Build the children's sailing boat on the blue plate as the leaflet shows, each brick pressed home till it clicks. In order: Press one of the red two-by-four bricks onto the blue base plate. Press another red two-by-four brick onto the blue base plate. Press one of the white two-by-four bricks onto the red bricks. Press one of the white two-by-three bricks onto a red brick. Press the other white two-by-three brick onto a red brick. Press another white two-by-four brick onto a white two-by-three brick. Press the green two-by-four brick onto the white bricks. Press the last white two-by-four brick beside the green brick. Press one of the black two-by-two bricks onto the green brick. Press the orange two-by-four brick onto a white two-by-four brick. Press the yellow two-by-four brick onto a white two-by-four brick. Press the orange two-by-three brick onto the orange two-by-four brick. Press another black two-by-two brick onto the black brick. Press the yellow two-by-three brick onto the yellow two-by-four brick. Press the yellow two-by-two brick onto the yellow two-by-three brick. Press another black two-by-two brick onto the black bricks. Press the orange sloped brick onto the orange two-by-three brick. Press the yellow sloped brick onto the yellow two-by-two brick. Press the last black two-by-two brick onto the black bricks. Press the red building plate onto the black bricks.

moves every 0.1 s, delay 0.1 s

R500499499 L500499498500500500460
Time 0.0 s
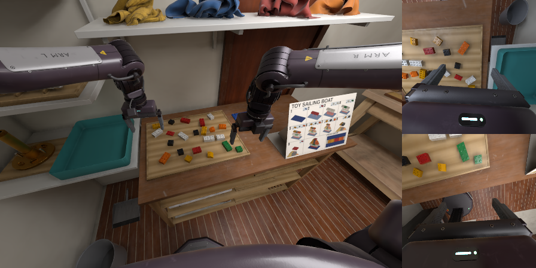C547 R545603337500600500599500513110e598514288 L443602353500600500401500487110e412517285 E493547

L496503493500500500460
L491510484500499500460
L484518474500497500500
R498499498 L478525465500495500500
L474528460500493500460
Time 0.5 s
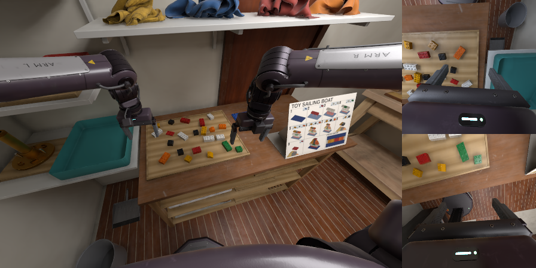C547 R545603337500600500599500513110e598514288 L436610343500600500402500483083e400520280 E493547

L474527458500493500465e466512476
L474525458500493499500e469511473
L474524458500493500500
L475522457500493500500
L474521456500493500500e470526465
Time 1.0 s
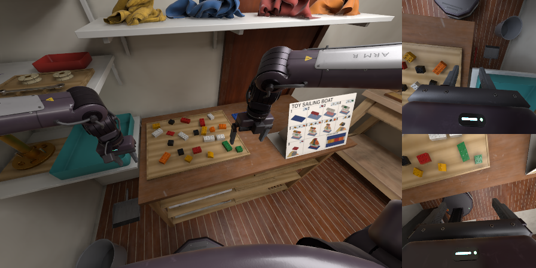C547 R545603337500600500599500513110e598514289 L422624320500600500405500469048e382528263 E493547

L472519456500493500500e473527461
L471518455499493500500e477525457
L473515455500493500500e482528454
L474514454500493500500e484535446
L479510463500494500500e491531455
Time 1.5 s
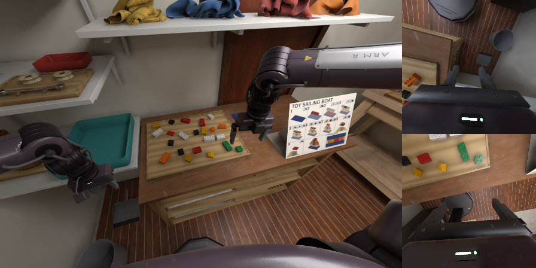C547 R545603337500600500599500513110e598514289 L407634296501600501410501457048e369546235 E493547

L487505476e497519473
L492502486499498501500e498509486
L494502489499498501500
L494502488500498500500
L494501487500498500500
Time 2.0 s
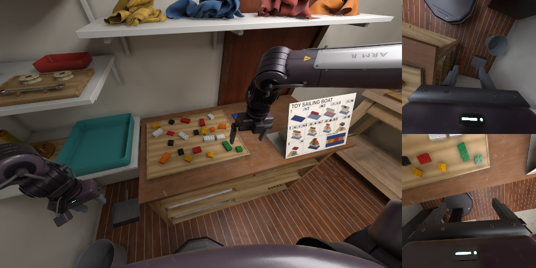C547 R545603338500600499599500513110e598514289 L401637286500600500412500452048e368554222 E493547

L494501487500498500500
Re497500502 L492502486500498500500e502500486
L485504474500496500500e504497470
L475505458500494500500e511493450
Re499498501 L470503451500493501500e517486444
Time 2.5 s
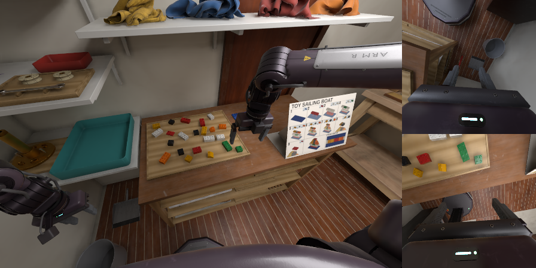C547 R545604338500600499599500513110e598514289 L393639274501600500416500446048e371555205 E493547

L471502452500493500500e521479450
L473502454500493500500e523473457
L475501458500494501500e523472467
L481500468500496501500
L487500478500497500500
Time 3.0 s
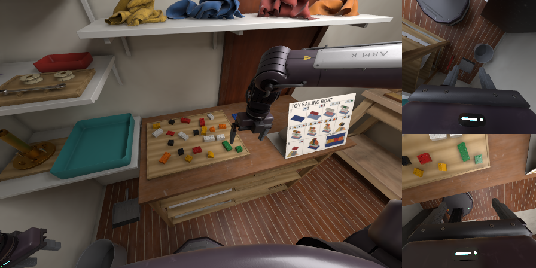C547 R545603338500600500599500513110e598513290 L379640251500600500422500437048e384542184 E493547

L494500488
hold
hold
hold
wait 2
L502499498
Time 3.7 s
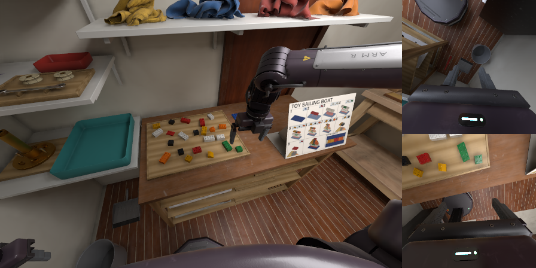C547 R545603338500600500599500513110e598513289 L377640248500600500423500436048e386541181 E493547

hold
L501499499
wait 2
L501499499
B503497495
B509492485
B517486474
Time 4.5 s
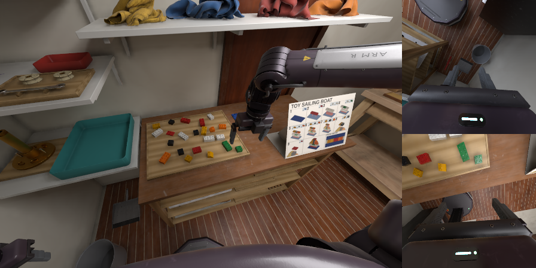C546 R545603338500600500599500513110e600513290 L377640249500600501423501436048e387541184 E493547

B523479464
R504502503 B529473454
B534468446
B538464438
B541460432
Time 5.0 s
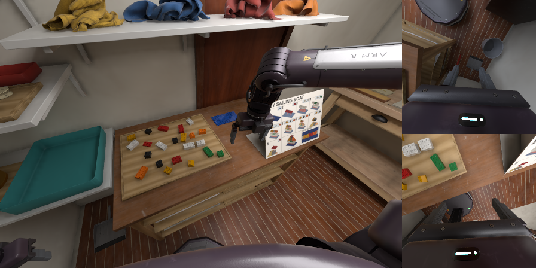C547 R545603338500600500599500513110e602514290 L378640249500600500423500436048e387541187 E493547

B544457428
B546455425
B546455424
B545455423
B544456426
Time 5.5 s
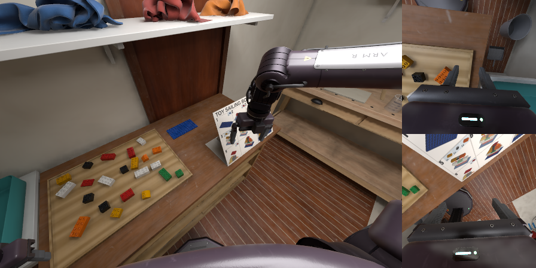C547 R545603338500600499599500513110e603513289 L377640248500600500423500436048e387541187 E493547

B543458430
B540461434
B536466441
B531471449
B526476458
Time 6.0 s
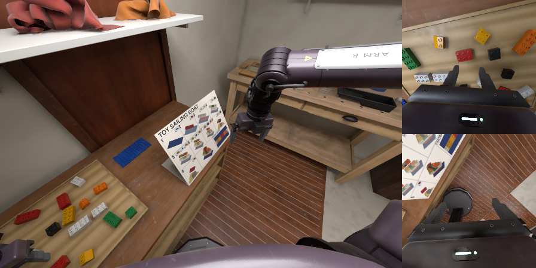C547 R545603337500600499599500513110e600513288 L377639247500600500423500436048e386541183 E493547

B520481467
B514488478
B507494489
hold
hold
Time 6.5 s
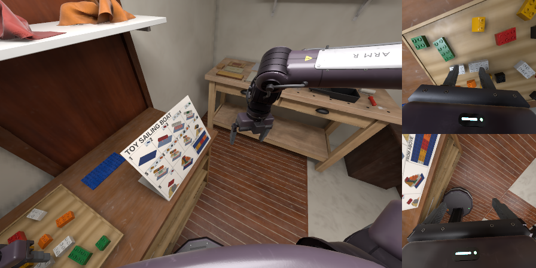C547 R544603337500600499599500513110e597513288 L377639247500600500423500436048e385540179 E493547

hold
hold
hold
hold
hold
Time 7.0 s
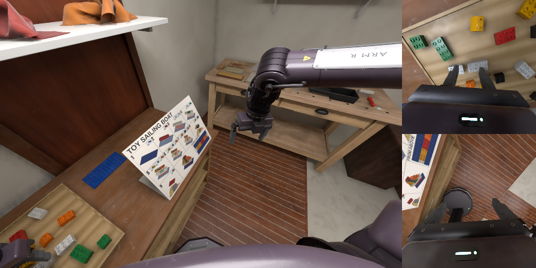C547 R545603338500600500599500513110e598513289 L377640248500600500423500436048e386541181 E493547

hold
hold
hold
E508500
E529501
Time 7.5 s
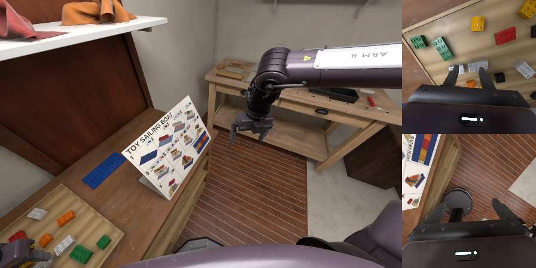C547 R545603338500600500599500512110e598513289 L377640248500600500423500436048e386541181 E493547

E560503
E592505
E620506
E639507
E648507
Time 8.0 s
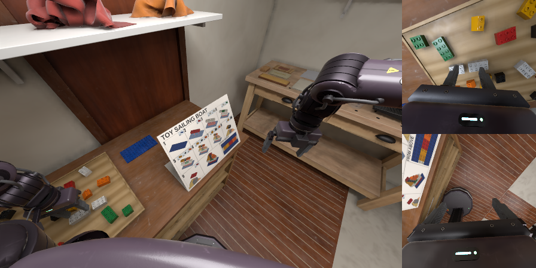C548 R585603309500600500595500470110e613513243 L395639298500600500403500474048e375540233 E517548

E646507
E634507
E612506
E581504
E547502
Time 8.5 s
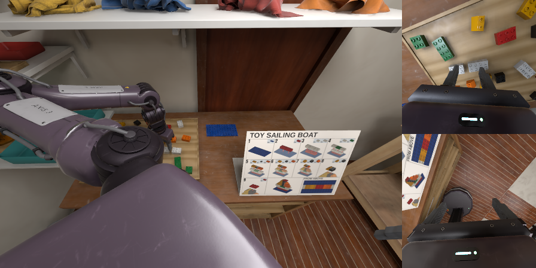C550 R616602232500600500551500414110e592512164 L467638351500600500411500545048e409540316 E559550

hold
hold
hold
hold
hold
hold
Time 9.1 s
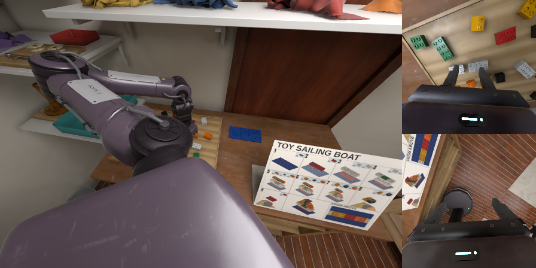C550 R615602219500600500541500409110e584512154 L481638354500600500417500555048e419540326 E566550

L500500511500499500500
L501501525500498500500
L502502538500495500500
L503502547500491500500
L503502551500490500500
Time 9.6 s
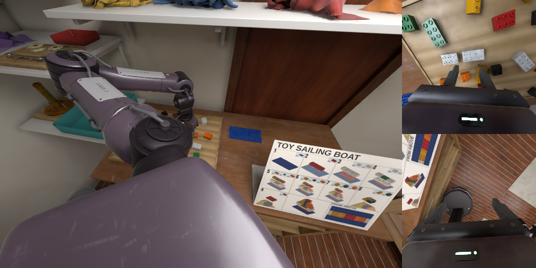C550 R615602219500600500541500409110e584512154 L482639370500600499412500548048e424541334 E566550

L503502551501491500500
L503502549501491500500e523512523
L502502544501491500500e523514521
L501501534501494500500e519510516
L501500521501497500500e515504511
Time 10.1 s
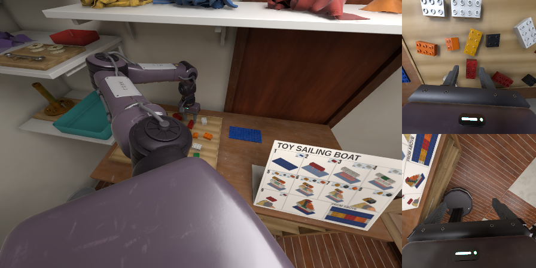C550 R615602219500600500541500409110e583512153 L483641395500600499406501534048e436547344 E566550

L500499509501498500500
hold
L499498499
hold
hold
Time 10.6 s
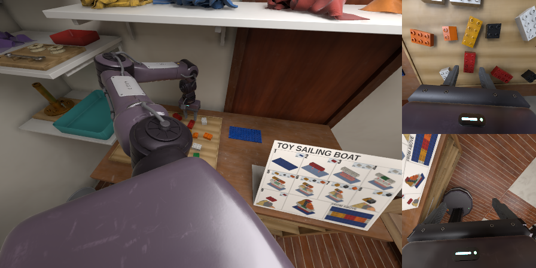C550 R615602219500600500541500409110e583512153 L484641398500600500405500532048e437547346 E566550

hold
L500507499
L499515499
L499519499
L500519499
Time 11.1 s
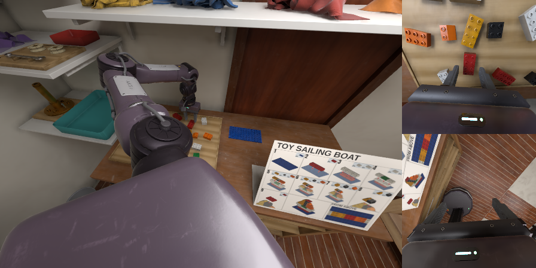C550 R615602219500600500541500409110e583512153 L484647398500600500405500532048e439548347 E566550

L499517499
L499514499500500500460
L500508498500500500460
L499503498500500500460
L499500499
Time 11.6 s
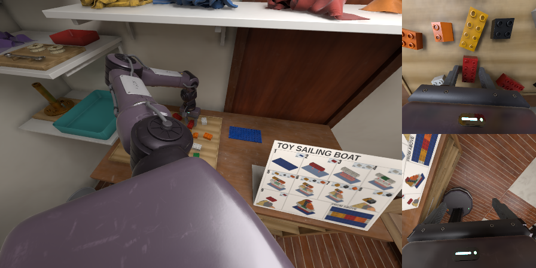C550 R615602219500600500541500409110e583512153 L483654398500600500405500532040e441549348 E566550

L500499499500500500460
hold
hold
hold
hold
L499488499
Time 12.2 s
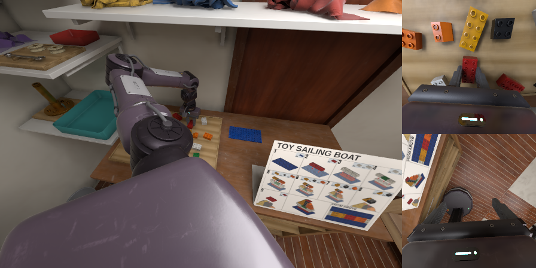C550 R615602219500600500541500409110e583512153 L484654398500600500405500532031e441549348 E566550

L501477499
L508474496500502500500
L517478494500506500500
L527487493500511500500
L534496492500515500500
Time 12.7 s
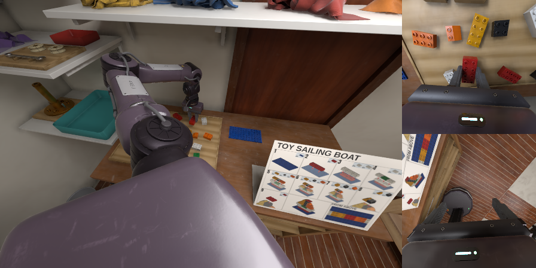C550 R615602219500600500541500409110e584512154 L491643397500600500409501541031e442548349 E566550

L536501492500517500500
L536503492500518500500
L536503491500517500500
L536503491501517500500
L535503491501517500500
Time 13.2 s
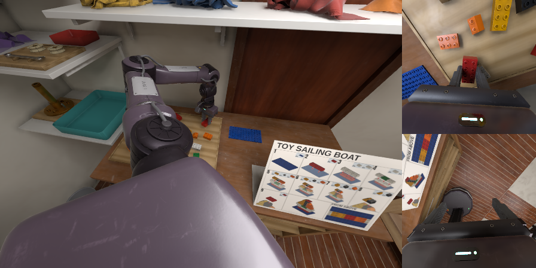C550 R615602219500600500541500409110e583512153 L511645393500600500427500569031e453553354 E566550

L536503491500517500500
L537502491500517500500
L536502491500517500500
L535503492500517499500
L536503491500517499500
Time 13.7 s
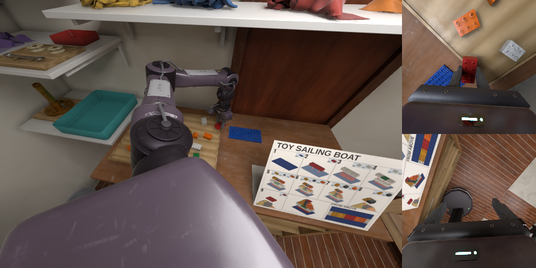C550 R614602219500600500541500409110e583512153 L532647388500600500454500589031e468558358 E566550

L536502491501518500500e534506503
L536502491501518500500e536504502
L536502491500517500500
L536503491500517500500
L535503491501517499500
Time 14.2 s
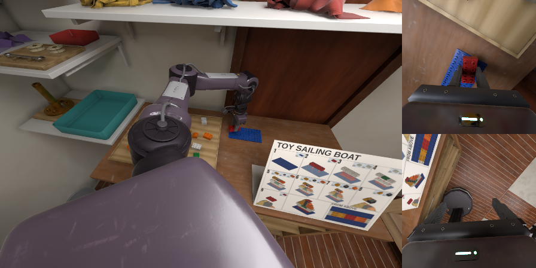C550 R614602219500600500541500409110e583512153 L552649384500600500487500599031e486561359 E566550

L535502491501517499500
L535502492500517500500
L534502492500516500500e544499490
L528502492501512500500e536495490
L519500494501507500500e526495491
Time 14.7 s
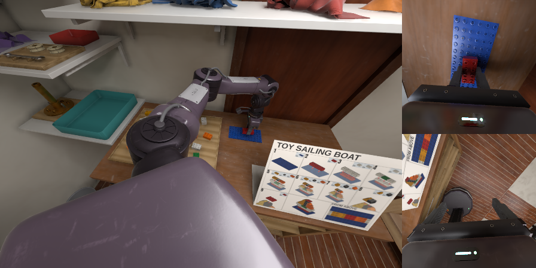C550 R614602219500600500541500409110e582512153 L571651380500600500517500599031e505561354 E566550

L509500497500503499500e517496495
L501500499500501499500
hold
L498500499
hold
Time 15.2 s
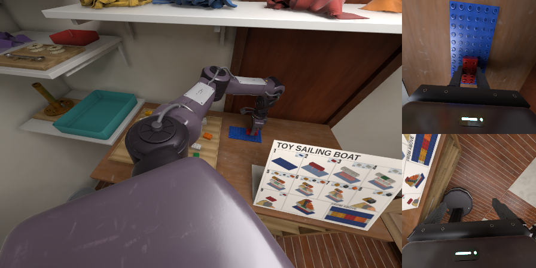C550 R614602219500600500541500409110e583512153 L574652380500600500520500598031e508559353 E566550

hold
L499501498
L498504498
L497504498
L498503499
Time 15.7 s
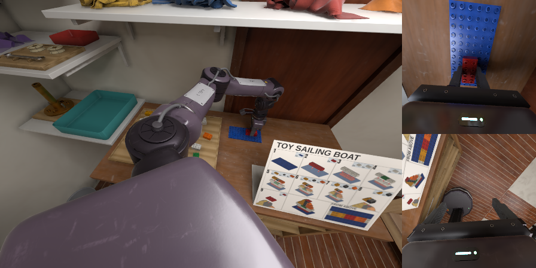C550 R614602219500600500541500409110e582512153 L573654380500600500519500598031e508560353 E566550

L499504499
L499506499
L499509499
L499513499
L499513499
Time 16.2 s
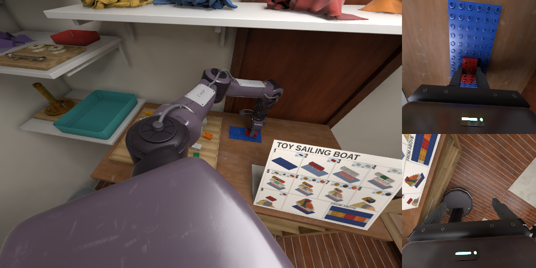C550 R615602219500600500541500409110e583512154 L574655381501600501519499598031e510561354 E566550

L499511499
hold
hold
L499506499
L499501499500500501518
L499500499
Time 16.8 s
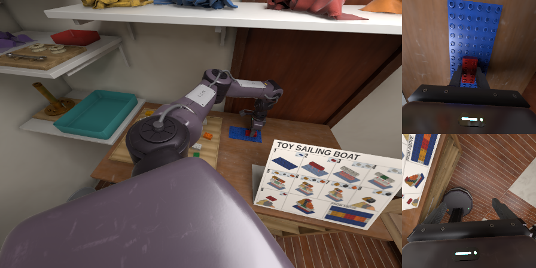C550 R615602219500600500541500409110e583512154 L574655380500600500520500598031e509561353 E566550

hold
L497499498500500500500
hold
hold
hold
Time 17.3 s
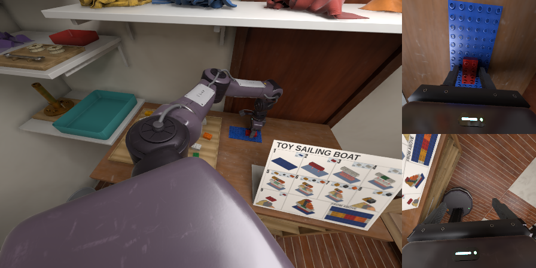C550 R614602219500600500541500409110e583512153 L573655380500600500520500598049e508561353 E566550

hold
L499488499
L497477499e498488502
L484475503500502500500e486484506
L469480508500504500500
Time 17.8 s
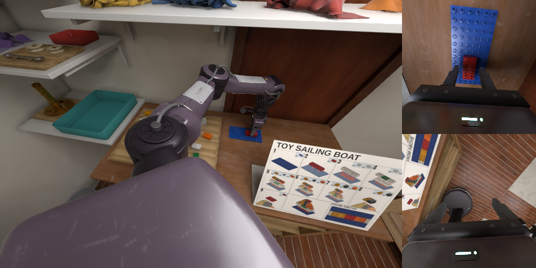C550 R614602219500600500541500409110e582512153 L570648381500600500521500598049e504556355 E566550

L458488512500505500500
L451496514500507500500
L448500515500508500500
L448500515499508500500
L448500515500507500500
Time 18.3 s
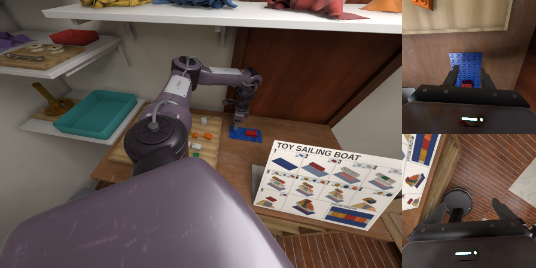C550 R614602219500600500541500409110e583512153 L544645389500600500534500594049e480554359 E566550

L448500514500507500500
L448500514500508500500
L449499515500508500500
L448500515500507501500
L448500515500507501500
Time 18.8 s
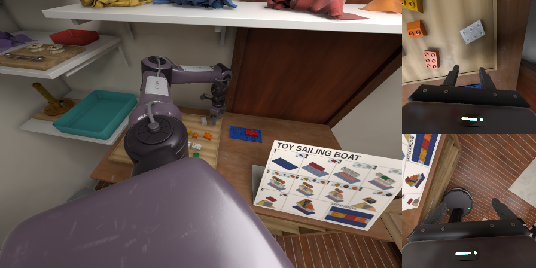C550 R614602219500600500541500409110e583512153 L516646398500600500547500588049e459553356 E566550

L449500515500508500500
L449500515500508500500
L448499515500507500500
L448499515501507500500
L448500514501508500500e485501492
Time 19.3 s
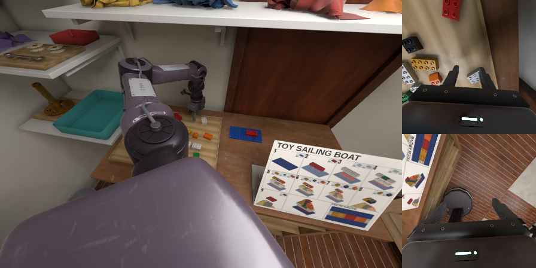C550 R615602219500600500541500409110e583512153 L487646407500600500559500581049e445552351 E566550

L449500514500508500500e489502493
L451500514500507500500
L455500513500507500500
L465499510501505501500
L477499506501503501500
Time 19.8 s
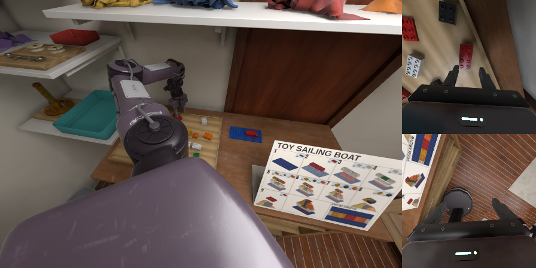C550 R615602219500600500541500409110e584512153 L462647414500600500569500572049e441552348 E566550

L489499502
hold
hold
L500506499
L500513499
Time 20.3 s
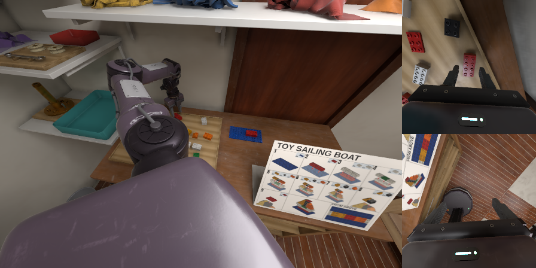C550 R615602219500600500540500409110e584512153 L460648415500600500570500571049e441552349 E566550

L500514498
L499512498500500500460
L499507498500499500460
L500502499500499499460
hold
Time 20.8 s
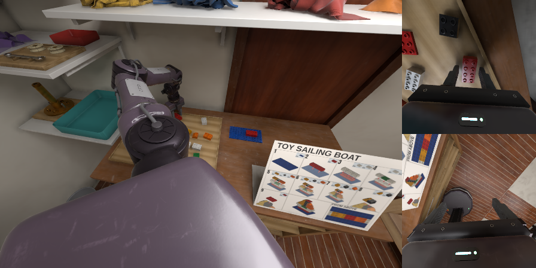C550 R615602218500600500541500409110e583512153 L460654415500600500569500572033e443553350 E566550

L499499499500500500467
hold
L500499498
hold
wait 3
L499487499
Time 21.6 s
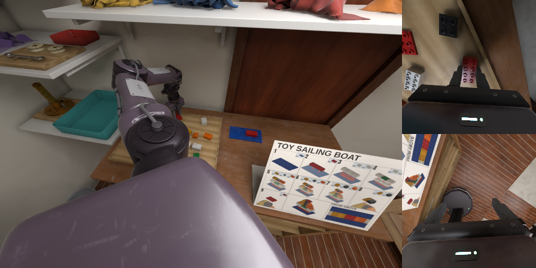C550 R615602219500600500541500409110e584512153 L460654415500600499569500572031e443553350 E566550

L501476498
L510473495500499500500
L520477491500497500500
L534486487500495500500
L546495484500493500500
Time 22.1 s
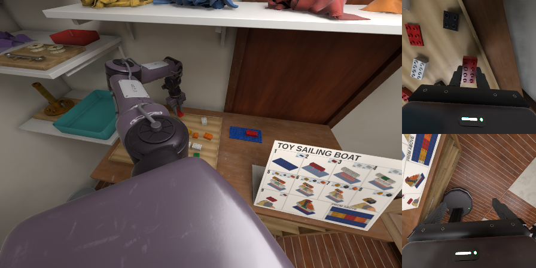C550 R615602218500600500541500409110e584512153 L466643413500600500567500574031e440552348 E566550

L551499483500492500500
L550501482500491500500
L549501482500491500500
L549501482500491500500
L549501481500491500500
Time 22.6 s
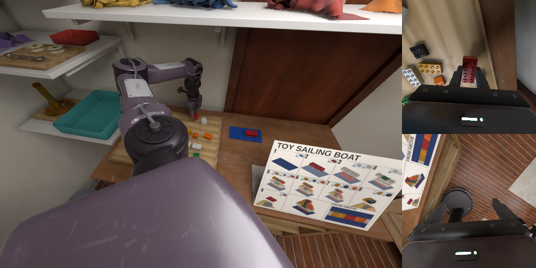C550 R615602219500600500541500409110e583512153 L494643404500600500554500584031e448553352 E566550

L550501481500491499500
L550501482500492499500
L549501482500492500500
L549500482500491500500
L550500482500491500500
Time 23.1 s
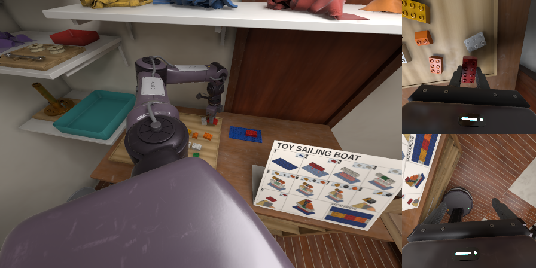C550 R615602219500600500541500409110e583512153 L522644395500600500539500592031e464554358 E566550

L549501482500491500500e542501507
L549501483500491499500
L547501484500492499500
L542503484500493500500
L532502487501495500500
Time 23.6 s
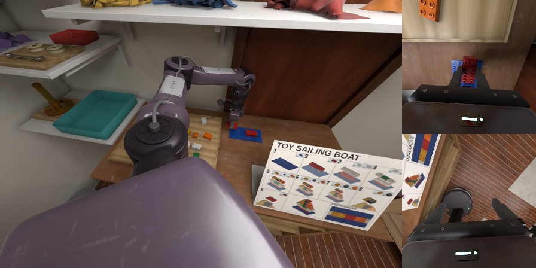C550 R614602219500600500541500409110e583512153 L549646386500600499524501597031e485555359 E566550

L521501491501497500500
L509500496
L501500498
hold
hold
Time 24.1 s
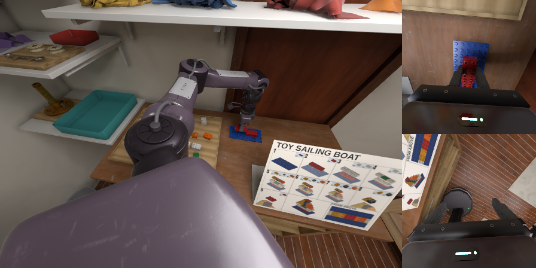C550 R614602219500600500541500409110e583512153 L557647383500600500520500598031e491556359 E566550

hold
L501506499
L502512499
L501513499
L501510499
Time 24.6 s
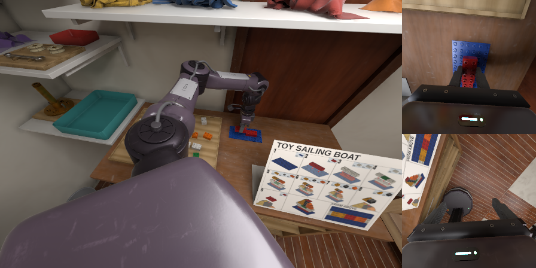C550 R614602219500600500541500409110e583512153 L558650383500600500520500598031e492558358 E566550

L500507499
L500504499
L500504498
L499506498
L499509499
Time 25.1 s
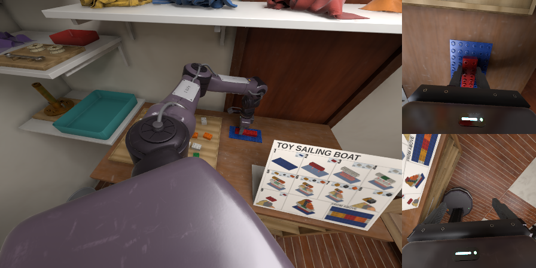C550 R614602219500600500541500409110e583512153 L558654383500600500520500598031e494559358 E566550

L499513499
L499513499
hold
hold
L499506499
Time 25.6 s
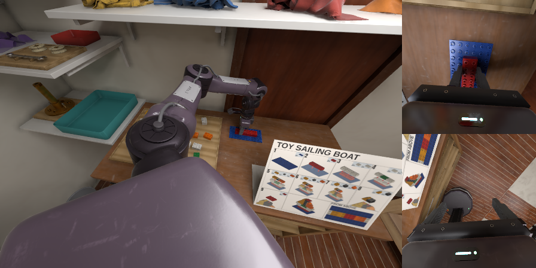C550 R615602219500600500541500409110e584512155 L559655384500600500520500598031e495560359 E566550

L499501499499500500514
L499500498
L499500498500500500500
hold
hold
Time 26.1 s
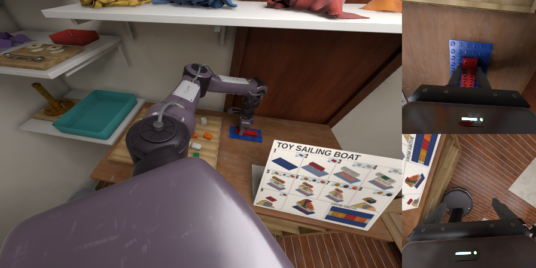C550 R614602219500600500540500409110e583512153 L558655383500600500520500598045e493559358 E566550

hold
hold
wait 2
L499487499
L496476498
L484476494e482488503
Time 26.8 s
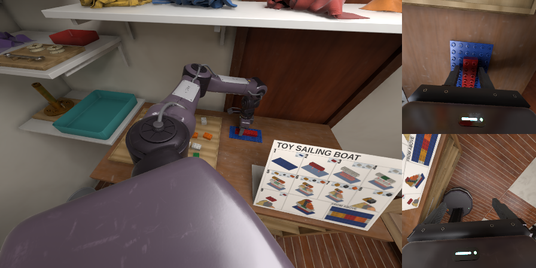C550 R614602219500600500541500409110e582512153 L558651383500600500520500598045e491558358 E566550

L469481490500501500500
L456489487500502500500
L449497486500502500500
L446501485499502500500
L447501484499502500500
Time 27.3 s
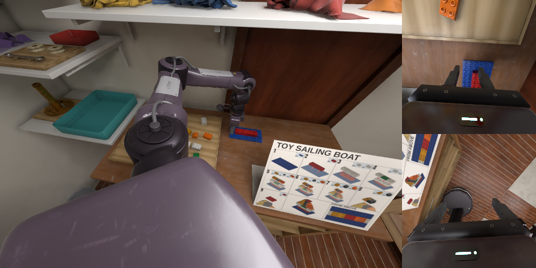C550 R614602219500600500541500409110e583512153 L537645377500600500522500597045e466554358 E566550

L448500484500502500500
L448500484500503500500
L447500484
Re501500502 L447500484500502501500e456496476
L447501485500502500500e459498472
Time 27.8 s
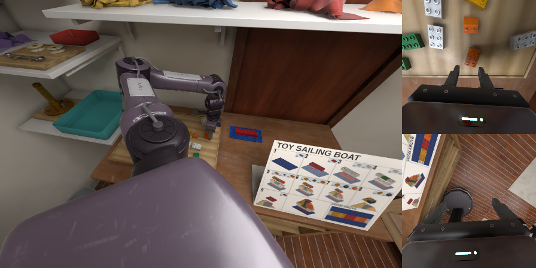C550 R614602219500600500541500409110e583512153 L508646369500600500526500596045e439551347 E566550

L448501485500502500500e459495468
L449500485500502500500
L453500486499502500500
L464500489499502501500
L477500493
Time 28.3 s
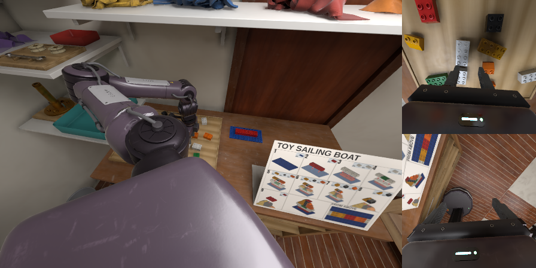C550 R615602219500600500541500409110e584512154 L481646362500600500530500595045e420547330 E566550

L489500496
hold
L499499499
L499499499
hold
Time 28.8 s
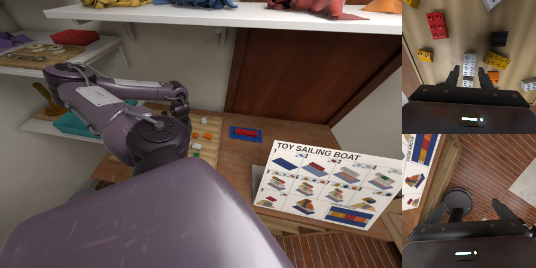C550 R615602219500600500541500409110e584512154 L476647361500600499531501595045e419546327 E566550

hold
L499507499e502505503
L499515499
L500516500
L499513499501500500460
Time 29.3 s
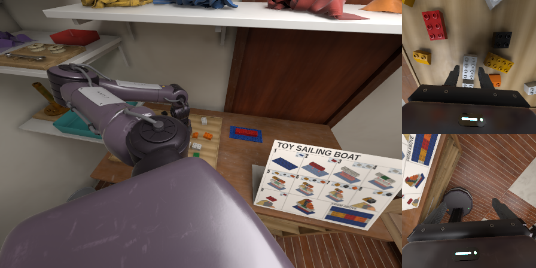C550 R615602219500600500541500409110e584512154 L476652361500600499531501595045e420547329 E566550

L499508498501500500460
L500503498500500499460
L500501499
L499500499500500500500
L499499499500500500468
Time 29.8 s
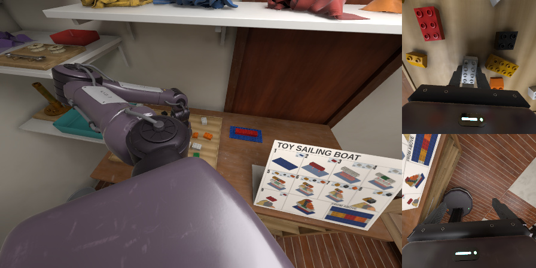C550 R615602219500600500541500409110e584512154 L476654361500600500531500595031e420547330 E566550

hold
hold
L500499499
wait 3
L499487499
L501476499
L510473500e501502501
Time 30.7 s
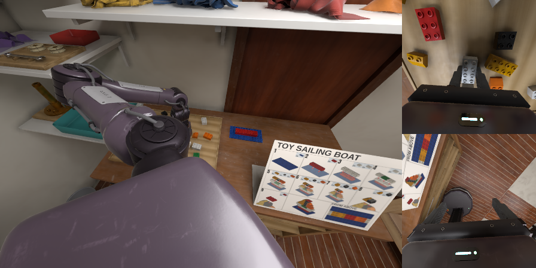C550 R615602219500600500541500409110e584512154 L476651361500600500531500595031e419546328 E566550

L522477504e512500515
L537486508500499501500e524499530
L547496510500498501500
L552500511500498500500
L552501511500498499500
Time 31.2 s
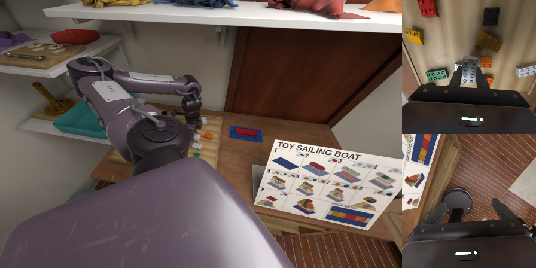C550 R615601219500600500540500409110e583512154 L495642365500600499529501596031e433548343 E566550

L551501510501498499500
L550501510501498500500
L551501511501498500500
L552501511500498500500
L552501511500498500500e552506515
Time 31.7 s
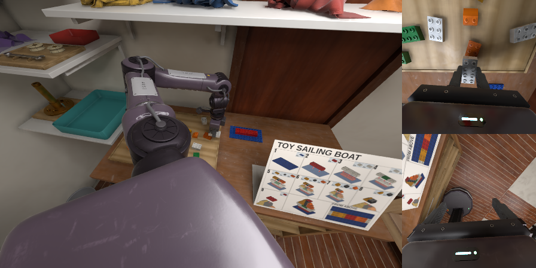C550 R615601219500600500540500409110e583512154 L524644372500600500525500597031e459554356 E566550

L552501511501498499500e552502511
L551501511501498499500
L550501511501498500500
L548502509501498500500e558500499
L544503509e553496494
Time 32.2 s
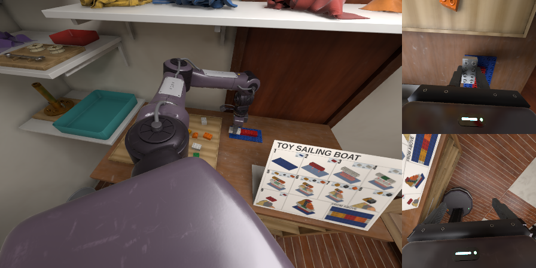C550 R614602219500600500541500409110e583512153 L552646378500600499521501598031e488556359 E566550

L535501508501499499500e543499493
L522501504e529502493
L509501501
L501501500
hold
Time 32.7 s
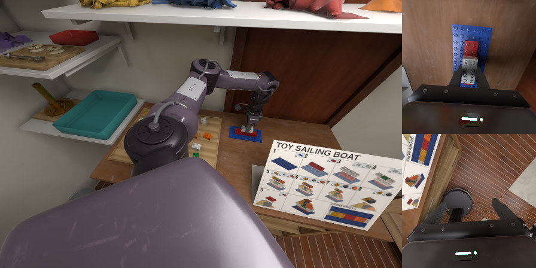C550 R614602219500600500541500409110e582512153 L566647382500600500520500598031e500555357 E566550

hold
hold
L500502498
L500504498
L499504498
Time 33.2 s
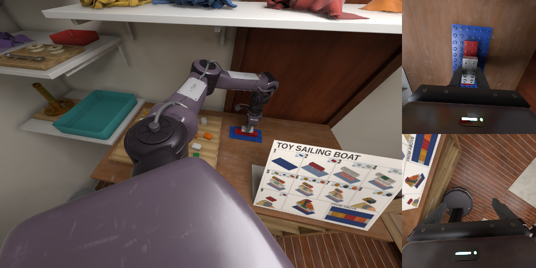C550 R614602219500600500541500409110e583512153 L566648381500600500520500598031e500556356 E566550

L499503499
L499503499
L499506499
L499510499
L498514499
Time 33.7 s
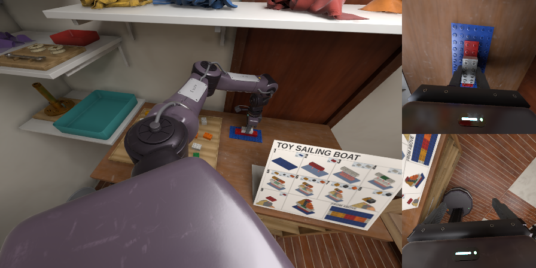C550 R614602219500600500541500409110e583512154 L567650382501600500520500598031e502557357 E566550

L498515499
hold
hold
hold
L498508499
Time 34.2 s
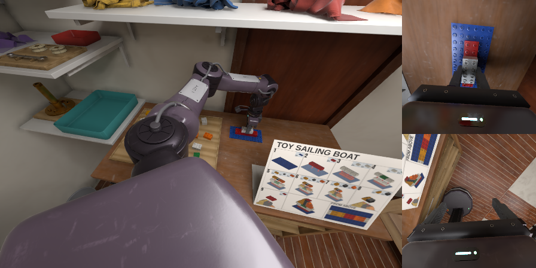C550 R615602219500600500541500409110e584512155 L567650383501600500520499598031e503557357 E566550

L498502499
L498498499
L498495499
L498494499
hold
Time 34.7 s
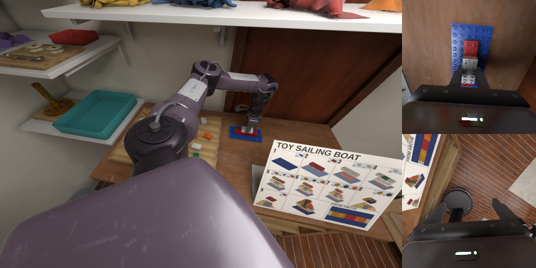C550 R614602218500600500541500409110e582512153 L566649381500600500520500598031e500556356 E566550

hold
hold
L500501499
L500502499
L499502499
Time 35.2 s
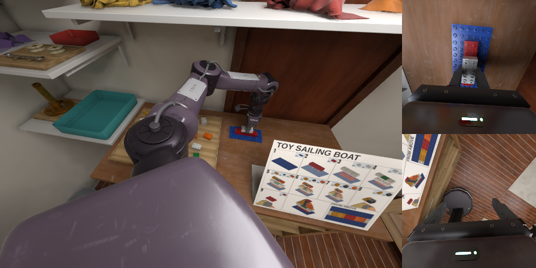C550 R614602219500600500541500409110e583512153 L566649381500600500520500598031e500556356 E566550

L498502499
L498504499
L499506499
L499509499
L499513499
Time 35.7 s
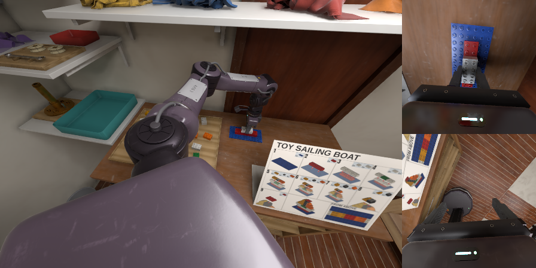C550 R614602219500600500541500409110e583512154 L567650382501600500520500598031e501557357 E566550

L499513499
L499511499
hold
hold
L499505499
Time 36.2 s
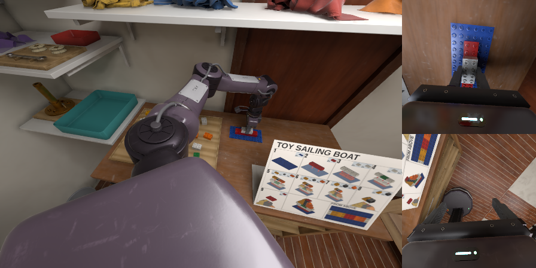C550 R615602219500600500541500409110e584512155 L567651383501600500520499598031e502558357 E566550

L499501499499500501518
L499500499
L498500499500500500500
hold
L498500498
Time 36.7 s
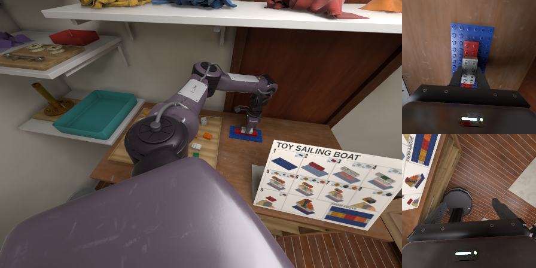C550 R614602219500600500541500409110e582512153 L566651382500600500520500598045e501557356 E566550

hold
hold
hold
L499488498
L497477498e500486502
L487475495e488480504
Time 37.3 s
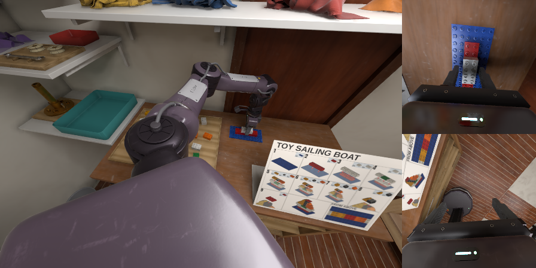C550 R614602219500600500541500409110e582512153 L566647381500600500520500598049e499554357 E566550

Re501500503 L475480490500501500500e476482506
L462490486500502500500e463491506
L453498484500502500500e454500505
L449503483500502500500e452503501
L450504482499503500500
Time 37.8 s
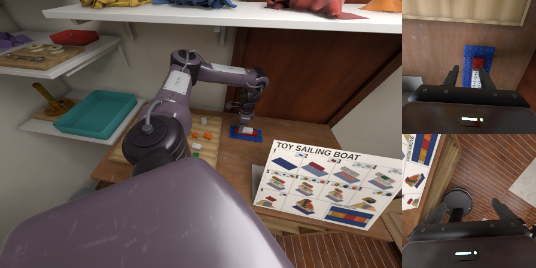C550 R614602219500600500541500409110e583512153 L548641376500600500522499597049e476550359 E566550

L451504481499503501500
L451504481500503501500
L450504482500503500500
L450503482500502500500
L450503482500502500500e455506479
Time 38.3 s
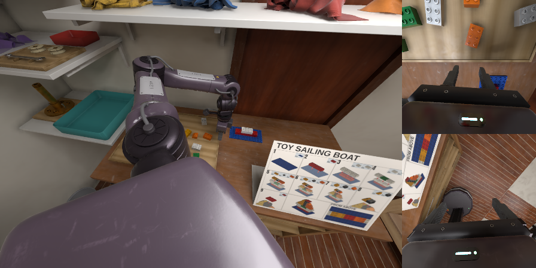C550 R614602219500600500541500409110e583512154 L520645366500600500528500596049e448553353 E566550

L451504482499503500500
L453504483499503500500e461496475
Re501499503 L457503484500502500500e468486476
L467502488e479487481
L479501492500501500500
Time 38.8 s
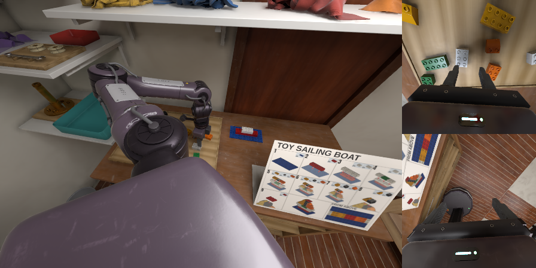C550 R615602219500600500541500409110e583512154 L495646357500600500532500595049e428550338 E566550

L490500495
hold
hold
hold
L499507499
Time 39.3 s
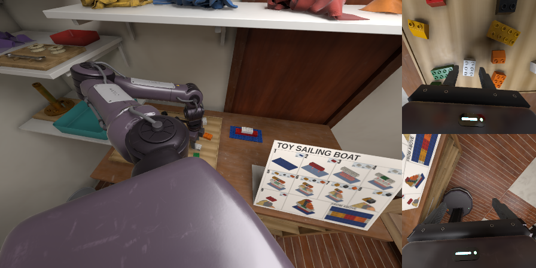C550 R615602219500600500541500409110e583512154 L491647356500600500533500595049e426549336 E566550

L499514499
L499516499
L500514499500500500460
L500509499500500500460
L499503499501500500460
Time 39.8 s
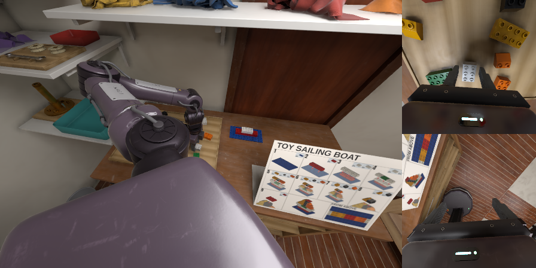C550 R615602219500600500541500409110e583512154 L491654356500600499533501595049e429549339 E566550

L499500499
L499499498500500500500
L500499499500500500461
hold
hold
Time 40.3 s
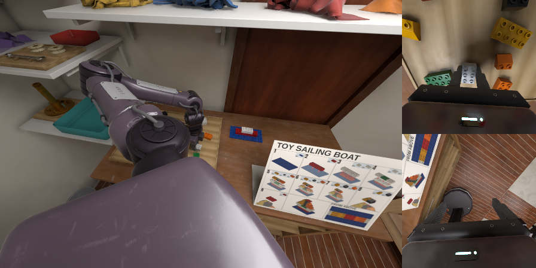C550 R615602219500600500541500409110e583512154 L492654356500600500533500595031e429549339 E566550

hold
L499487498
L500476499
L509473501
L521475504
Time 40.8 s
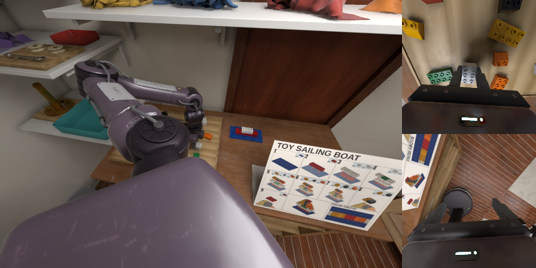C550 R615602219500600500541500409110e583512154 L492648356500600500533500595031e428549338 E566550

L536483509500499501500
L546492512499498501500
L551497513500497500500
L550498512
L550497511501498499500
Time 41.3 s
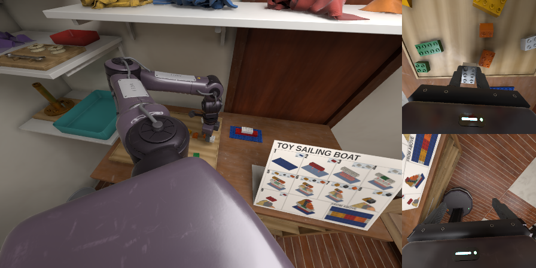C550 R615602219500600500541500409110e583512154 L515642362500600500529501596031e448552352 E566550

L549497511500497500500
L550497512500498500500
L551497512501498499500
L550498512501498499500e552501507
L550499512501498500500e554498502
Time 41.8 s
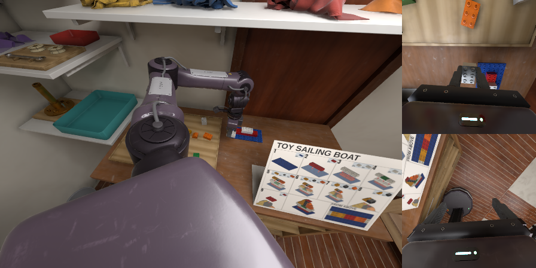C550 R614602219500600500541500409110e583512154 L543641369500600499525501597031e476555359 E566550

L550498512501498500500e558494499
L549500511500498500500e559489493
Re502500503 L548501512500497499500e559487487
L543501511e555491483
L532501509501499499500e543496484
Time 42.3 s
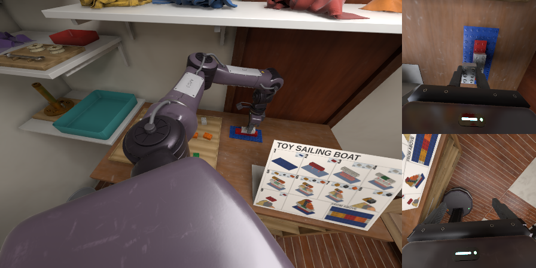C550 R614602219500600500541500409110e582512153 L571641377500600499521501598031e506549355 E566550

L521501505
L509501502501499500500
L500501500
hold
hold
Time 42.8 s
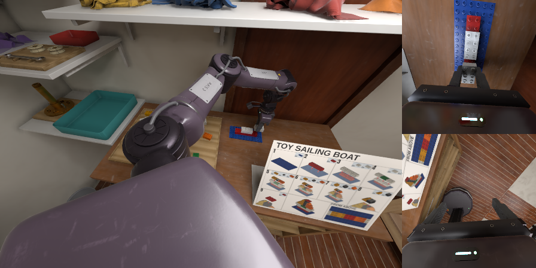C550 R614602219500600500541500409110e582512153 L579643379500600500520500598031e513550351 E566550

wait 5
L498499499
hold
hold
hold
L499506499
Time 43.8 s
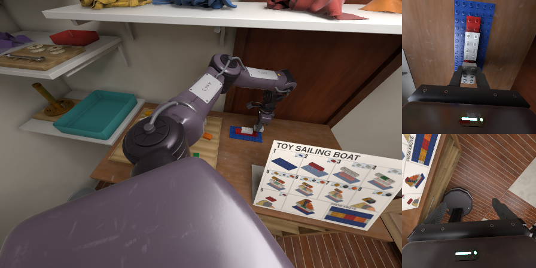C550 R614602219500600500541500409110e582512153 L579643379500600500520500598031e513550351 E566550

L499512499
L498513499
L497510499
L497507499
L498504499
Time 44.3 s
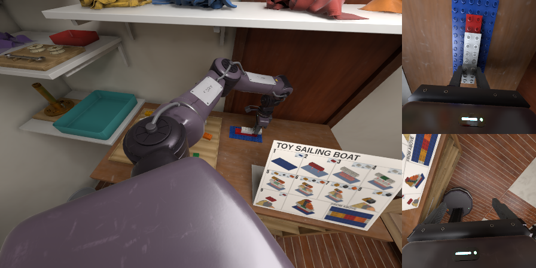C550 R614602219500600500541500409110e582512153 L578649379500600500520500598031e514553351 E566550

L499504499
L499506499
L499508499
L499512499
hold
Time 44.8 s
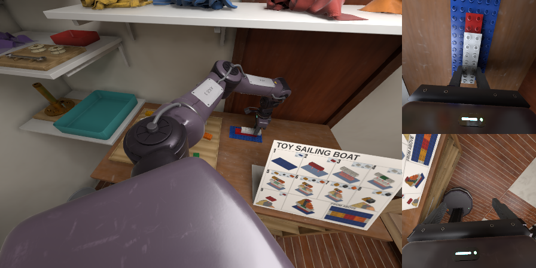C550 R614602219500600500541500409110e583512154 L579651380500600500520500598031e516555351 E566550

L498510499
hold
hold
L498505499
L498501499500500500518
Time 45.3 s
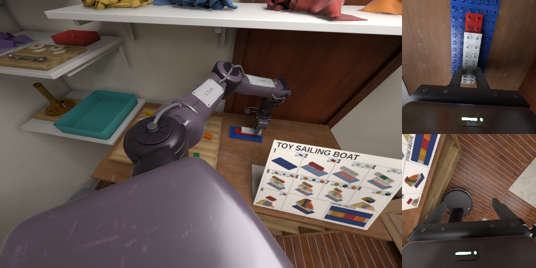C550 R615602219500600500541500409110e583512155 L579651380500600500520500598031e516555351 E566550

L498500499
hold
L499499498
hold
hold
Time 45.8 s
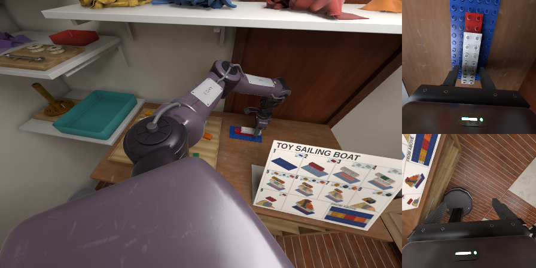C550 R614602219500600500541500409110e582512153 L578651379500600500520500598049e514554351 E566550

hold
hold
L499488499
L497476499500501500500
L487475502500505500500
L475481506500509500500
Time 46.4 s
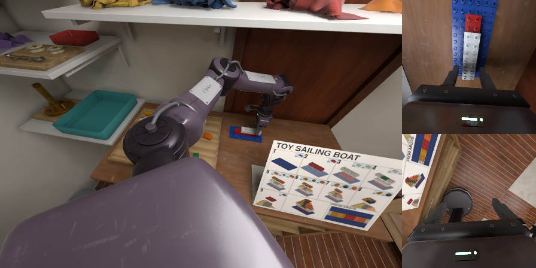C550 R614602219500600500541500409110e582512153 L577644380500600500521500598049e510550353 E566550

L467489510500513500500
L463497511500517500500
L463501510500518500500
L464501510500518500500e475496505
L463501510500518500500e474495504
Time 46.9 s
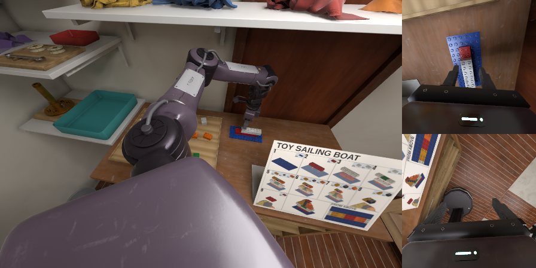C550 R614602219500600500541500409110e583512153 L559641385500600500548500587049e492547358 E566550

L463501510500519500500
L463502510500518501500
L463502510500518501500
L464502511500518500500
L464503510500518500500
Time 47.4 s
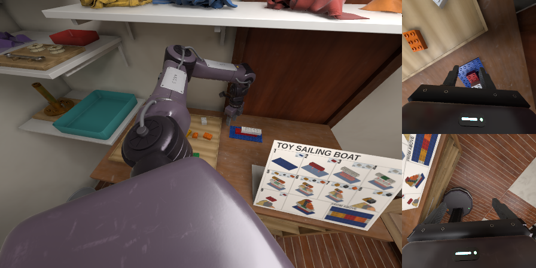C550 R614602219500600500541500409110e583512153 L539642392500600500576500565049e476547359 E566550

L464503510500518500500
L464502510500519500500
L464503510500519500500
L464503510500518500500
L463503510500518500500
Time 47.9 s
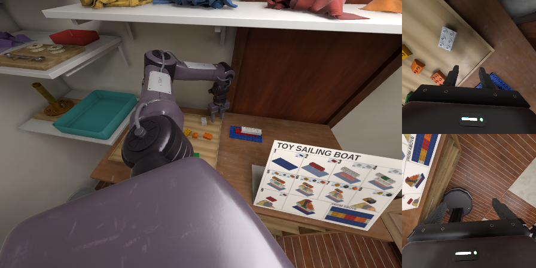C550 R614602219500600500541500409110e583512153 L519645398500600499594500534049e462551357 E566550

L464503510501518500500
L471502508501514500500
L480501505500509500500
L490500502
L497499500
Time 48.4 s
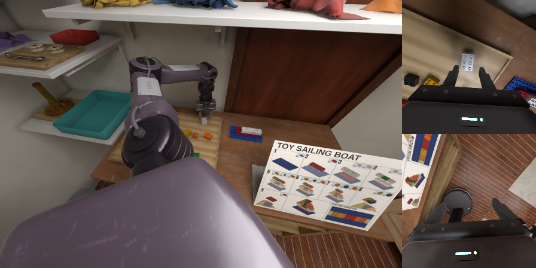C550 R615602219500600500541500409110e583512153 L504647403500600499600500510049e454553355 E566550

hold
hold
hold
hold
hold
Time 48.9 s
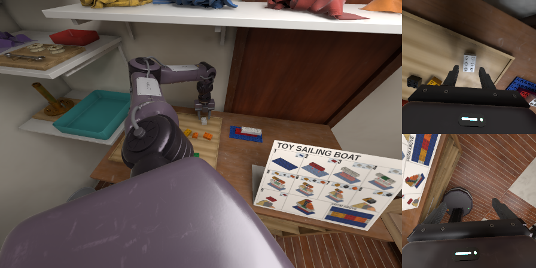C550 R615602219500600500541500409110e583512153 L504646403500600500600500510049e454553355 E566550

L500498498
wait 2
L500499499
hold
L499503498
L499510498
L499515498
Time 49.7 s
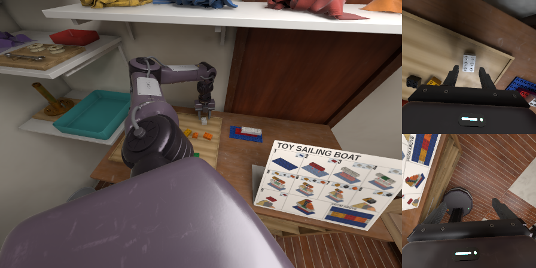C550 R615602219500600500541500409110e583512153 L504648403500600500600500510049e454553355 E566550

L499515499
L499511499500500500460
L500505499501500500460
L499501498501500500460
L499499498500500500500
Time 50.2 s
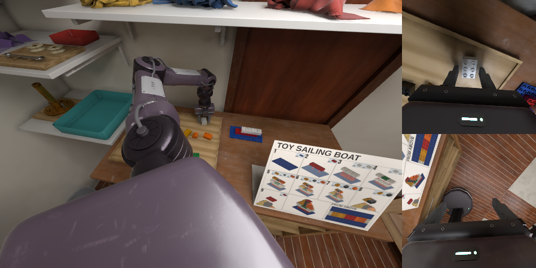C550 R615602219500600500541500409110e583512153 L504654403500600500600500510049e456553355 E566550

hold
L499499499500500500467
hold
hold
hold
L500487498
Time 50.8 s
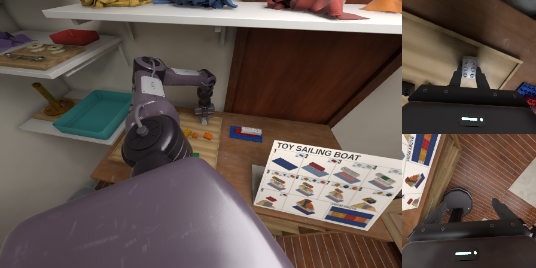C550 R615602219500600500541500409110e583512153 L504654403500600500600500510031e456553356 E566550

L501476498
L507472496500496500500
L515475492500491500500
L521483491500487500500
L523491490500484500500
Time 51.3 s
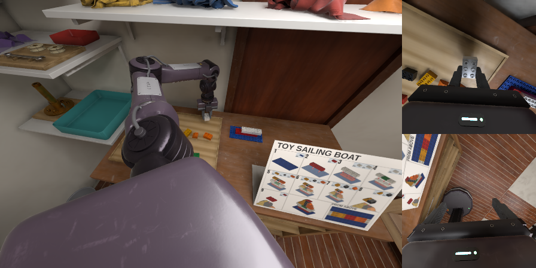C550 R615602219500600500541500409110e583512153 L510642401500600500598500522031e456552355 E566550

L523496490500482500500
L523498490500482500500
L523498490500482500500
L522497489500482500500
L523497489500482500500
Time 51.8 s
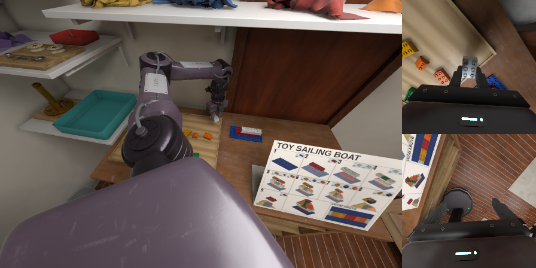C550 R614602219500600500541500409110e583512153 L523641396500600500584500554031e464550358 E566550

L523498490500482500500
L523498490500482500500
L523498490500482499500
L523498490500482499500
L523499490500482500500
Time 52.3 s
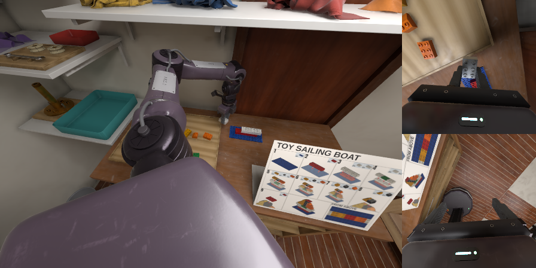C550 R614602219500600500541500409110e583512153 L536641391500600500561500580031e473549359 E566550

L523499490500482500500
L523500490500482500500
L523500490500482500500
L522501490500483500500
L520501490500486500500
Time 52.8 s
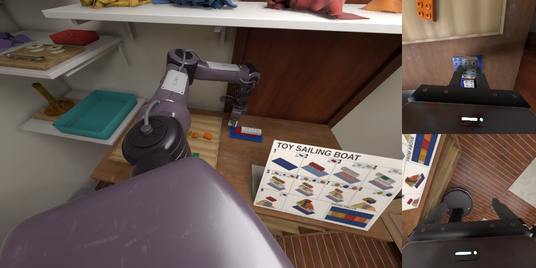C550 R614602219500600500541500409110e583512153 L549641386500600499530501595031e484549359 E566550

L516501492500489500500
L509500495
L502500498
L499500499
L498499499501500500500
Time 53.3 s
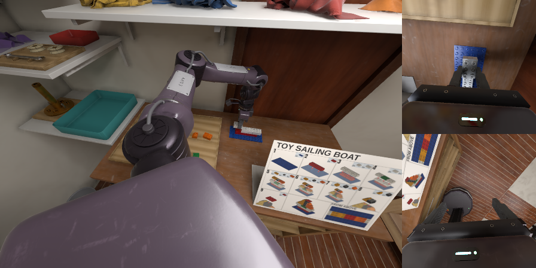C550 R614602219500600500541500409110e583512153 L554642384500600499521501598031e489550359 E566550

hold
hold
L500506499
L500512499
L501513499
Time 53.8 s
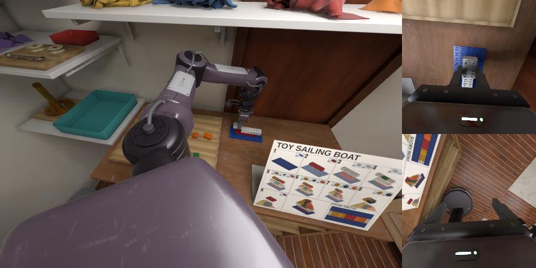C550 R614602219500600500541500409110e583512153 L554645385500600500520500598031e489551359 E566550

L501510498
L501507498
L500505498
L499504498
L499505499
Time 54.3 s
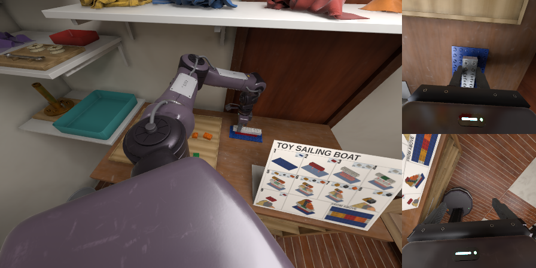C550 R614602219500600500541500409110e583512153 L555649384500600500520500598031e491553359 E566550

L499508499
L499511499
L499510499
hold
hold
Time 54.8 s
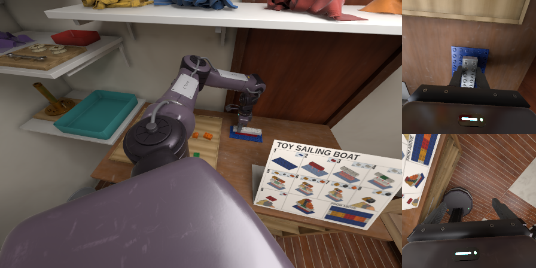C550 R615602219500600500541500409110e584512155 L556650385500600500520500598031e493553359 E566550

L499505499
L499500499499500500518
hold
hold
L498499498
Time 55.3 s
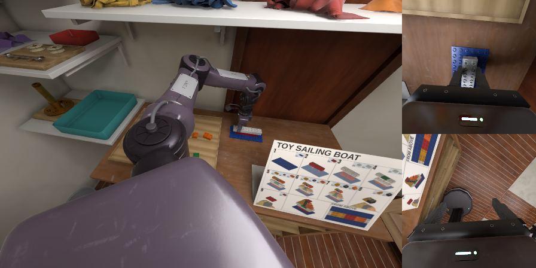C550 R614602219500600500541500409110e583512153 L555650384500600500520500598035e491553359 E566550

hold
hold
hold
hold
L499488499
L497477499e497490501
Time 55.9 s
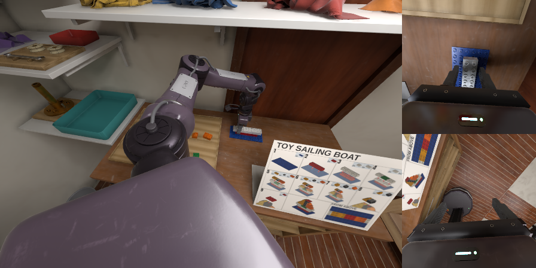C550 R614602219500600500541500409110e583512153 L555650384500600499520501598049e490552359 E566550

L487476498501502500500e486489502
L474480498501505500500e474492502
L460489499500508500500
L451497500499511500500
L447501500499513500500
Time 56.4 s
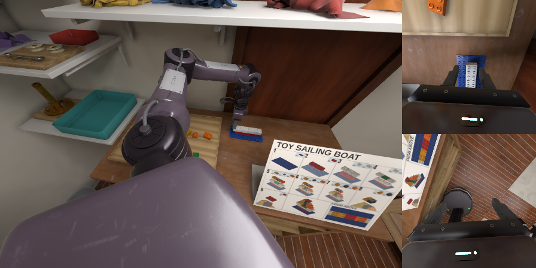C550 R614601219500600500541500409110e582512153 L541640384500600500530500596049e472549359 E566550

L448502499500513500500
L448503498500513501500
L449502499500513500500
L448502499500513500500
L448503499500512500500
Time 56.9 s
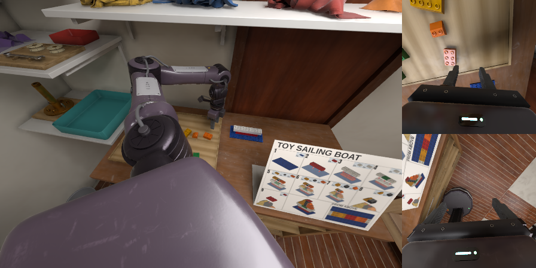C550 R614601219500600500541500409110e583512153 L513642385501600500553500585049e446554351 E566550

L449503499500512500500e466499481
L448502499500513500500e469491481
Re501499502 L448502499500513500500e472485479
L448502499501513500500e477479479
L449502499501513500500e480479480
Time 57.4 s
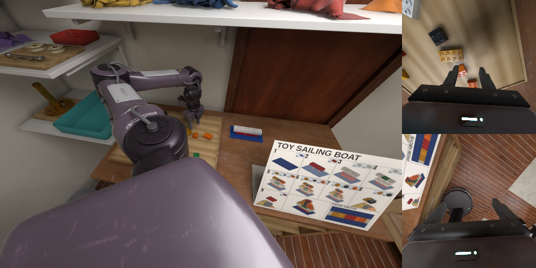C550 R615602219500600500541500409110e583512154 L484644385501600499572500570049e429549339 E566550

L449502499500513500500
L448502499500513500500
L448502499500512500500
L450502499500512500500e488492483
L455502499500511500500e491493486
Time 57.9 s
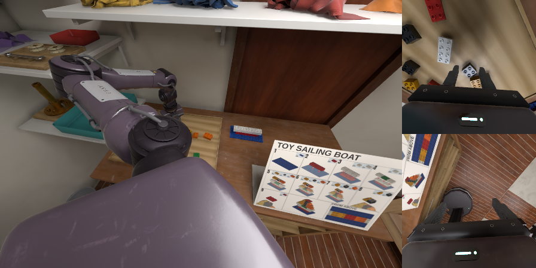C550 R615602219500600500541500409110e583512154 L455645385500600499587500550049e420542328 E566550

L467501499500508500500e495496492
L478500499501505501500
L489500499
L497500498500500500500
hold
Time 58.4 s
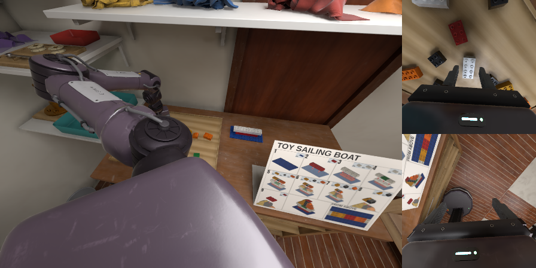C550 R615602219500600500541500409110e584512154 L442647385500600500592500540049e418540325 E566550

L500499499
L500500499
L500506499
L500513498
L499516499
L499514499500500500460
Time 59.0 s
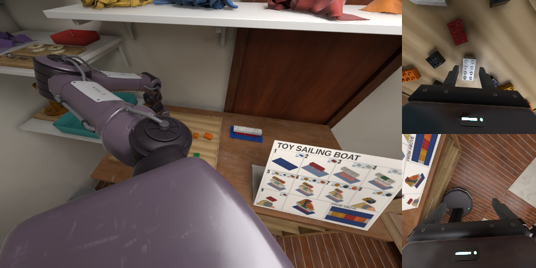C550 R615602219500600500541500409110e584512154 L442651385500600500591500540049e419542327 E566550

L500508499500500500460
L500503499500500500460
hold
L499499498501500500460
hold
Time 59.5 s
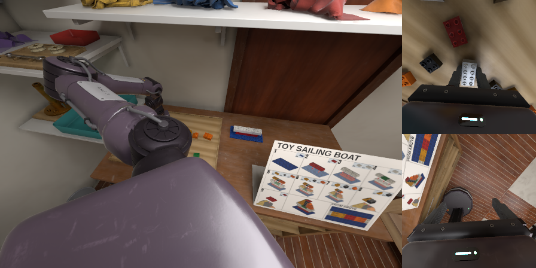C550 R615602219500600500541500409110e584512154 L442654385500600499591500540031e420543328 E566550

hold
hold
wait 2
L500488499
L501476499
L510472498500499500500e497495494
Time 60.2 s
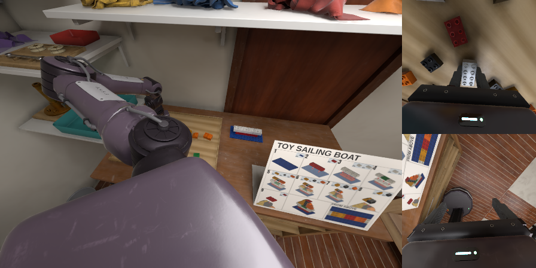C550 R615602219500600500541500409110e584512154 L442651385500600500591500540031e419541326 E566550

L521475497500497500500
L536483498500493500500
L548492498499490500500
L553497497499490500500
L553498497500490500500
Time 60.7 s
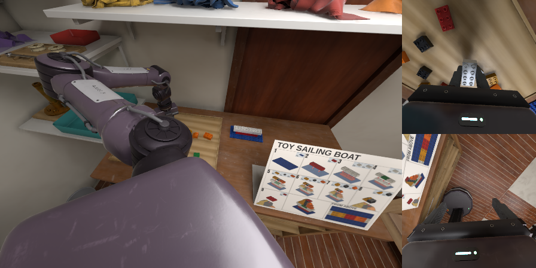C550 R615602219500600500541500409110e584512154 L461641384500600500586500551031e422542331 E566550

L552498496500489500500
L552498496500489500500
L553498496500489499500
L553498497500489499500
L552498496500490500500
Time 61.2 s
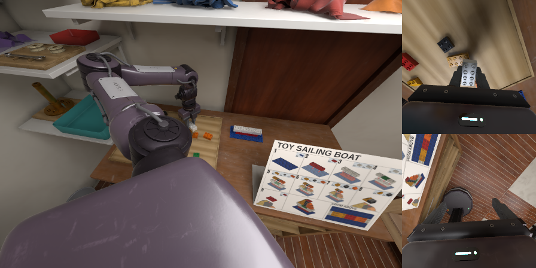C550 R615602219500600500541500409110e583512154 L490641383500600499574500568031e435547344 E566550

L552498496501490500500
L552498497501489500500
L552498497500489500500
L553498496500490500500
L552498496500490500500
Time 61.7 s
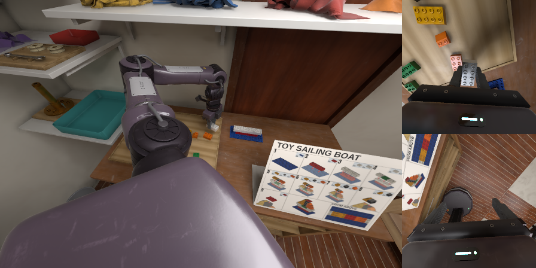C550 R615602219500600500541500409110e583512154 L520640382500600500558500581031e457553356 E566550

L552498497500489500500e547507511
L553498497501489499500
L552498496501490500500
L551500495500490500500e554498501
L553500496500489499500e558490498
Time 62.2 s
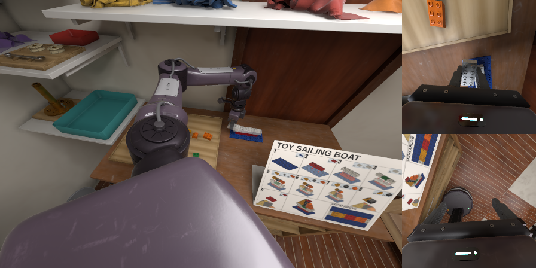C550 R614602219500600500541500409110e583512153 L549640380500600499541501591031e484556359 E566550

L552499497501489499500e559489491
Re502501502 L549501497501490500500e559490486
L545503497500491500500e557492481
L534500498501493500500e544498482
L522498498501496499500
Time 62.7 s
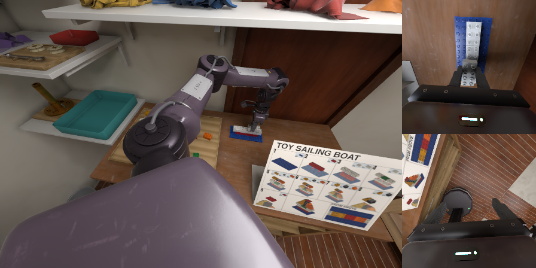C550 R614601218500600500540500409110e582512153 L576641379500600499522501597031e512550352 E566550

L509501498
L501502499
hold
hold
hold
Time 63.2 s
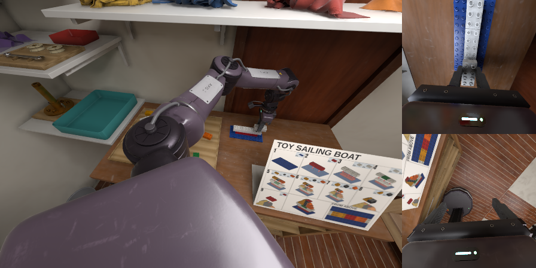C550 R614601218500600500541500409110e582512153 L581642379500600500520500598031e515551351 E566550

hold
hold
hold
L497499499
hold
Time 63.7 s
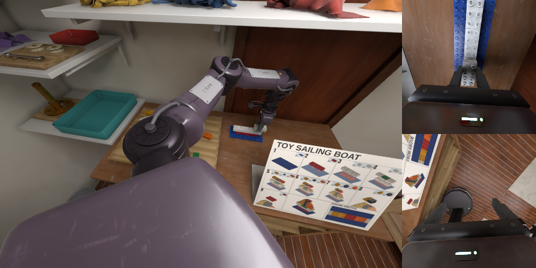C550 R614601219500600500541500409110e582512153 L580642379500600500520500598031e514551351 E566550

hold
hold
L499501499
L499504499
L499505499
L499504499
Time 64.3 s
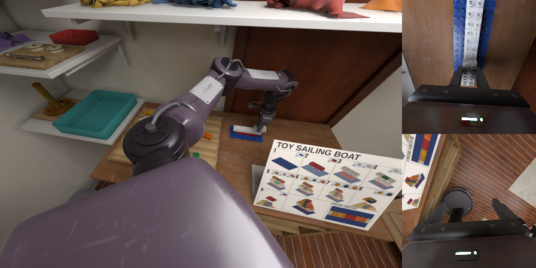C550 R614601219500600500541500409110e582512153 L580643379500600500520500598031e515552351 E566550

L499504499
L499505499
L499508499
L499512499
L498512499
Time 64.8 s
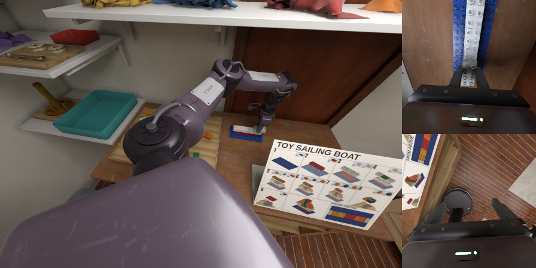C550 R614601219500600500541500409110e583512154 L581645380501600500520500598031e517553351 E566550

hold
hold
hold
L498505499
L498501499500500500518
L498500499
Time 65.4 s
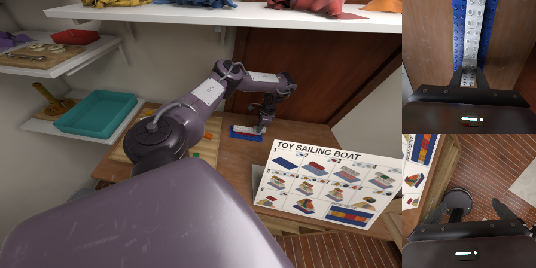C550 R615602219500600500541500409110e583512154 L581645380500600500520500598031e516553351 E566550

hold
L498500498
hold
hold
hold
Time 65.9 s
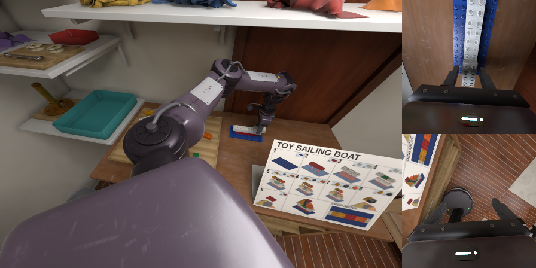C550 R614601219500600500541500409110e582512153 L580645379500600500520500598049e515553351 E566550

hold
L499487499
L497476498e500486500
Re503500503 L487475493500504500500e488481505
L475483487500509500500e473484511
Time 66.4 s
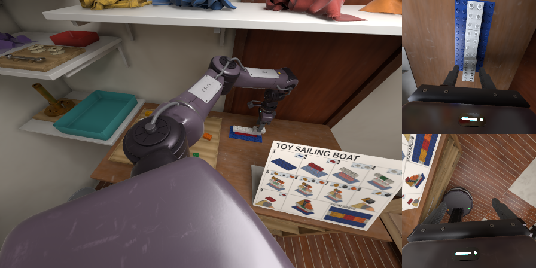C550 R614603219500600500541500409110e582513153 L578639378501600500523500597049e511549352 E566550

L465493483500513501500
L461498481500516500500
L460503480499518500500
L461505480499519500500
L461505480500519501500
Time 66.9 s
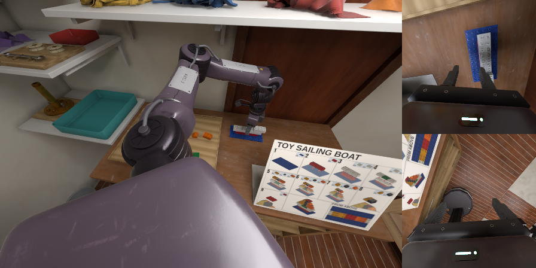C550 R614601219500600500540500409110e583512153 L558637368501600500551500586049e488546359 E566550

L461504480500518501500
L460504480500518500500
L460504480500518500500
L460504480500518500500
L461505480499518500500
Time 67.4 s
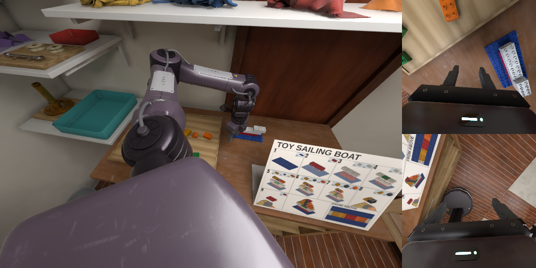C550 R614601219500600500541500409110e583512153 L536640358500600500578499562049e466550358 E566550

L461505480499518501500
L461504480500518501500
L461504480500518500500
L461505480500518500500
L461505480500518500500e466500482
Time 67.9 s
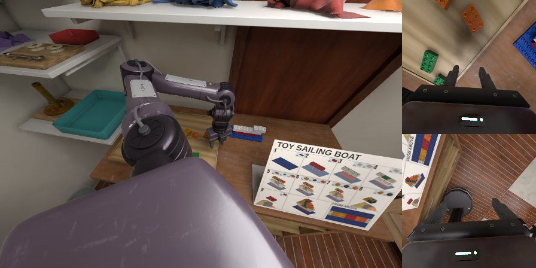C550 R614601219500600500541500409110e583512153 L515643347500600500595500532049e444555350 E566550

L461504480500518500500e467492480
L461504480500518500500e468487478
L463504482500517500500e470488476
L470503485500513500500
L480502489500508500500
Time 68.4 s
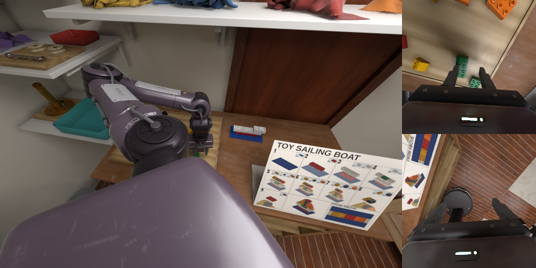C550 R615602219500600500541500409110e584512154 L495646338500600500600500500049e427550337 E566550

L490501494500504500500
hold
hold
hold
L499499499
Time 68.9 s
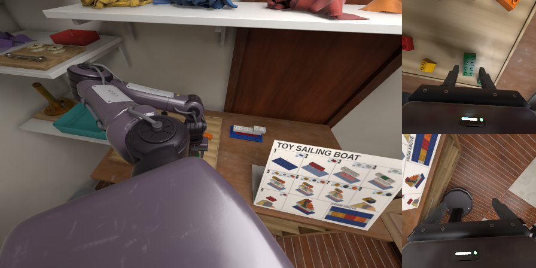C550 R615602219500600500541500409110e584512154 L493646336500600500600500497049e424549335 E566550

hold
L499503499
L499511500
L499515500
L499515499
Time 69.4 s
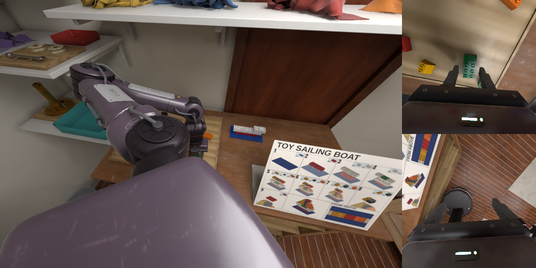C550 R615602219500600500540500409110e584512154 L493651337500600500600500497049e426549337 E566550

L499512499500500500460
L499506498500500500460
L500501499500500500460
L500500499500500500460
L499499499500500500469
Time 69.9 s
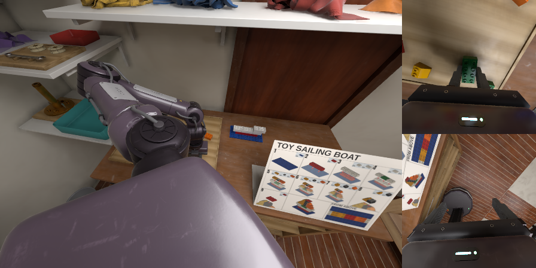C550 R615602219500600500541500409110e584512154 L493654337500600500600500497031e428549338 E566550

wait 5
L500500499
hold
hold
L500488500
L502476500500499500500e493502492
Re501501501 L509473504500496500500e500502500
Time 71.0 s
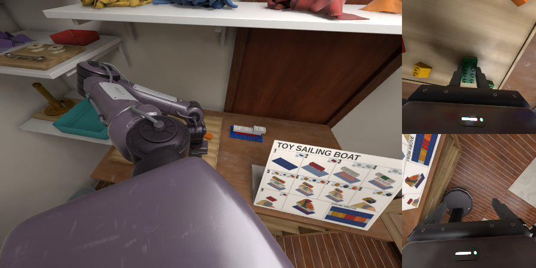C550 R615602219500600500541500409110e584512154 L493651337500600500600500497031e426550336 E566550

L516476510500493500500e513498512
L524484515500488501500e524496522
L531493518500483500500e531499526
L533497519500482500500
L532497519500482500500
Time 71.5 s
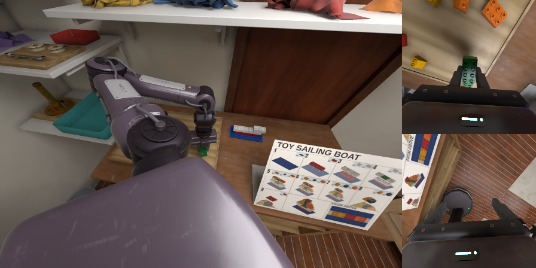C550 R615602219500600500541500409110e584513154 L505642345500600499598500519031e438549347 E566550

L532497519501482500500
L531496518501482500500
L532495519501482499500
L532495519500482500500
L532495519500482500500
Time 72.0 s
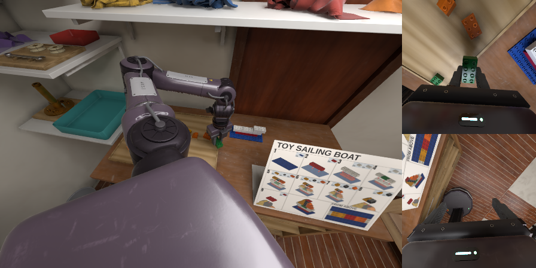C550 R615602219500600500540500409110e583513153 L523640356500600500586500552031e455553355 E566550

L532495519501482500500
L532494519501482500500e534502509
L531494518501482500500e535500507
L532494519501482499500e534500505
L532496519500482499500e536499504
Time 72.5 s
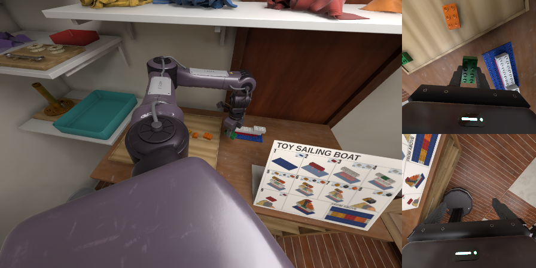C550 R614602219500600500541500409110e583513153 L541638367500600500562500578031e472554359 E566550

L532496518500482500500e539496502
L532497519501482500500e540492500
L531498519501482500500e540489497
L530499518501483500500e541491495
Re501500503 L525500515501487499500e536493493
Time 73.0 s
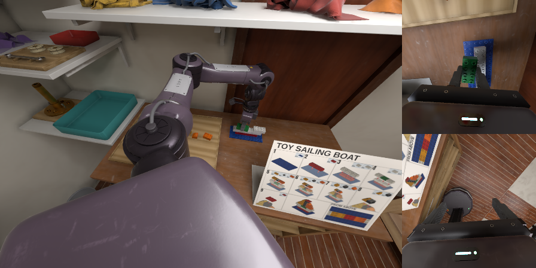C550 R614602219500600500541500409110e583513153 L560637378500600500531500595031e493550358 E566550

L518501510500492499500e528493493
L508500505500496499500e517495495
L501500501
hold
hold
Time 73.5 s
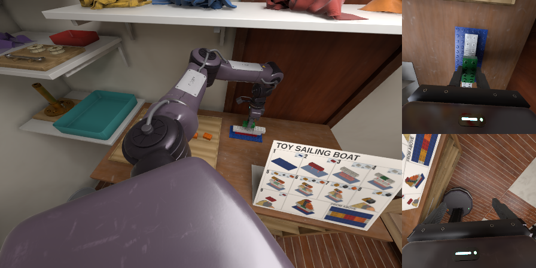C550 R614602219500600500541500409110e583513153 L566638383500600500520500598031e499548357 E566550

hold
L500499498
hold
hold
hold
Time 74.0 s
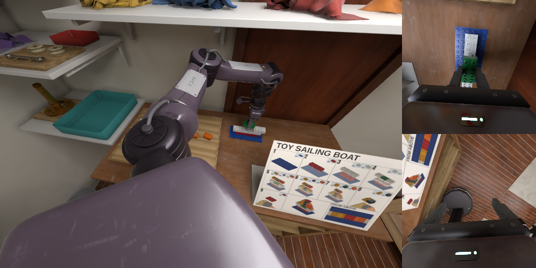C550 R614602219500600500541500409110e583513153 L566638382501600500521500598031e499548357 E566550

L499498498
hold
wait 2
L499505499
L499511499
L500512499
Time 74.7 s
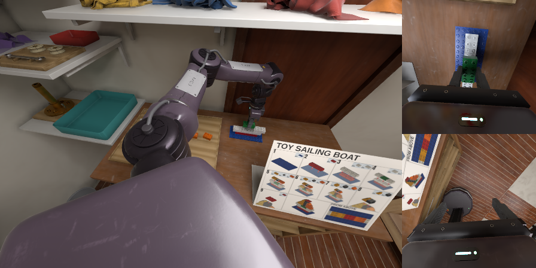C550 R614602219500600500541500409110e583513153 L566640382501600500521500598031e500549357 E566550

L500510499
L500507499
L500505498
L499504498
L499505499
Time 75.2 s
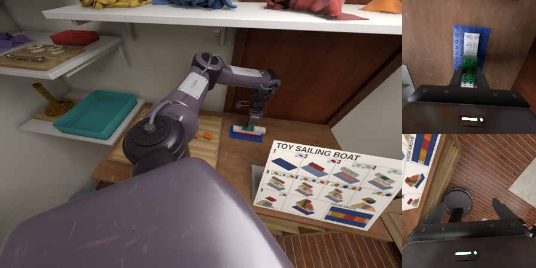C550 R614602219500600500541500409110e583513153 L567644382501600500521500598031e501551356 E566550

L499509499
L499513499500500501500
L499514499
hold
hold
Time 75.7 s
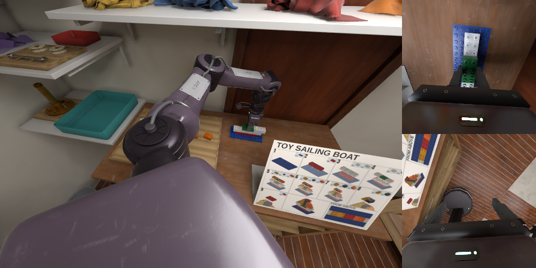C550 R615602219500600500541500409110e584513155 L568645383500600500521500598031e504552357 E566550

hold
L498505499
L498501499500500500518
L499500499
hold
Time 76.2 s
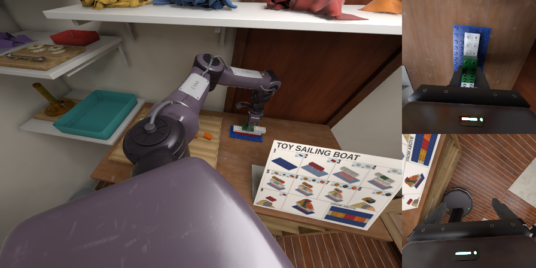C550 R614602219500600500541500409110e583513153 L567645383500600500520500598031e502551356 E566550

L498499498
hold
hold
hold
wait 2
L499488499
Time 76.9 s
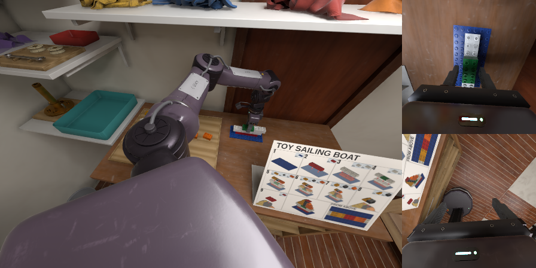C550 R614602219500600500541500409110e583513153 L567645382500600500521500598049e501551356 E566550

L497478499
L486478501500499500500e488488503
L472484503500497500500e479485504
L460492505500495500500
L451500507499494500500
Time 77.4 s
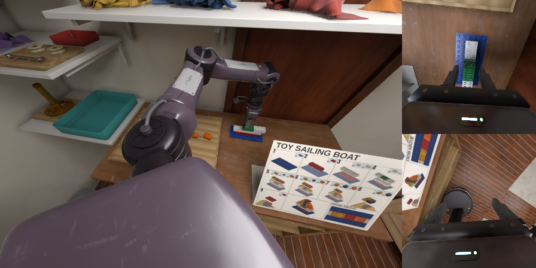C550 R614602219500600500541500409110e582512153 L559636384500600500518499598049e489545359 E566550

L448504508499494500500
L449505508500494500500
L450505507500494500500
L450505506500494500500
L449505507500494501500
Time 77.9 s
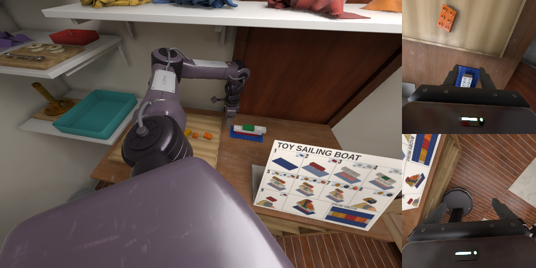C550 R614601219500600500541500409110e583512153 L531639388501600500506500600049e464550358 E566550

L449505507500494501500
L449505507500494500500
L449505507500494500500
L449505507500494500500
L450504507500494500500e473500486
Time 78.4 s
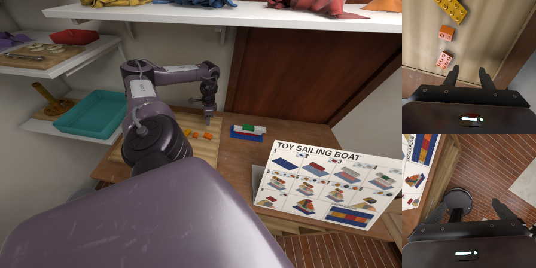C550 R615601219500600500541500409110e583512153 L503642393500600499494501600049e444556350 E566550

L450503507500494500500e477494487
L449502507501494501500e479490487
Re501499502 L449501507501494500500e482486487
L449501507500494500500e485484488
L449500508500494500500e487488489
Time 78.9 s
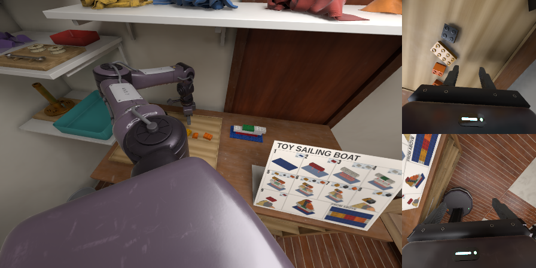C550 R615602219500600500541500409110e584513153 L474645398500600500482500598049e432550342 E566550

L449500508500494500500
L449501508500493500500
L449501507501493500500
L450501507501494500500
L448501507500494501500
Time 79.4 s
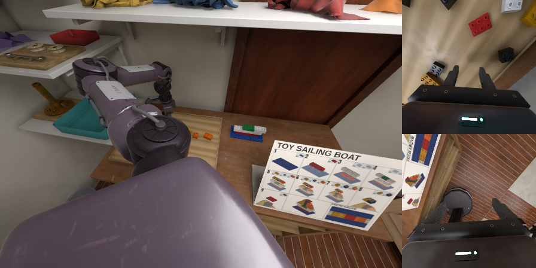C550 R615602219500600500541500409110e584512153 L446645403501600500470500595049e427547337 E566550

L449500507500494501500
L450500507500494500500e502504503
L453501507500494500500
L456501506500495500500
L466500504501497500500
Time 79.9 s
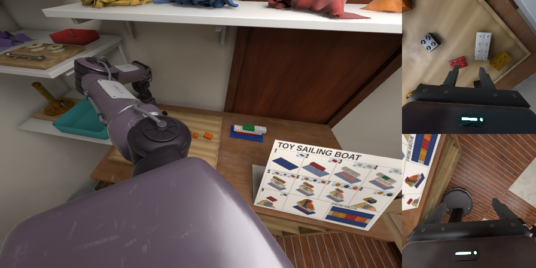C550 R615601219500600500541500409110e584512153 L419646407501600499459501591049e430548340 E566550

L478499503501498501500
L490499500
L497499499
hold
hold
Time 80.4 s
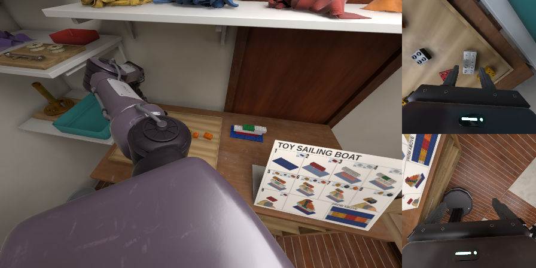C550 R615601219500600500541500409110e584512153 L411646409500600500457500590049e431549341 E566550

hold
hold
hold
L501499499
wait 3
L499507498
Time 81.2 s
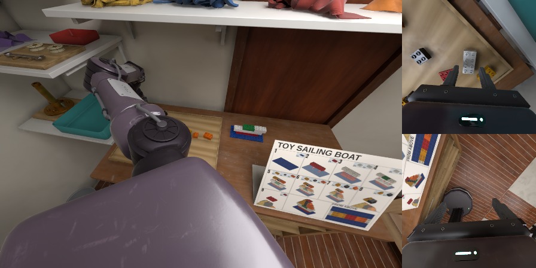C550 R615601219500600500541500409110e584512153 L411646409500600500457500590049e432549341 E566550

L500514498
L500516499
L500514499500500500460
L500508498500500500460
L500503498500500500460
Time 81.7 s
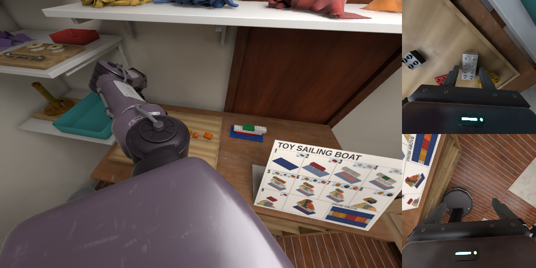C550 R615601219500600500541500409110e584512153 L411654409500600500457500590043e433552343 E566550

L499500498500500500460
L499499499501500500469
hold
L500499498
hold
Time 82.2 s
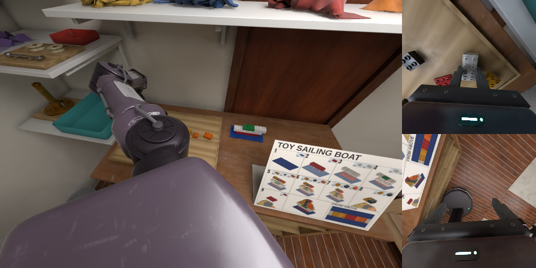C550 R615601219500600500541500409110e584512153 L411654409500600500457500590031e433552342 E566550

hold
L500487499
L502475498
L511473495500501499500
L524476494499502499500
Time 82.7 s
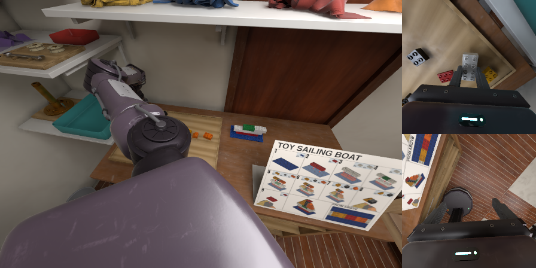C550 R615601218500600500541500409110e584512153 L413646408500600500458500591031e430548339 E566550

L539484492499505500500
L550493491500507500500e492498492
L554498491500507500500
L554499490500507499500
L553499489500507499500
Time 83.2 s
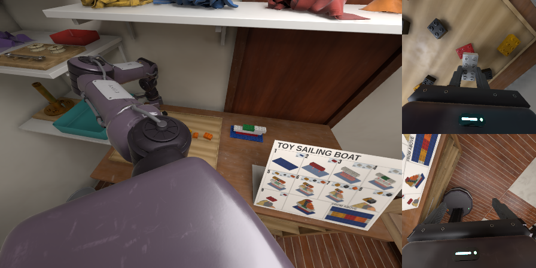C550 R615602219500600500541500409110e584512154 L440642404500600500469500595031e426546336 E566550

L553499490500507500500e507497507
L554499490500507500500e513497512
L555499490500507499500e514501513
L554499490500507500500e515506514
L553499490500508500500e517506515
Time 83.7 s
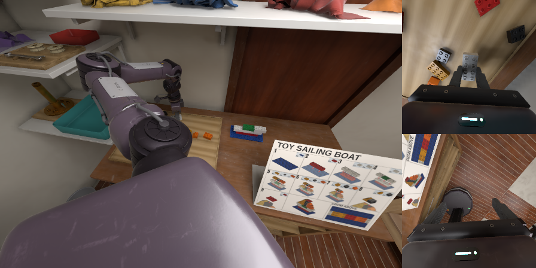C550 R615602219500600500540500409110e584512154 L470642399500600500482500598031e432546342 E566550

L553499489500508499500e520508516
L554498490500507499500
L554496490500507500500
L553496489500507500500
L553495489500507500500
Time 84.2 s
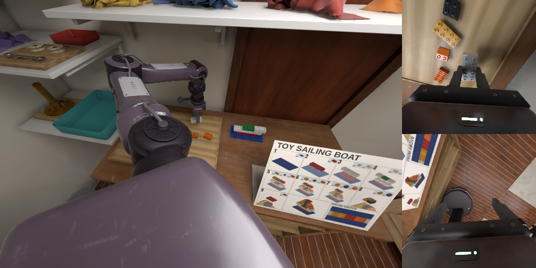C550 R615602219500600500541500409110e583512153 L500641394500600500496500600031e445550350 E566550

L553493490500507500500
L553492490500507500500
L553493490500507500500
L553493490500507500500
L552493490500507500500e545503508
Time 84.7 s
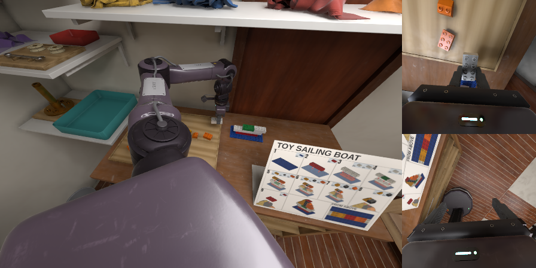C550 R614602219500600500541500409110e583512153 L530638389500600500510500600031e466555358 E566550

L550496490501507500500e547498506
L548497491501507499500e545496503
L536500493500505499500e536497500
L522500495e526497500
L510501497500501500500e516496499
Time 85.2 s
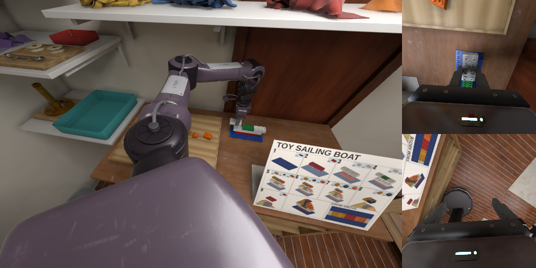C550 R614602219500600500541500409110e582512153 L552637385500600500520500598031e485554359 E566550

Le509497500
hold
hold
hold
hold
L500506499
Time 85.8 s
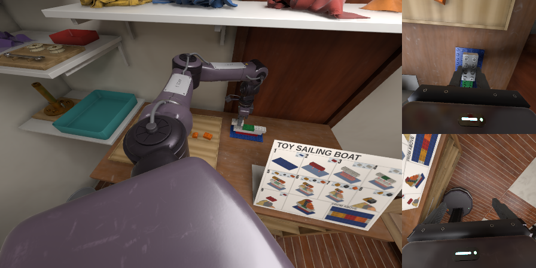C550 R614601219500600500541500409110e583512153 L553637385500600500520500598031e486552359 E566550

L500512499e507499499
L501513499e509499499
L502510499e508502499
L500507498e505503498
L500504498
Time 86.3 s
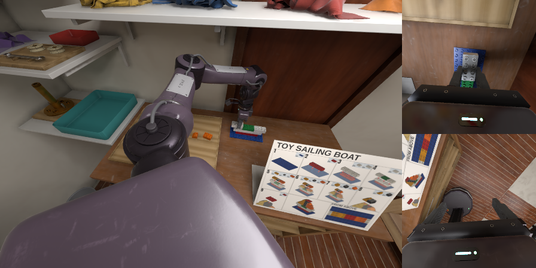C550 R614601219500600500541500409110e583512153 L554643385500600500520501598031e488553359 E566550

L499504499
L499506499
L499509499
L499512499
L499511499
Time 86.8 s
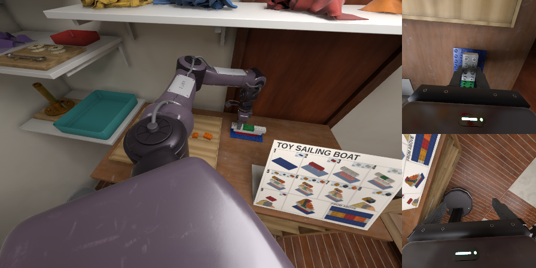C550 R614602219500600500541500409110e583512154 L554646386500600500520500598031e490554360 E566550

hold
hold
L499505499
L499501499500500500518
L499500499
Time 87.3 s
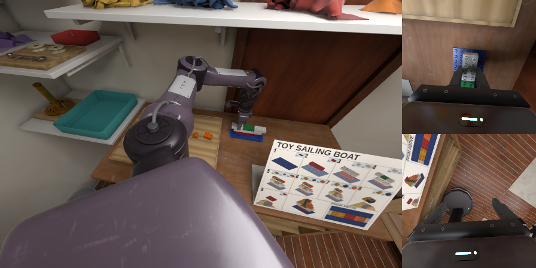C550 R615602219500600500541500409110e583512154 L554645386500600500520500598031e489554359 E566550

hold
hold
hold
hold
hold
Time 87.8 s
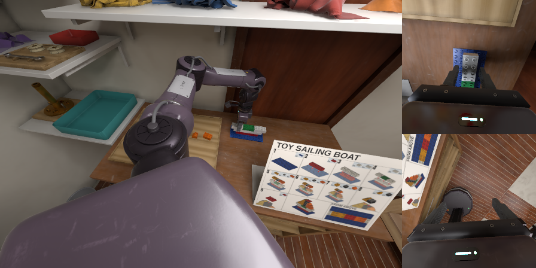C550 R614602219500600500541500409110e583512153 L554646385500600500520500598049e489554359 E566550

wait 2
L499487499
L497477499e498489500
L487475498e489485501
L474480497e477487501
L460490497e464494500
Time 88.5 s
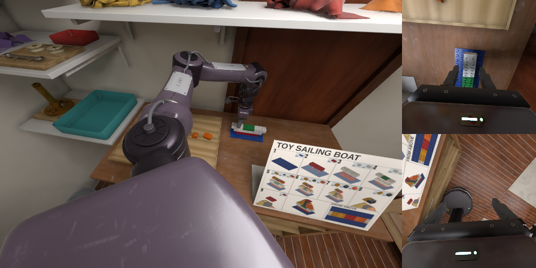C550 R614602219500600500541500409110e583512153 L550638385500600500520500598049e481549359 E566550

L450499496
L447503496
L448505497
L449507497
L449508496
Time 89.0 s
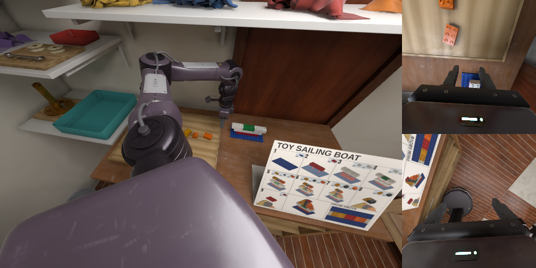C550 R614602219500600500541500409110e583512153 L523638384500600500520500598049e455552355 E566550

L448509496
L448509496
L449508496e466500480
L448507496e469491479
Re501498502 L448506496e472484478
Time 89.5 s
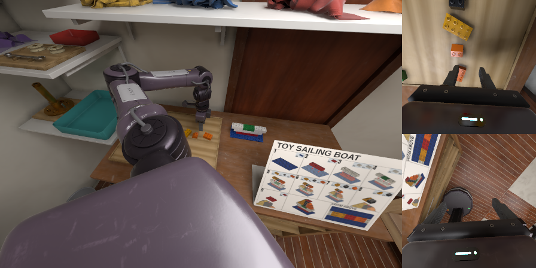C550 R615602219500600500541500409110e584512153 L495643383500600500520500598049e433554343 E566550

L449505497500501500500e474486477
L451503497
L456502497
L466503497
L477502498
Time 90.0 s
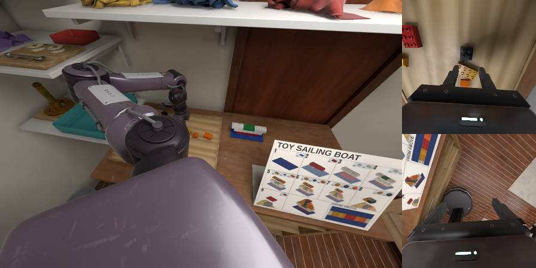C550 R615602219500600500541500409110e584512154 L468646381500600500521500598049e422548331 E566550

L489500499
hold
hold
hold
L499507498
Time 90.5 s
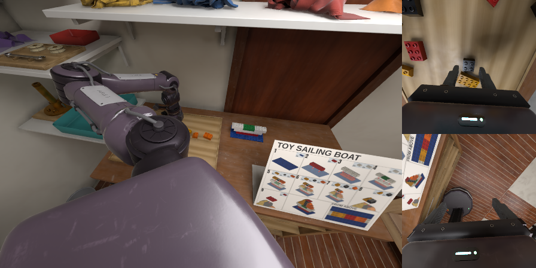C550 R615602219500600500541500409110e584512154 L464646381500600500521500598049e421547330 E566550

L499515498
L500516499
L500513499500500500460e502505504
L499508499500500500460
L500504499500500500460
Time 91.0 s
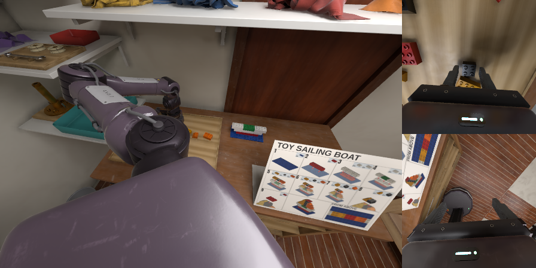C550 R615602219500600500541500409110e584512154 L464654381500600500521500598049e422549332 E566550

hold
L499499498500499500460
L499499499500499500490
L499499499500500500490
L500499499501501500490
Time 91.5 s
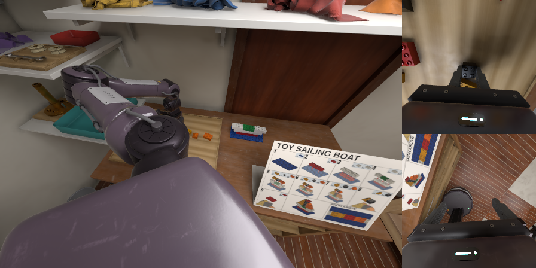C550 R615602219500600500541500409110e584512154 L464655381500600499520501598031e423550332 E566550

hold
L499499498500500500500
hold
hold
hold
L500487499
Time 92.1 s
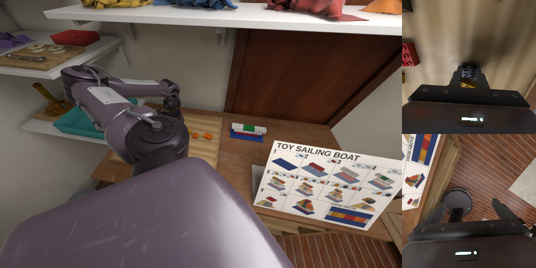C550 R615602219500600500541500409110e584512154 L464655381500600500521500598031e422550332 E566550

L502475499
L511472499
L522476499e507491508
L537484500e520488521
L549493499
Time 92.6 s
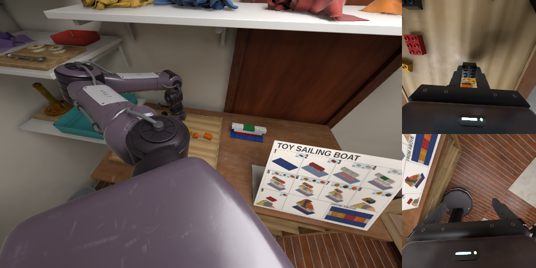C550 R615602219500600500540500409110e584512154 L472643382500600500521500598031e425545335 E566550

L554497499
L553497500
L552495500
L552492499
L552490499
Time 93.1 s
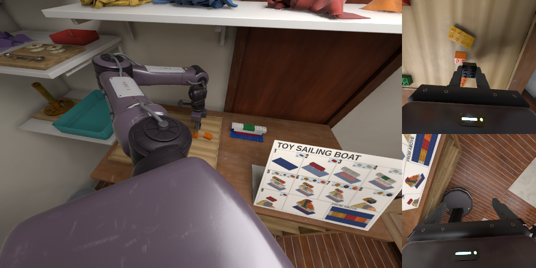C550 R615602219500600500541500409110e583512153 L501640382500600500521500598031e442549349 E566550

L552490499
L552491499
L552492500
L552494500e548504513
L552496499e550496509
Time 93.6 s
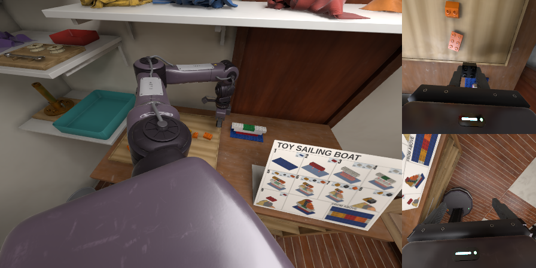C550 R615602219500600500541500409110e583512153 L530636382500600499521501598031e466554358 E566550

L553497500501499499500e553494506
Re501500503 L552500499e555492501
Re501500503 L550502499e556488497
L546501500e555487491
L534501500e542489491
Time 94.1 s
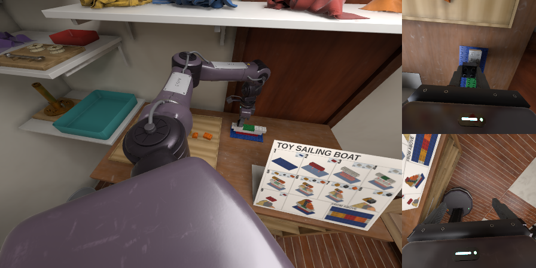C550 R614602219500600500541500409110e583512153 L559637382500600500520500598031e495549358 E566550

L521501499e529493492
L509501499e517500495
L502500499e507501498
hold
hold
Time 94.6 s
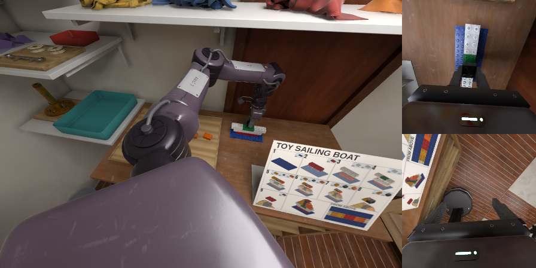C550 R614602218500600500541500409110e582512153 L568637383500600500520500598031e501547356 E566550

hold
hold
L499502498
L499504498
L499504498
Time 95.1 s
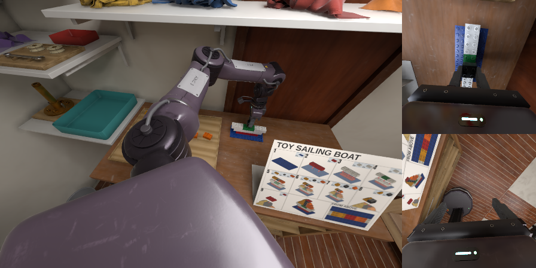C550 R614601219500600500541500409110e582512153 L568638383500600500520500598031e502547356 E566550

L499504499
L499504499
L499505499
L499509498
L499512498
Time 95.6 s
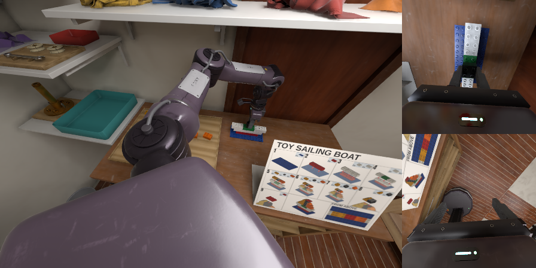C550 R614601219500600500541500409110e583512154 L568640383500600500520500598031e503548356 E566550

L499510499
hold
hold
L499505499
L499501499500500501518
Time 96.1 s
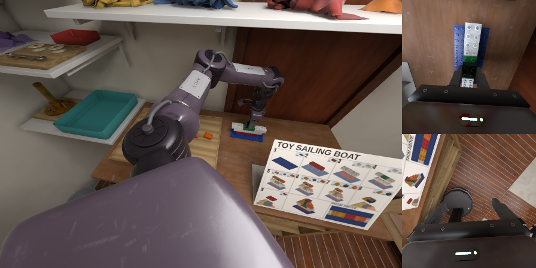C550 R615602219500600500541500409110e583512155 L569641383500600500520500598031e504548357 E566550

L499500499
hold
hold
hold
hold
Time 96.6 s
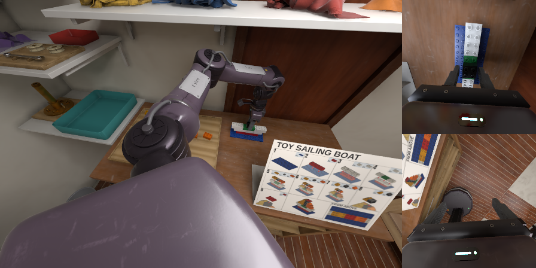C550 R614601219500600500541500409110e582512153 L568641383500600500520500598049e503548356 E566550

hold
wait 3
L498499499
hold
hold
hold
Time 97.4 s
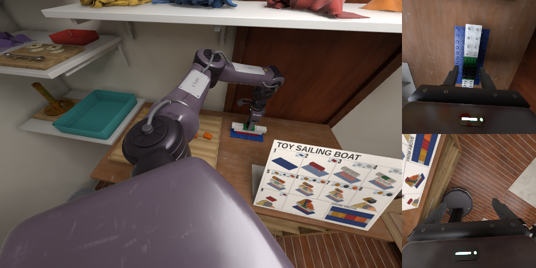C550 R614601219500600500541500409110e582512153 L568641383500600500520500598049e502548356 E566550

L499487499
L497476498
L487476496500499499500
L474483495500497500500e476488505
L460494493500494500500e464491506
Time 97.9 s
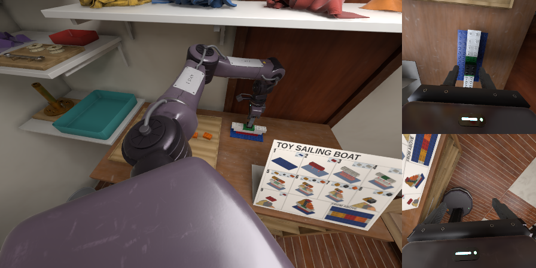C550 R614602219500600500541500409110e582512153 L562632382500600500518500598049e494544358 E566550

L451503491500492500500
L446508491499492500500
L447509491499492500500
L448510490500492500500
L448509490500491501500
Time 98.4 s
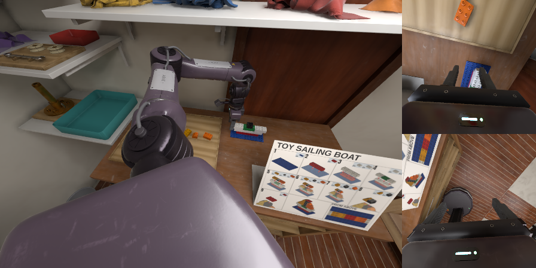C550 R614602219500600500541500409110e583512153 L534637377501600500503500600049e465549358 E566550

L448508490500491501500
L448509490500492500500
L447509490500492500500
L447508491500491500500e458504477
L447507491500491500500e461493475
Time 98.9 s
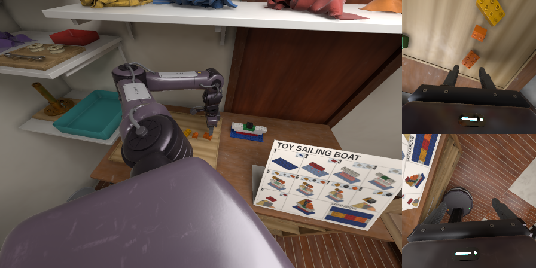C550 R615602219500600500541500409110e583512153 L505642372501600500486500599049e439556347 E566550

L447505490500492500500e464486473
Re501498502 L448503490500492500500e468480472
L448502491500492500500e472478470
L447501491500492500500e474486467
L447501491500491500500
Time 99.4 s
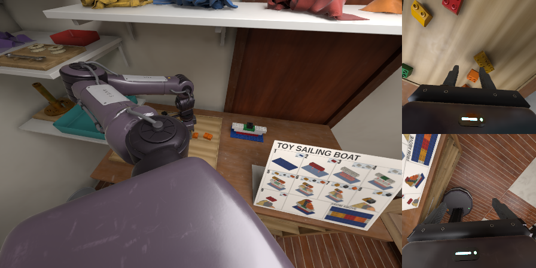C550 R615602219500600500541500409110e583512154 L476644368500600500470500595049e420546329 E566550

L447501490500491500500
L447501490500492500500e482492465
L447501491500492500500e485494466
L447502490500491500500
L448502490500491500500e495481476
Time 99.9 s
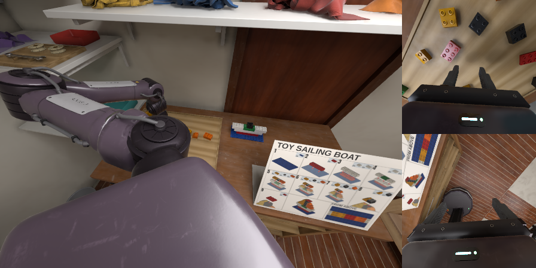C550 R615602219500600500541500409110e584512154 L447645363500600500454500589049e410542309 E566550

L447501490500491500500e502468485
L447501491500492500500e506464491
L448500491500492500500e508470496
L449500491500492501500e508476499
L453501492501493501500e507483502
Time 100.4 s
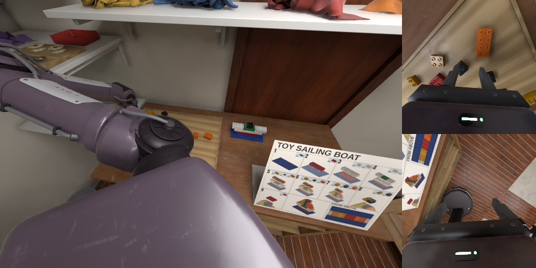C550 R615602219500600500541500409110e584512154 L418646359500600499441500580049e413525304 E566550

L464501493501494500500e506488504
L477500495e506491505
L489499497500499500500e504495504
hold
hold
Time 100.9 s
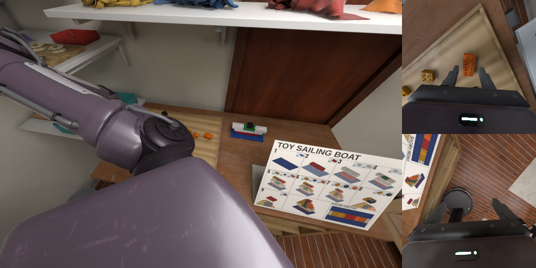C550 R615602219500600500541500409110e584512154 L406646357500600500436500577049e415521306 E566550

hold
hold
hold
L500500499
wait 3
L500507499e502501508
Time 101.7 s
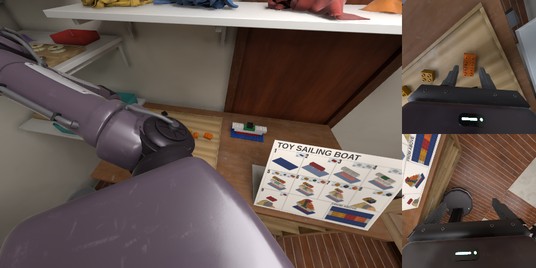C550 R615602219500600500541500409110e584512154 L406646357500600500436500577049e415521306 E566550

L500515499e504503515
L499516499e505503517
L499514499500500500460e505502515
L500508499500500500460e503502509
L500503498500500500460e502500504
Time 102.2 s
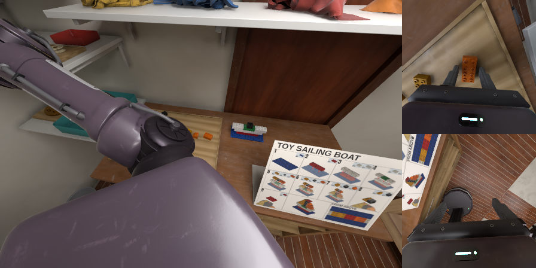C550 R615602219500600500541500409110e584512154 L407654357500600500436500577049e417523313 E566550

Le501499501
L499500499500500500464
hold
hold
L500500499
hold
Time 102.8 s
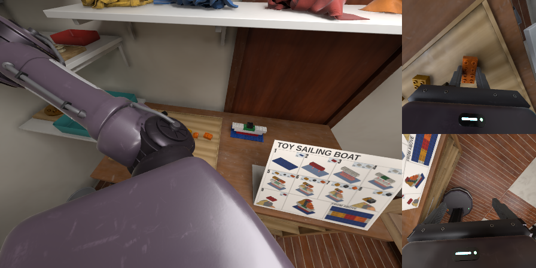C550 R615602219500600500541500409110e584512154 L406654357500600500436500577031e418523314 E566550

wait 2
L500487499e505489499
L502476499e508480495
L510473500500501500500
L523476501500503500500
L537485503500505500500
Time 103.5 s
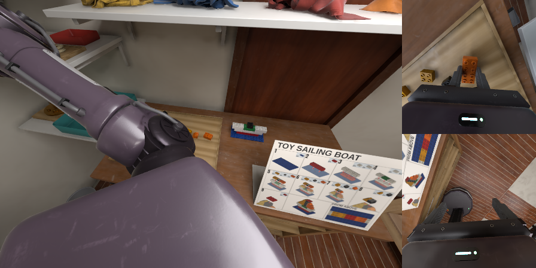C550 R615602219500600500541500409110e584512154 L410645358500600500437500578031e421514311 E566550

L547494505500507499500
L552498507500508499500
L553499507500508500500
L553500506500508500500
L552499505500507500500
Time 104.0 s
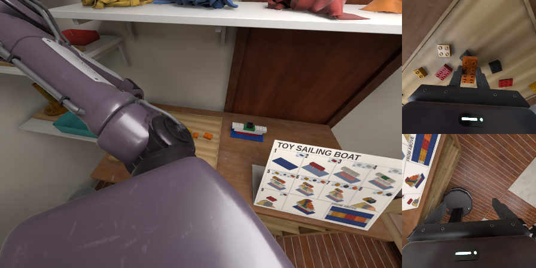C550 R615602219500600500541500409110e584512154 L437642361500600500449500586031e425513317 E566550

L552499505500507500500
L552499506501508499500
L553499506500508499500
L553499506500508500500
L553499506500508500500e511522528
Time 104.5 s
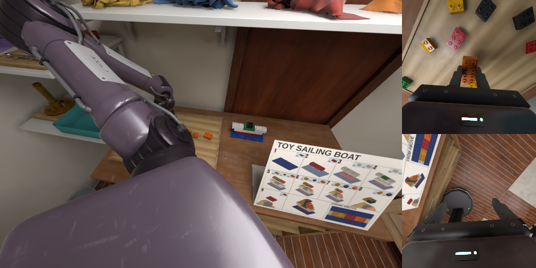C550 R615602219500600500541500409110e583512154 L467642365500600500462500592031e431519330 E566550

L552499506500508500500
L552498506500508499500
L552498506501508500500
L552495505501508500500
L553493505500508500500
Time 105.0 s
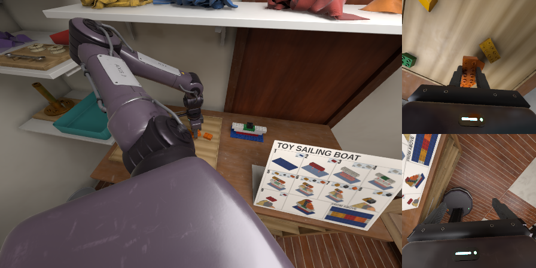C550 R615602219500600500541500409110e583512154 L497641369500600500477500597031e440534345 E566550

L552491506500508500500
L548490505500507500500
L531492503500505500500
L514495500
L506497499501501499500
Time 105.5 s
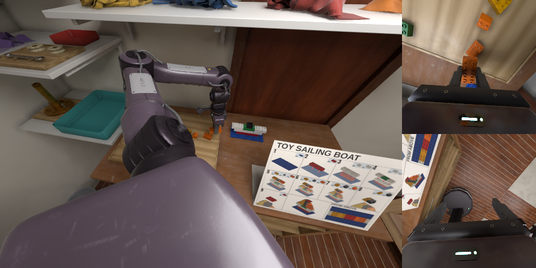C550 R614602219500600500541500409110e583512153 L519637372500600499489501599031e451550354 E566550

L505497499501501499500
L506498500500501500500
L507498501500501500500
L507498500500501500500
L506498499500501500500
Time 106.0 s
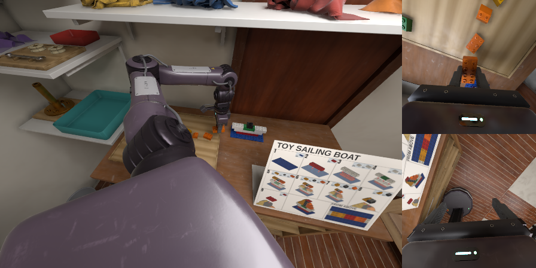C550 R615602219500600500541500409110e583512154 L523636373500600500491500600031e454553355 E566550

L506498498500501500500
Re500500502 L506498499500501500500e509503503
L506497500500501500500e508500503
Re501500503 L508495501501501500500e510497503
L507497500501501500500e509498503
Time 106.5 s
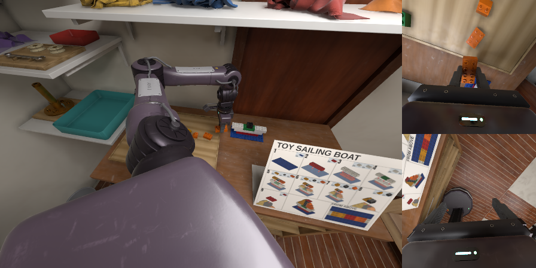C550 R614602219500600500541500409110e583512154 L527636373500600499493501600031e458554356 E566550

L507497500500502500500e509499503
Re501500502 L508496500500502500500e512497503
L524493502500503500500e526496506
Re501500503 L543489505501506500500e545492509
L551491505501508501500e556488506
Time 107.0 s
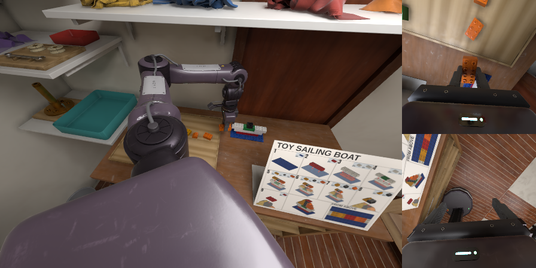C550 R615602219500600500541500409110e583512154 L537634374500600499498501600031e470552359 E566550

L554492506500508500500e556483502
L552495505500508499500e559479496
L551497506501508499500e559482491
L549499506501508499500e560490486
L546502505501507499500e558498482
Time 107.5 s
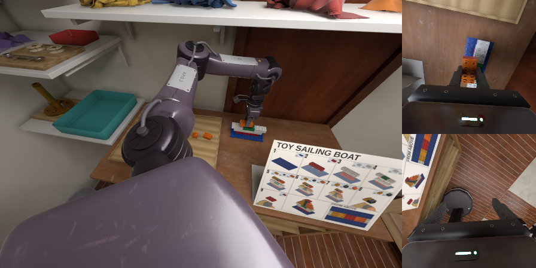C550 R614602219500600500541500409110e582512153 L566631378500600499513501599031e501542356 E566550

L536502504501505499500
L524502501500503500500
L511502500
hold
L497500499
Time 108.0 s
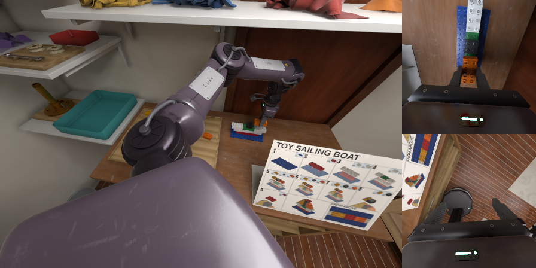C550 R614602219500600500541500409110e582511153 L580633380499600500520500598031e515543350 E566550

hold
hold
hold
L500506499
L500512499
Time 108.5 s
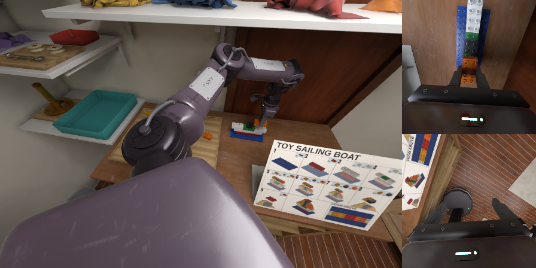C550 R614602219500600500541500409110e582511153 L580633380500600500520500598031e515544350 E566550

L498513499
L497510499
L497507499500501499500
L497505499
L498505499
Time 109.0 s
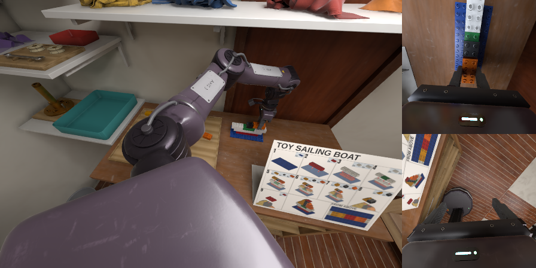C550 R614602219500600500541500409110e582511153 L580639380500600500521500598031e515547350 E566550

L499506499
L499509499
L499513499
L499513499
hold
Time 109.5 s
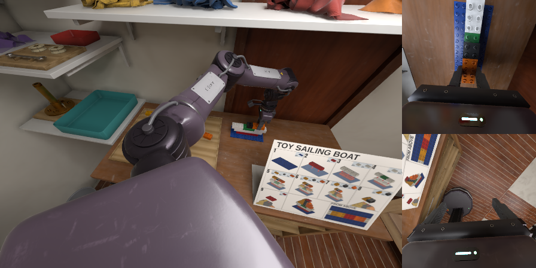C550 R615602219500600500540500409110e583512155 L581641381501600500520500598031e517548351 E566550

hold
L499506499
L499501499500500501514
hold
L498500499500500500500
L497500498
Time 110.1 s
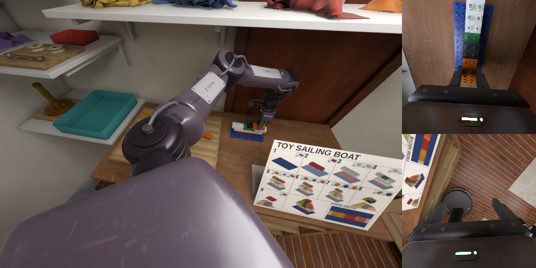C550 R614602219500600500541500409110e582511154 L580641381500600500520500598039e515548350 E566550

hold
hold
hold
hold
L499488499500500500496
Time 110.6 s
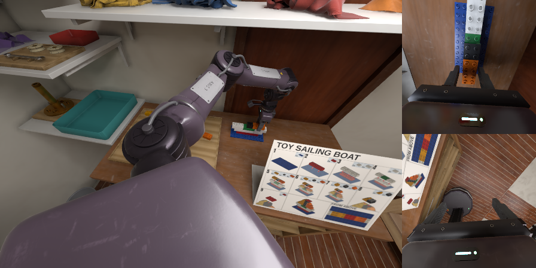C550 R614602219500600500541500409110e582511153 L580641380500600500520500598045e515548350 E566550

L497477499
L486475498500497500500
L472481498500493500500
L458490499500488500500
L449498499499484500500e452499514
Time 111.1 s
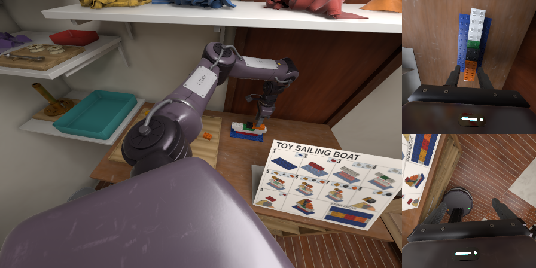C550 R614602219500600500541500409110e582511154 L572631380500600500513500599041e500543356 E566550

L446503498499482500500e452501510
L447505498500482500500
L447506498500482501500
L448506498500482500500
L447508498500483500500
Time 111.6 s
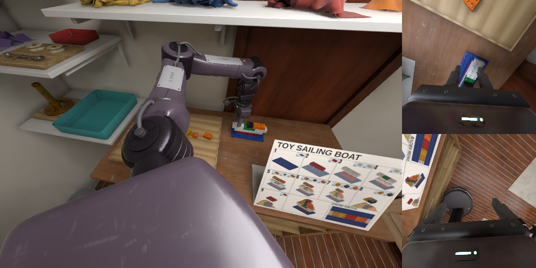C550 R614601219500600500541500409110e582511153 L543633380500600500478500598041e471547359 E566550

L447509498500483500500
L448509498500482501500
L448509498499482501500
L448510497499483500500
L448510497500483500500e460507479
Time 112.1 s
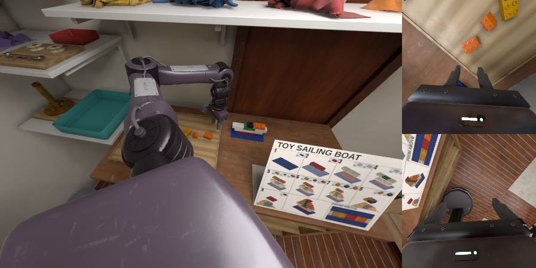C550 R614601219500600500541500409110e583511154 L514639379500600500447500585041e445556351 E566550

L449509498500483500500e464498478
L448509498500483500500e468492478
Re501500502 L450509498500483500500e473486479
Re501500503 L455508499500484500500e479481482
L466506499500489500500e487484487
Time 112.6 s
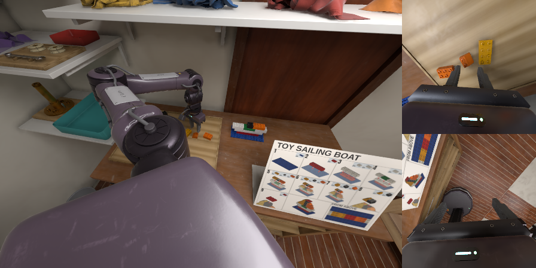C550 R615602219500600500540500409110e583512154 L486645379501600500422501563041e428551338 E566550

L478503499501494500500e493490492
Re502503501 L490501499501497501500e497497497
hold
hold
hold
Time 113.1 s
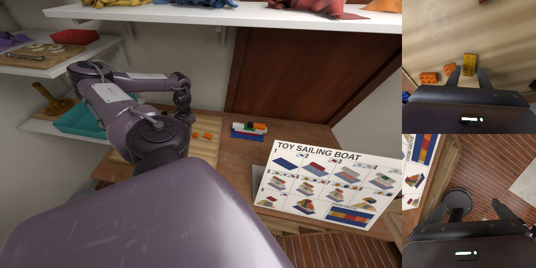C550 R615602219500600500541500409110e583512154 L478646379500600500417500555041e425548336 E566550

L499507499
L499514499
L499515499
L499513498500500499460
L500509498
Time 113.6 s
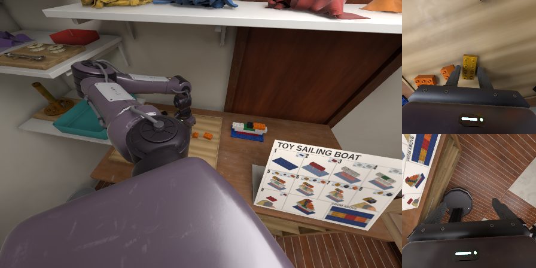C550 R615601219500600500541500409110e583512154 L477652379500600500417500556041e427548337 E566550

L500503499500500500500
L499500499
hold
hold
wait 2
L499488498
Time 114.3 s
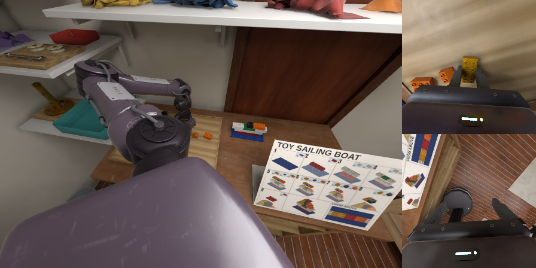C550 R615602219500600500541500409110e583512154 L477654379500600500417500556031e427549338 E566550

L501477498
L509473500500503500500
L518475501500507500500
L529483501500511500500e518497516
L537492502500515500500
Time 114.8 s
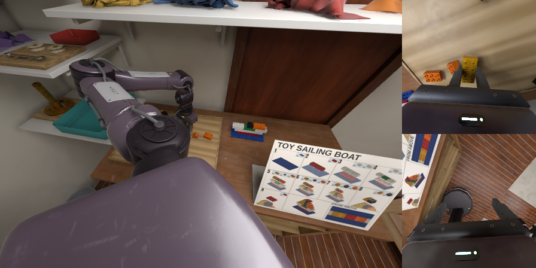C550 R615601219500600500540500409110e584512154 L483642380500600500421500561031e430547340 E566550

L540496502500517500500
L540495502500518500500
L539493502500518500500
L538492502501517500500
L538491501501517500500
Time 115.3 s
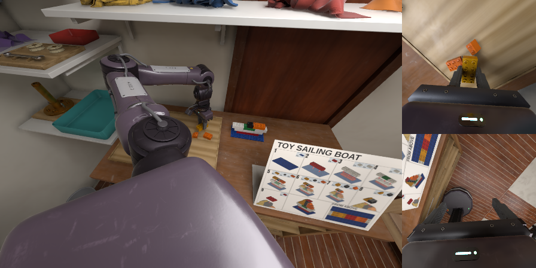C550 R615601219500600500541500409110e583512153 L505639381500600500446500584031e444550350 E566550

L539491501500517499500
L539491502500517499500
L539491502500518500500e535505513
Re501498502 L538491502500518500500e539499511
L538491502501517500500e538495509
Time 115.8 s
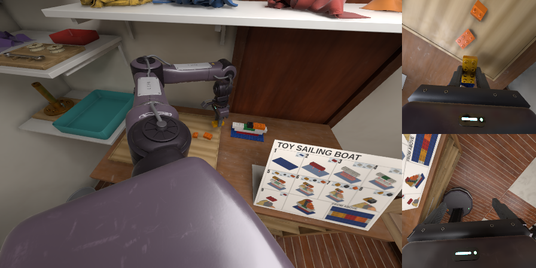C550 R615602219500600500541500409110e583512153 L527636383500600499477501597031e462553357 E566550

L538490503501517500500e539494507
L538493501500517500500e541494504
Re500500502 L539495502501517499500e542492502
L537497501501516500500e543489499
L529498501500512500500e535490498
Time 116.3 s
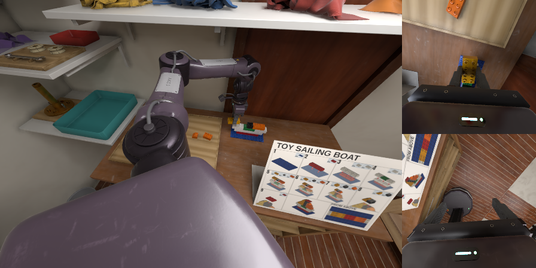C550 R614602219500600500541500409110e583512153 L549632385500600500510500599031e484549359 E566550

L520499501500508499500e526492497
L509501500e514495498
Le507497499
Re503503502
hold
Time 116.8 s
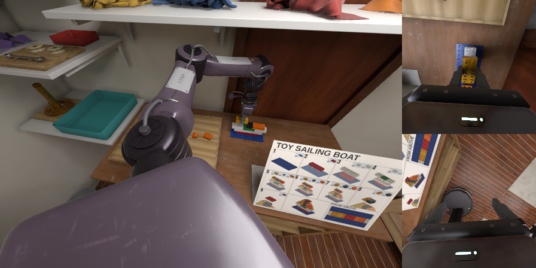C550 R614602219500600500541500409110e583512153 L556633386500600500520500598031e489547359 E566550

hold
hold
hold
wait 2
L499499498
hold
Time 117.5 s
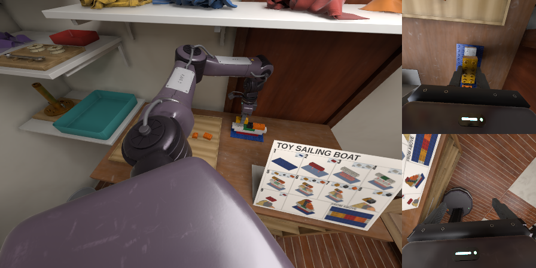C550 R614602219500600500541500409110e583512153 L556633385501600500520500598031e489546359 E566550

hold
L500505499
L500512499
L501513499
L501510499
L501506498
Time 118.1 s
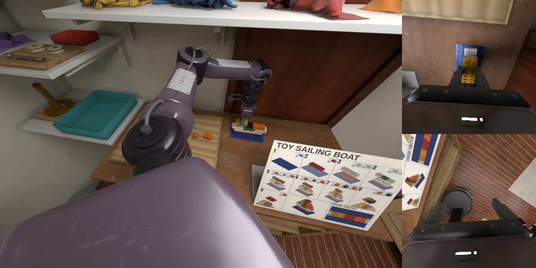C550 R614602219500600500541500409110e583512153 L557638385500600500520500598031e491548358 E566550

L500505498
L499504498
L499505499
L499509499
L499513499
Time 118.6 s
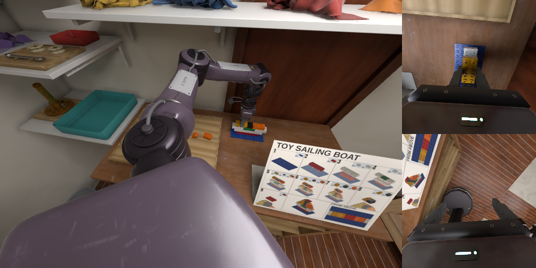C550 R614602219500600500541500409110e583512154 L557640386501600500520500598031e492549359 E566550

L499513499500501501500
hold
hold
L498505499e504497499
L498501499499501501518e502497500
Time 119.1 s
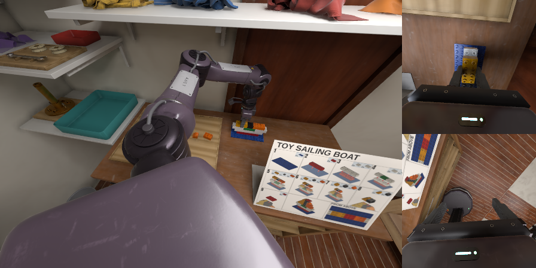C550 R615602219500600500541500409110e584513155 L558641386501600500520499598031e493549359 E566550

L498500499e502499500
hold
hold
hold
L499498498
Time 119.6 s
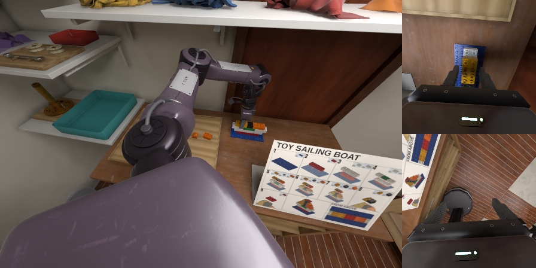C550 R614602219500600500541500409110e583512153 L557641385500600500521500598049e492548358 E566550

hold
hold
hold
L499488499
L497478498
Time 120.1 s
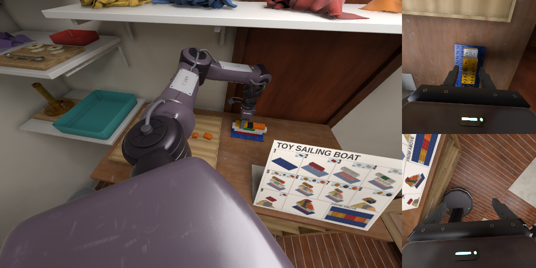C550 R614602219500600500541500409110e583512153 L557639385500600499521501598049e492548358 E566550

L488476496501501500500e488489501
L477480493501502500500e479488501
L464489490500505500500
L454499488499507500500
L451506488499507500500
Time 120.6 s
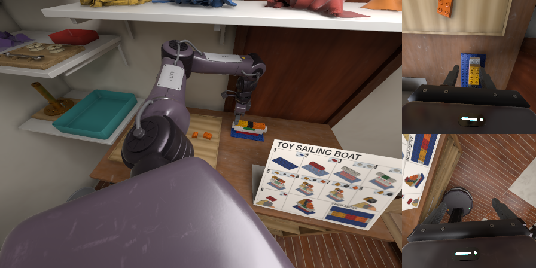C550 R614601219500600500540500409110e582512153 L542631382500600500528500596049e474545359 E566550

L452512488500508500500
L454516488500508500500
L456519488500508500500
L459520489500507500500
L463520490500507501500e473507488
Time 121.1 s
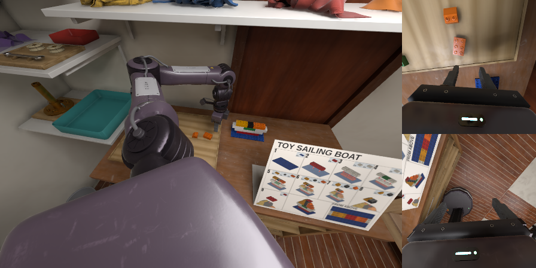C550 R614601219500600500541500409110e583512153 L518640376501600500542500591049e450554353 E566550

L472516492500505501500e482502492
L483510495500503500500e489501494
L491504497e495500498
L498500498
hold
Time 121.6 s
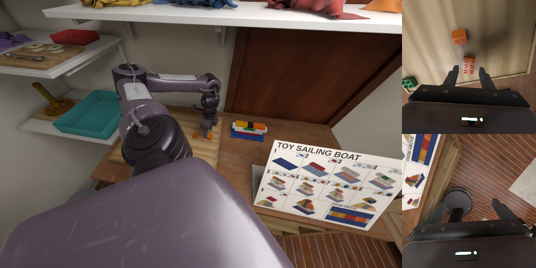C550 R615602219500600500541500409110e583512153 L509646374500600500546500589049e443556350 E566550

hold
L499507499
L500514499
L500515499
L499513499500499500460
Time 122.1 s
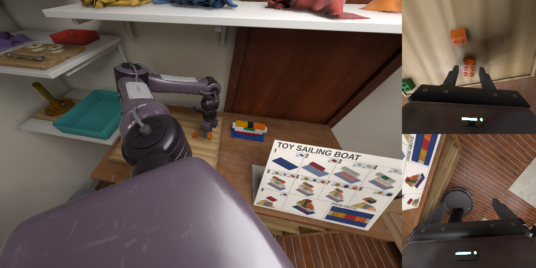C550 R615602219500600500541500409110e583512153 L509651374500600500546500589049e445555351 E566550

L499508498500500500460
L500503498501500500460
hold
L499499499500500500464
hold
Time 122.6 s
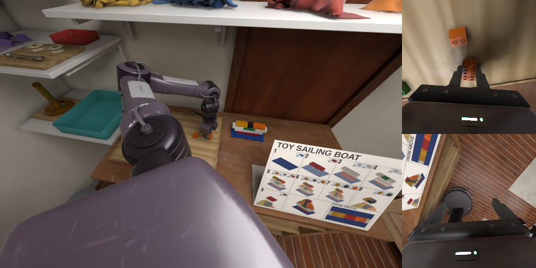C550 R615602219500600500541500409110e583512153 L509654374500600500546500589031e446555351 E566550

L500499499
hold
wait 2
L499489499
L500477499
L508469499500499500500
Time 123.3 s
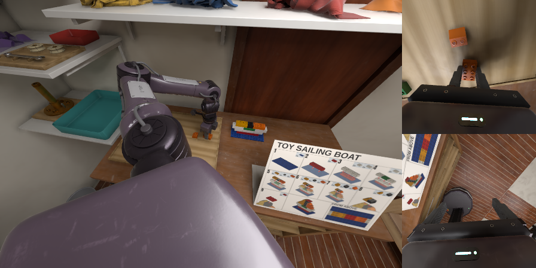C550 R615602219500600500541500409110e583512153 L509651374500600500546500589031e444555350 E566550

L517467500500498500500
L529469502500497500500
L539474503500495500500
L544480504500494500500
L545484504500494500500e545487512
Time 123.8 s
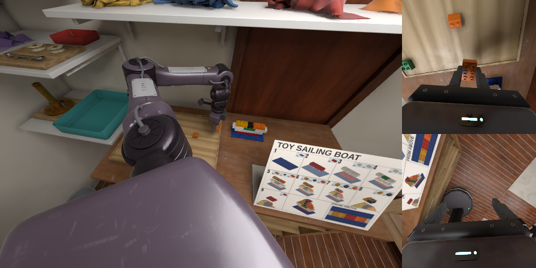C550 R615602219500600500541500409110e583512154 L524635375500600500540500592031e458552356 E566550

L546487503500495500500e548485510
L547491503501495500500e550485507
L547495504501494500500e552485503
L548498504500494499500e553487499
L548499504500495499500e556487494
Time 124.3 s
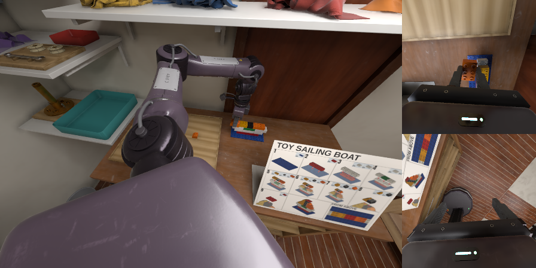C550 R614602219500600500541500409110e583512153 L550631378500600500530501595031e484544359 E566550

L547501504501495500500
L545500504501495499500
L539502502501495499500
L529502501
L519501500500498500500
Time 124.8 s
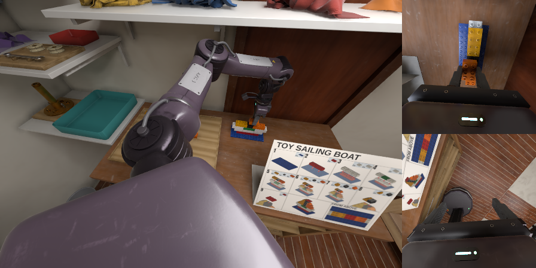C550 R614602219500600500541500409110e582512153 L574632381500600500521500598031e509543353 E566550

L508501500
L501501500
hold
hold
hold
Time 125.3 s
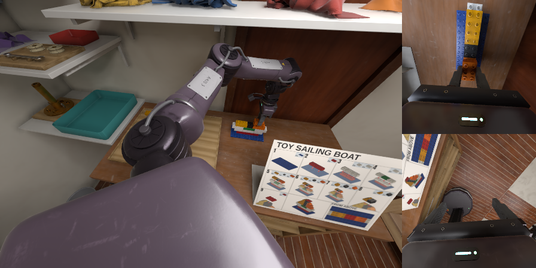C550 R614601218500600500541500409110e582512153 L578632381500600500520500598031e513544351 E566550

hold
L499502498
L499504498
L499504499
L499503499
L498504498
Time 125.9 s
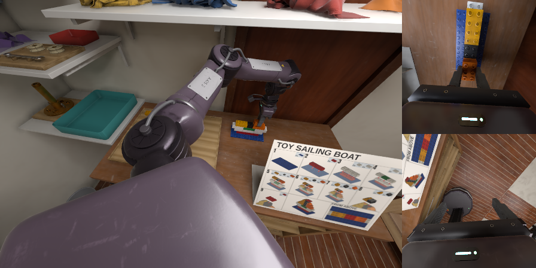C550 R614601219500600500541500409110e582512153 L579634381500600500519500598031e513545351 E566550

L498505498
L498509498
L498512499
L498512499
hold
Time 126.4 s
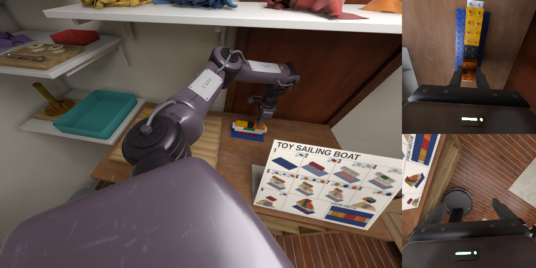C550 R614602219500600500541500409110e583512154 L579636382500600500519500598031e515546352 E566550

hold
L498505499
L498501499500501500518
L498500498
hold
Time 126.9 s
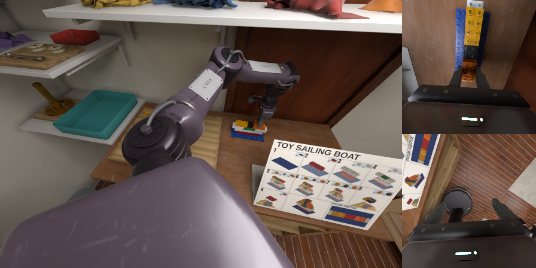C550 R614602219500600500541500409110e583512154 L579635381500600500520500598031e513545351 E566550

hold
hold
hold
hold
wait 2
L499488499
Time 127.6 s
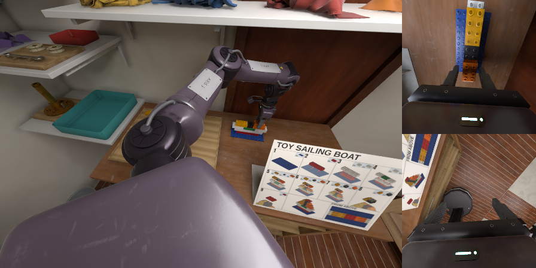C550 R614601219500600500541500409110e582512153 L578636381500600500520500598049e513545351 E566550

L497478499
L486479498500502500500e488487504
L473485498500506500500
L459493499500511500500
L450500499499515500500
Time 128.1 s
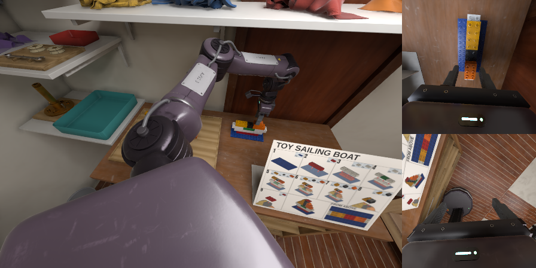C550 R614602219500600500541500409110e582512153 L570628381500600501527499596049e499540356 E566550

L448506499499517500500
L449510498500518500500
L450514497500518501500
L451516498500518501500
L451517498500518500500
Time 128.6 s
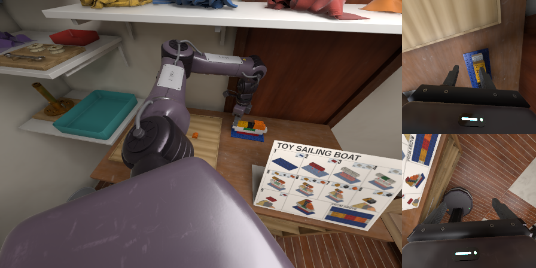C550 R614602219500600500541500409110e583512153 L543633380500600500557500582049e473546359 E566550

L451516498500518500500
L451515497500517500500
L450514497500517500500
L449510498500518500500
L449507498500518500500e461510481
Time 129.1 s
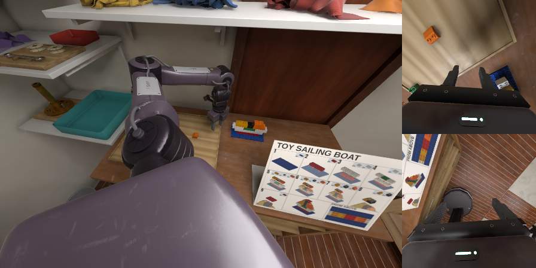C550 R614602219500600500541500409110e583512153 L515642380500600500581500558049e447556352 E566550

L449504498500518500500e464501480
L448502498500518500500e466493478
L448501498500518500500e469486478
Re500499502 L448501498500518500500e473480477
L448501498501518500500e476482476
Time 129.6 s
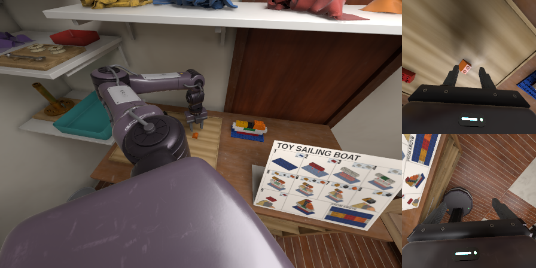C550 R615602219500600500541500409110e583512154 L487645379500600499596500527049e428551338 E566550

L448500498501518500500e478487475
L449501498500517500500e482490477
L448501498500517500500e484491477
L448501498500518500500e485490477
L448501497500518500500e488489479
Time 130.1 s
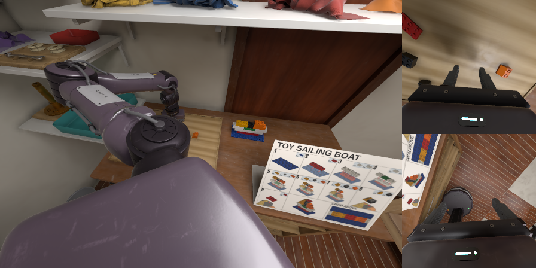C550 R615602219500600500541500409110e583512154 L458645379500600500600500493049e417544324 E566550

L448501498500518500500e491488482
L449501498500518500500e494489486
L451500498500517500500e496490489
L454500498501516501500e498490492
L465500499501511501500e499493495
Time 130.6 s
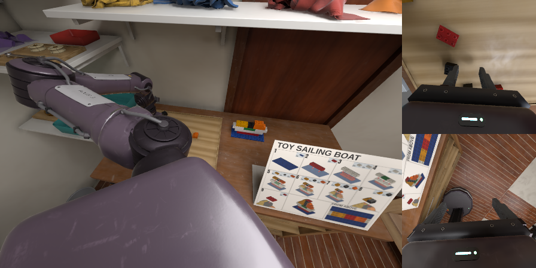C550 R615602219500600500541500409110e584512154 L430646379500600499592500461049e414538316 E566550

L477500498500506500500e499498497
L489500499500503500500
hold
hold
L500499498500500500500
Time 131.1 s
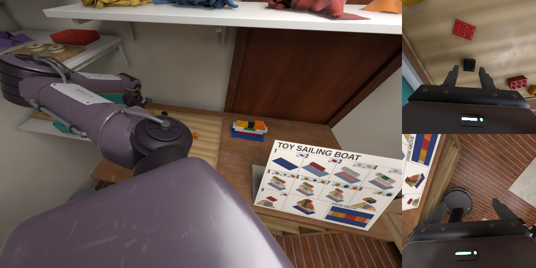C550 R615602219500600500541500409110e584512154 L422646379500600500588500452049e414537316 E566550

hold
L499503499
L499510499
L500515499
L501515499
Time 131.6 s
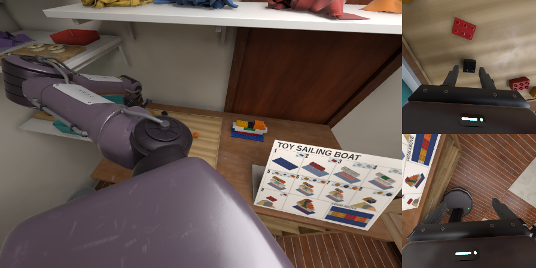C550 R615602219500600500541500409110e584512154 L422650379500600500588500452049e414539317 E566550

L500511499500500500460
L499506499500500500460
L499502499500500500460
L500499499501500500460
L500499499501500500469
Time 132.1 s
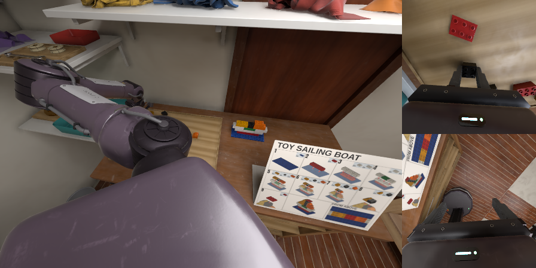C550 R615602219500600500541500409110e584512154 L422654379500600500588500452031e415540318 E566550

hold
hold
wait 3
L500487498
L501476498
L509473498500502500500e499490494
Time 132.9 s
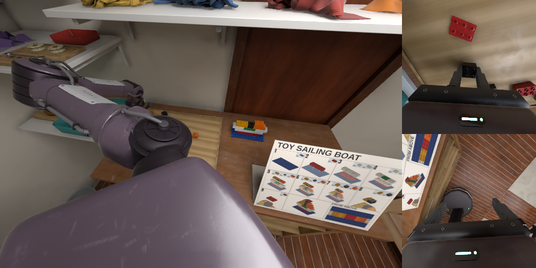C550 R615602219500600500541500409110e584512154 L422650378500600500588500452031e414538316 E566550

L521476500500505500500e500493497
L536485501500508500500e504496506
L547493501499511500500e507500514
L552497501499513500500e508503517
L552499501500513500500
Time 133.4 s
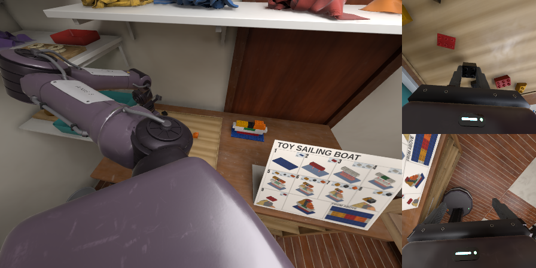C550 R615602219500600500541500409110e584512154 L440642380499600500580500440031e416536321 E566550

L552499500500513499500
L551499499500513499500
L551499499500513500500e516510525
L552499501500513500500e519512527
L552499502500513499500e523512528
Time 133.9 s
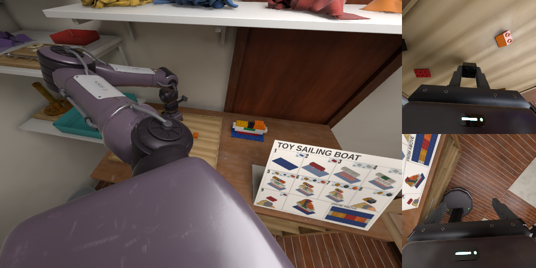C550 R615602219500600500541500409110e584512154 L469642380500600500562500422031e425540334 E566550

L552499501500513500500e524512527
L552497500500513500500
L551495500500513500500
L551493500501513500500
L551490500501513500500
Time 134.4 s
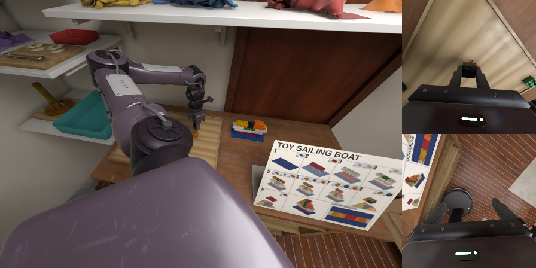C550 R615602219500600500541500409110e583512154 L498640381500600500540500409031e440547348 E566550

L551488500500513499500
L547487501500512499500
L532490500500508500500
L516495499500504500500
L509497498500503500500
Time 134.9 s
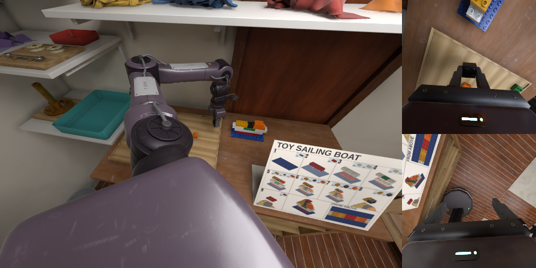C550 R614602219500600500541500409110e583512153 L521635382500600500521500402031e455553355 E566550

L508497498500502500500e510501504
Re501498503 L509496499501502500500e511496504
L509496500501503500500e510496503
L510494501501503500500e511497503
L509495500500502500500e511498503
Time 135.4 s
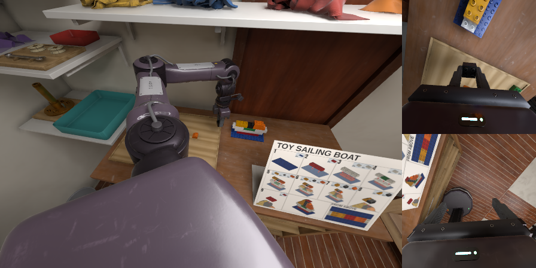C550 R614602219500600500541500409110e583512154 L526634382500600500516500401031e460552357 E566550

Re500500502 L508497499500502500500e511497503
L509497498500503500500
L516494499500504500500
L531490500500508500500
L546487500500512500500e547487505
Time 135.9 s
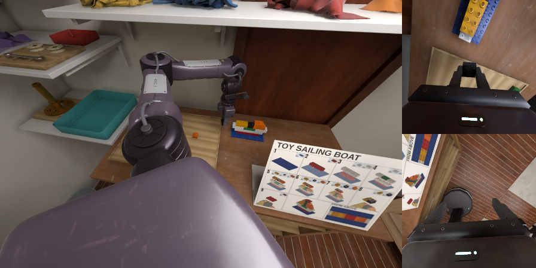C550 R615602219500600500541500409110e583511154 L534632382500600500510500400031e469550359 E566550

L552488499500513500500e554480502
L552489500501513499500e555477497
L548493500501512499500e555479492
L540496501500510500500
L529499500500507500500
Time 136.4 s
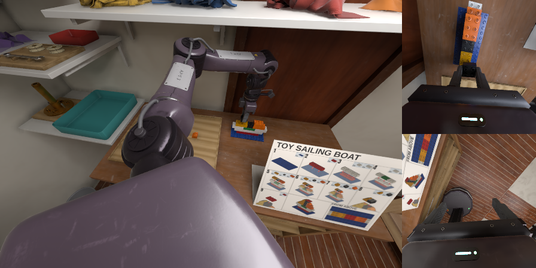C550 R614601219500600500541500409110e582511154 L561627383499600500486500401031e497540356 E566550

L517501499501504499500
L507501499
hold
hold
hold
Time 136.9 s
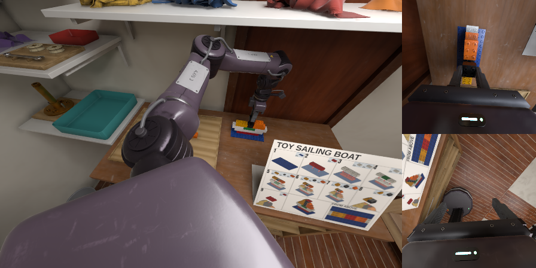C550 R614601219500600500541500409110e582511153 L568627383500600500481500402031e501540355 E566550

hold
L499505499500501500500
L499510499
L499511499
L501509499500500500500
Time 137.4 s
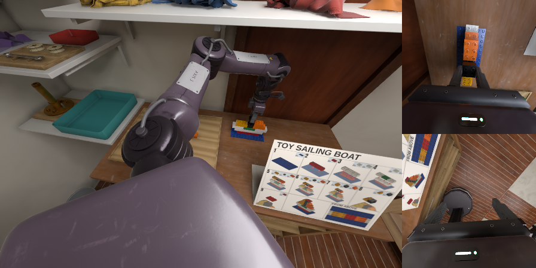C550 R614601219500600500541500409110e582511153 L568631383500600500480500402031e502542355 E566550

L501507498
L500505498
L499504499
L499505499
L499509499
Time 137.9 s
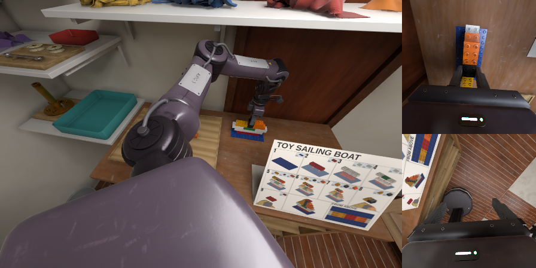C550 R614601219500600500541500409110e582511154 L569634384500600500480500402031e503543355 E566550

L499512499
L499510499
hold
hold
hold
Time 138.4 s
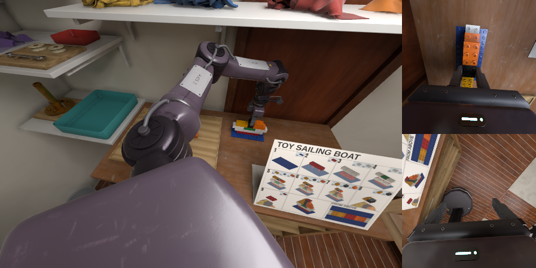C550 R615602219500600500540500409110e583511155 L570635384500600501480501402031e505544356 E566550

L498505499
L498501499499500500518
L499500499
hold
hold
hold
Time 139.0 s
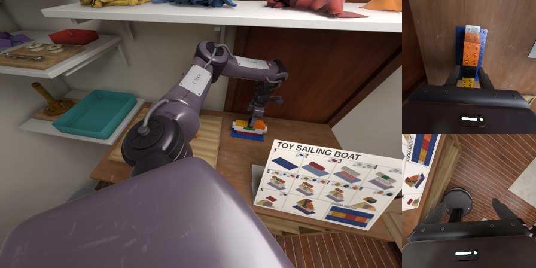C550 R614601219500600500541500409110e582511153 L569635383500600500480500402049e503543355 E566550

hold
hold
hold
L499488499
L496479499
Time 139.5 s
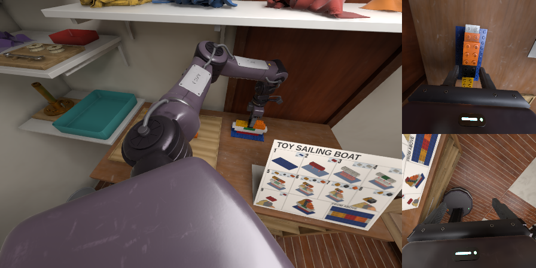C550 R614601219500600500541500409110e582511153 L569635383500600500480500402049e503543355 E566550

L485480502
L471486506
L458495510
L451504513
L450511513
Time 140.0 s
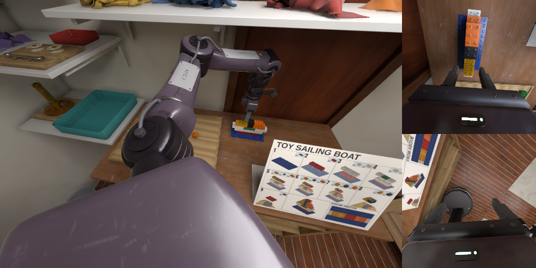C550 R614601219500600500541500409110e582511154 L555628387500600500480500402049e486542359 E566550

L451516512500499501500
L452519512
L453519512
L452518511
L451516512500499500500
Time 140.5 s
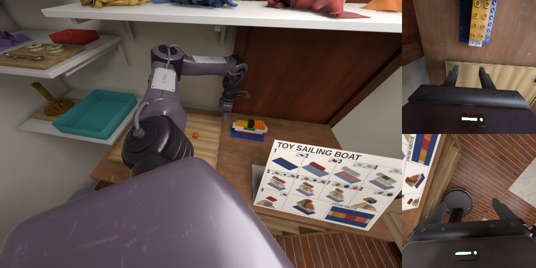C550 R614601219500600500541500409110e582511153 L528638395500600500481500402049e465549358 E566550

L450512512
L449509512
L449505513
L449502513501499500500
L449500513e477502491
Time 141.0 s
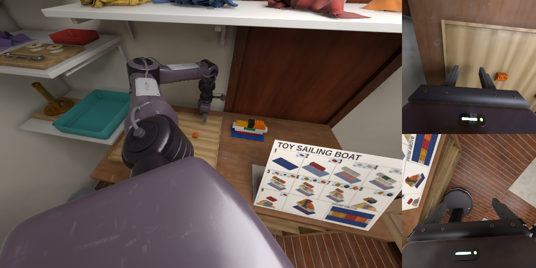C550 R615601219500600500541500409110e583511153 L500643402500600500482500402049e448555352 E566550

L449500513e482497492
L449500512e485494494
L449500513500499500500e488491494
L449500513e492490496
L449501513e496489498
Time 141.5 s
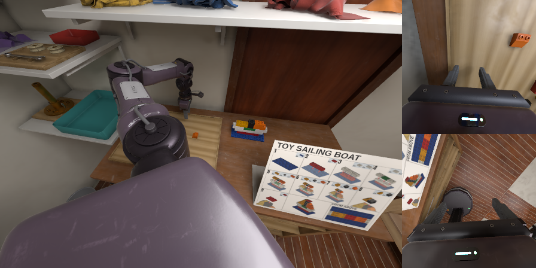C550 R615602219500600500540500409110e583511154 L472644410500600500483500401049e440552348 E566550

Re503503501 L449501513e501489500
L449500513500499500500e503493503
L451500512e506498505
L456500511e510501507
L466500508e511501507
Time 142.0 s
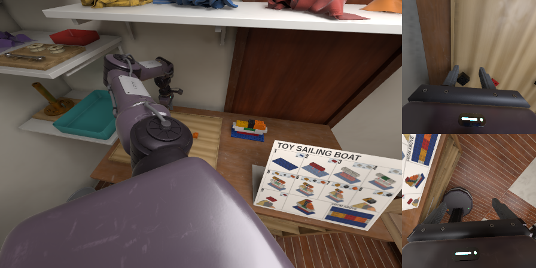C550 R615602219500600500540500409110e584513153 L444645418500600500484500401049e442549349 E566550

L477499505
L489498502
L497499499
hold
hold
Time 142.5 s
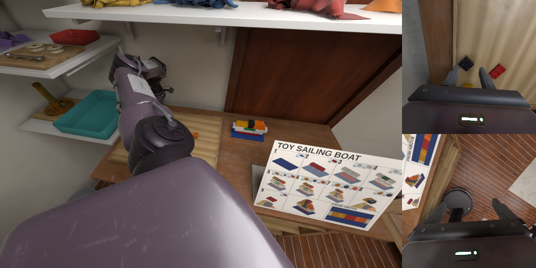C550 R615602218500600500541500409110e584512153 L436645420500600500484500401049e444549350 E566550

hold
hold
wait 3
B496502500
L500499499 B486508500
B473517500
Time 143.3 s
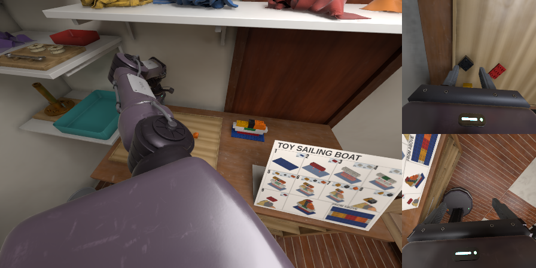C550 R614602219499600500540500409110e581512153 L435645421500600500484500401049e442549350 E566550

B463523499
B459525500
L497501499 B463522500
B474515500
B490506500
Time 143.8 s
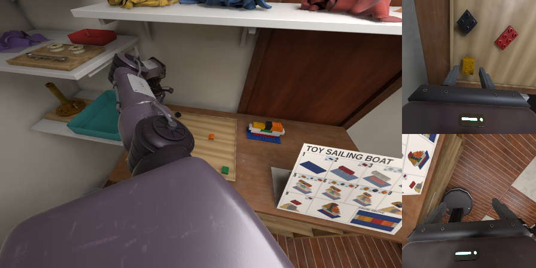C550 R616600218501600500541499409110e587512153 L438646420501600500484500401049e448549349 E566550

hold
hold
hold
hold
hold
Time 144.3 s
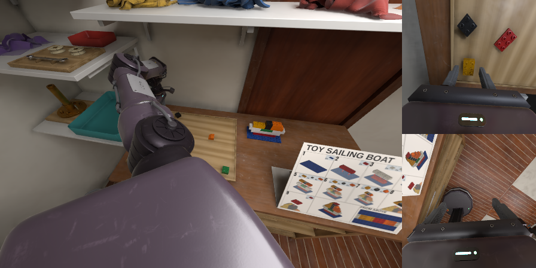C550 R614602219499600500540500409110e582512154 L435645420500600500484500401049e443549350 E566550

hold
hold
hold
hold
L500507499
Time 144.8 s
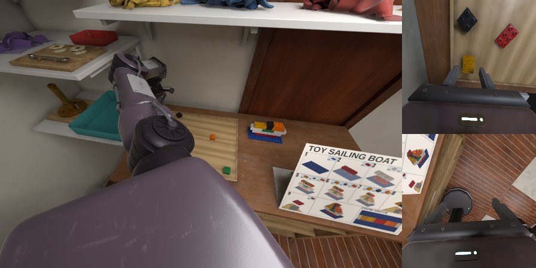C550 R615602218500600500540500409110e583512153 L436645420500600500484500401049e444549350 E566550

L499516499
L500518499
L500515499501500500460
L500509498501500500460
L499503498500500500460
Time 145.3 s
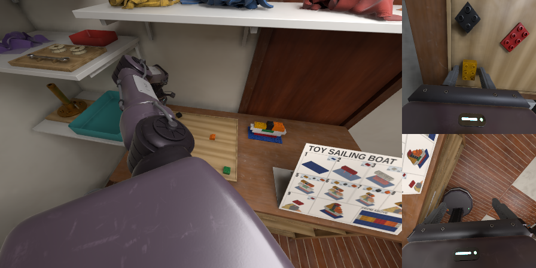C550 R615602218500600500541500409110e584512153 L437654420500600500484500401049e446551351 E566550

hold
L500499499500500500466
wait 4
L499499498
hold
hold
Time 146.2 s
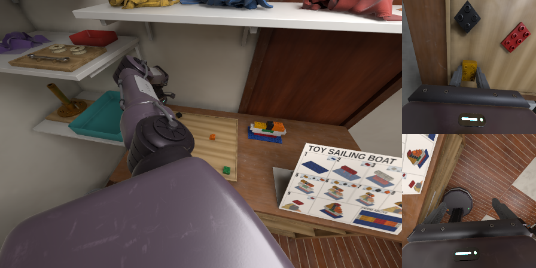C550 R615602218500600500541500409110e584512153 L436654420500600500484500401031e446552351 E566550

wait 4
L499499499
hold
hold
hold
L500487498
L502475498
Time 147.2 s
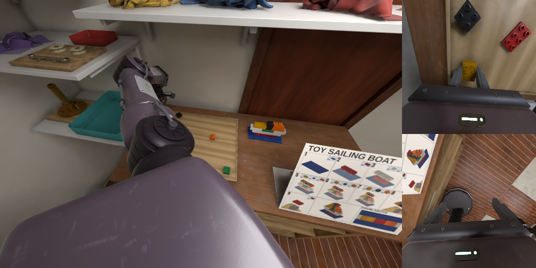C550 R615602218500600500541500409110e584512153 L436652421500600500484500401031e446551351 E566550

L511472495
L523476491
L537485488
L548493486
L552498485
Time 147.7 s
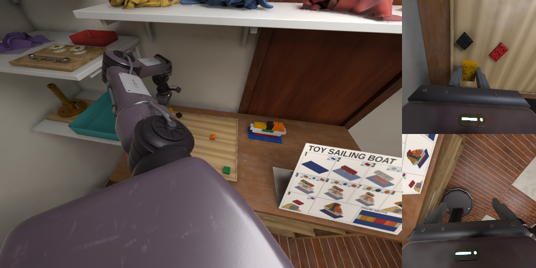C550 R615602219500600500541500409110e584512153 L452642416500600500484500401031e440546348 E566550

L552499485500501500500
L552499485
L552499485
L552499485
L552499485
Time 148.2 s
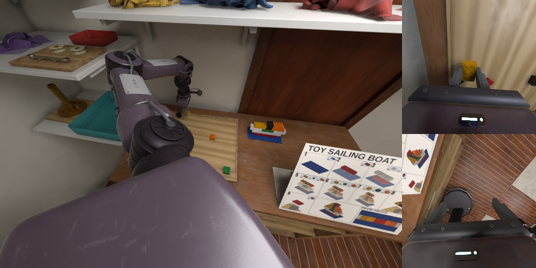C550 R615602219500600500541500409110e584512153 L481642409500600500483500401031e444548350 E566550

L552499485500501499500
L552498485
L551498485
L551498485
L552497485500501500500
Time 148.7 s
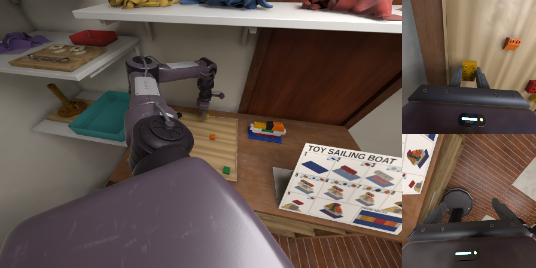C550 R615602219500600500541500409110e583512153 L511642401500600500482500402031e456554355 E566550

L551495485
L551492485e538508508
L551489485e541499507
L550485486e544491506
L549483486501501500500e544487503
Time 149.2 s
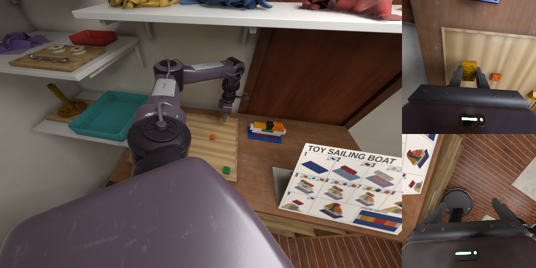C550 R614602218500600500541500409110e583512153 L539637394500600500481500402031e476555359 E566550

L549483486e546486500
Re501499503 L549483486e549485495
L549484485e551485491
L549486485500501500500e553483486
L548490485e554483481
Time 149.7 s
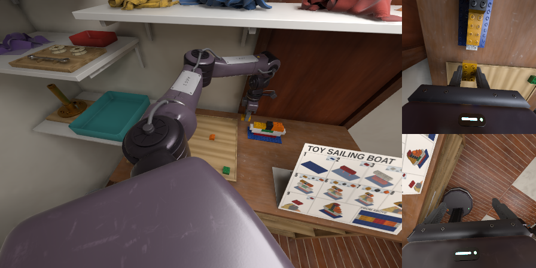C550 R614602219500600500541500409110e583512153 L567629386499600500480500402031e502546356 E566550

L545493487e552488477
L534496490e543494478
L522499493e530501483
L509501496e515503491
hold
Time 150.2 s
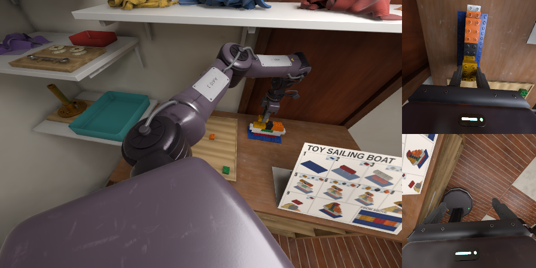C550 R614602219500600500541500409110e582512153 L584628382500600500480500402031e519543347 E566550

L498500499
hold
hold
hold
L499506499
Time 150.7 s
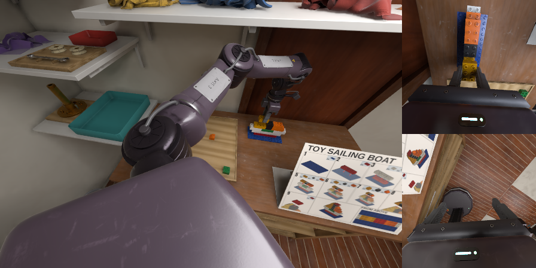C550 R614602219500600500541500409110e582512153 L584628382500600500480500402031e520543347 E566550

L499513499
L499513499
L500510498
L500507498
L499505498
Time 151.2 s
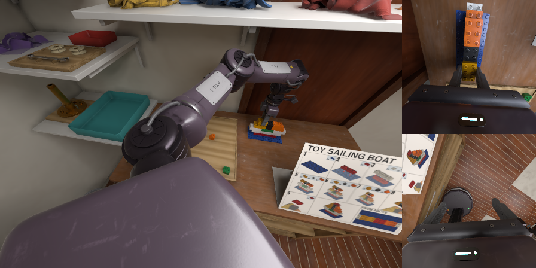C550 R614602219500600500541500409110e582512153 L585634382500600500480500402031e521546346 E566550

L498505498
L498505499
L498509499
L498513499
L498512499
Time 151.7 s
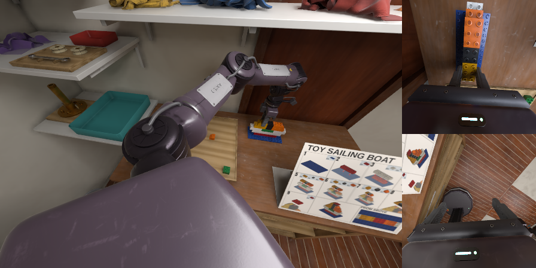C550 R614602219500600500541500409110e583512154 L585636383500600501480501402031e523548347 E566550

hold
hold
L498506499
L498501499499500500518
L498500499
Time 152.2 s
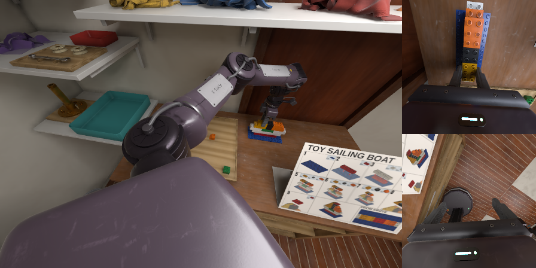C550 R614602219500600500541500409110e583512154 L585636383500600500480500402031e522547347 E566550

L498500498500500500500
hold
hold
hold
hold
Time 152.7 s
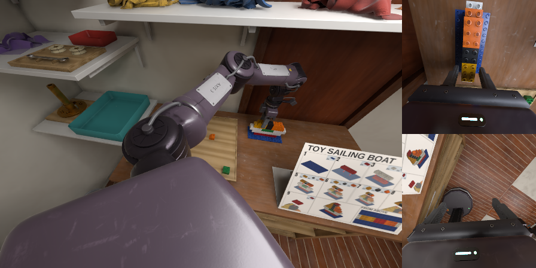C550 R614602219500600500541500409110e582512153 L585636382500600500480500402049e521547347 E566550

hold
hold
hold
L498499499
L497499499
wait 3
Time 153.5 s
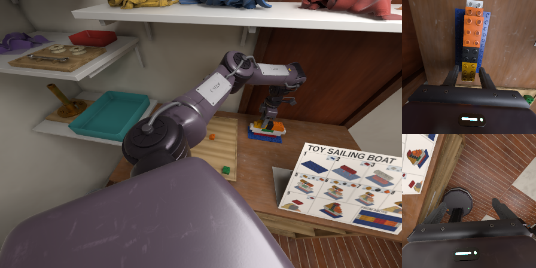C550 R614602219500600500541500409110e582512153 L584636382500600500480500402049e521547347 E566550

L499488499
L496478498
L486477494500499500500
L475481490500497500500e471484514
L462490487500494500500e458488518
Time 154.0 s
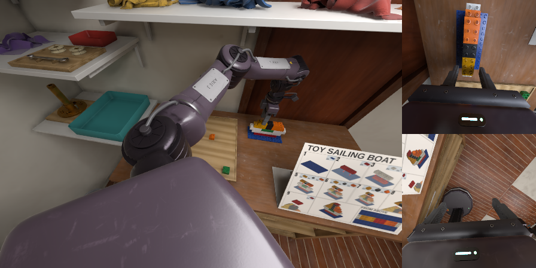C550 R614602219500600500541500409110e582512153 L580628381500600500481500402049e512541351 E566550

L453500483500491500500e451495518
L451508482499491500500
L452512482499491500500
L453516482500491501500
L454517482500491501500
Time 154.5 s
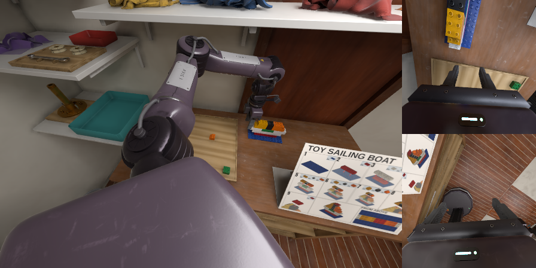C550 R614602219500600500541500409110e583512153 L556631372500600500497500400049e483543359 E566550

L454518482500491500500
L454519482499491500500
L454517483499491500500
L453514483500491500500
L452511482500491500500
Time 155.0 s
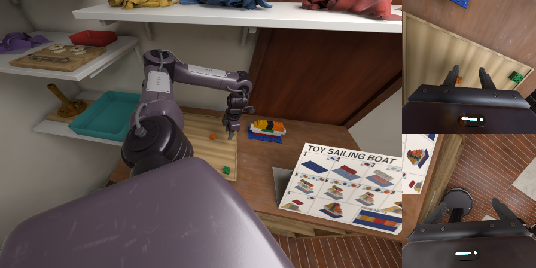C550 R614602219500600500541500409110e583512153 L531641363500600500515500401049e458552356 E566550

L452508481500491501500
L452504481500491501500
L451502482500491500500e456501474
L451502482500491500500e458490471
L451501482500491500500e462482469
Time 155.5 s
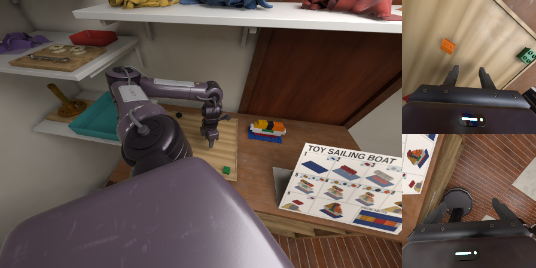C550 R615602219500600500541500409110e583512154 L504645354500600501532500405049e432555342 E566550

Re500500502 L452501482499491500500e466476466
L451501482500491500500e467479460
L451501482500491500500
L451502482500491500500
L453502482500491500500e478487451
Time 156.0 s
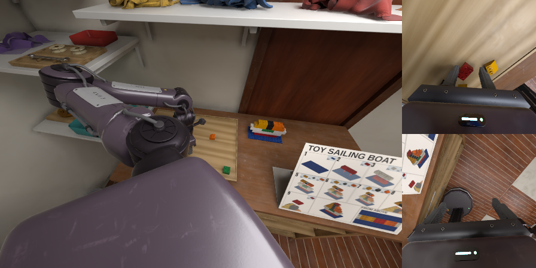C550 R615602219500600500541500409110e583512154 L477646345500600500549500413049e413543318 E566550

L458501484500492500500e485483456
L468501487500494500500e495477472
L479500492500497500500e501478486
L490500497e503487497
L497500499e501496500
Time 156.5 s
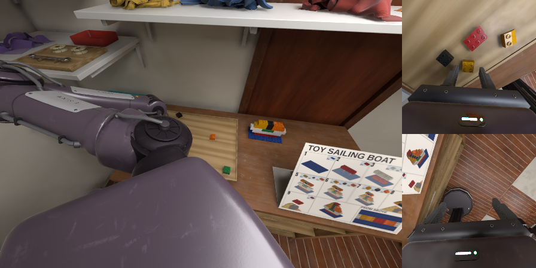C550 R615602219500600500541500409110e584512155 L459646338500600500558500418049e410533304 E566550

hold
L499500499500499500500
hold
hold
hold
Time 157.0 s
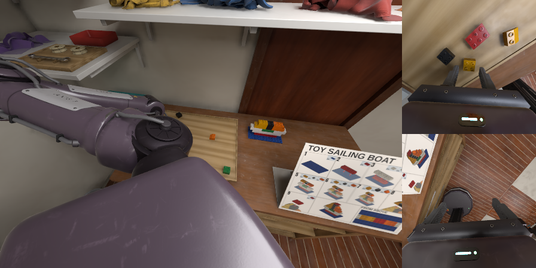C550 R615602219500600500541500409110e584512154 L459646338500600500558500419049e410533303 E566550

L500499499
L500503499e502498506
L499510499e506495514
L499515500e508494519
L500515500e509494520
L499511499500500500460e509494518
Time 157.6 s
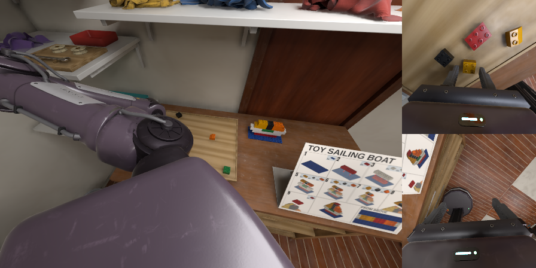C550 R615602219500600500541500409110e584512154 L459651338500600500558500419049e413531311 E566550

L499506498500500500460e507494512
L500502499500500500460e504496507
L500500499500500500460
L499499499500500500469
hold
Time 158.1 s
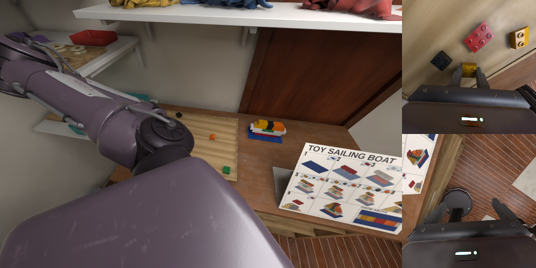C550 R615602219500600500541500409110e583512154 L459654338500600500558500419031e415529314 E566550

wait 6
L500499499
L501499499
hold
L500500499
hold
hold
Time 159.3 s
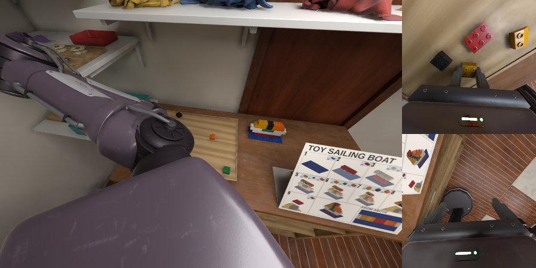C550 R615602219500600500541500409110e583512154 L459654338500600500558500419031e415529314 E566550

L499488499
L501476499
L510473502501502500500
L521477506500503500500
L534485511500506500500e507510525
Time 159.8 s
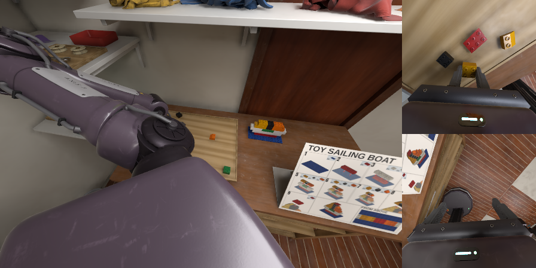C550 R615602219500600500540500409110e584512155 L464644340500600500557500418031e416525313 E566550

L545494515500508500500e513519541
L549499517500509500500e520522548
L549500517500509500500e526523547
L549499516500509500500e529524544
L549498515500509500500
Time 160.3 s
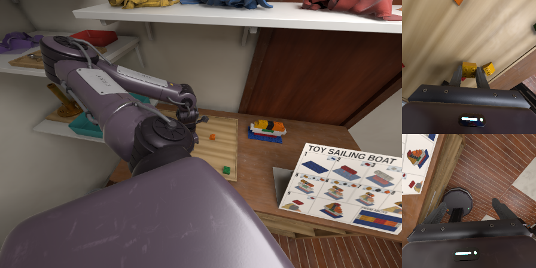C550 R615602219500600500541500409110e583512154 L491642349500600500542500409031e428537336 E566550

L549498515501509500500
L549499515501510499500
L549499516500510499500
L548498516500509500500
L548495516501509500500
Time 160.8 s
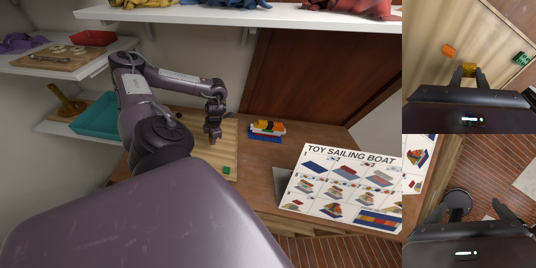C550 R615602219500600500541500409110e583512154 L518642358500600500525500403031e449550353 E566550

L546491515501509500500
L536490511501507500500
Re501500503 L525491507500505500500e527504507
L520491506500504500500e523495506
L520490507501504499500e522493505
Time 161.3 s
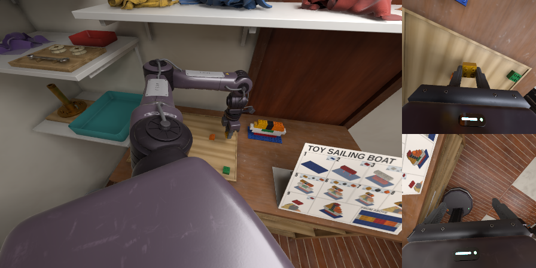C550 R614602219500600500541500409110e583512154 L537637365500600500512500401031e466555358 E566550

L527488508501506500500e530491505
Re501500503 L538483511500508500500e542485504
L545480514500509500500e548480501
L547480515500509500500e551480497
Re503503501 L547485515501509500500e554478492
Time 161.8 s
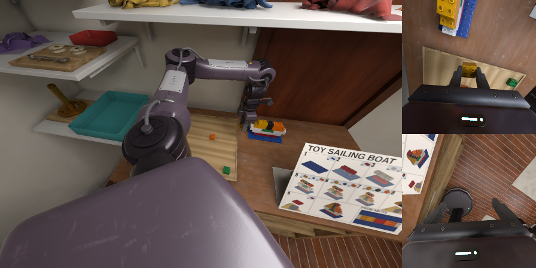C550 R614602219500600500541500409110e582512154 L558629372500600499497499400031e488547359 E566550

L547490515501509500500e559478485
L546495515501509499500e559484480
L545500515501508499500e559496475
L536502512500506499500
L524503507500504500500
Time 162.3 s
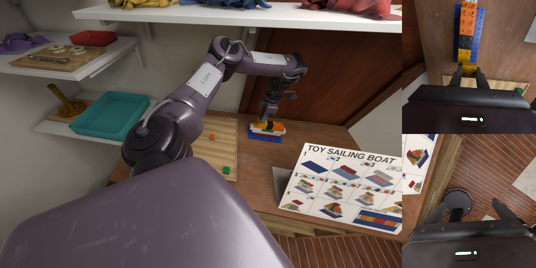C550 R614602219500600500540500409110e582512153 L583627381500600500482500402031e517541348 E566550

L513502504
L503501500501501499500
L498501499
L497500499
hold
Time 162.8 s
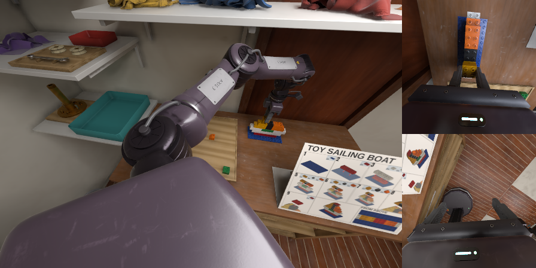C550 R614602218500600500541500409110e583512153 L587628382500600501480501402031e523542345 E566550

hold
hold
hold
L497499498
L496499498
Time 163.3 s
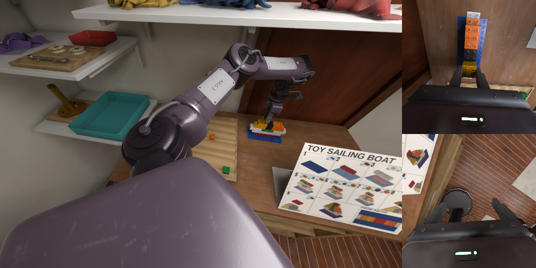C550 R614602219500600500541500409110e582512153 L586628382500600501480501402031e522542345 E566550

hold
hold
hold
L498501499
L498504499
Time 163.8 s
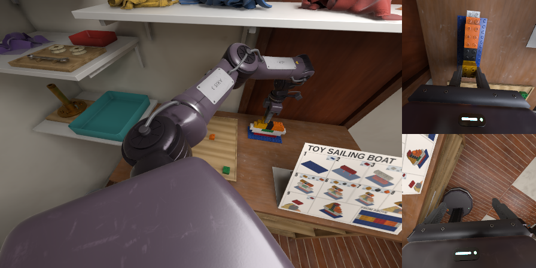C550 R614602219500600500541500409110e582512153 L586628382500600500480501402031e522542345 E566550

L498504499
L498503499
L498504499
L498506498
L498509498
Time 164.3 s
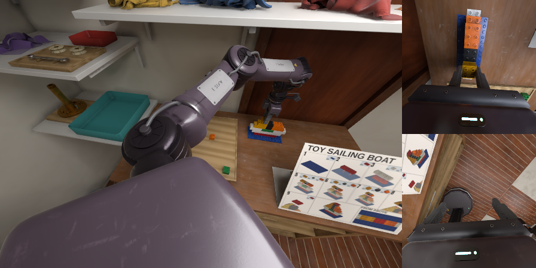C550 R614602219500600500541500409110e583512153 L586631383500600501480501402031e523544346 E566550

L498512498
L498511498
hold
hold
L498511499
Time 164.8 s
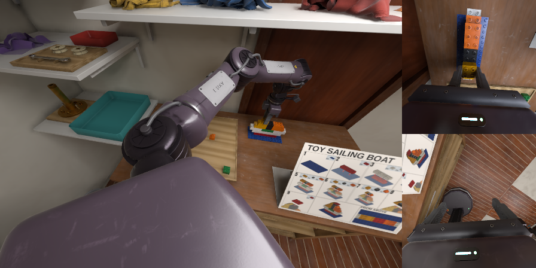C550 R615602219500600500541500409110e583513154 L587631383500600501480501402031e524544346 E566550

hold
L498510499
L498506499
L498501499499500500518
hold
hold
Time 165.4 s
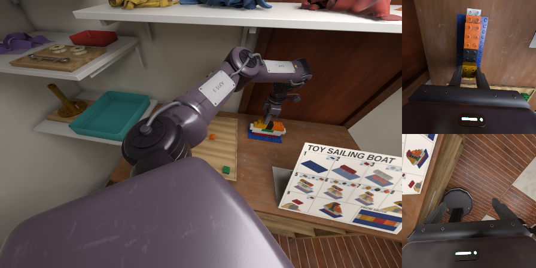C550 R614602219500600500541500409110e583512154 L586631382500600500480500402031e523544345 E566550

L498500498
hold
hold
hold
hold
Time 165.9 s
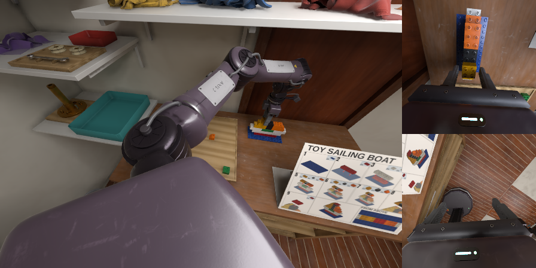C550 R614602219500600500541500409110e582512153 L586631382500600500480500402049e523544345 E566550

L498488498
L496479499
L488479504501499500500
L476485510500497500500
L464494516500494500500
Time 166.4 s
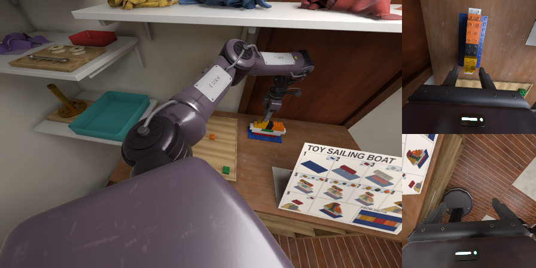C550 R614602219500600500541500409110e582512153 L581623385500600500482500402049e517539348 E566550

L456503521500491500500
L455513522500490500500
L458521520500490500500
L460527517500490500500
L460529514500490500500
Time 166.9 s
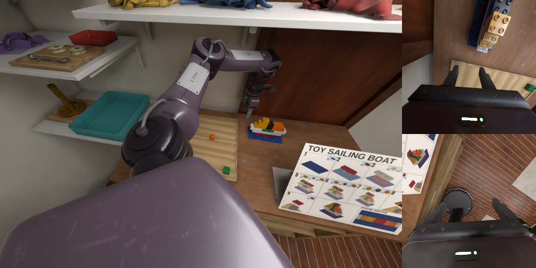C550 R614602219500600500541500409110e583512153 L558632396500600500500500400049e498543356 E566550

L458527511500490500500
L456523509500490500500
L453516509500490500500
L450509510500490500500
L449504510500490500500
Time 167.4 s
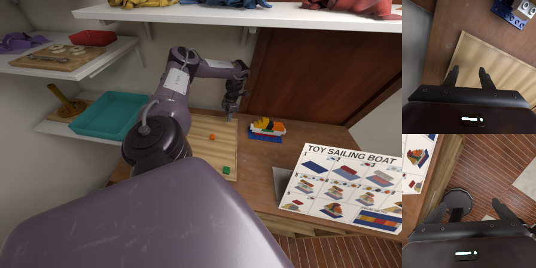C550 R614602218500600500541500409110e583512153 L533644403500600500520500402049e479548359 E566550

L449501510500490500500
L450500510501490500500
L449501510501490500500
L449501510500490501500
L449500510500490501500
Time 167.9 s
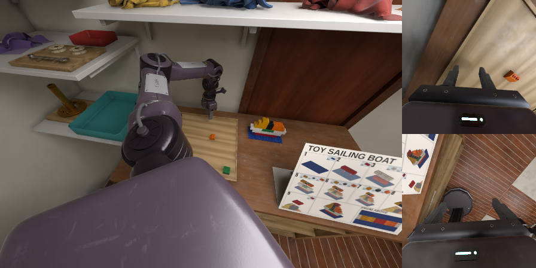C550 R614602219500600500541500409110e583513153 L505645409500600500539500408049e459552356 E566550

L450500510500490500500
L449501511500490500500
L448501510500490500500
L449501510500490500500
L452501510500490500500
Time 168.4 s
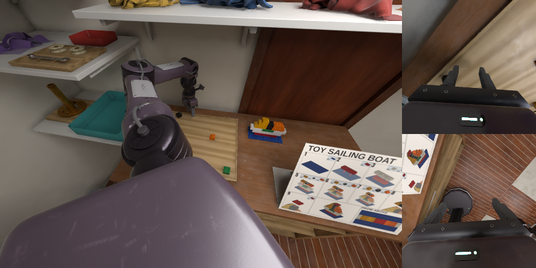C550 R615602218500600500541500409110e583513153 L477646416500600500556500417049e448555352 E566550

L457500509501491500500
L467499506501494501500
L478499503500497501500
L490499501500499500500
hold
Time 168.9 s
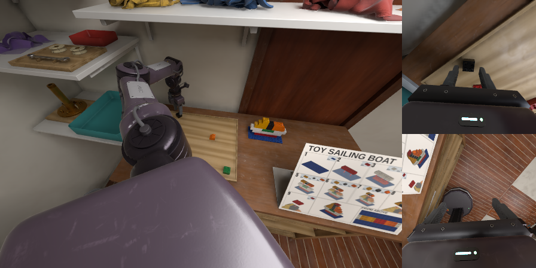C550 R615602218500600500541500409110e584513153 L462646419500600500564500423049e446555351 E566550

L499499499
hold
L499500498
L500506498
L500513498
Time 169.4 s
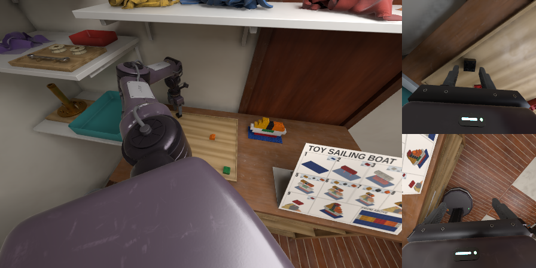C550 R615602218500600500541500409110e584513153 L461648419500600500564500423049e446555351 E566550

L500514499
L500512499500500500460
L500508498500499500460
L500503498501500500460
L499500498
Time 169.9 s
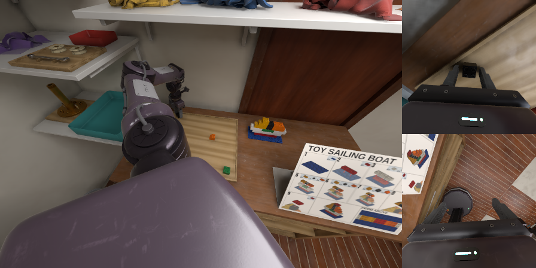C550 R615602218500600500541500409110e583513153 L461654419499600500564501423038e448555352 E566550

L499499499500500499463
hold
hold
hold
hold
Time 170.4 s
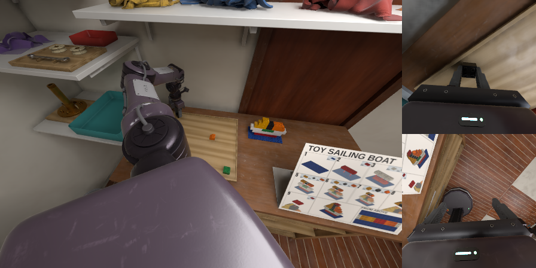C550 R615602219500600500541500409110e584513153 L461654420500600500564500423031e448555352 E566550

hold
L500487498
L501475497
L510473493500502500500
L523476488500505500500
L537484484500509501500
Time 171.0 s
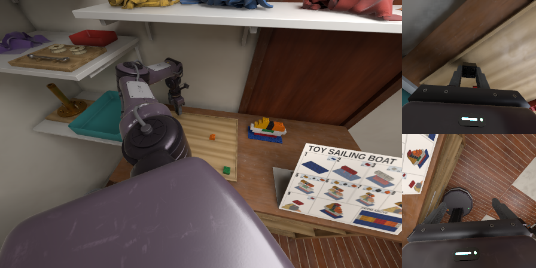C550 R615602218500600500541500409110e584513153 L465645418500600500562500422031e444555350 E566550

L546493480500511501500
L550498478499512500500
L550499478499513499500
L549499478500513499500
L548498478500513500500
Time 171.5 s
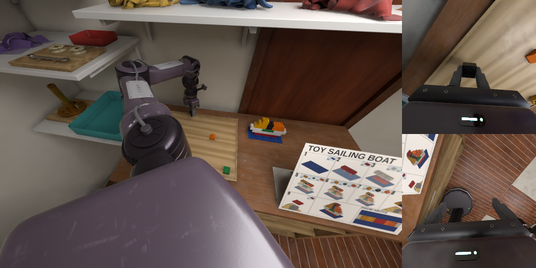C550 R615602219500600500541500409110e583512153 L491642407500600500543500410031e448554352 E566550

L548498478500513500500
L550498478500513500500
L550496478500513499500
L549493478500513499500
L547489479500512500500e533492508
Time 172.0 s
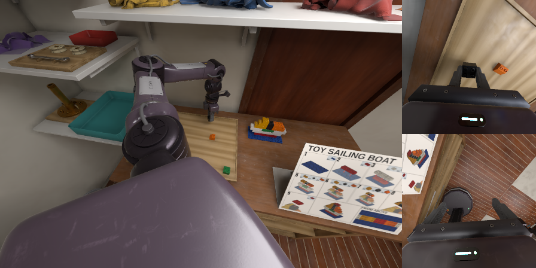C550 R615602219500600500540500409110e583512153 L518641396500600501519501402031e461552357 E566550

L547484479500512500500e536491506
L546480480500513500500e535492505
L545478480500513500500e536489503
L545476480499513500500e540480500
L545476480500513500500e542476497
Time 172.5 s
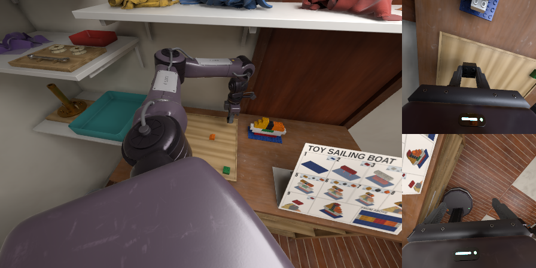C550 R614602219500600500540500409110e583513153 L545632385500600500495500400031e480545359 E566550

L545478481500512500500e542478494
L545481480500512500500e545482491
L547486479500513499500e547488488
L548490479500513499500
L546495480500512500500
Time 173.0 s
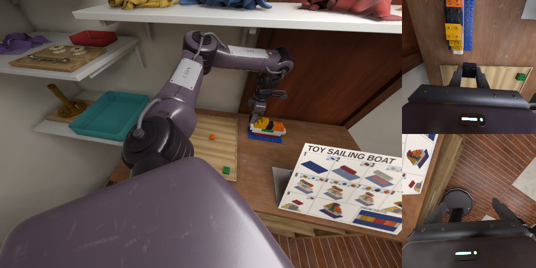C550 R614602219500600500541500409110e583512153 L571622375500600500470500405031e504536354 E566550

L543498481500511500500
L533499485501508499500
L520499489501505499500
L508498494
hold
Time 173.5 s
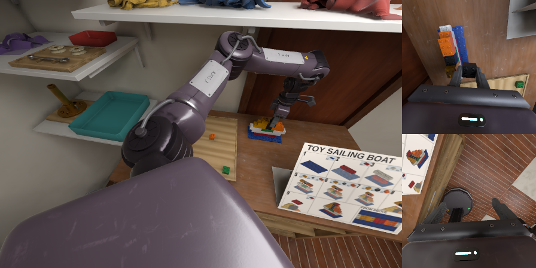C550 R614602219500600500541500409110e582512153 L589621367500600501456500410031e518536347 E566550

hold
hold
hold
L499500499
B502498503
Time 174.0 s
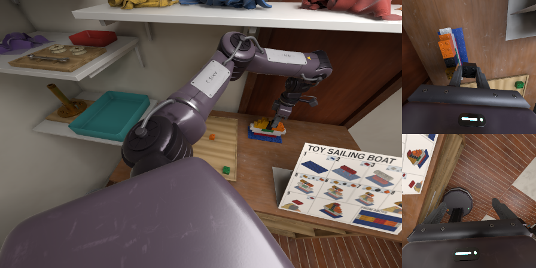C550 R614602219500600500541500409110e583512153 L589621367500600500456500410031e519536346 E566550

B509492510
B519483521
B529475531
B537469538
B541466542
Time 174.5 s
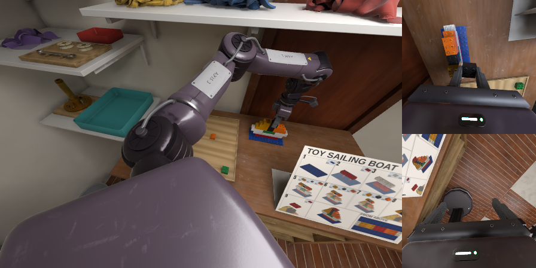C550 R615602218500600500541500409110e589513154 L591621367501600500456500410031e523537345 E566550

B542465544
B540467542
B535471537
B527477530
B519484521
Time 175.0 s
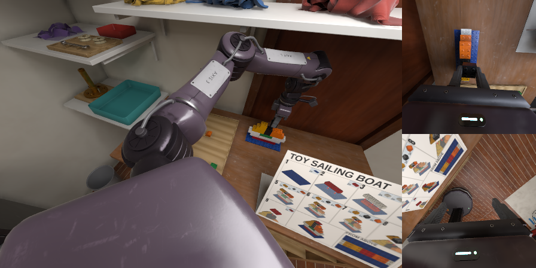C550 R613602219499600500541500409110e583512154 L589621367500600501456501410031e517536347 E566550

B509493510
hold
hold
hold
hold
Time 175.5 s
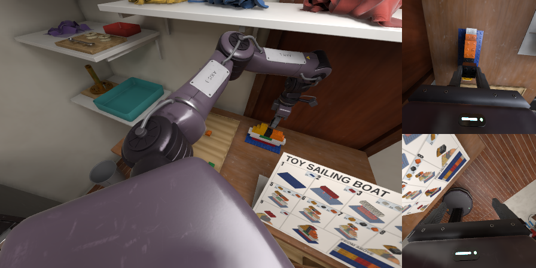C550 R614601218500600500541500409110e583512153 L589621367501600500456501410031e519536347 E566550

hold
hold
hold
hold
hold
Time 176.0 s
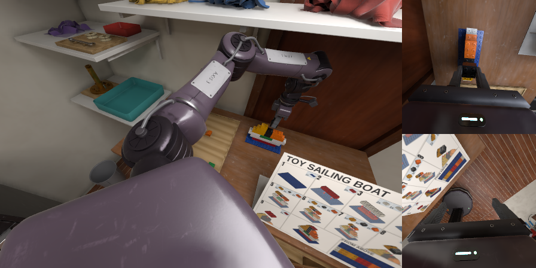C550 R614602219499600500541500409110e582512153 L589621367500600500456500410031e518536347 E566550

L498503499
L499506499
L500505499
hold
hold
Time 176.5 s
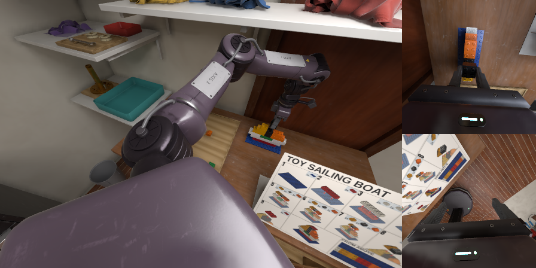C550 R614602219500600500541500409110e582512153 L589623367500600500456500410031e519537346 E566550

hold
hold
hold
hold
L500499499
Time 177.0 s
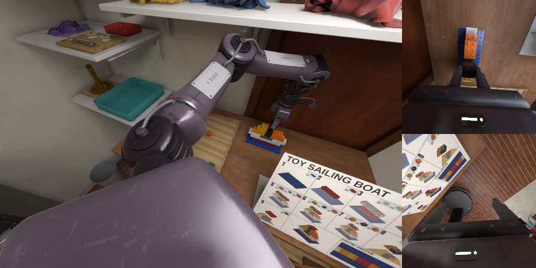C550 R614602219500600500541500409110e583512153 L589623367500600500456501410031e519537347 E566550

hold
hold
hold
L498506500
L498513500
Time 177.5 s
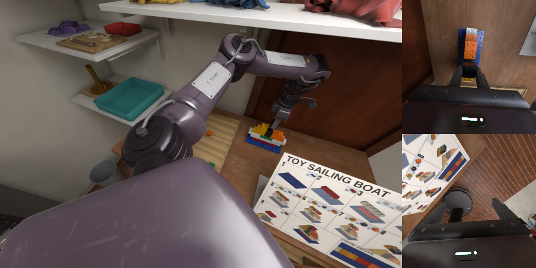C550 R614602219500600500541500409110e583512153 L590624367500600500456501410031e519538347 E566550

L498514500
L497511500
L497507499
L498505499
L498505499
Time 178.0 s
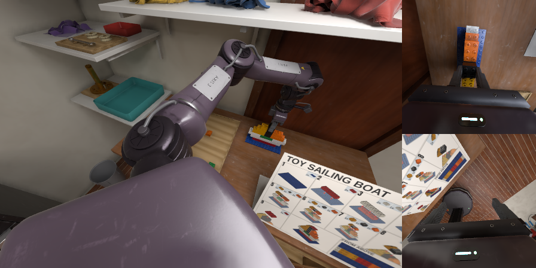C550 R614602219500600500541500409110e583512153 L589630367500600500456500410031e519541347 E566550

L498506499
L498510499
L498513499
L498511499
hold
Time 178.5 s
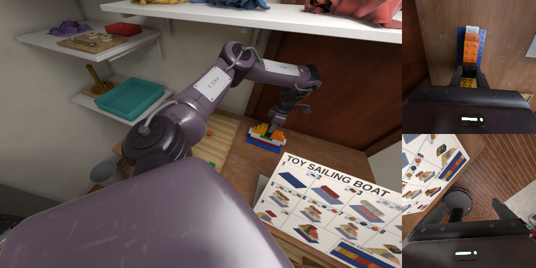C550 R615602219500600500541500409110e584513154 L590631368501600501456501410031e521542348 E566550

hold
L498506500
L498502500499501501518
L498501499
L498501499500500500500
hold
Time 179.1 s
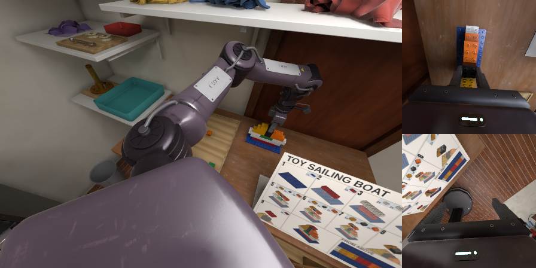C550 R614602219500600500541500409110e583512153 L589631368500600500455500411031e520541347 E566550

hold
hold
hold
hold
hold
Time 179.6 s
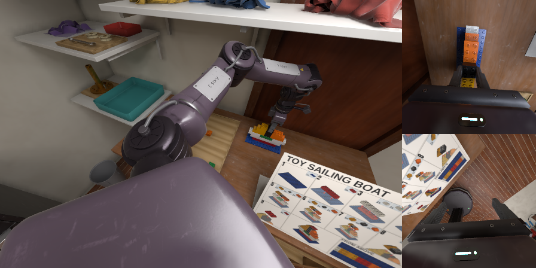C550 R614602219500600500541500409110e583512153 L589631367500600500455500411045e520541347 E566550

hold
hold
hold
L499486499
L496476500
L484476501
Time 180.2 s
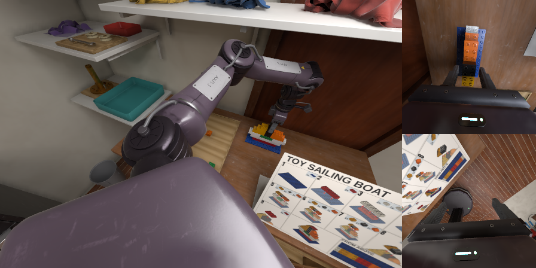C550 R614602219500600500541500409110e582512153 L589626368500600500455500410049e518539347 E566550

L469482503
L455491506
L447500508
L445507509
L447511508
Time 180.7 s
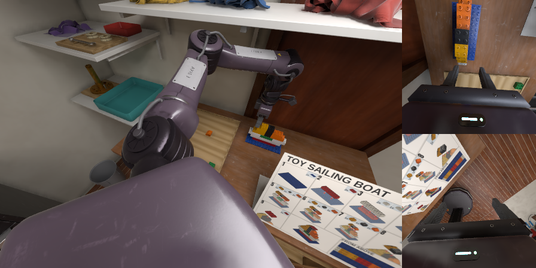C550 R614602219500600500541500409110e583512153 L565623371501600500455501411049e494538357 E566550

L449516507
L450519507
L450521507
L450523507
L451524507
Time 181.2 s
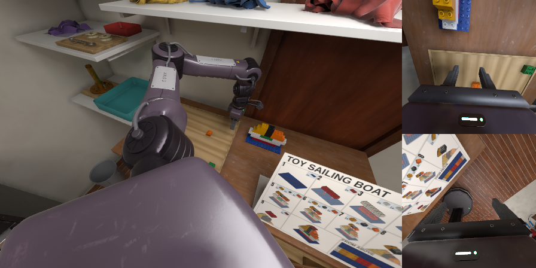C550 R614602219500600500541500409110e583512153 L537634376501600500455501411049e468547358 E566550

L451523506
L453521505
L456518506
L466512505
L477507503
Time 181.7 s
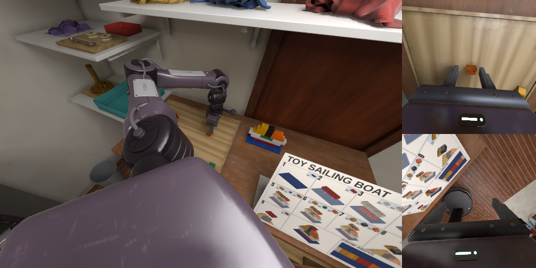C550 R615602219500600500541500409110e584513153 L514646380500600500455500411049e449555352 E566550

L489503500
hold
hold
hold
L499506499
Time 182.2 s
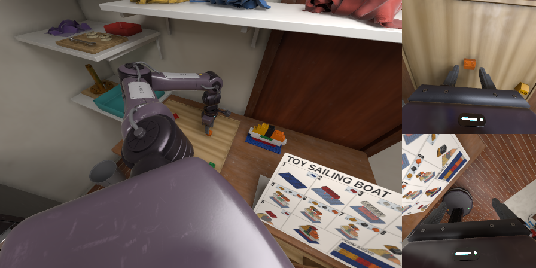C550 R615602219500600500541500409110e583513153 L511647380500600500455500411049e446556351 E566550

L499513499
L499515499
L500513498500500500460
L500508498500500500460
L500503499500500500460
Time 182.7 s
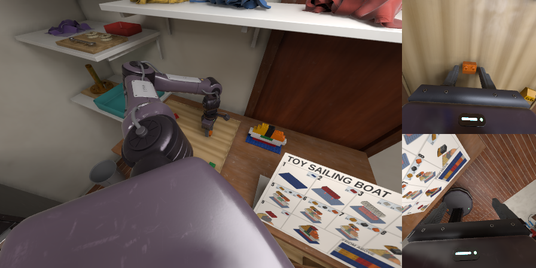C550 R615602219500600500541500409110e583512153 L511654380500600500455500410049e449555353 E566550

hold
hold
L499499498500500500460
L499499499500500500469
hold
hold
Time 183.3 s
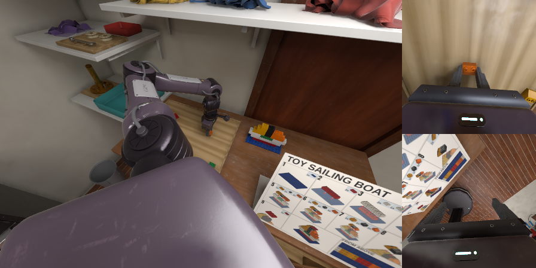C550 R615602219500600500541500409110e583512153 L511654380500600500455500410031e449555353 E566550

hold
hold
L500487498
L501475498500499500500
L506472497500494500500
L512475496500489500500
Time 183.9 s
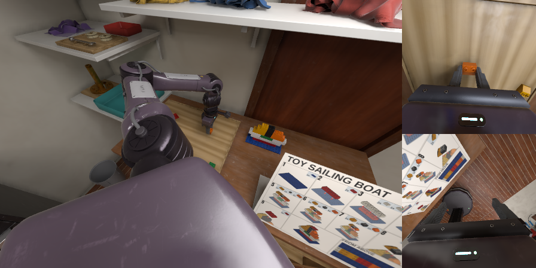C550 R615602219500600500541500409110e583512153 L512646380500600500459500409031e448555352 E566550

L516483496500485500500
L518492496500483500500
L517495496501482500500
L516494495501482500500
L516493495500482500500
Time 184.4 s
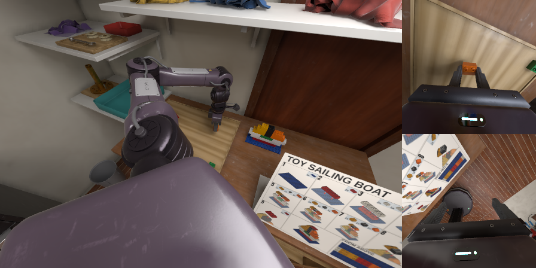C550 R614602219500600500541500409110e583512153 L521641378500600500490500400031e454553355 E566550

L516492495500482500500
L516491496500482500500
L516491496500482500500
L515492495500482500500
L515492495500482500500
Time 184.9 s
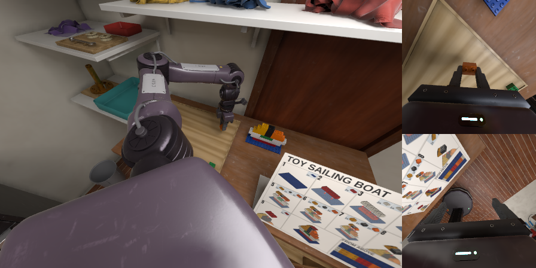C550 R614602219500600500540500409110e583512153 L531637376500600500525500403031e462550357 E566550

L515491496500482499500
L515490496501483499500
L515490495501483500500
L515491495500482500500
L516491496500482500500
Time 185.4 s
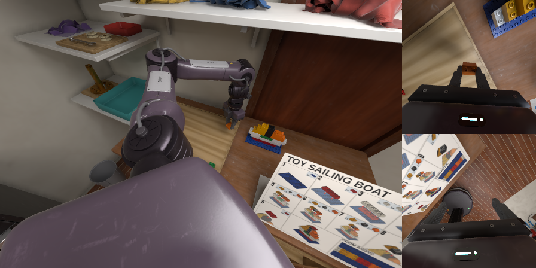C550 R614602219500600500541500409110e583512153 L539632374500600500556500417031e469548359 E566550

L516491496500482500500
L515491495500482500500e518491501
L515491495500482500500e520487500
L515490496500482500500e520486499
L515491496500482500500e519489499
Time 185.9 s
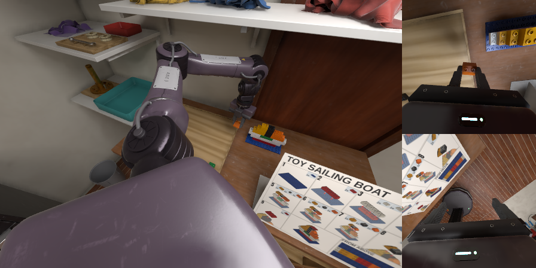C550 R614602219500600500541500409110e583512153 L548627373500600500581500442031e478543359 E566550

L516491496500482500500
L516492495500482500500
L516493495501482500500e520490497
L516494496501482500500
L516493496500482499500
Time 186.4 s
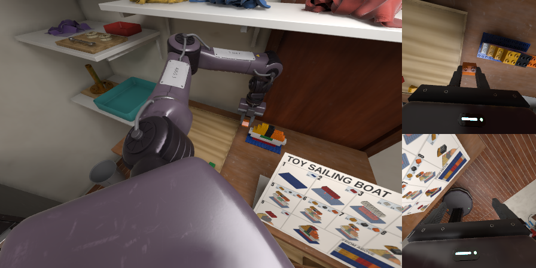C550 R614602219500600500540500409110e583512153 L558623371500600500596500474031e487538358 E566550

L515495495500482500500
L516495495500483500500e522492495
L517496495500483500500e522490494
L517496496500482500500
L517497495500482500500
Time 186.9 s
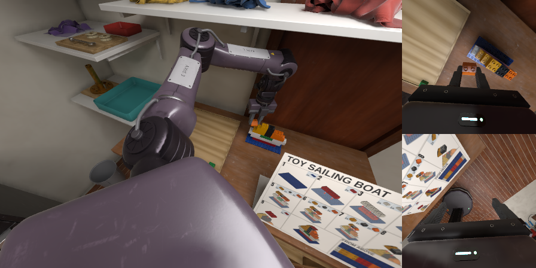C550 R614602219500600500541500409110e583512153 L567622369499600500600501508031e497536356 E566550

L517498496501482499500
L516498496501482499500
L516498495500482500500e523495491
L517499495500483500500e526493489
L517499496500483500500
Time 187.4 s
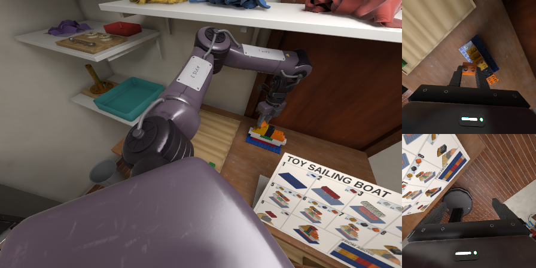C550 R614602219500600500541500409110e583512153 L577621367500600500591500542031e507534352 E566550

L517500495500482500500
L517500495500482499500
L516500496500482499500
L516500496500482500500
L516501495500482500500e526500485
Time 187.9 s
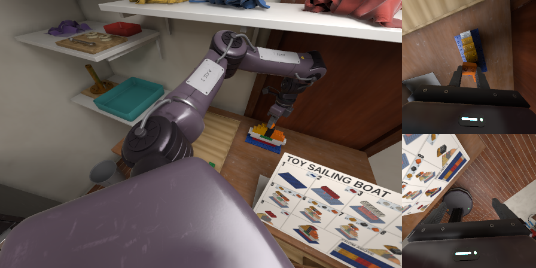C550 R614602219500600500541500409110e583512153 L587622365500600500571500571031e517537348 E566550

L517501495501482500500
L517500496501483500500
L515502495500485500500
L513502496500488499500
L507501498500493499500
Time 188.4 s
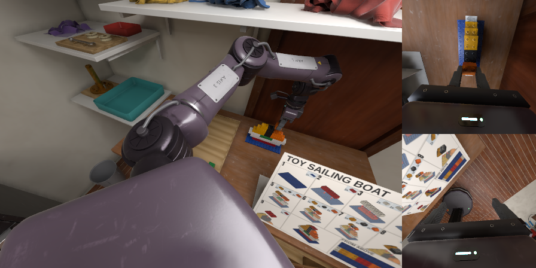C550 R614602219500600500541500409110e582512153 L596623363500600500546500589031e526538341 E566550

L501500499
hold
hold
hold
hold
L498506499
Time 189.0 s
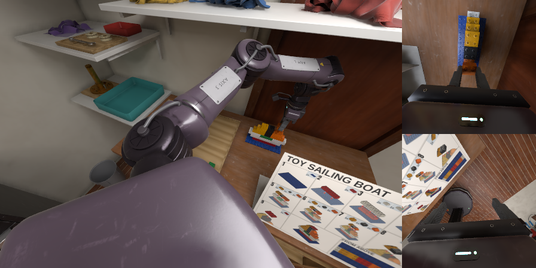C550 R614602219500600500540500409110e582512153 L597623363500600500544500590031e527539341 E566550

L498513500
L497514500
L496510500
L496507500
L498505499
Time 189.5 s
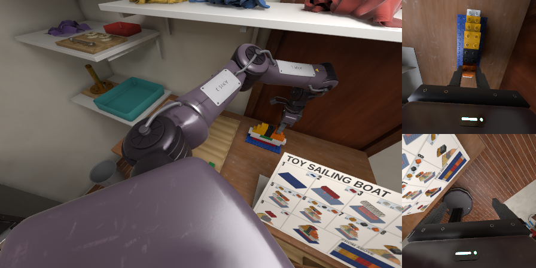C550 R614602219500600500541500409110e582512153 L597629364500600500544500590031e527542342 E566550

L498505499
L498506499
L498510499
L498513499
L498511499
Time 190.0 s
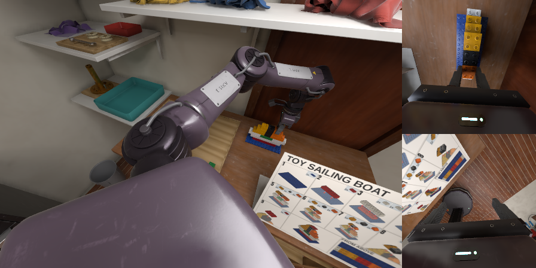C550 R614602219500600500541500409110e583512154 L597631364501600500544499590031e528543342 E566550

hold
hold
L498506499
L498502499499500501518
L498501499
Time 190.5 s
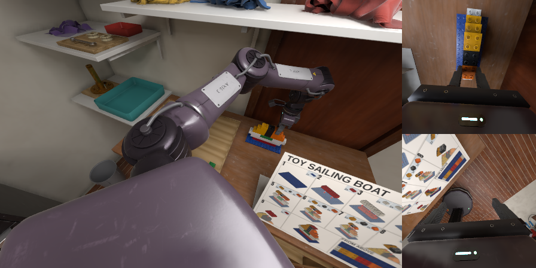C550 R615602219500600500541500409110e583513154 L597631364501600500544500590031e528543342 E566550

hold
hold
hold
hold
L498498499
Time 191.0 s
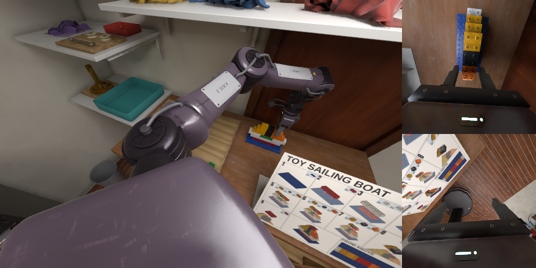C550 R614602219500600500541500409110e582512153 L597631364500600500544500590049e527543341 E566550

hold
hold
hold
L498488499
L496477498
L485475497500501500500
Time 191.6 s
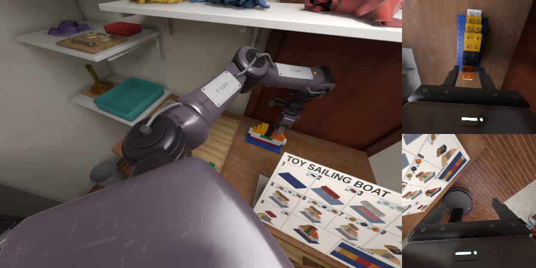C550 R614602219500600500541500409110e582512153 L597628364500600500544500590049e526541342 E566550

L471480495500502500500e474480515
L458490494500502500500e461480520
L449499493500503500500
L447504492500504500500
L448507492500504500500
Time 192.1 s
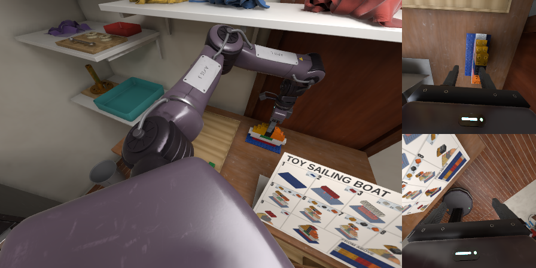C550 R614602219500600500541500409110e583512153 L577622361500600500548500587049e502534354 E566550

L449512492500503501500
L450515491499503501500
L451519491499504500500
L452522492500504500500
L452524493500504500500
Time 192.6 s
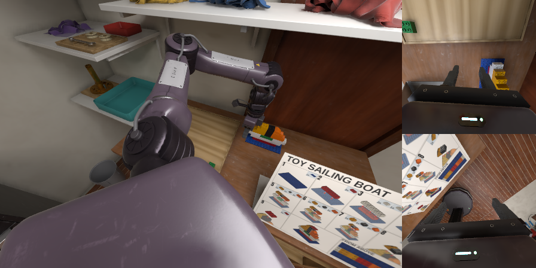C550 R614602219500600500541500409110e583512153 L549631357500600500554500584049e476543359 E566550

L453523493500504500500
L452521492500503501500
L451518491500503501500
L450513491500504500500
L448509491500504500500e451514478
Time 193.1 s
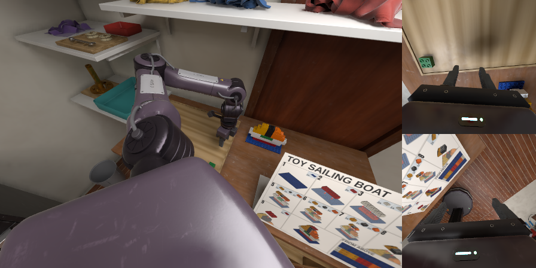C550 R614602219500600500541500409110e583512153 L523642353500600500560500580049e449555353 E566550

L447505491500503500500e453501474
L447503491500503500500e455491470
L448502492500504500500e458486467
L449502492500504500500e464477465
L450503492500503501500e471474466
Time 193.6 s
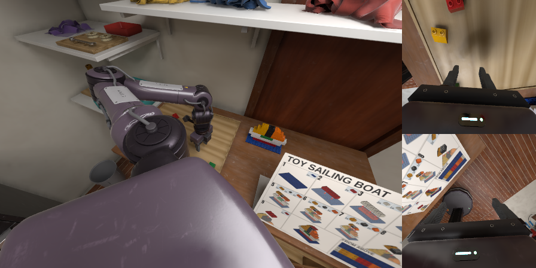C550 R615602219500600500541500409110e584512154 L494645349500600500566500575049e424550334 E566550

L454502492500503501500e473479464
L465501494500502500500
L477500496
L488501497
hold
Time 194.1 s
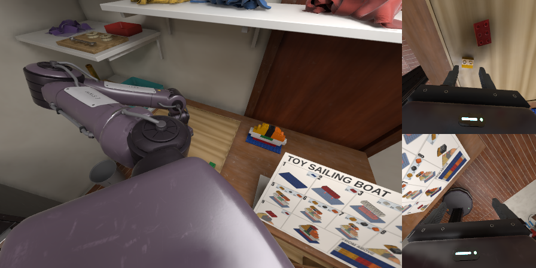C550 R615602219500600500541500409110e584512154 L475646347500600500568500573049e415543321 E566550

hold
hold
hold
hold
L499507499
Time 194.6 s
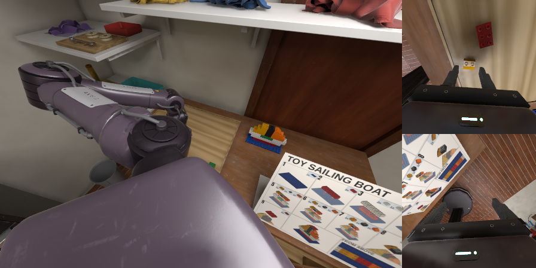C550 R615602219500600500541500409110e584512154 L475646346500600500568500573049e415543320 E566550

L499514499
L500516499
L500514499500501500460
L499508499500501500460
L499503499500500500460
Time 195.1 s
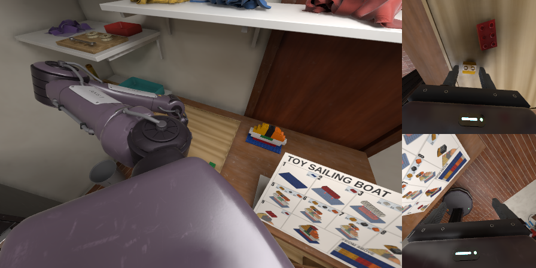C550 R615602219500600500541500409110e584512154 L475654346499600500569501572048e417544324 E566550

L500501499500500500460
L500500499500500500490e499503500
L500500499500500500490
L499500499500500500490
hold
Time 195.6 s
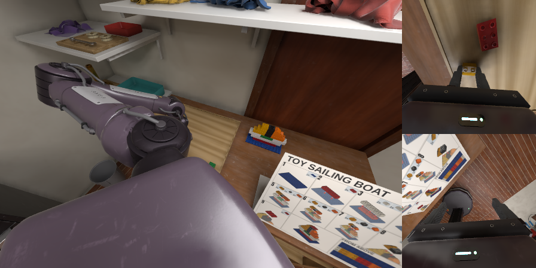C550 R615602219500600500541500409110e584513154 L475654346500600499569501572031e417545324 E566550

hold
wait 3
L500488499
L501476499
L508473500501504500500
L516477502500509500500
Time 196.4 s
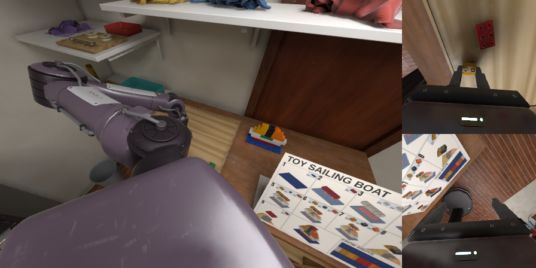C550 R615602219500600500541500409110e584513154 L475648346500600500569500572031e416543322 E566550

L521485504500514500500e510506517
L524493505500517500500
L524498506500518500500
L523499505500518500500
L524499504500518499500
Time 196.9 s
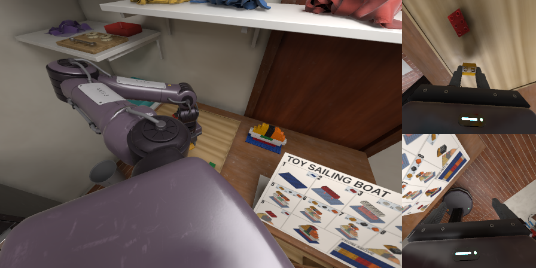C550 R615602219500600500541500409110e584513154 L488642349499600500588501548031e424545333 E566550

L524499504500518499500
L524499504500518500500
L524499504501518500500
L524499504501518500500
L524498505500518500500
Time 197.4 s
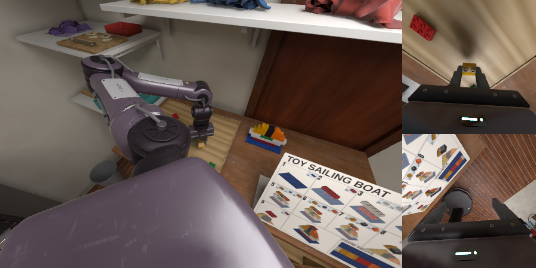C550 R615602219500600500541500409110e584513154 L502642352500600500599500515031e435548344 E566550

L523499505500518500500
L523499505500518499500
L523498504500518499500
L524497504500518500500
L524495504501517500500
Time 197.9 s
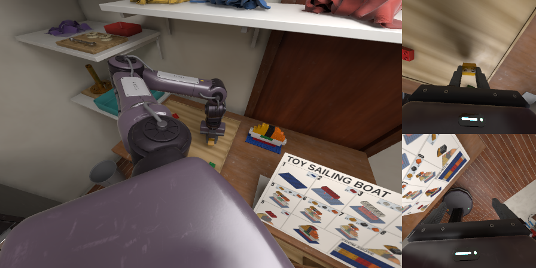C550 R615602219500600500541500409110e583513154 L515642356500600500598500480031e447551352 E566550

L524494504501518500500
L523493504500518500500
L522493504500518500500
L522492505500518500500
L522490504500518500500
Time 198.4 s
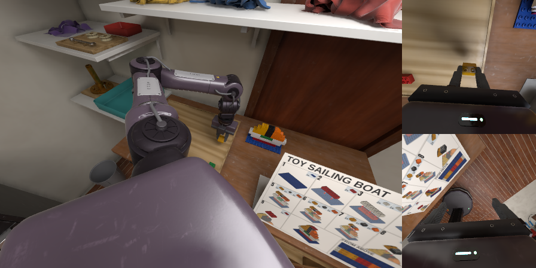C550 R614602219500600500541500409110e583513153 L528639359500600500585500447031e459554356 E566550

Re501500503 L522489503500518499500e523498506
Re501500503 L522488504501518499500e523493505
L521486505501518500500e523491504
Re501499502 L520487504500518500500e524489504
L521488503500518500500e523489503
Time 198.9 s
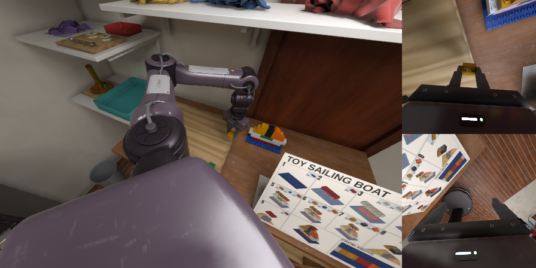C550 R614602219500600500541500409110e583512153 L541633361500600500561500421031e470551359 E566550

L521487504500518500500e523490502
L520487504500518500500e523489501
L521487503500518500500e526485499
L522488503500517500500e526483498
L521488504501517499500e524483497
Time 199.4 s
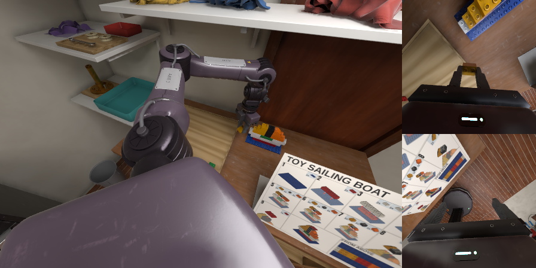C550 R614602219500600500540500409110e583512153 L553626364500600500530500405031e482542359 E566550

L522489504501518499500e526480495
L522491505500518500500e528484494
L522493505500518500500e529488493
L523496504500518500500e528493493
L524498504501518499500e530495492
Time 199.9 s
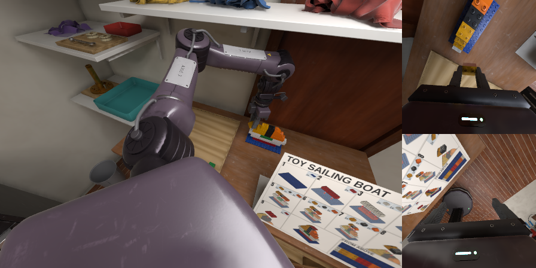C550 R614602219500600500541500409110e583512153 L565621367500600500496500400031e496535356 E566550

L523500504501518500500e530498491
L523501504500518500500e531501490
L523502504500518499500e531500489
L520502504500515499500
L517501503500511500500
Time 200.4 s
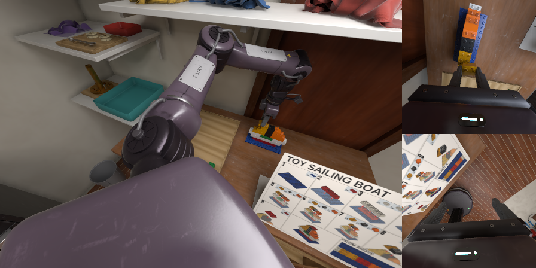C550 R614602219500600500541500409110e583512153 L579623370500600500462500407031e510534351 E566550

L509501501500506500500
L502501499
hold
hold
L498499499
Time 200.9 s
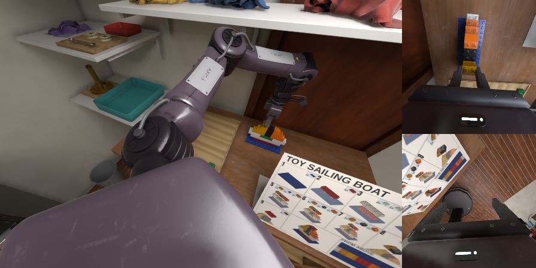C550 R614602219500600500541500409110e582512153 L583623371500600500455500411031e513535349 E566550

hold
L499500499
L499502499
L499504499
L499504499
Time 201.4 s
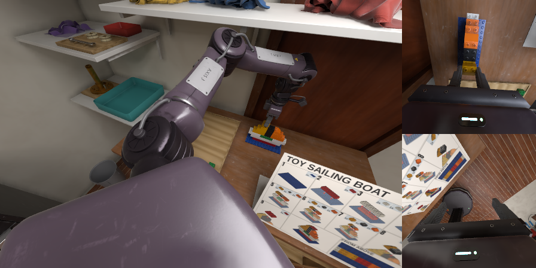C550 R614602219500600500541500409110e583512153 L582625371500600500455500411031e513535349 E566550

L499503499
L499504499
L499506499
L499509499
L499512499
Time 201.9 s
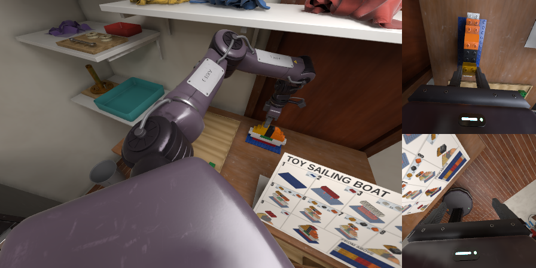C550 R614602219500600500541500409110e583512154 L583626371501600500455500411031e514536350 E566550

L499511499
hold
hold
L498506500
L498501500500500501518
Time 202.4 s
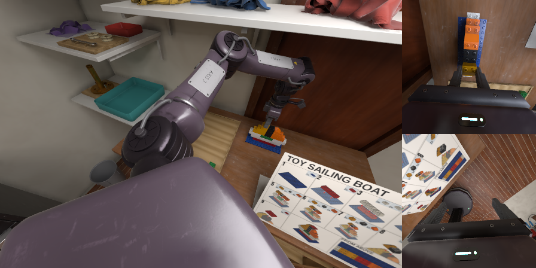C550 R615602219500600500541500409110e584512155 L584626372501600500455501411031e515537350 E566550

hold
L499500499
hold
hold
L498500499
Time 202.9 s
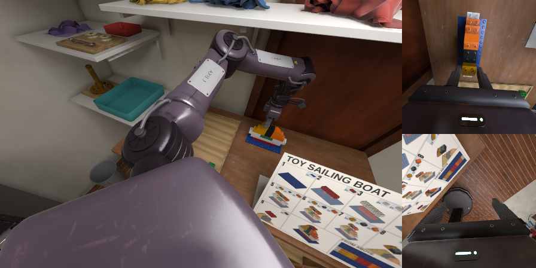C550 R614602219500600500541500409110e583512153 L583627371500600500455500411049e514536349 E566550

hold
hold
hold
L499488499
L497479499
L487479497500498499500
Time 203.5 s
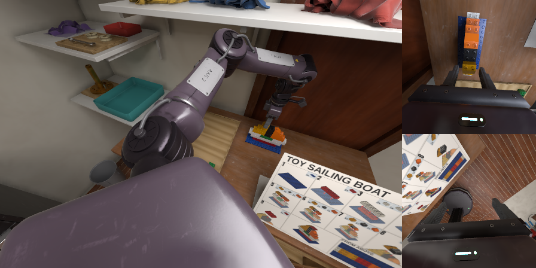C550 R614602219500600500541500409110e582512153 L582622371500600500455500411049e513534349 E566550

L475485495500495500500
L462494494500490500500
L452503494499485500500
L452514494499483500500
L456524493500483500500
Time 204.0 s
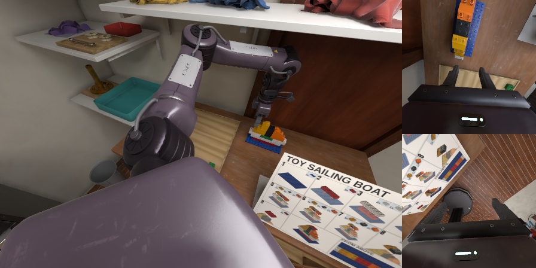C550 R614602219500600500541500409110e583512153 L562621368501600500476500403049e491536357 E566550

L460532494500483501500
L462535495500482501500
L463535498500483500500
L462532500500483500500
L457522502500483500500
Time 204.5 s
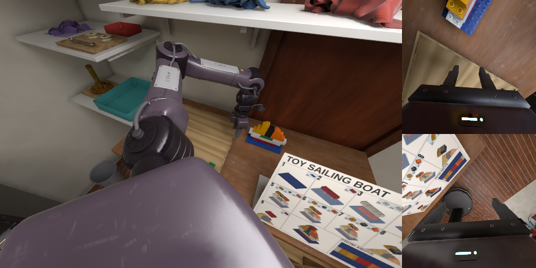C550 R614602219500600500541500409110e583512153 L541640367500600500509500400049e472546359 E566550

L452513503500483500500
L449506504500483500500
L449502504500483500500
L449501504500483500500e455514481
L449501504500483500500e459506479
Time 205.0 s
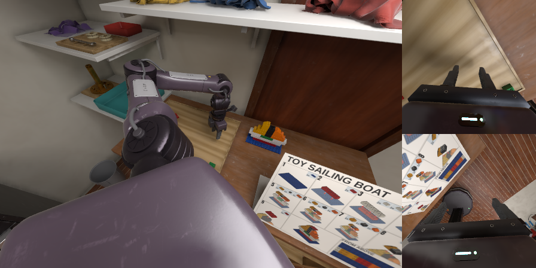C550 R614602219500600500541500409110e583512153 L514645370500600500541500409049e446556351 E566550

L449501504500483500500e463497478
L448501504500483501500e467489478
Re500500502 L449501505500483501500e471483477
L449501504500483500500e474480476
L449500504501484500500e478484476
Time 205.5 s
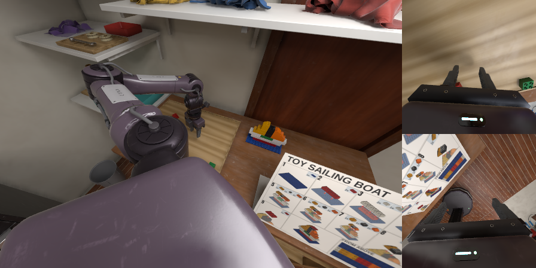C550 R615602219500600500541500409110e583512154 L485645373500600500569500428049e427549337 E566550

L449500505501483500500e479490475
L449501505500483500500e480495475
L449501504500483500500e484496477
L451501504500484500500e487496479
L456501503500486500500e490498483
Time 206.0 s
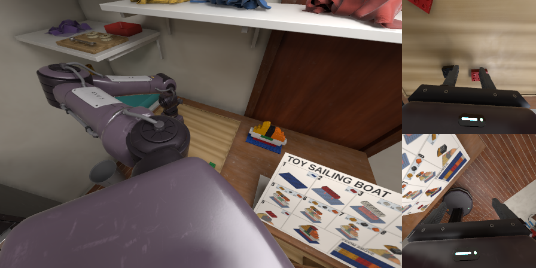C550 R615601219500600500541500409110e584512154 L457646376500600500588500453049e416545323 E566550

L467500502500490500500e493498488
L478500501500494500500e496499493
L489500499500497501500
hold
hold
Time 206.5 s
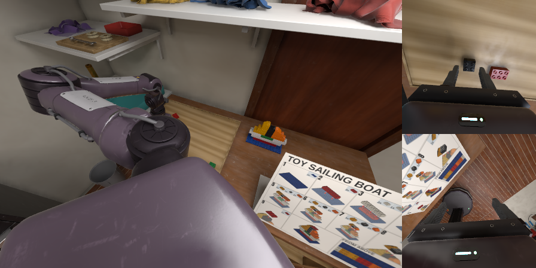C550 R615602219500600500541500409110e584512154 L447646377500600500593500463049e414545319 E566550

hold
L499499499
L499503499
L499511499
L500515499
L500515499
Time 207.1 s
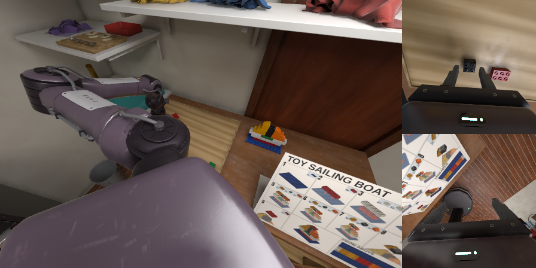C550 R615602219500600500541500409110e584512154 L446650377500600500593500463049e415546321 E566550

L500511499501500500460
L500506499501500500460
L500501499500500500460
hold
hold
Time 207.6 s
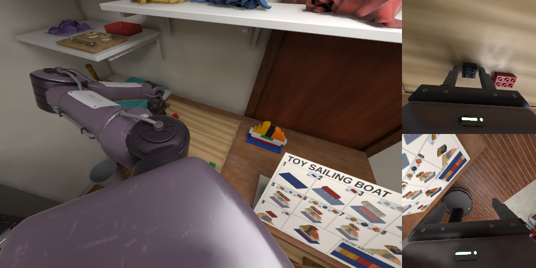C550 R615602219500600500541500409110e584512154 L447654377500600500593500463046e416547322 E566550

L500500499500500500461
hold
hold
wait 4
L499488498
L501476498e495496491
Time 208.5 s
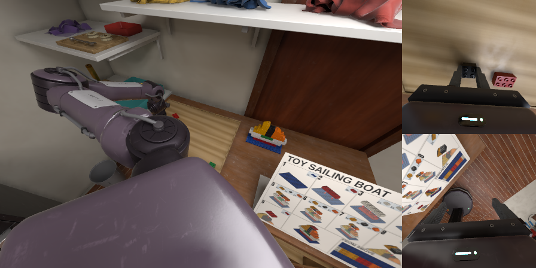C550 R615602219500600500541500409110e584512154 L447654377499600500593500463031e415546321 E566550

L510473498500498500500
L521476497500495500500e502492503
L536484496500490500500e509490514
L548493496500486500500
L553498496500485500500e520500529
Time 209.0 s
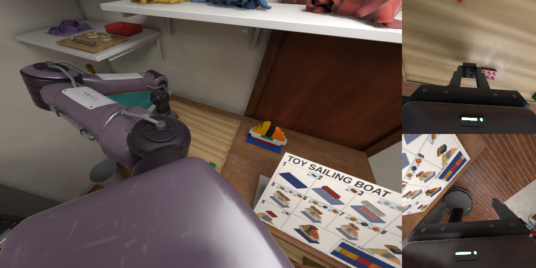C550 R615602219500600500540500409110e584512154 L459642377499600500597501474031e418543326 E566550

L553499496500485499500
L551499494500485499500
L552498494500485500500
L552498495500485500500
L553499496500484500500
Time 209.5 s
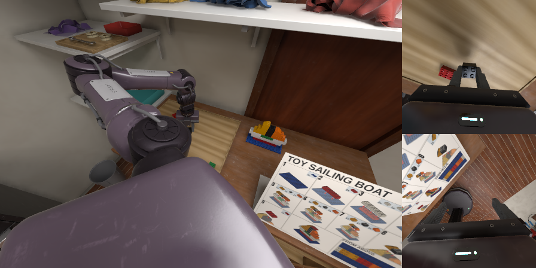C550 R615601219500600500541500409110e583512154 L489642374500600500600500503031e431547341 E566550

L552499496500484500500
L552497495500485500500
L552493495500485500500
L548490495501485500500
L537489495501488499500
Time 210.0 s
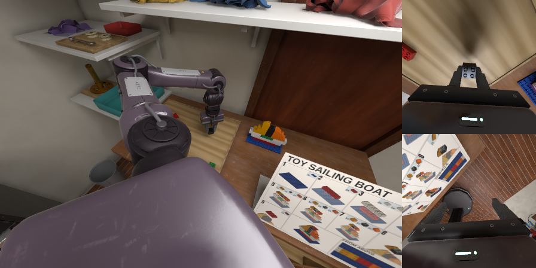C550 R615601219500600500541500409110e583512153 L518640372499600500595501532031e452552354 E566550

L526488496500492499500
L521488497500493500500e521501507
Re502499504 L521489497500493500500e524496507
Re501500502 L525486497500492500500e527489507
Re501501502 L530480498500490500500e531483506
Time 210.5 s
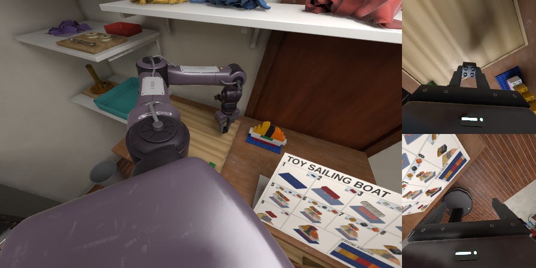C550 R614602219500600500541500409110e583512154 L533635371500600500588500547031e464551358 E566550

L533476498500488500500e535479504
L538473496501487500500e541476502
L542472495501486500500e546475499
L546475495500485500500e549473495
L548480495500485499500e552473490
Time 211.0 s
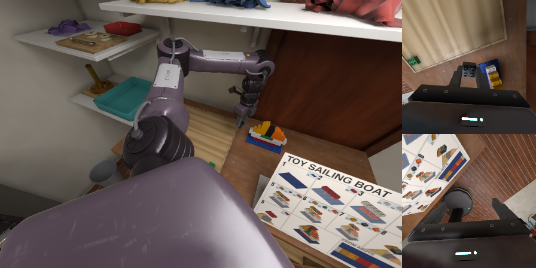C550 R614602219500600500541500409110e583512153 L554621370499600500574500568031e486538358 E566550

L550487495500485499500e555480486
L551494496500485499500
L549500495501486500500
L545503495501487500500e553502477
L534502496500490499500e541501479
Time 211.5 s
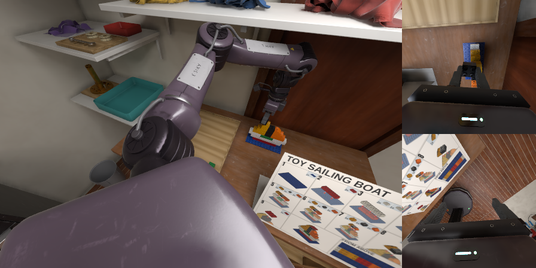C550 R614602219500600500541500409110e582512153 L582617368499600500552501586031e514533348 E566550

L521501498500494499500e527503484
L509501499
L501501499
hold
hold
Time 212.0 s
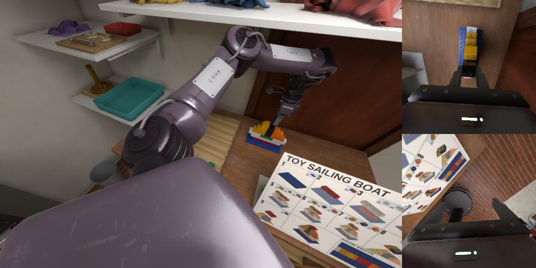C550 R614602219500600500541500409110e582512153 L590618367500600500545500589031e520533345 E566550

hold
hold
L498504500
L498508500
L497510500
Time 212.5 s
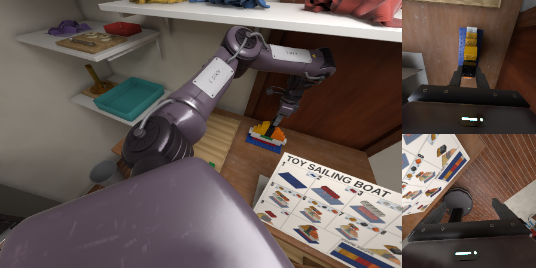C550 R614602219500600500541500409110e582512153 L590620367500600500545500589031e520534345 E566550

L497509500
L498507500
L498505499
L498505499
L498506499
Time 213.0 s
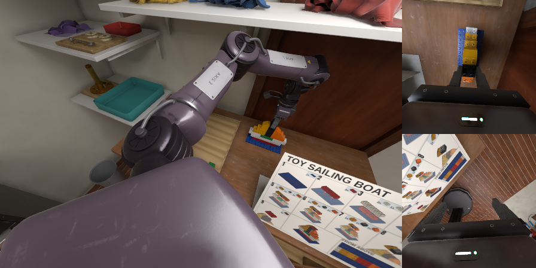C550 R614602219500600500541500409110e582512153 L590624368500600500545500589031e520536345 E566550

L498509499
L498512499
L498510499
hold
hold
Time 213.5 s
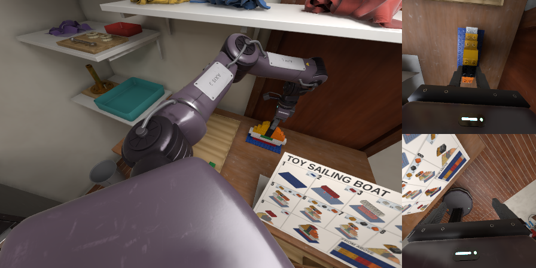C550 R615602219500600500541500409110e583512154 L591625368500600500545500589031e522537346 E566550

L498506500
L498502500500500501518
L498501500
hold
L498500499
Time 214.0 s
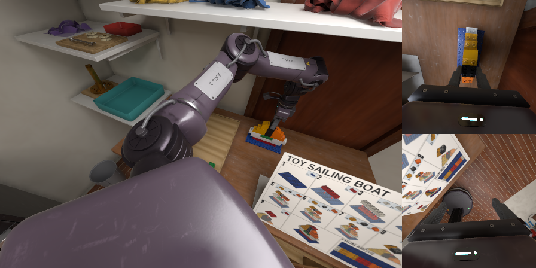C550 R614602219500600500541500409110e582512154 L590626368500600500545500589048e521537345 E566550

hold
hold
hold
hold
hold
L498489499
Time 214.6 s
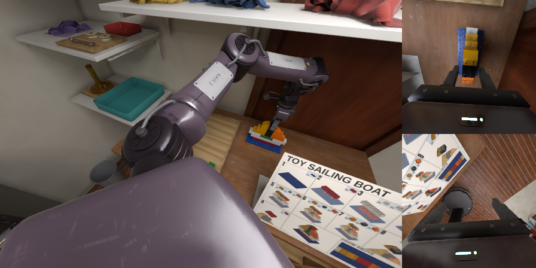C550 R614602219500600500541500409110e582512153 L590625368499600500545500589049e521537345 E566550

L496480502
L487481512500501499500
L477488524500503500500
L469495535500504500500
L465502540500505500500e485500508
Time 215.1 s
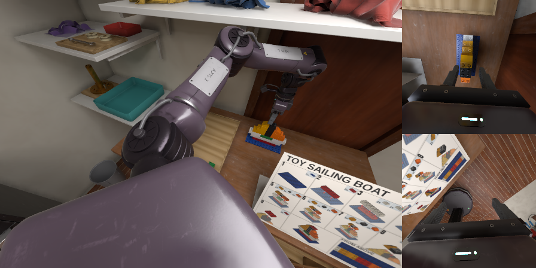C550 R614602219500600500541500409110e582512154 L583618376500600500547500588049e514534349 E566550

L464511540500505500500e488505508
L466518538500505500500e491510507
L467527533500505500500e493516507
L468532527500506500500e491522508
L465535519500506500500e483523510
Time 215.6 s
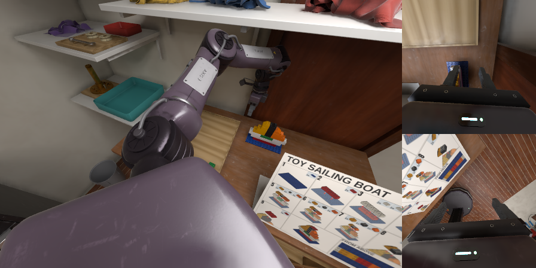C550 R614602219500600500541500409110e582512153 L565628396500600499556501583049e506540354 E566550

L461535513501505500500e475521511
L455527509501505500500e466517511
L450517508500505500500e462512509
L447509508500505500500
L446503508500505500500
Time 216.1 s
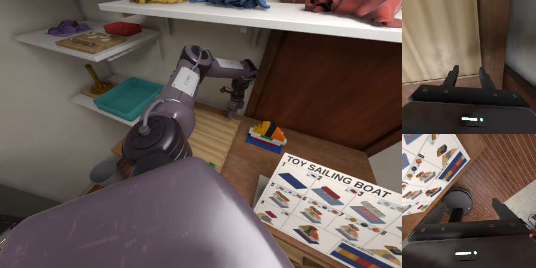C550 R614602218500600500541500409110e583512153 L541643404500600500564501577049e485547359 E566550

L446501508500506500500
L446501509500506500500
L446500509500505500500
L446500509500505500500
L446500509500505500500
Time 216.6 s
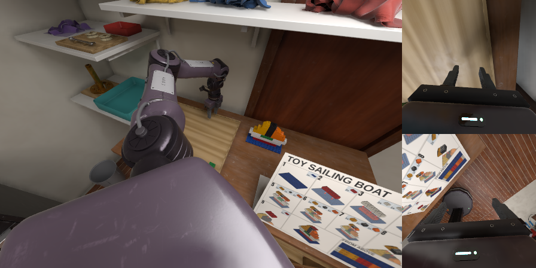C550 R614602219500600500541500409110e583512153 L511645410500600500572500569049e462551357 E566550

L446501509500505500500
L446501509501505500500
L446500509501506501500
L446500509500506500500
L446501509500505500500
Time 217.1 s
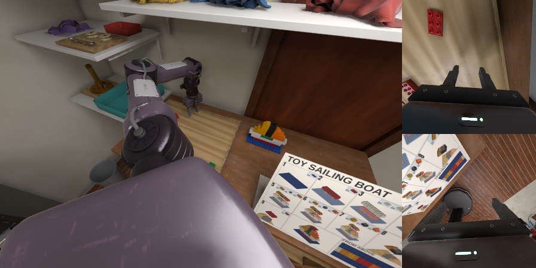C550 R615602218500600500541500409110e583512153 L481645415500600500579500561049e448555352 E566550

L447501508500505501500
L452500507500505501500e497495499
L464499506500503500500
L477499504501502500500
L489499501
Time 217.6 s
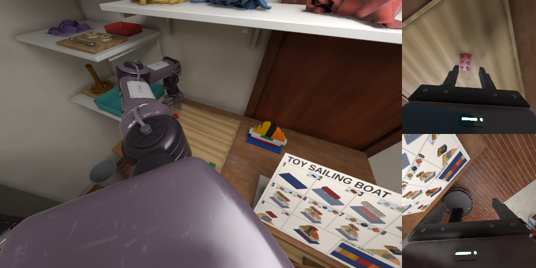C550 R615602218500600500541500409110e584512153 L457647420500600499584500555049e446555351 E566550

hold
hold
hold
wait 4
L501504498
L501510498
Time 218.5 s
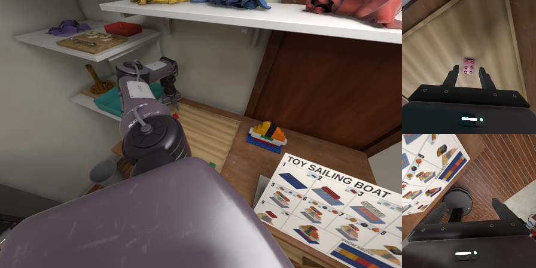C550 R615602218500600500541500409110e583512153 L455647420500600500584500554049e445555351 E566550

L500514498
L499514498
L499512498
L499509498
L500504498
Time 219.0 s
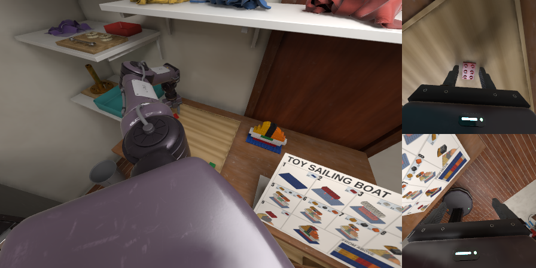C550 R615602218500600500541500409110e583512153 L455655420500600500584500554049e448555352 E566550

hold
hold
L499499498500501500460
L499499498500501500460
L499498499500500500460
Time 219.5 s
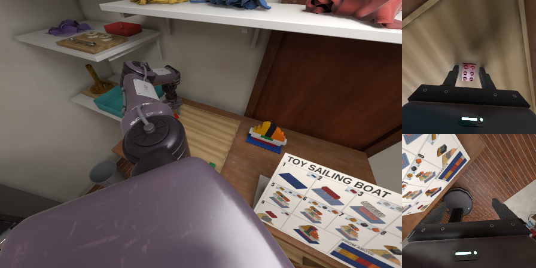C550 R615602218500600500541500409110e583512153 L455656420500600500584500554049e448555352 E566550

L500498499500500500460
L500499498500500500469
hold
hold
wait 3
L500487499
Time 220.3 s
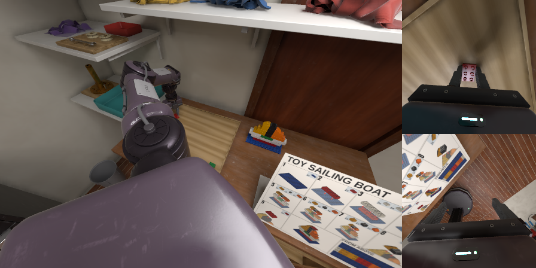C550 R615602219500600500541500409110e583512153 L455656420500600500584500554031e448555352 E566550

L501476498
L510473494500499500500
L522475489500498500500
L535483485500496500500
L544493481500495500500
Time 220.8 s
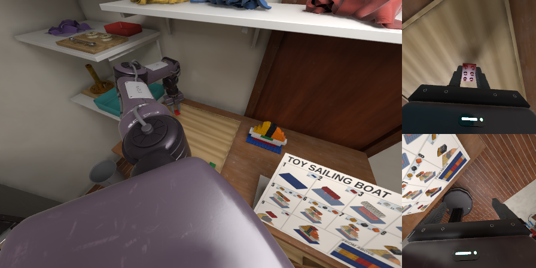C550 R615602218500600500541500409110e584512153 L462644418500600500583500556032e443555349 E566550

L549498480500495500500
L550499479500494499500
L550498479499494499500
L549498479499495500500
L548499479500495500500
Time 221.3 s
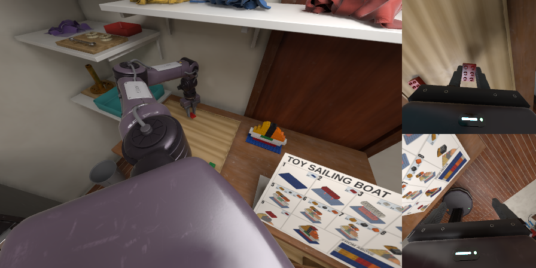C550 R615602219500600500541500409110e583512153 L489644407500600500577500564031e447554352 E566550

L548499479500494500500
L549498480500494499500
L549497480500495499500
L548493479500495500500
L547488480500494500500
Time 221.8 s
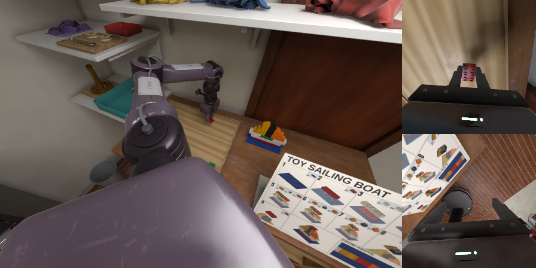C550 R615602219500600500541500409110e583512153 L517643396500600500570500572031e460552357 E566550

L546482480500494500500
L544477481500495500500e533491505
L543474482500495500500e535485503
L542473482500495500500e537480501
L542471482500495500500e538476498
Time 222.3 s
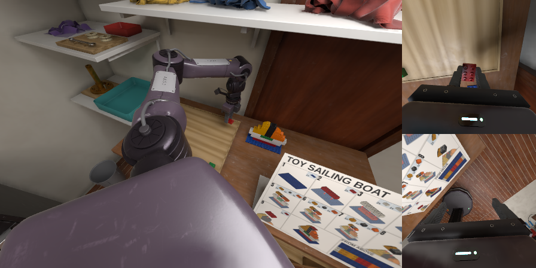C550 R614602218500600500540500409110e583512153 L542631386500600500561500579031e478545359 E566550

L542472482500494500500e539478496
L543475482500494499500e542479493
L544480481500495500500e545481489
L546486480500495500500e548487486
L548494479500495499500e550490482
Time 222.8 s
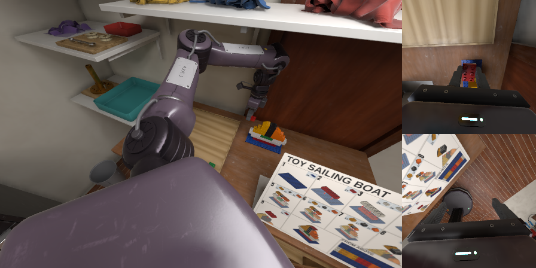C550 R614602219500600500541500409110e583512153 L567619377499600500553500585031e500535354 E566550

L546500481500495499500e548496480
L542501483500495500500
L531502486500497500500
L520502490501498499500
L508502495
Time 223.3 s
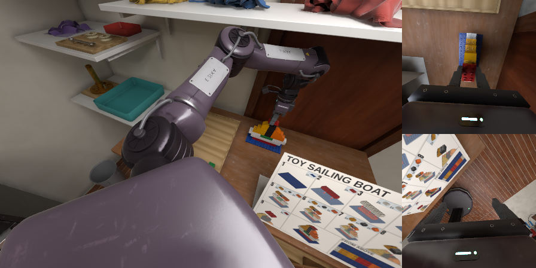C550 R614602219500600500541500409110e582512153 L589619368499600500546501589031e519535345 E566550

hold
L498500500
hold
hold
hold
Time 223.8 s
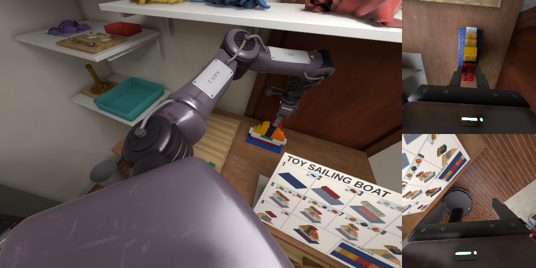C550 R614602219500600500541500409110e582512153 L590620367500600500545500589031e520535345 E566550

hold
hold
L497499499
L497499499
hold
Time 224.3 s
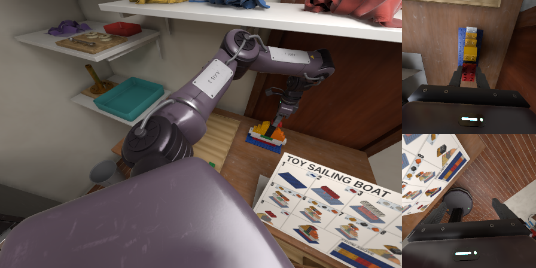C550 R614602219500600500541500409110e582512153 L590620367500600500545500589031e520535345 E566550

hold
L498502499
L498504500
L498504500
L498504499
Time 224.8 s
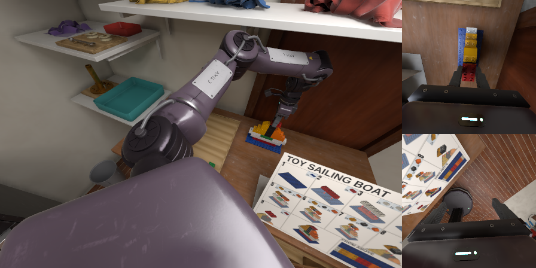C550 R614602219500600500541500409110e582512153 L590621368500600500545500589031e520536346 E566550

L498505499
L499505499
L498509499
L498513499
L498511499
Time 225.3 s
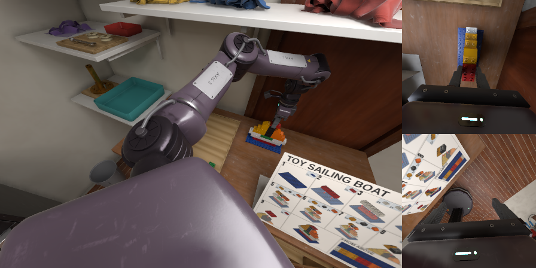C550 R614602219500600500541500409110e583512154 L590623368501600500545499589031e521537346 E566550

hold
L498511499499500501500
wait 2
L498506499
L498501499499500501529
hold
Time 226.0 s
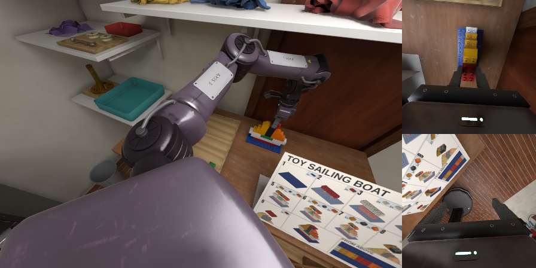C550 R615602219500600500541500409110e583512154 L591623368500600500545499589031e521537346 E566550

L498500499
hold
hold
hold
hold
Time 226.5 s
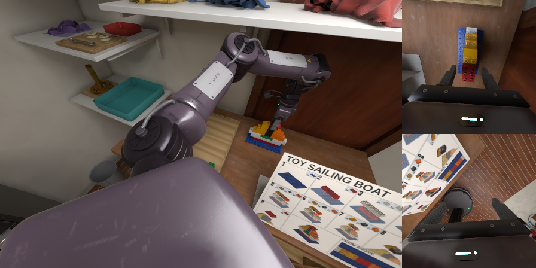C550 R614602219500600500541500409110e582512153 L590623368500600500545500589060e520537346 E566550

hold
hold
L498491499
L496483498
L486483493
L473488488
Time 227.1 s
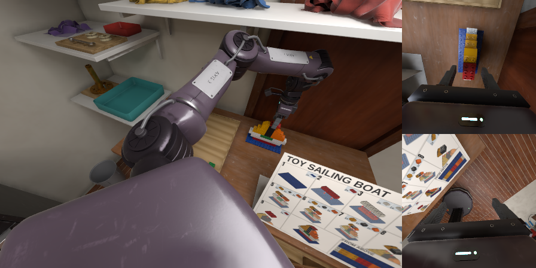C550 R614602219500600500541500409110e582512153 L589619367500600500545500589060e517534347 E566550

L461494488e463494517
L455499491e459492515
L454502502e461495512
L456504513e463501510
L460505520
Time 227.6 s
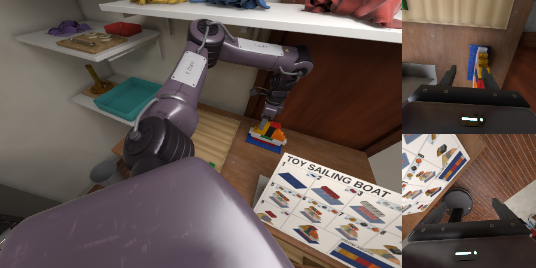C550 R614602219500600500541500409110e583512154 L567617365500600500545500589060e493532356 E566550

L466504522
L476503517
L484502511
L492500505
hold
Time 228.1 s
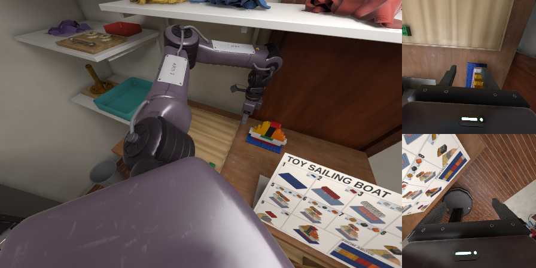C550 R614602219500600500541500409110e583512153 L553620374500600499545500589060e483535357 E566550

hold
hold
hold
hold
hold
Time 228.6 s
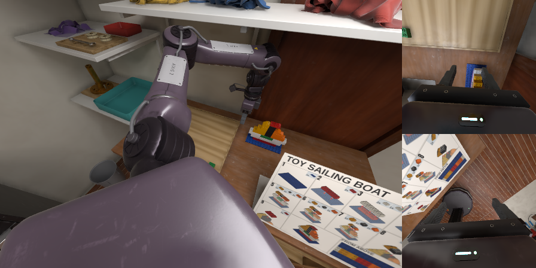C550 R614602219500600500541500409110e583512153 L553620375500600500545500589060e483535357 E566550

hold
hold
hold
hold
hold
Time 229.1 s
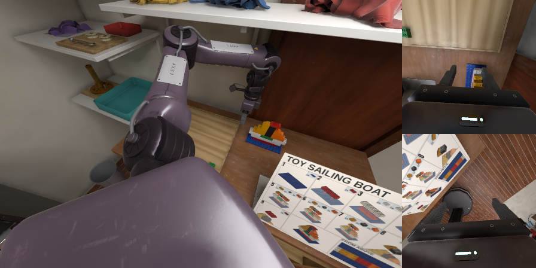C550 R614602219500600500541500409110e583512153 L553620375500600500545500589060e483535357 E566550

done
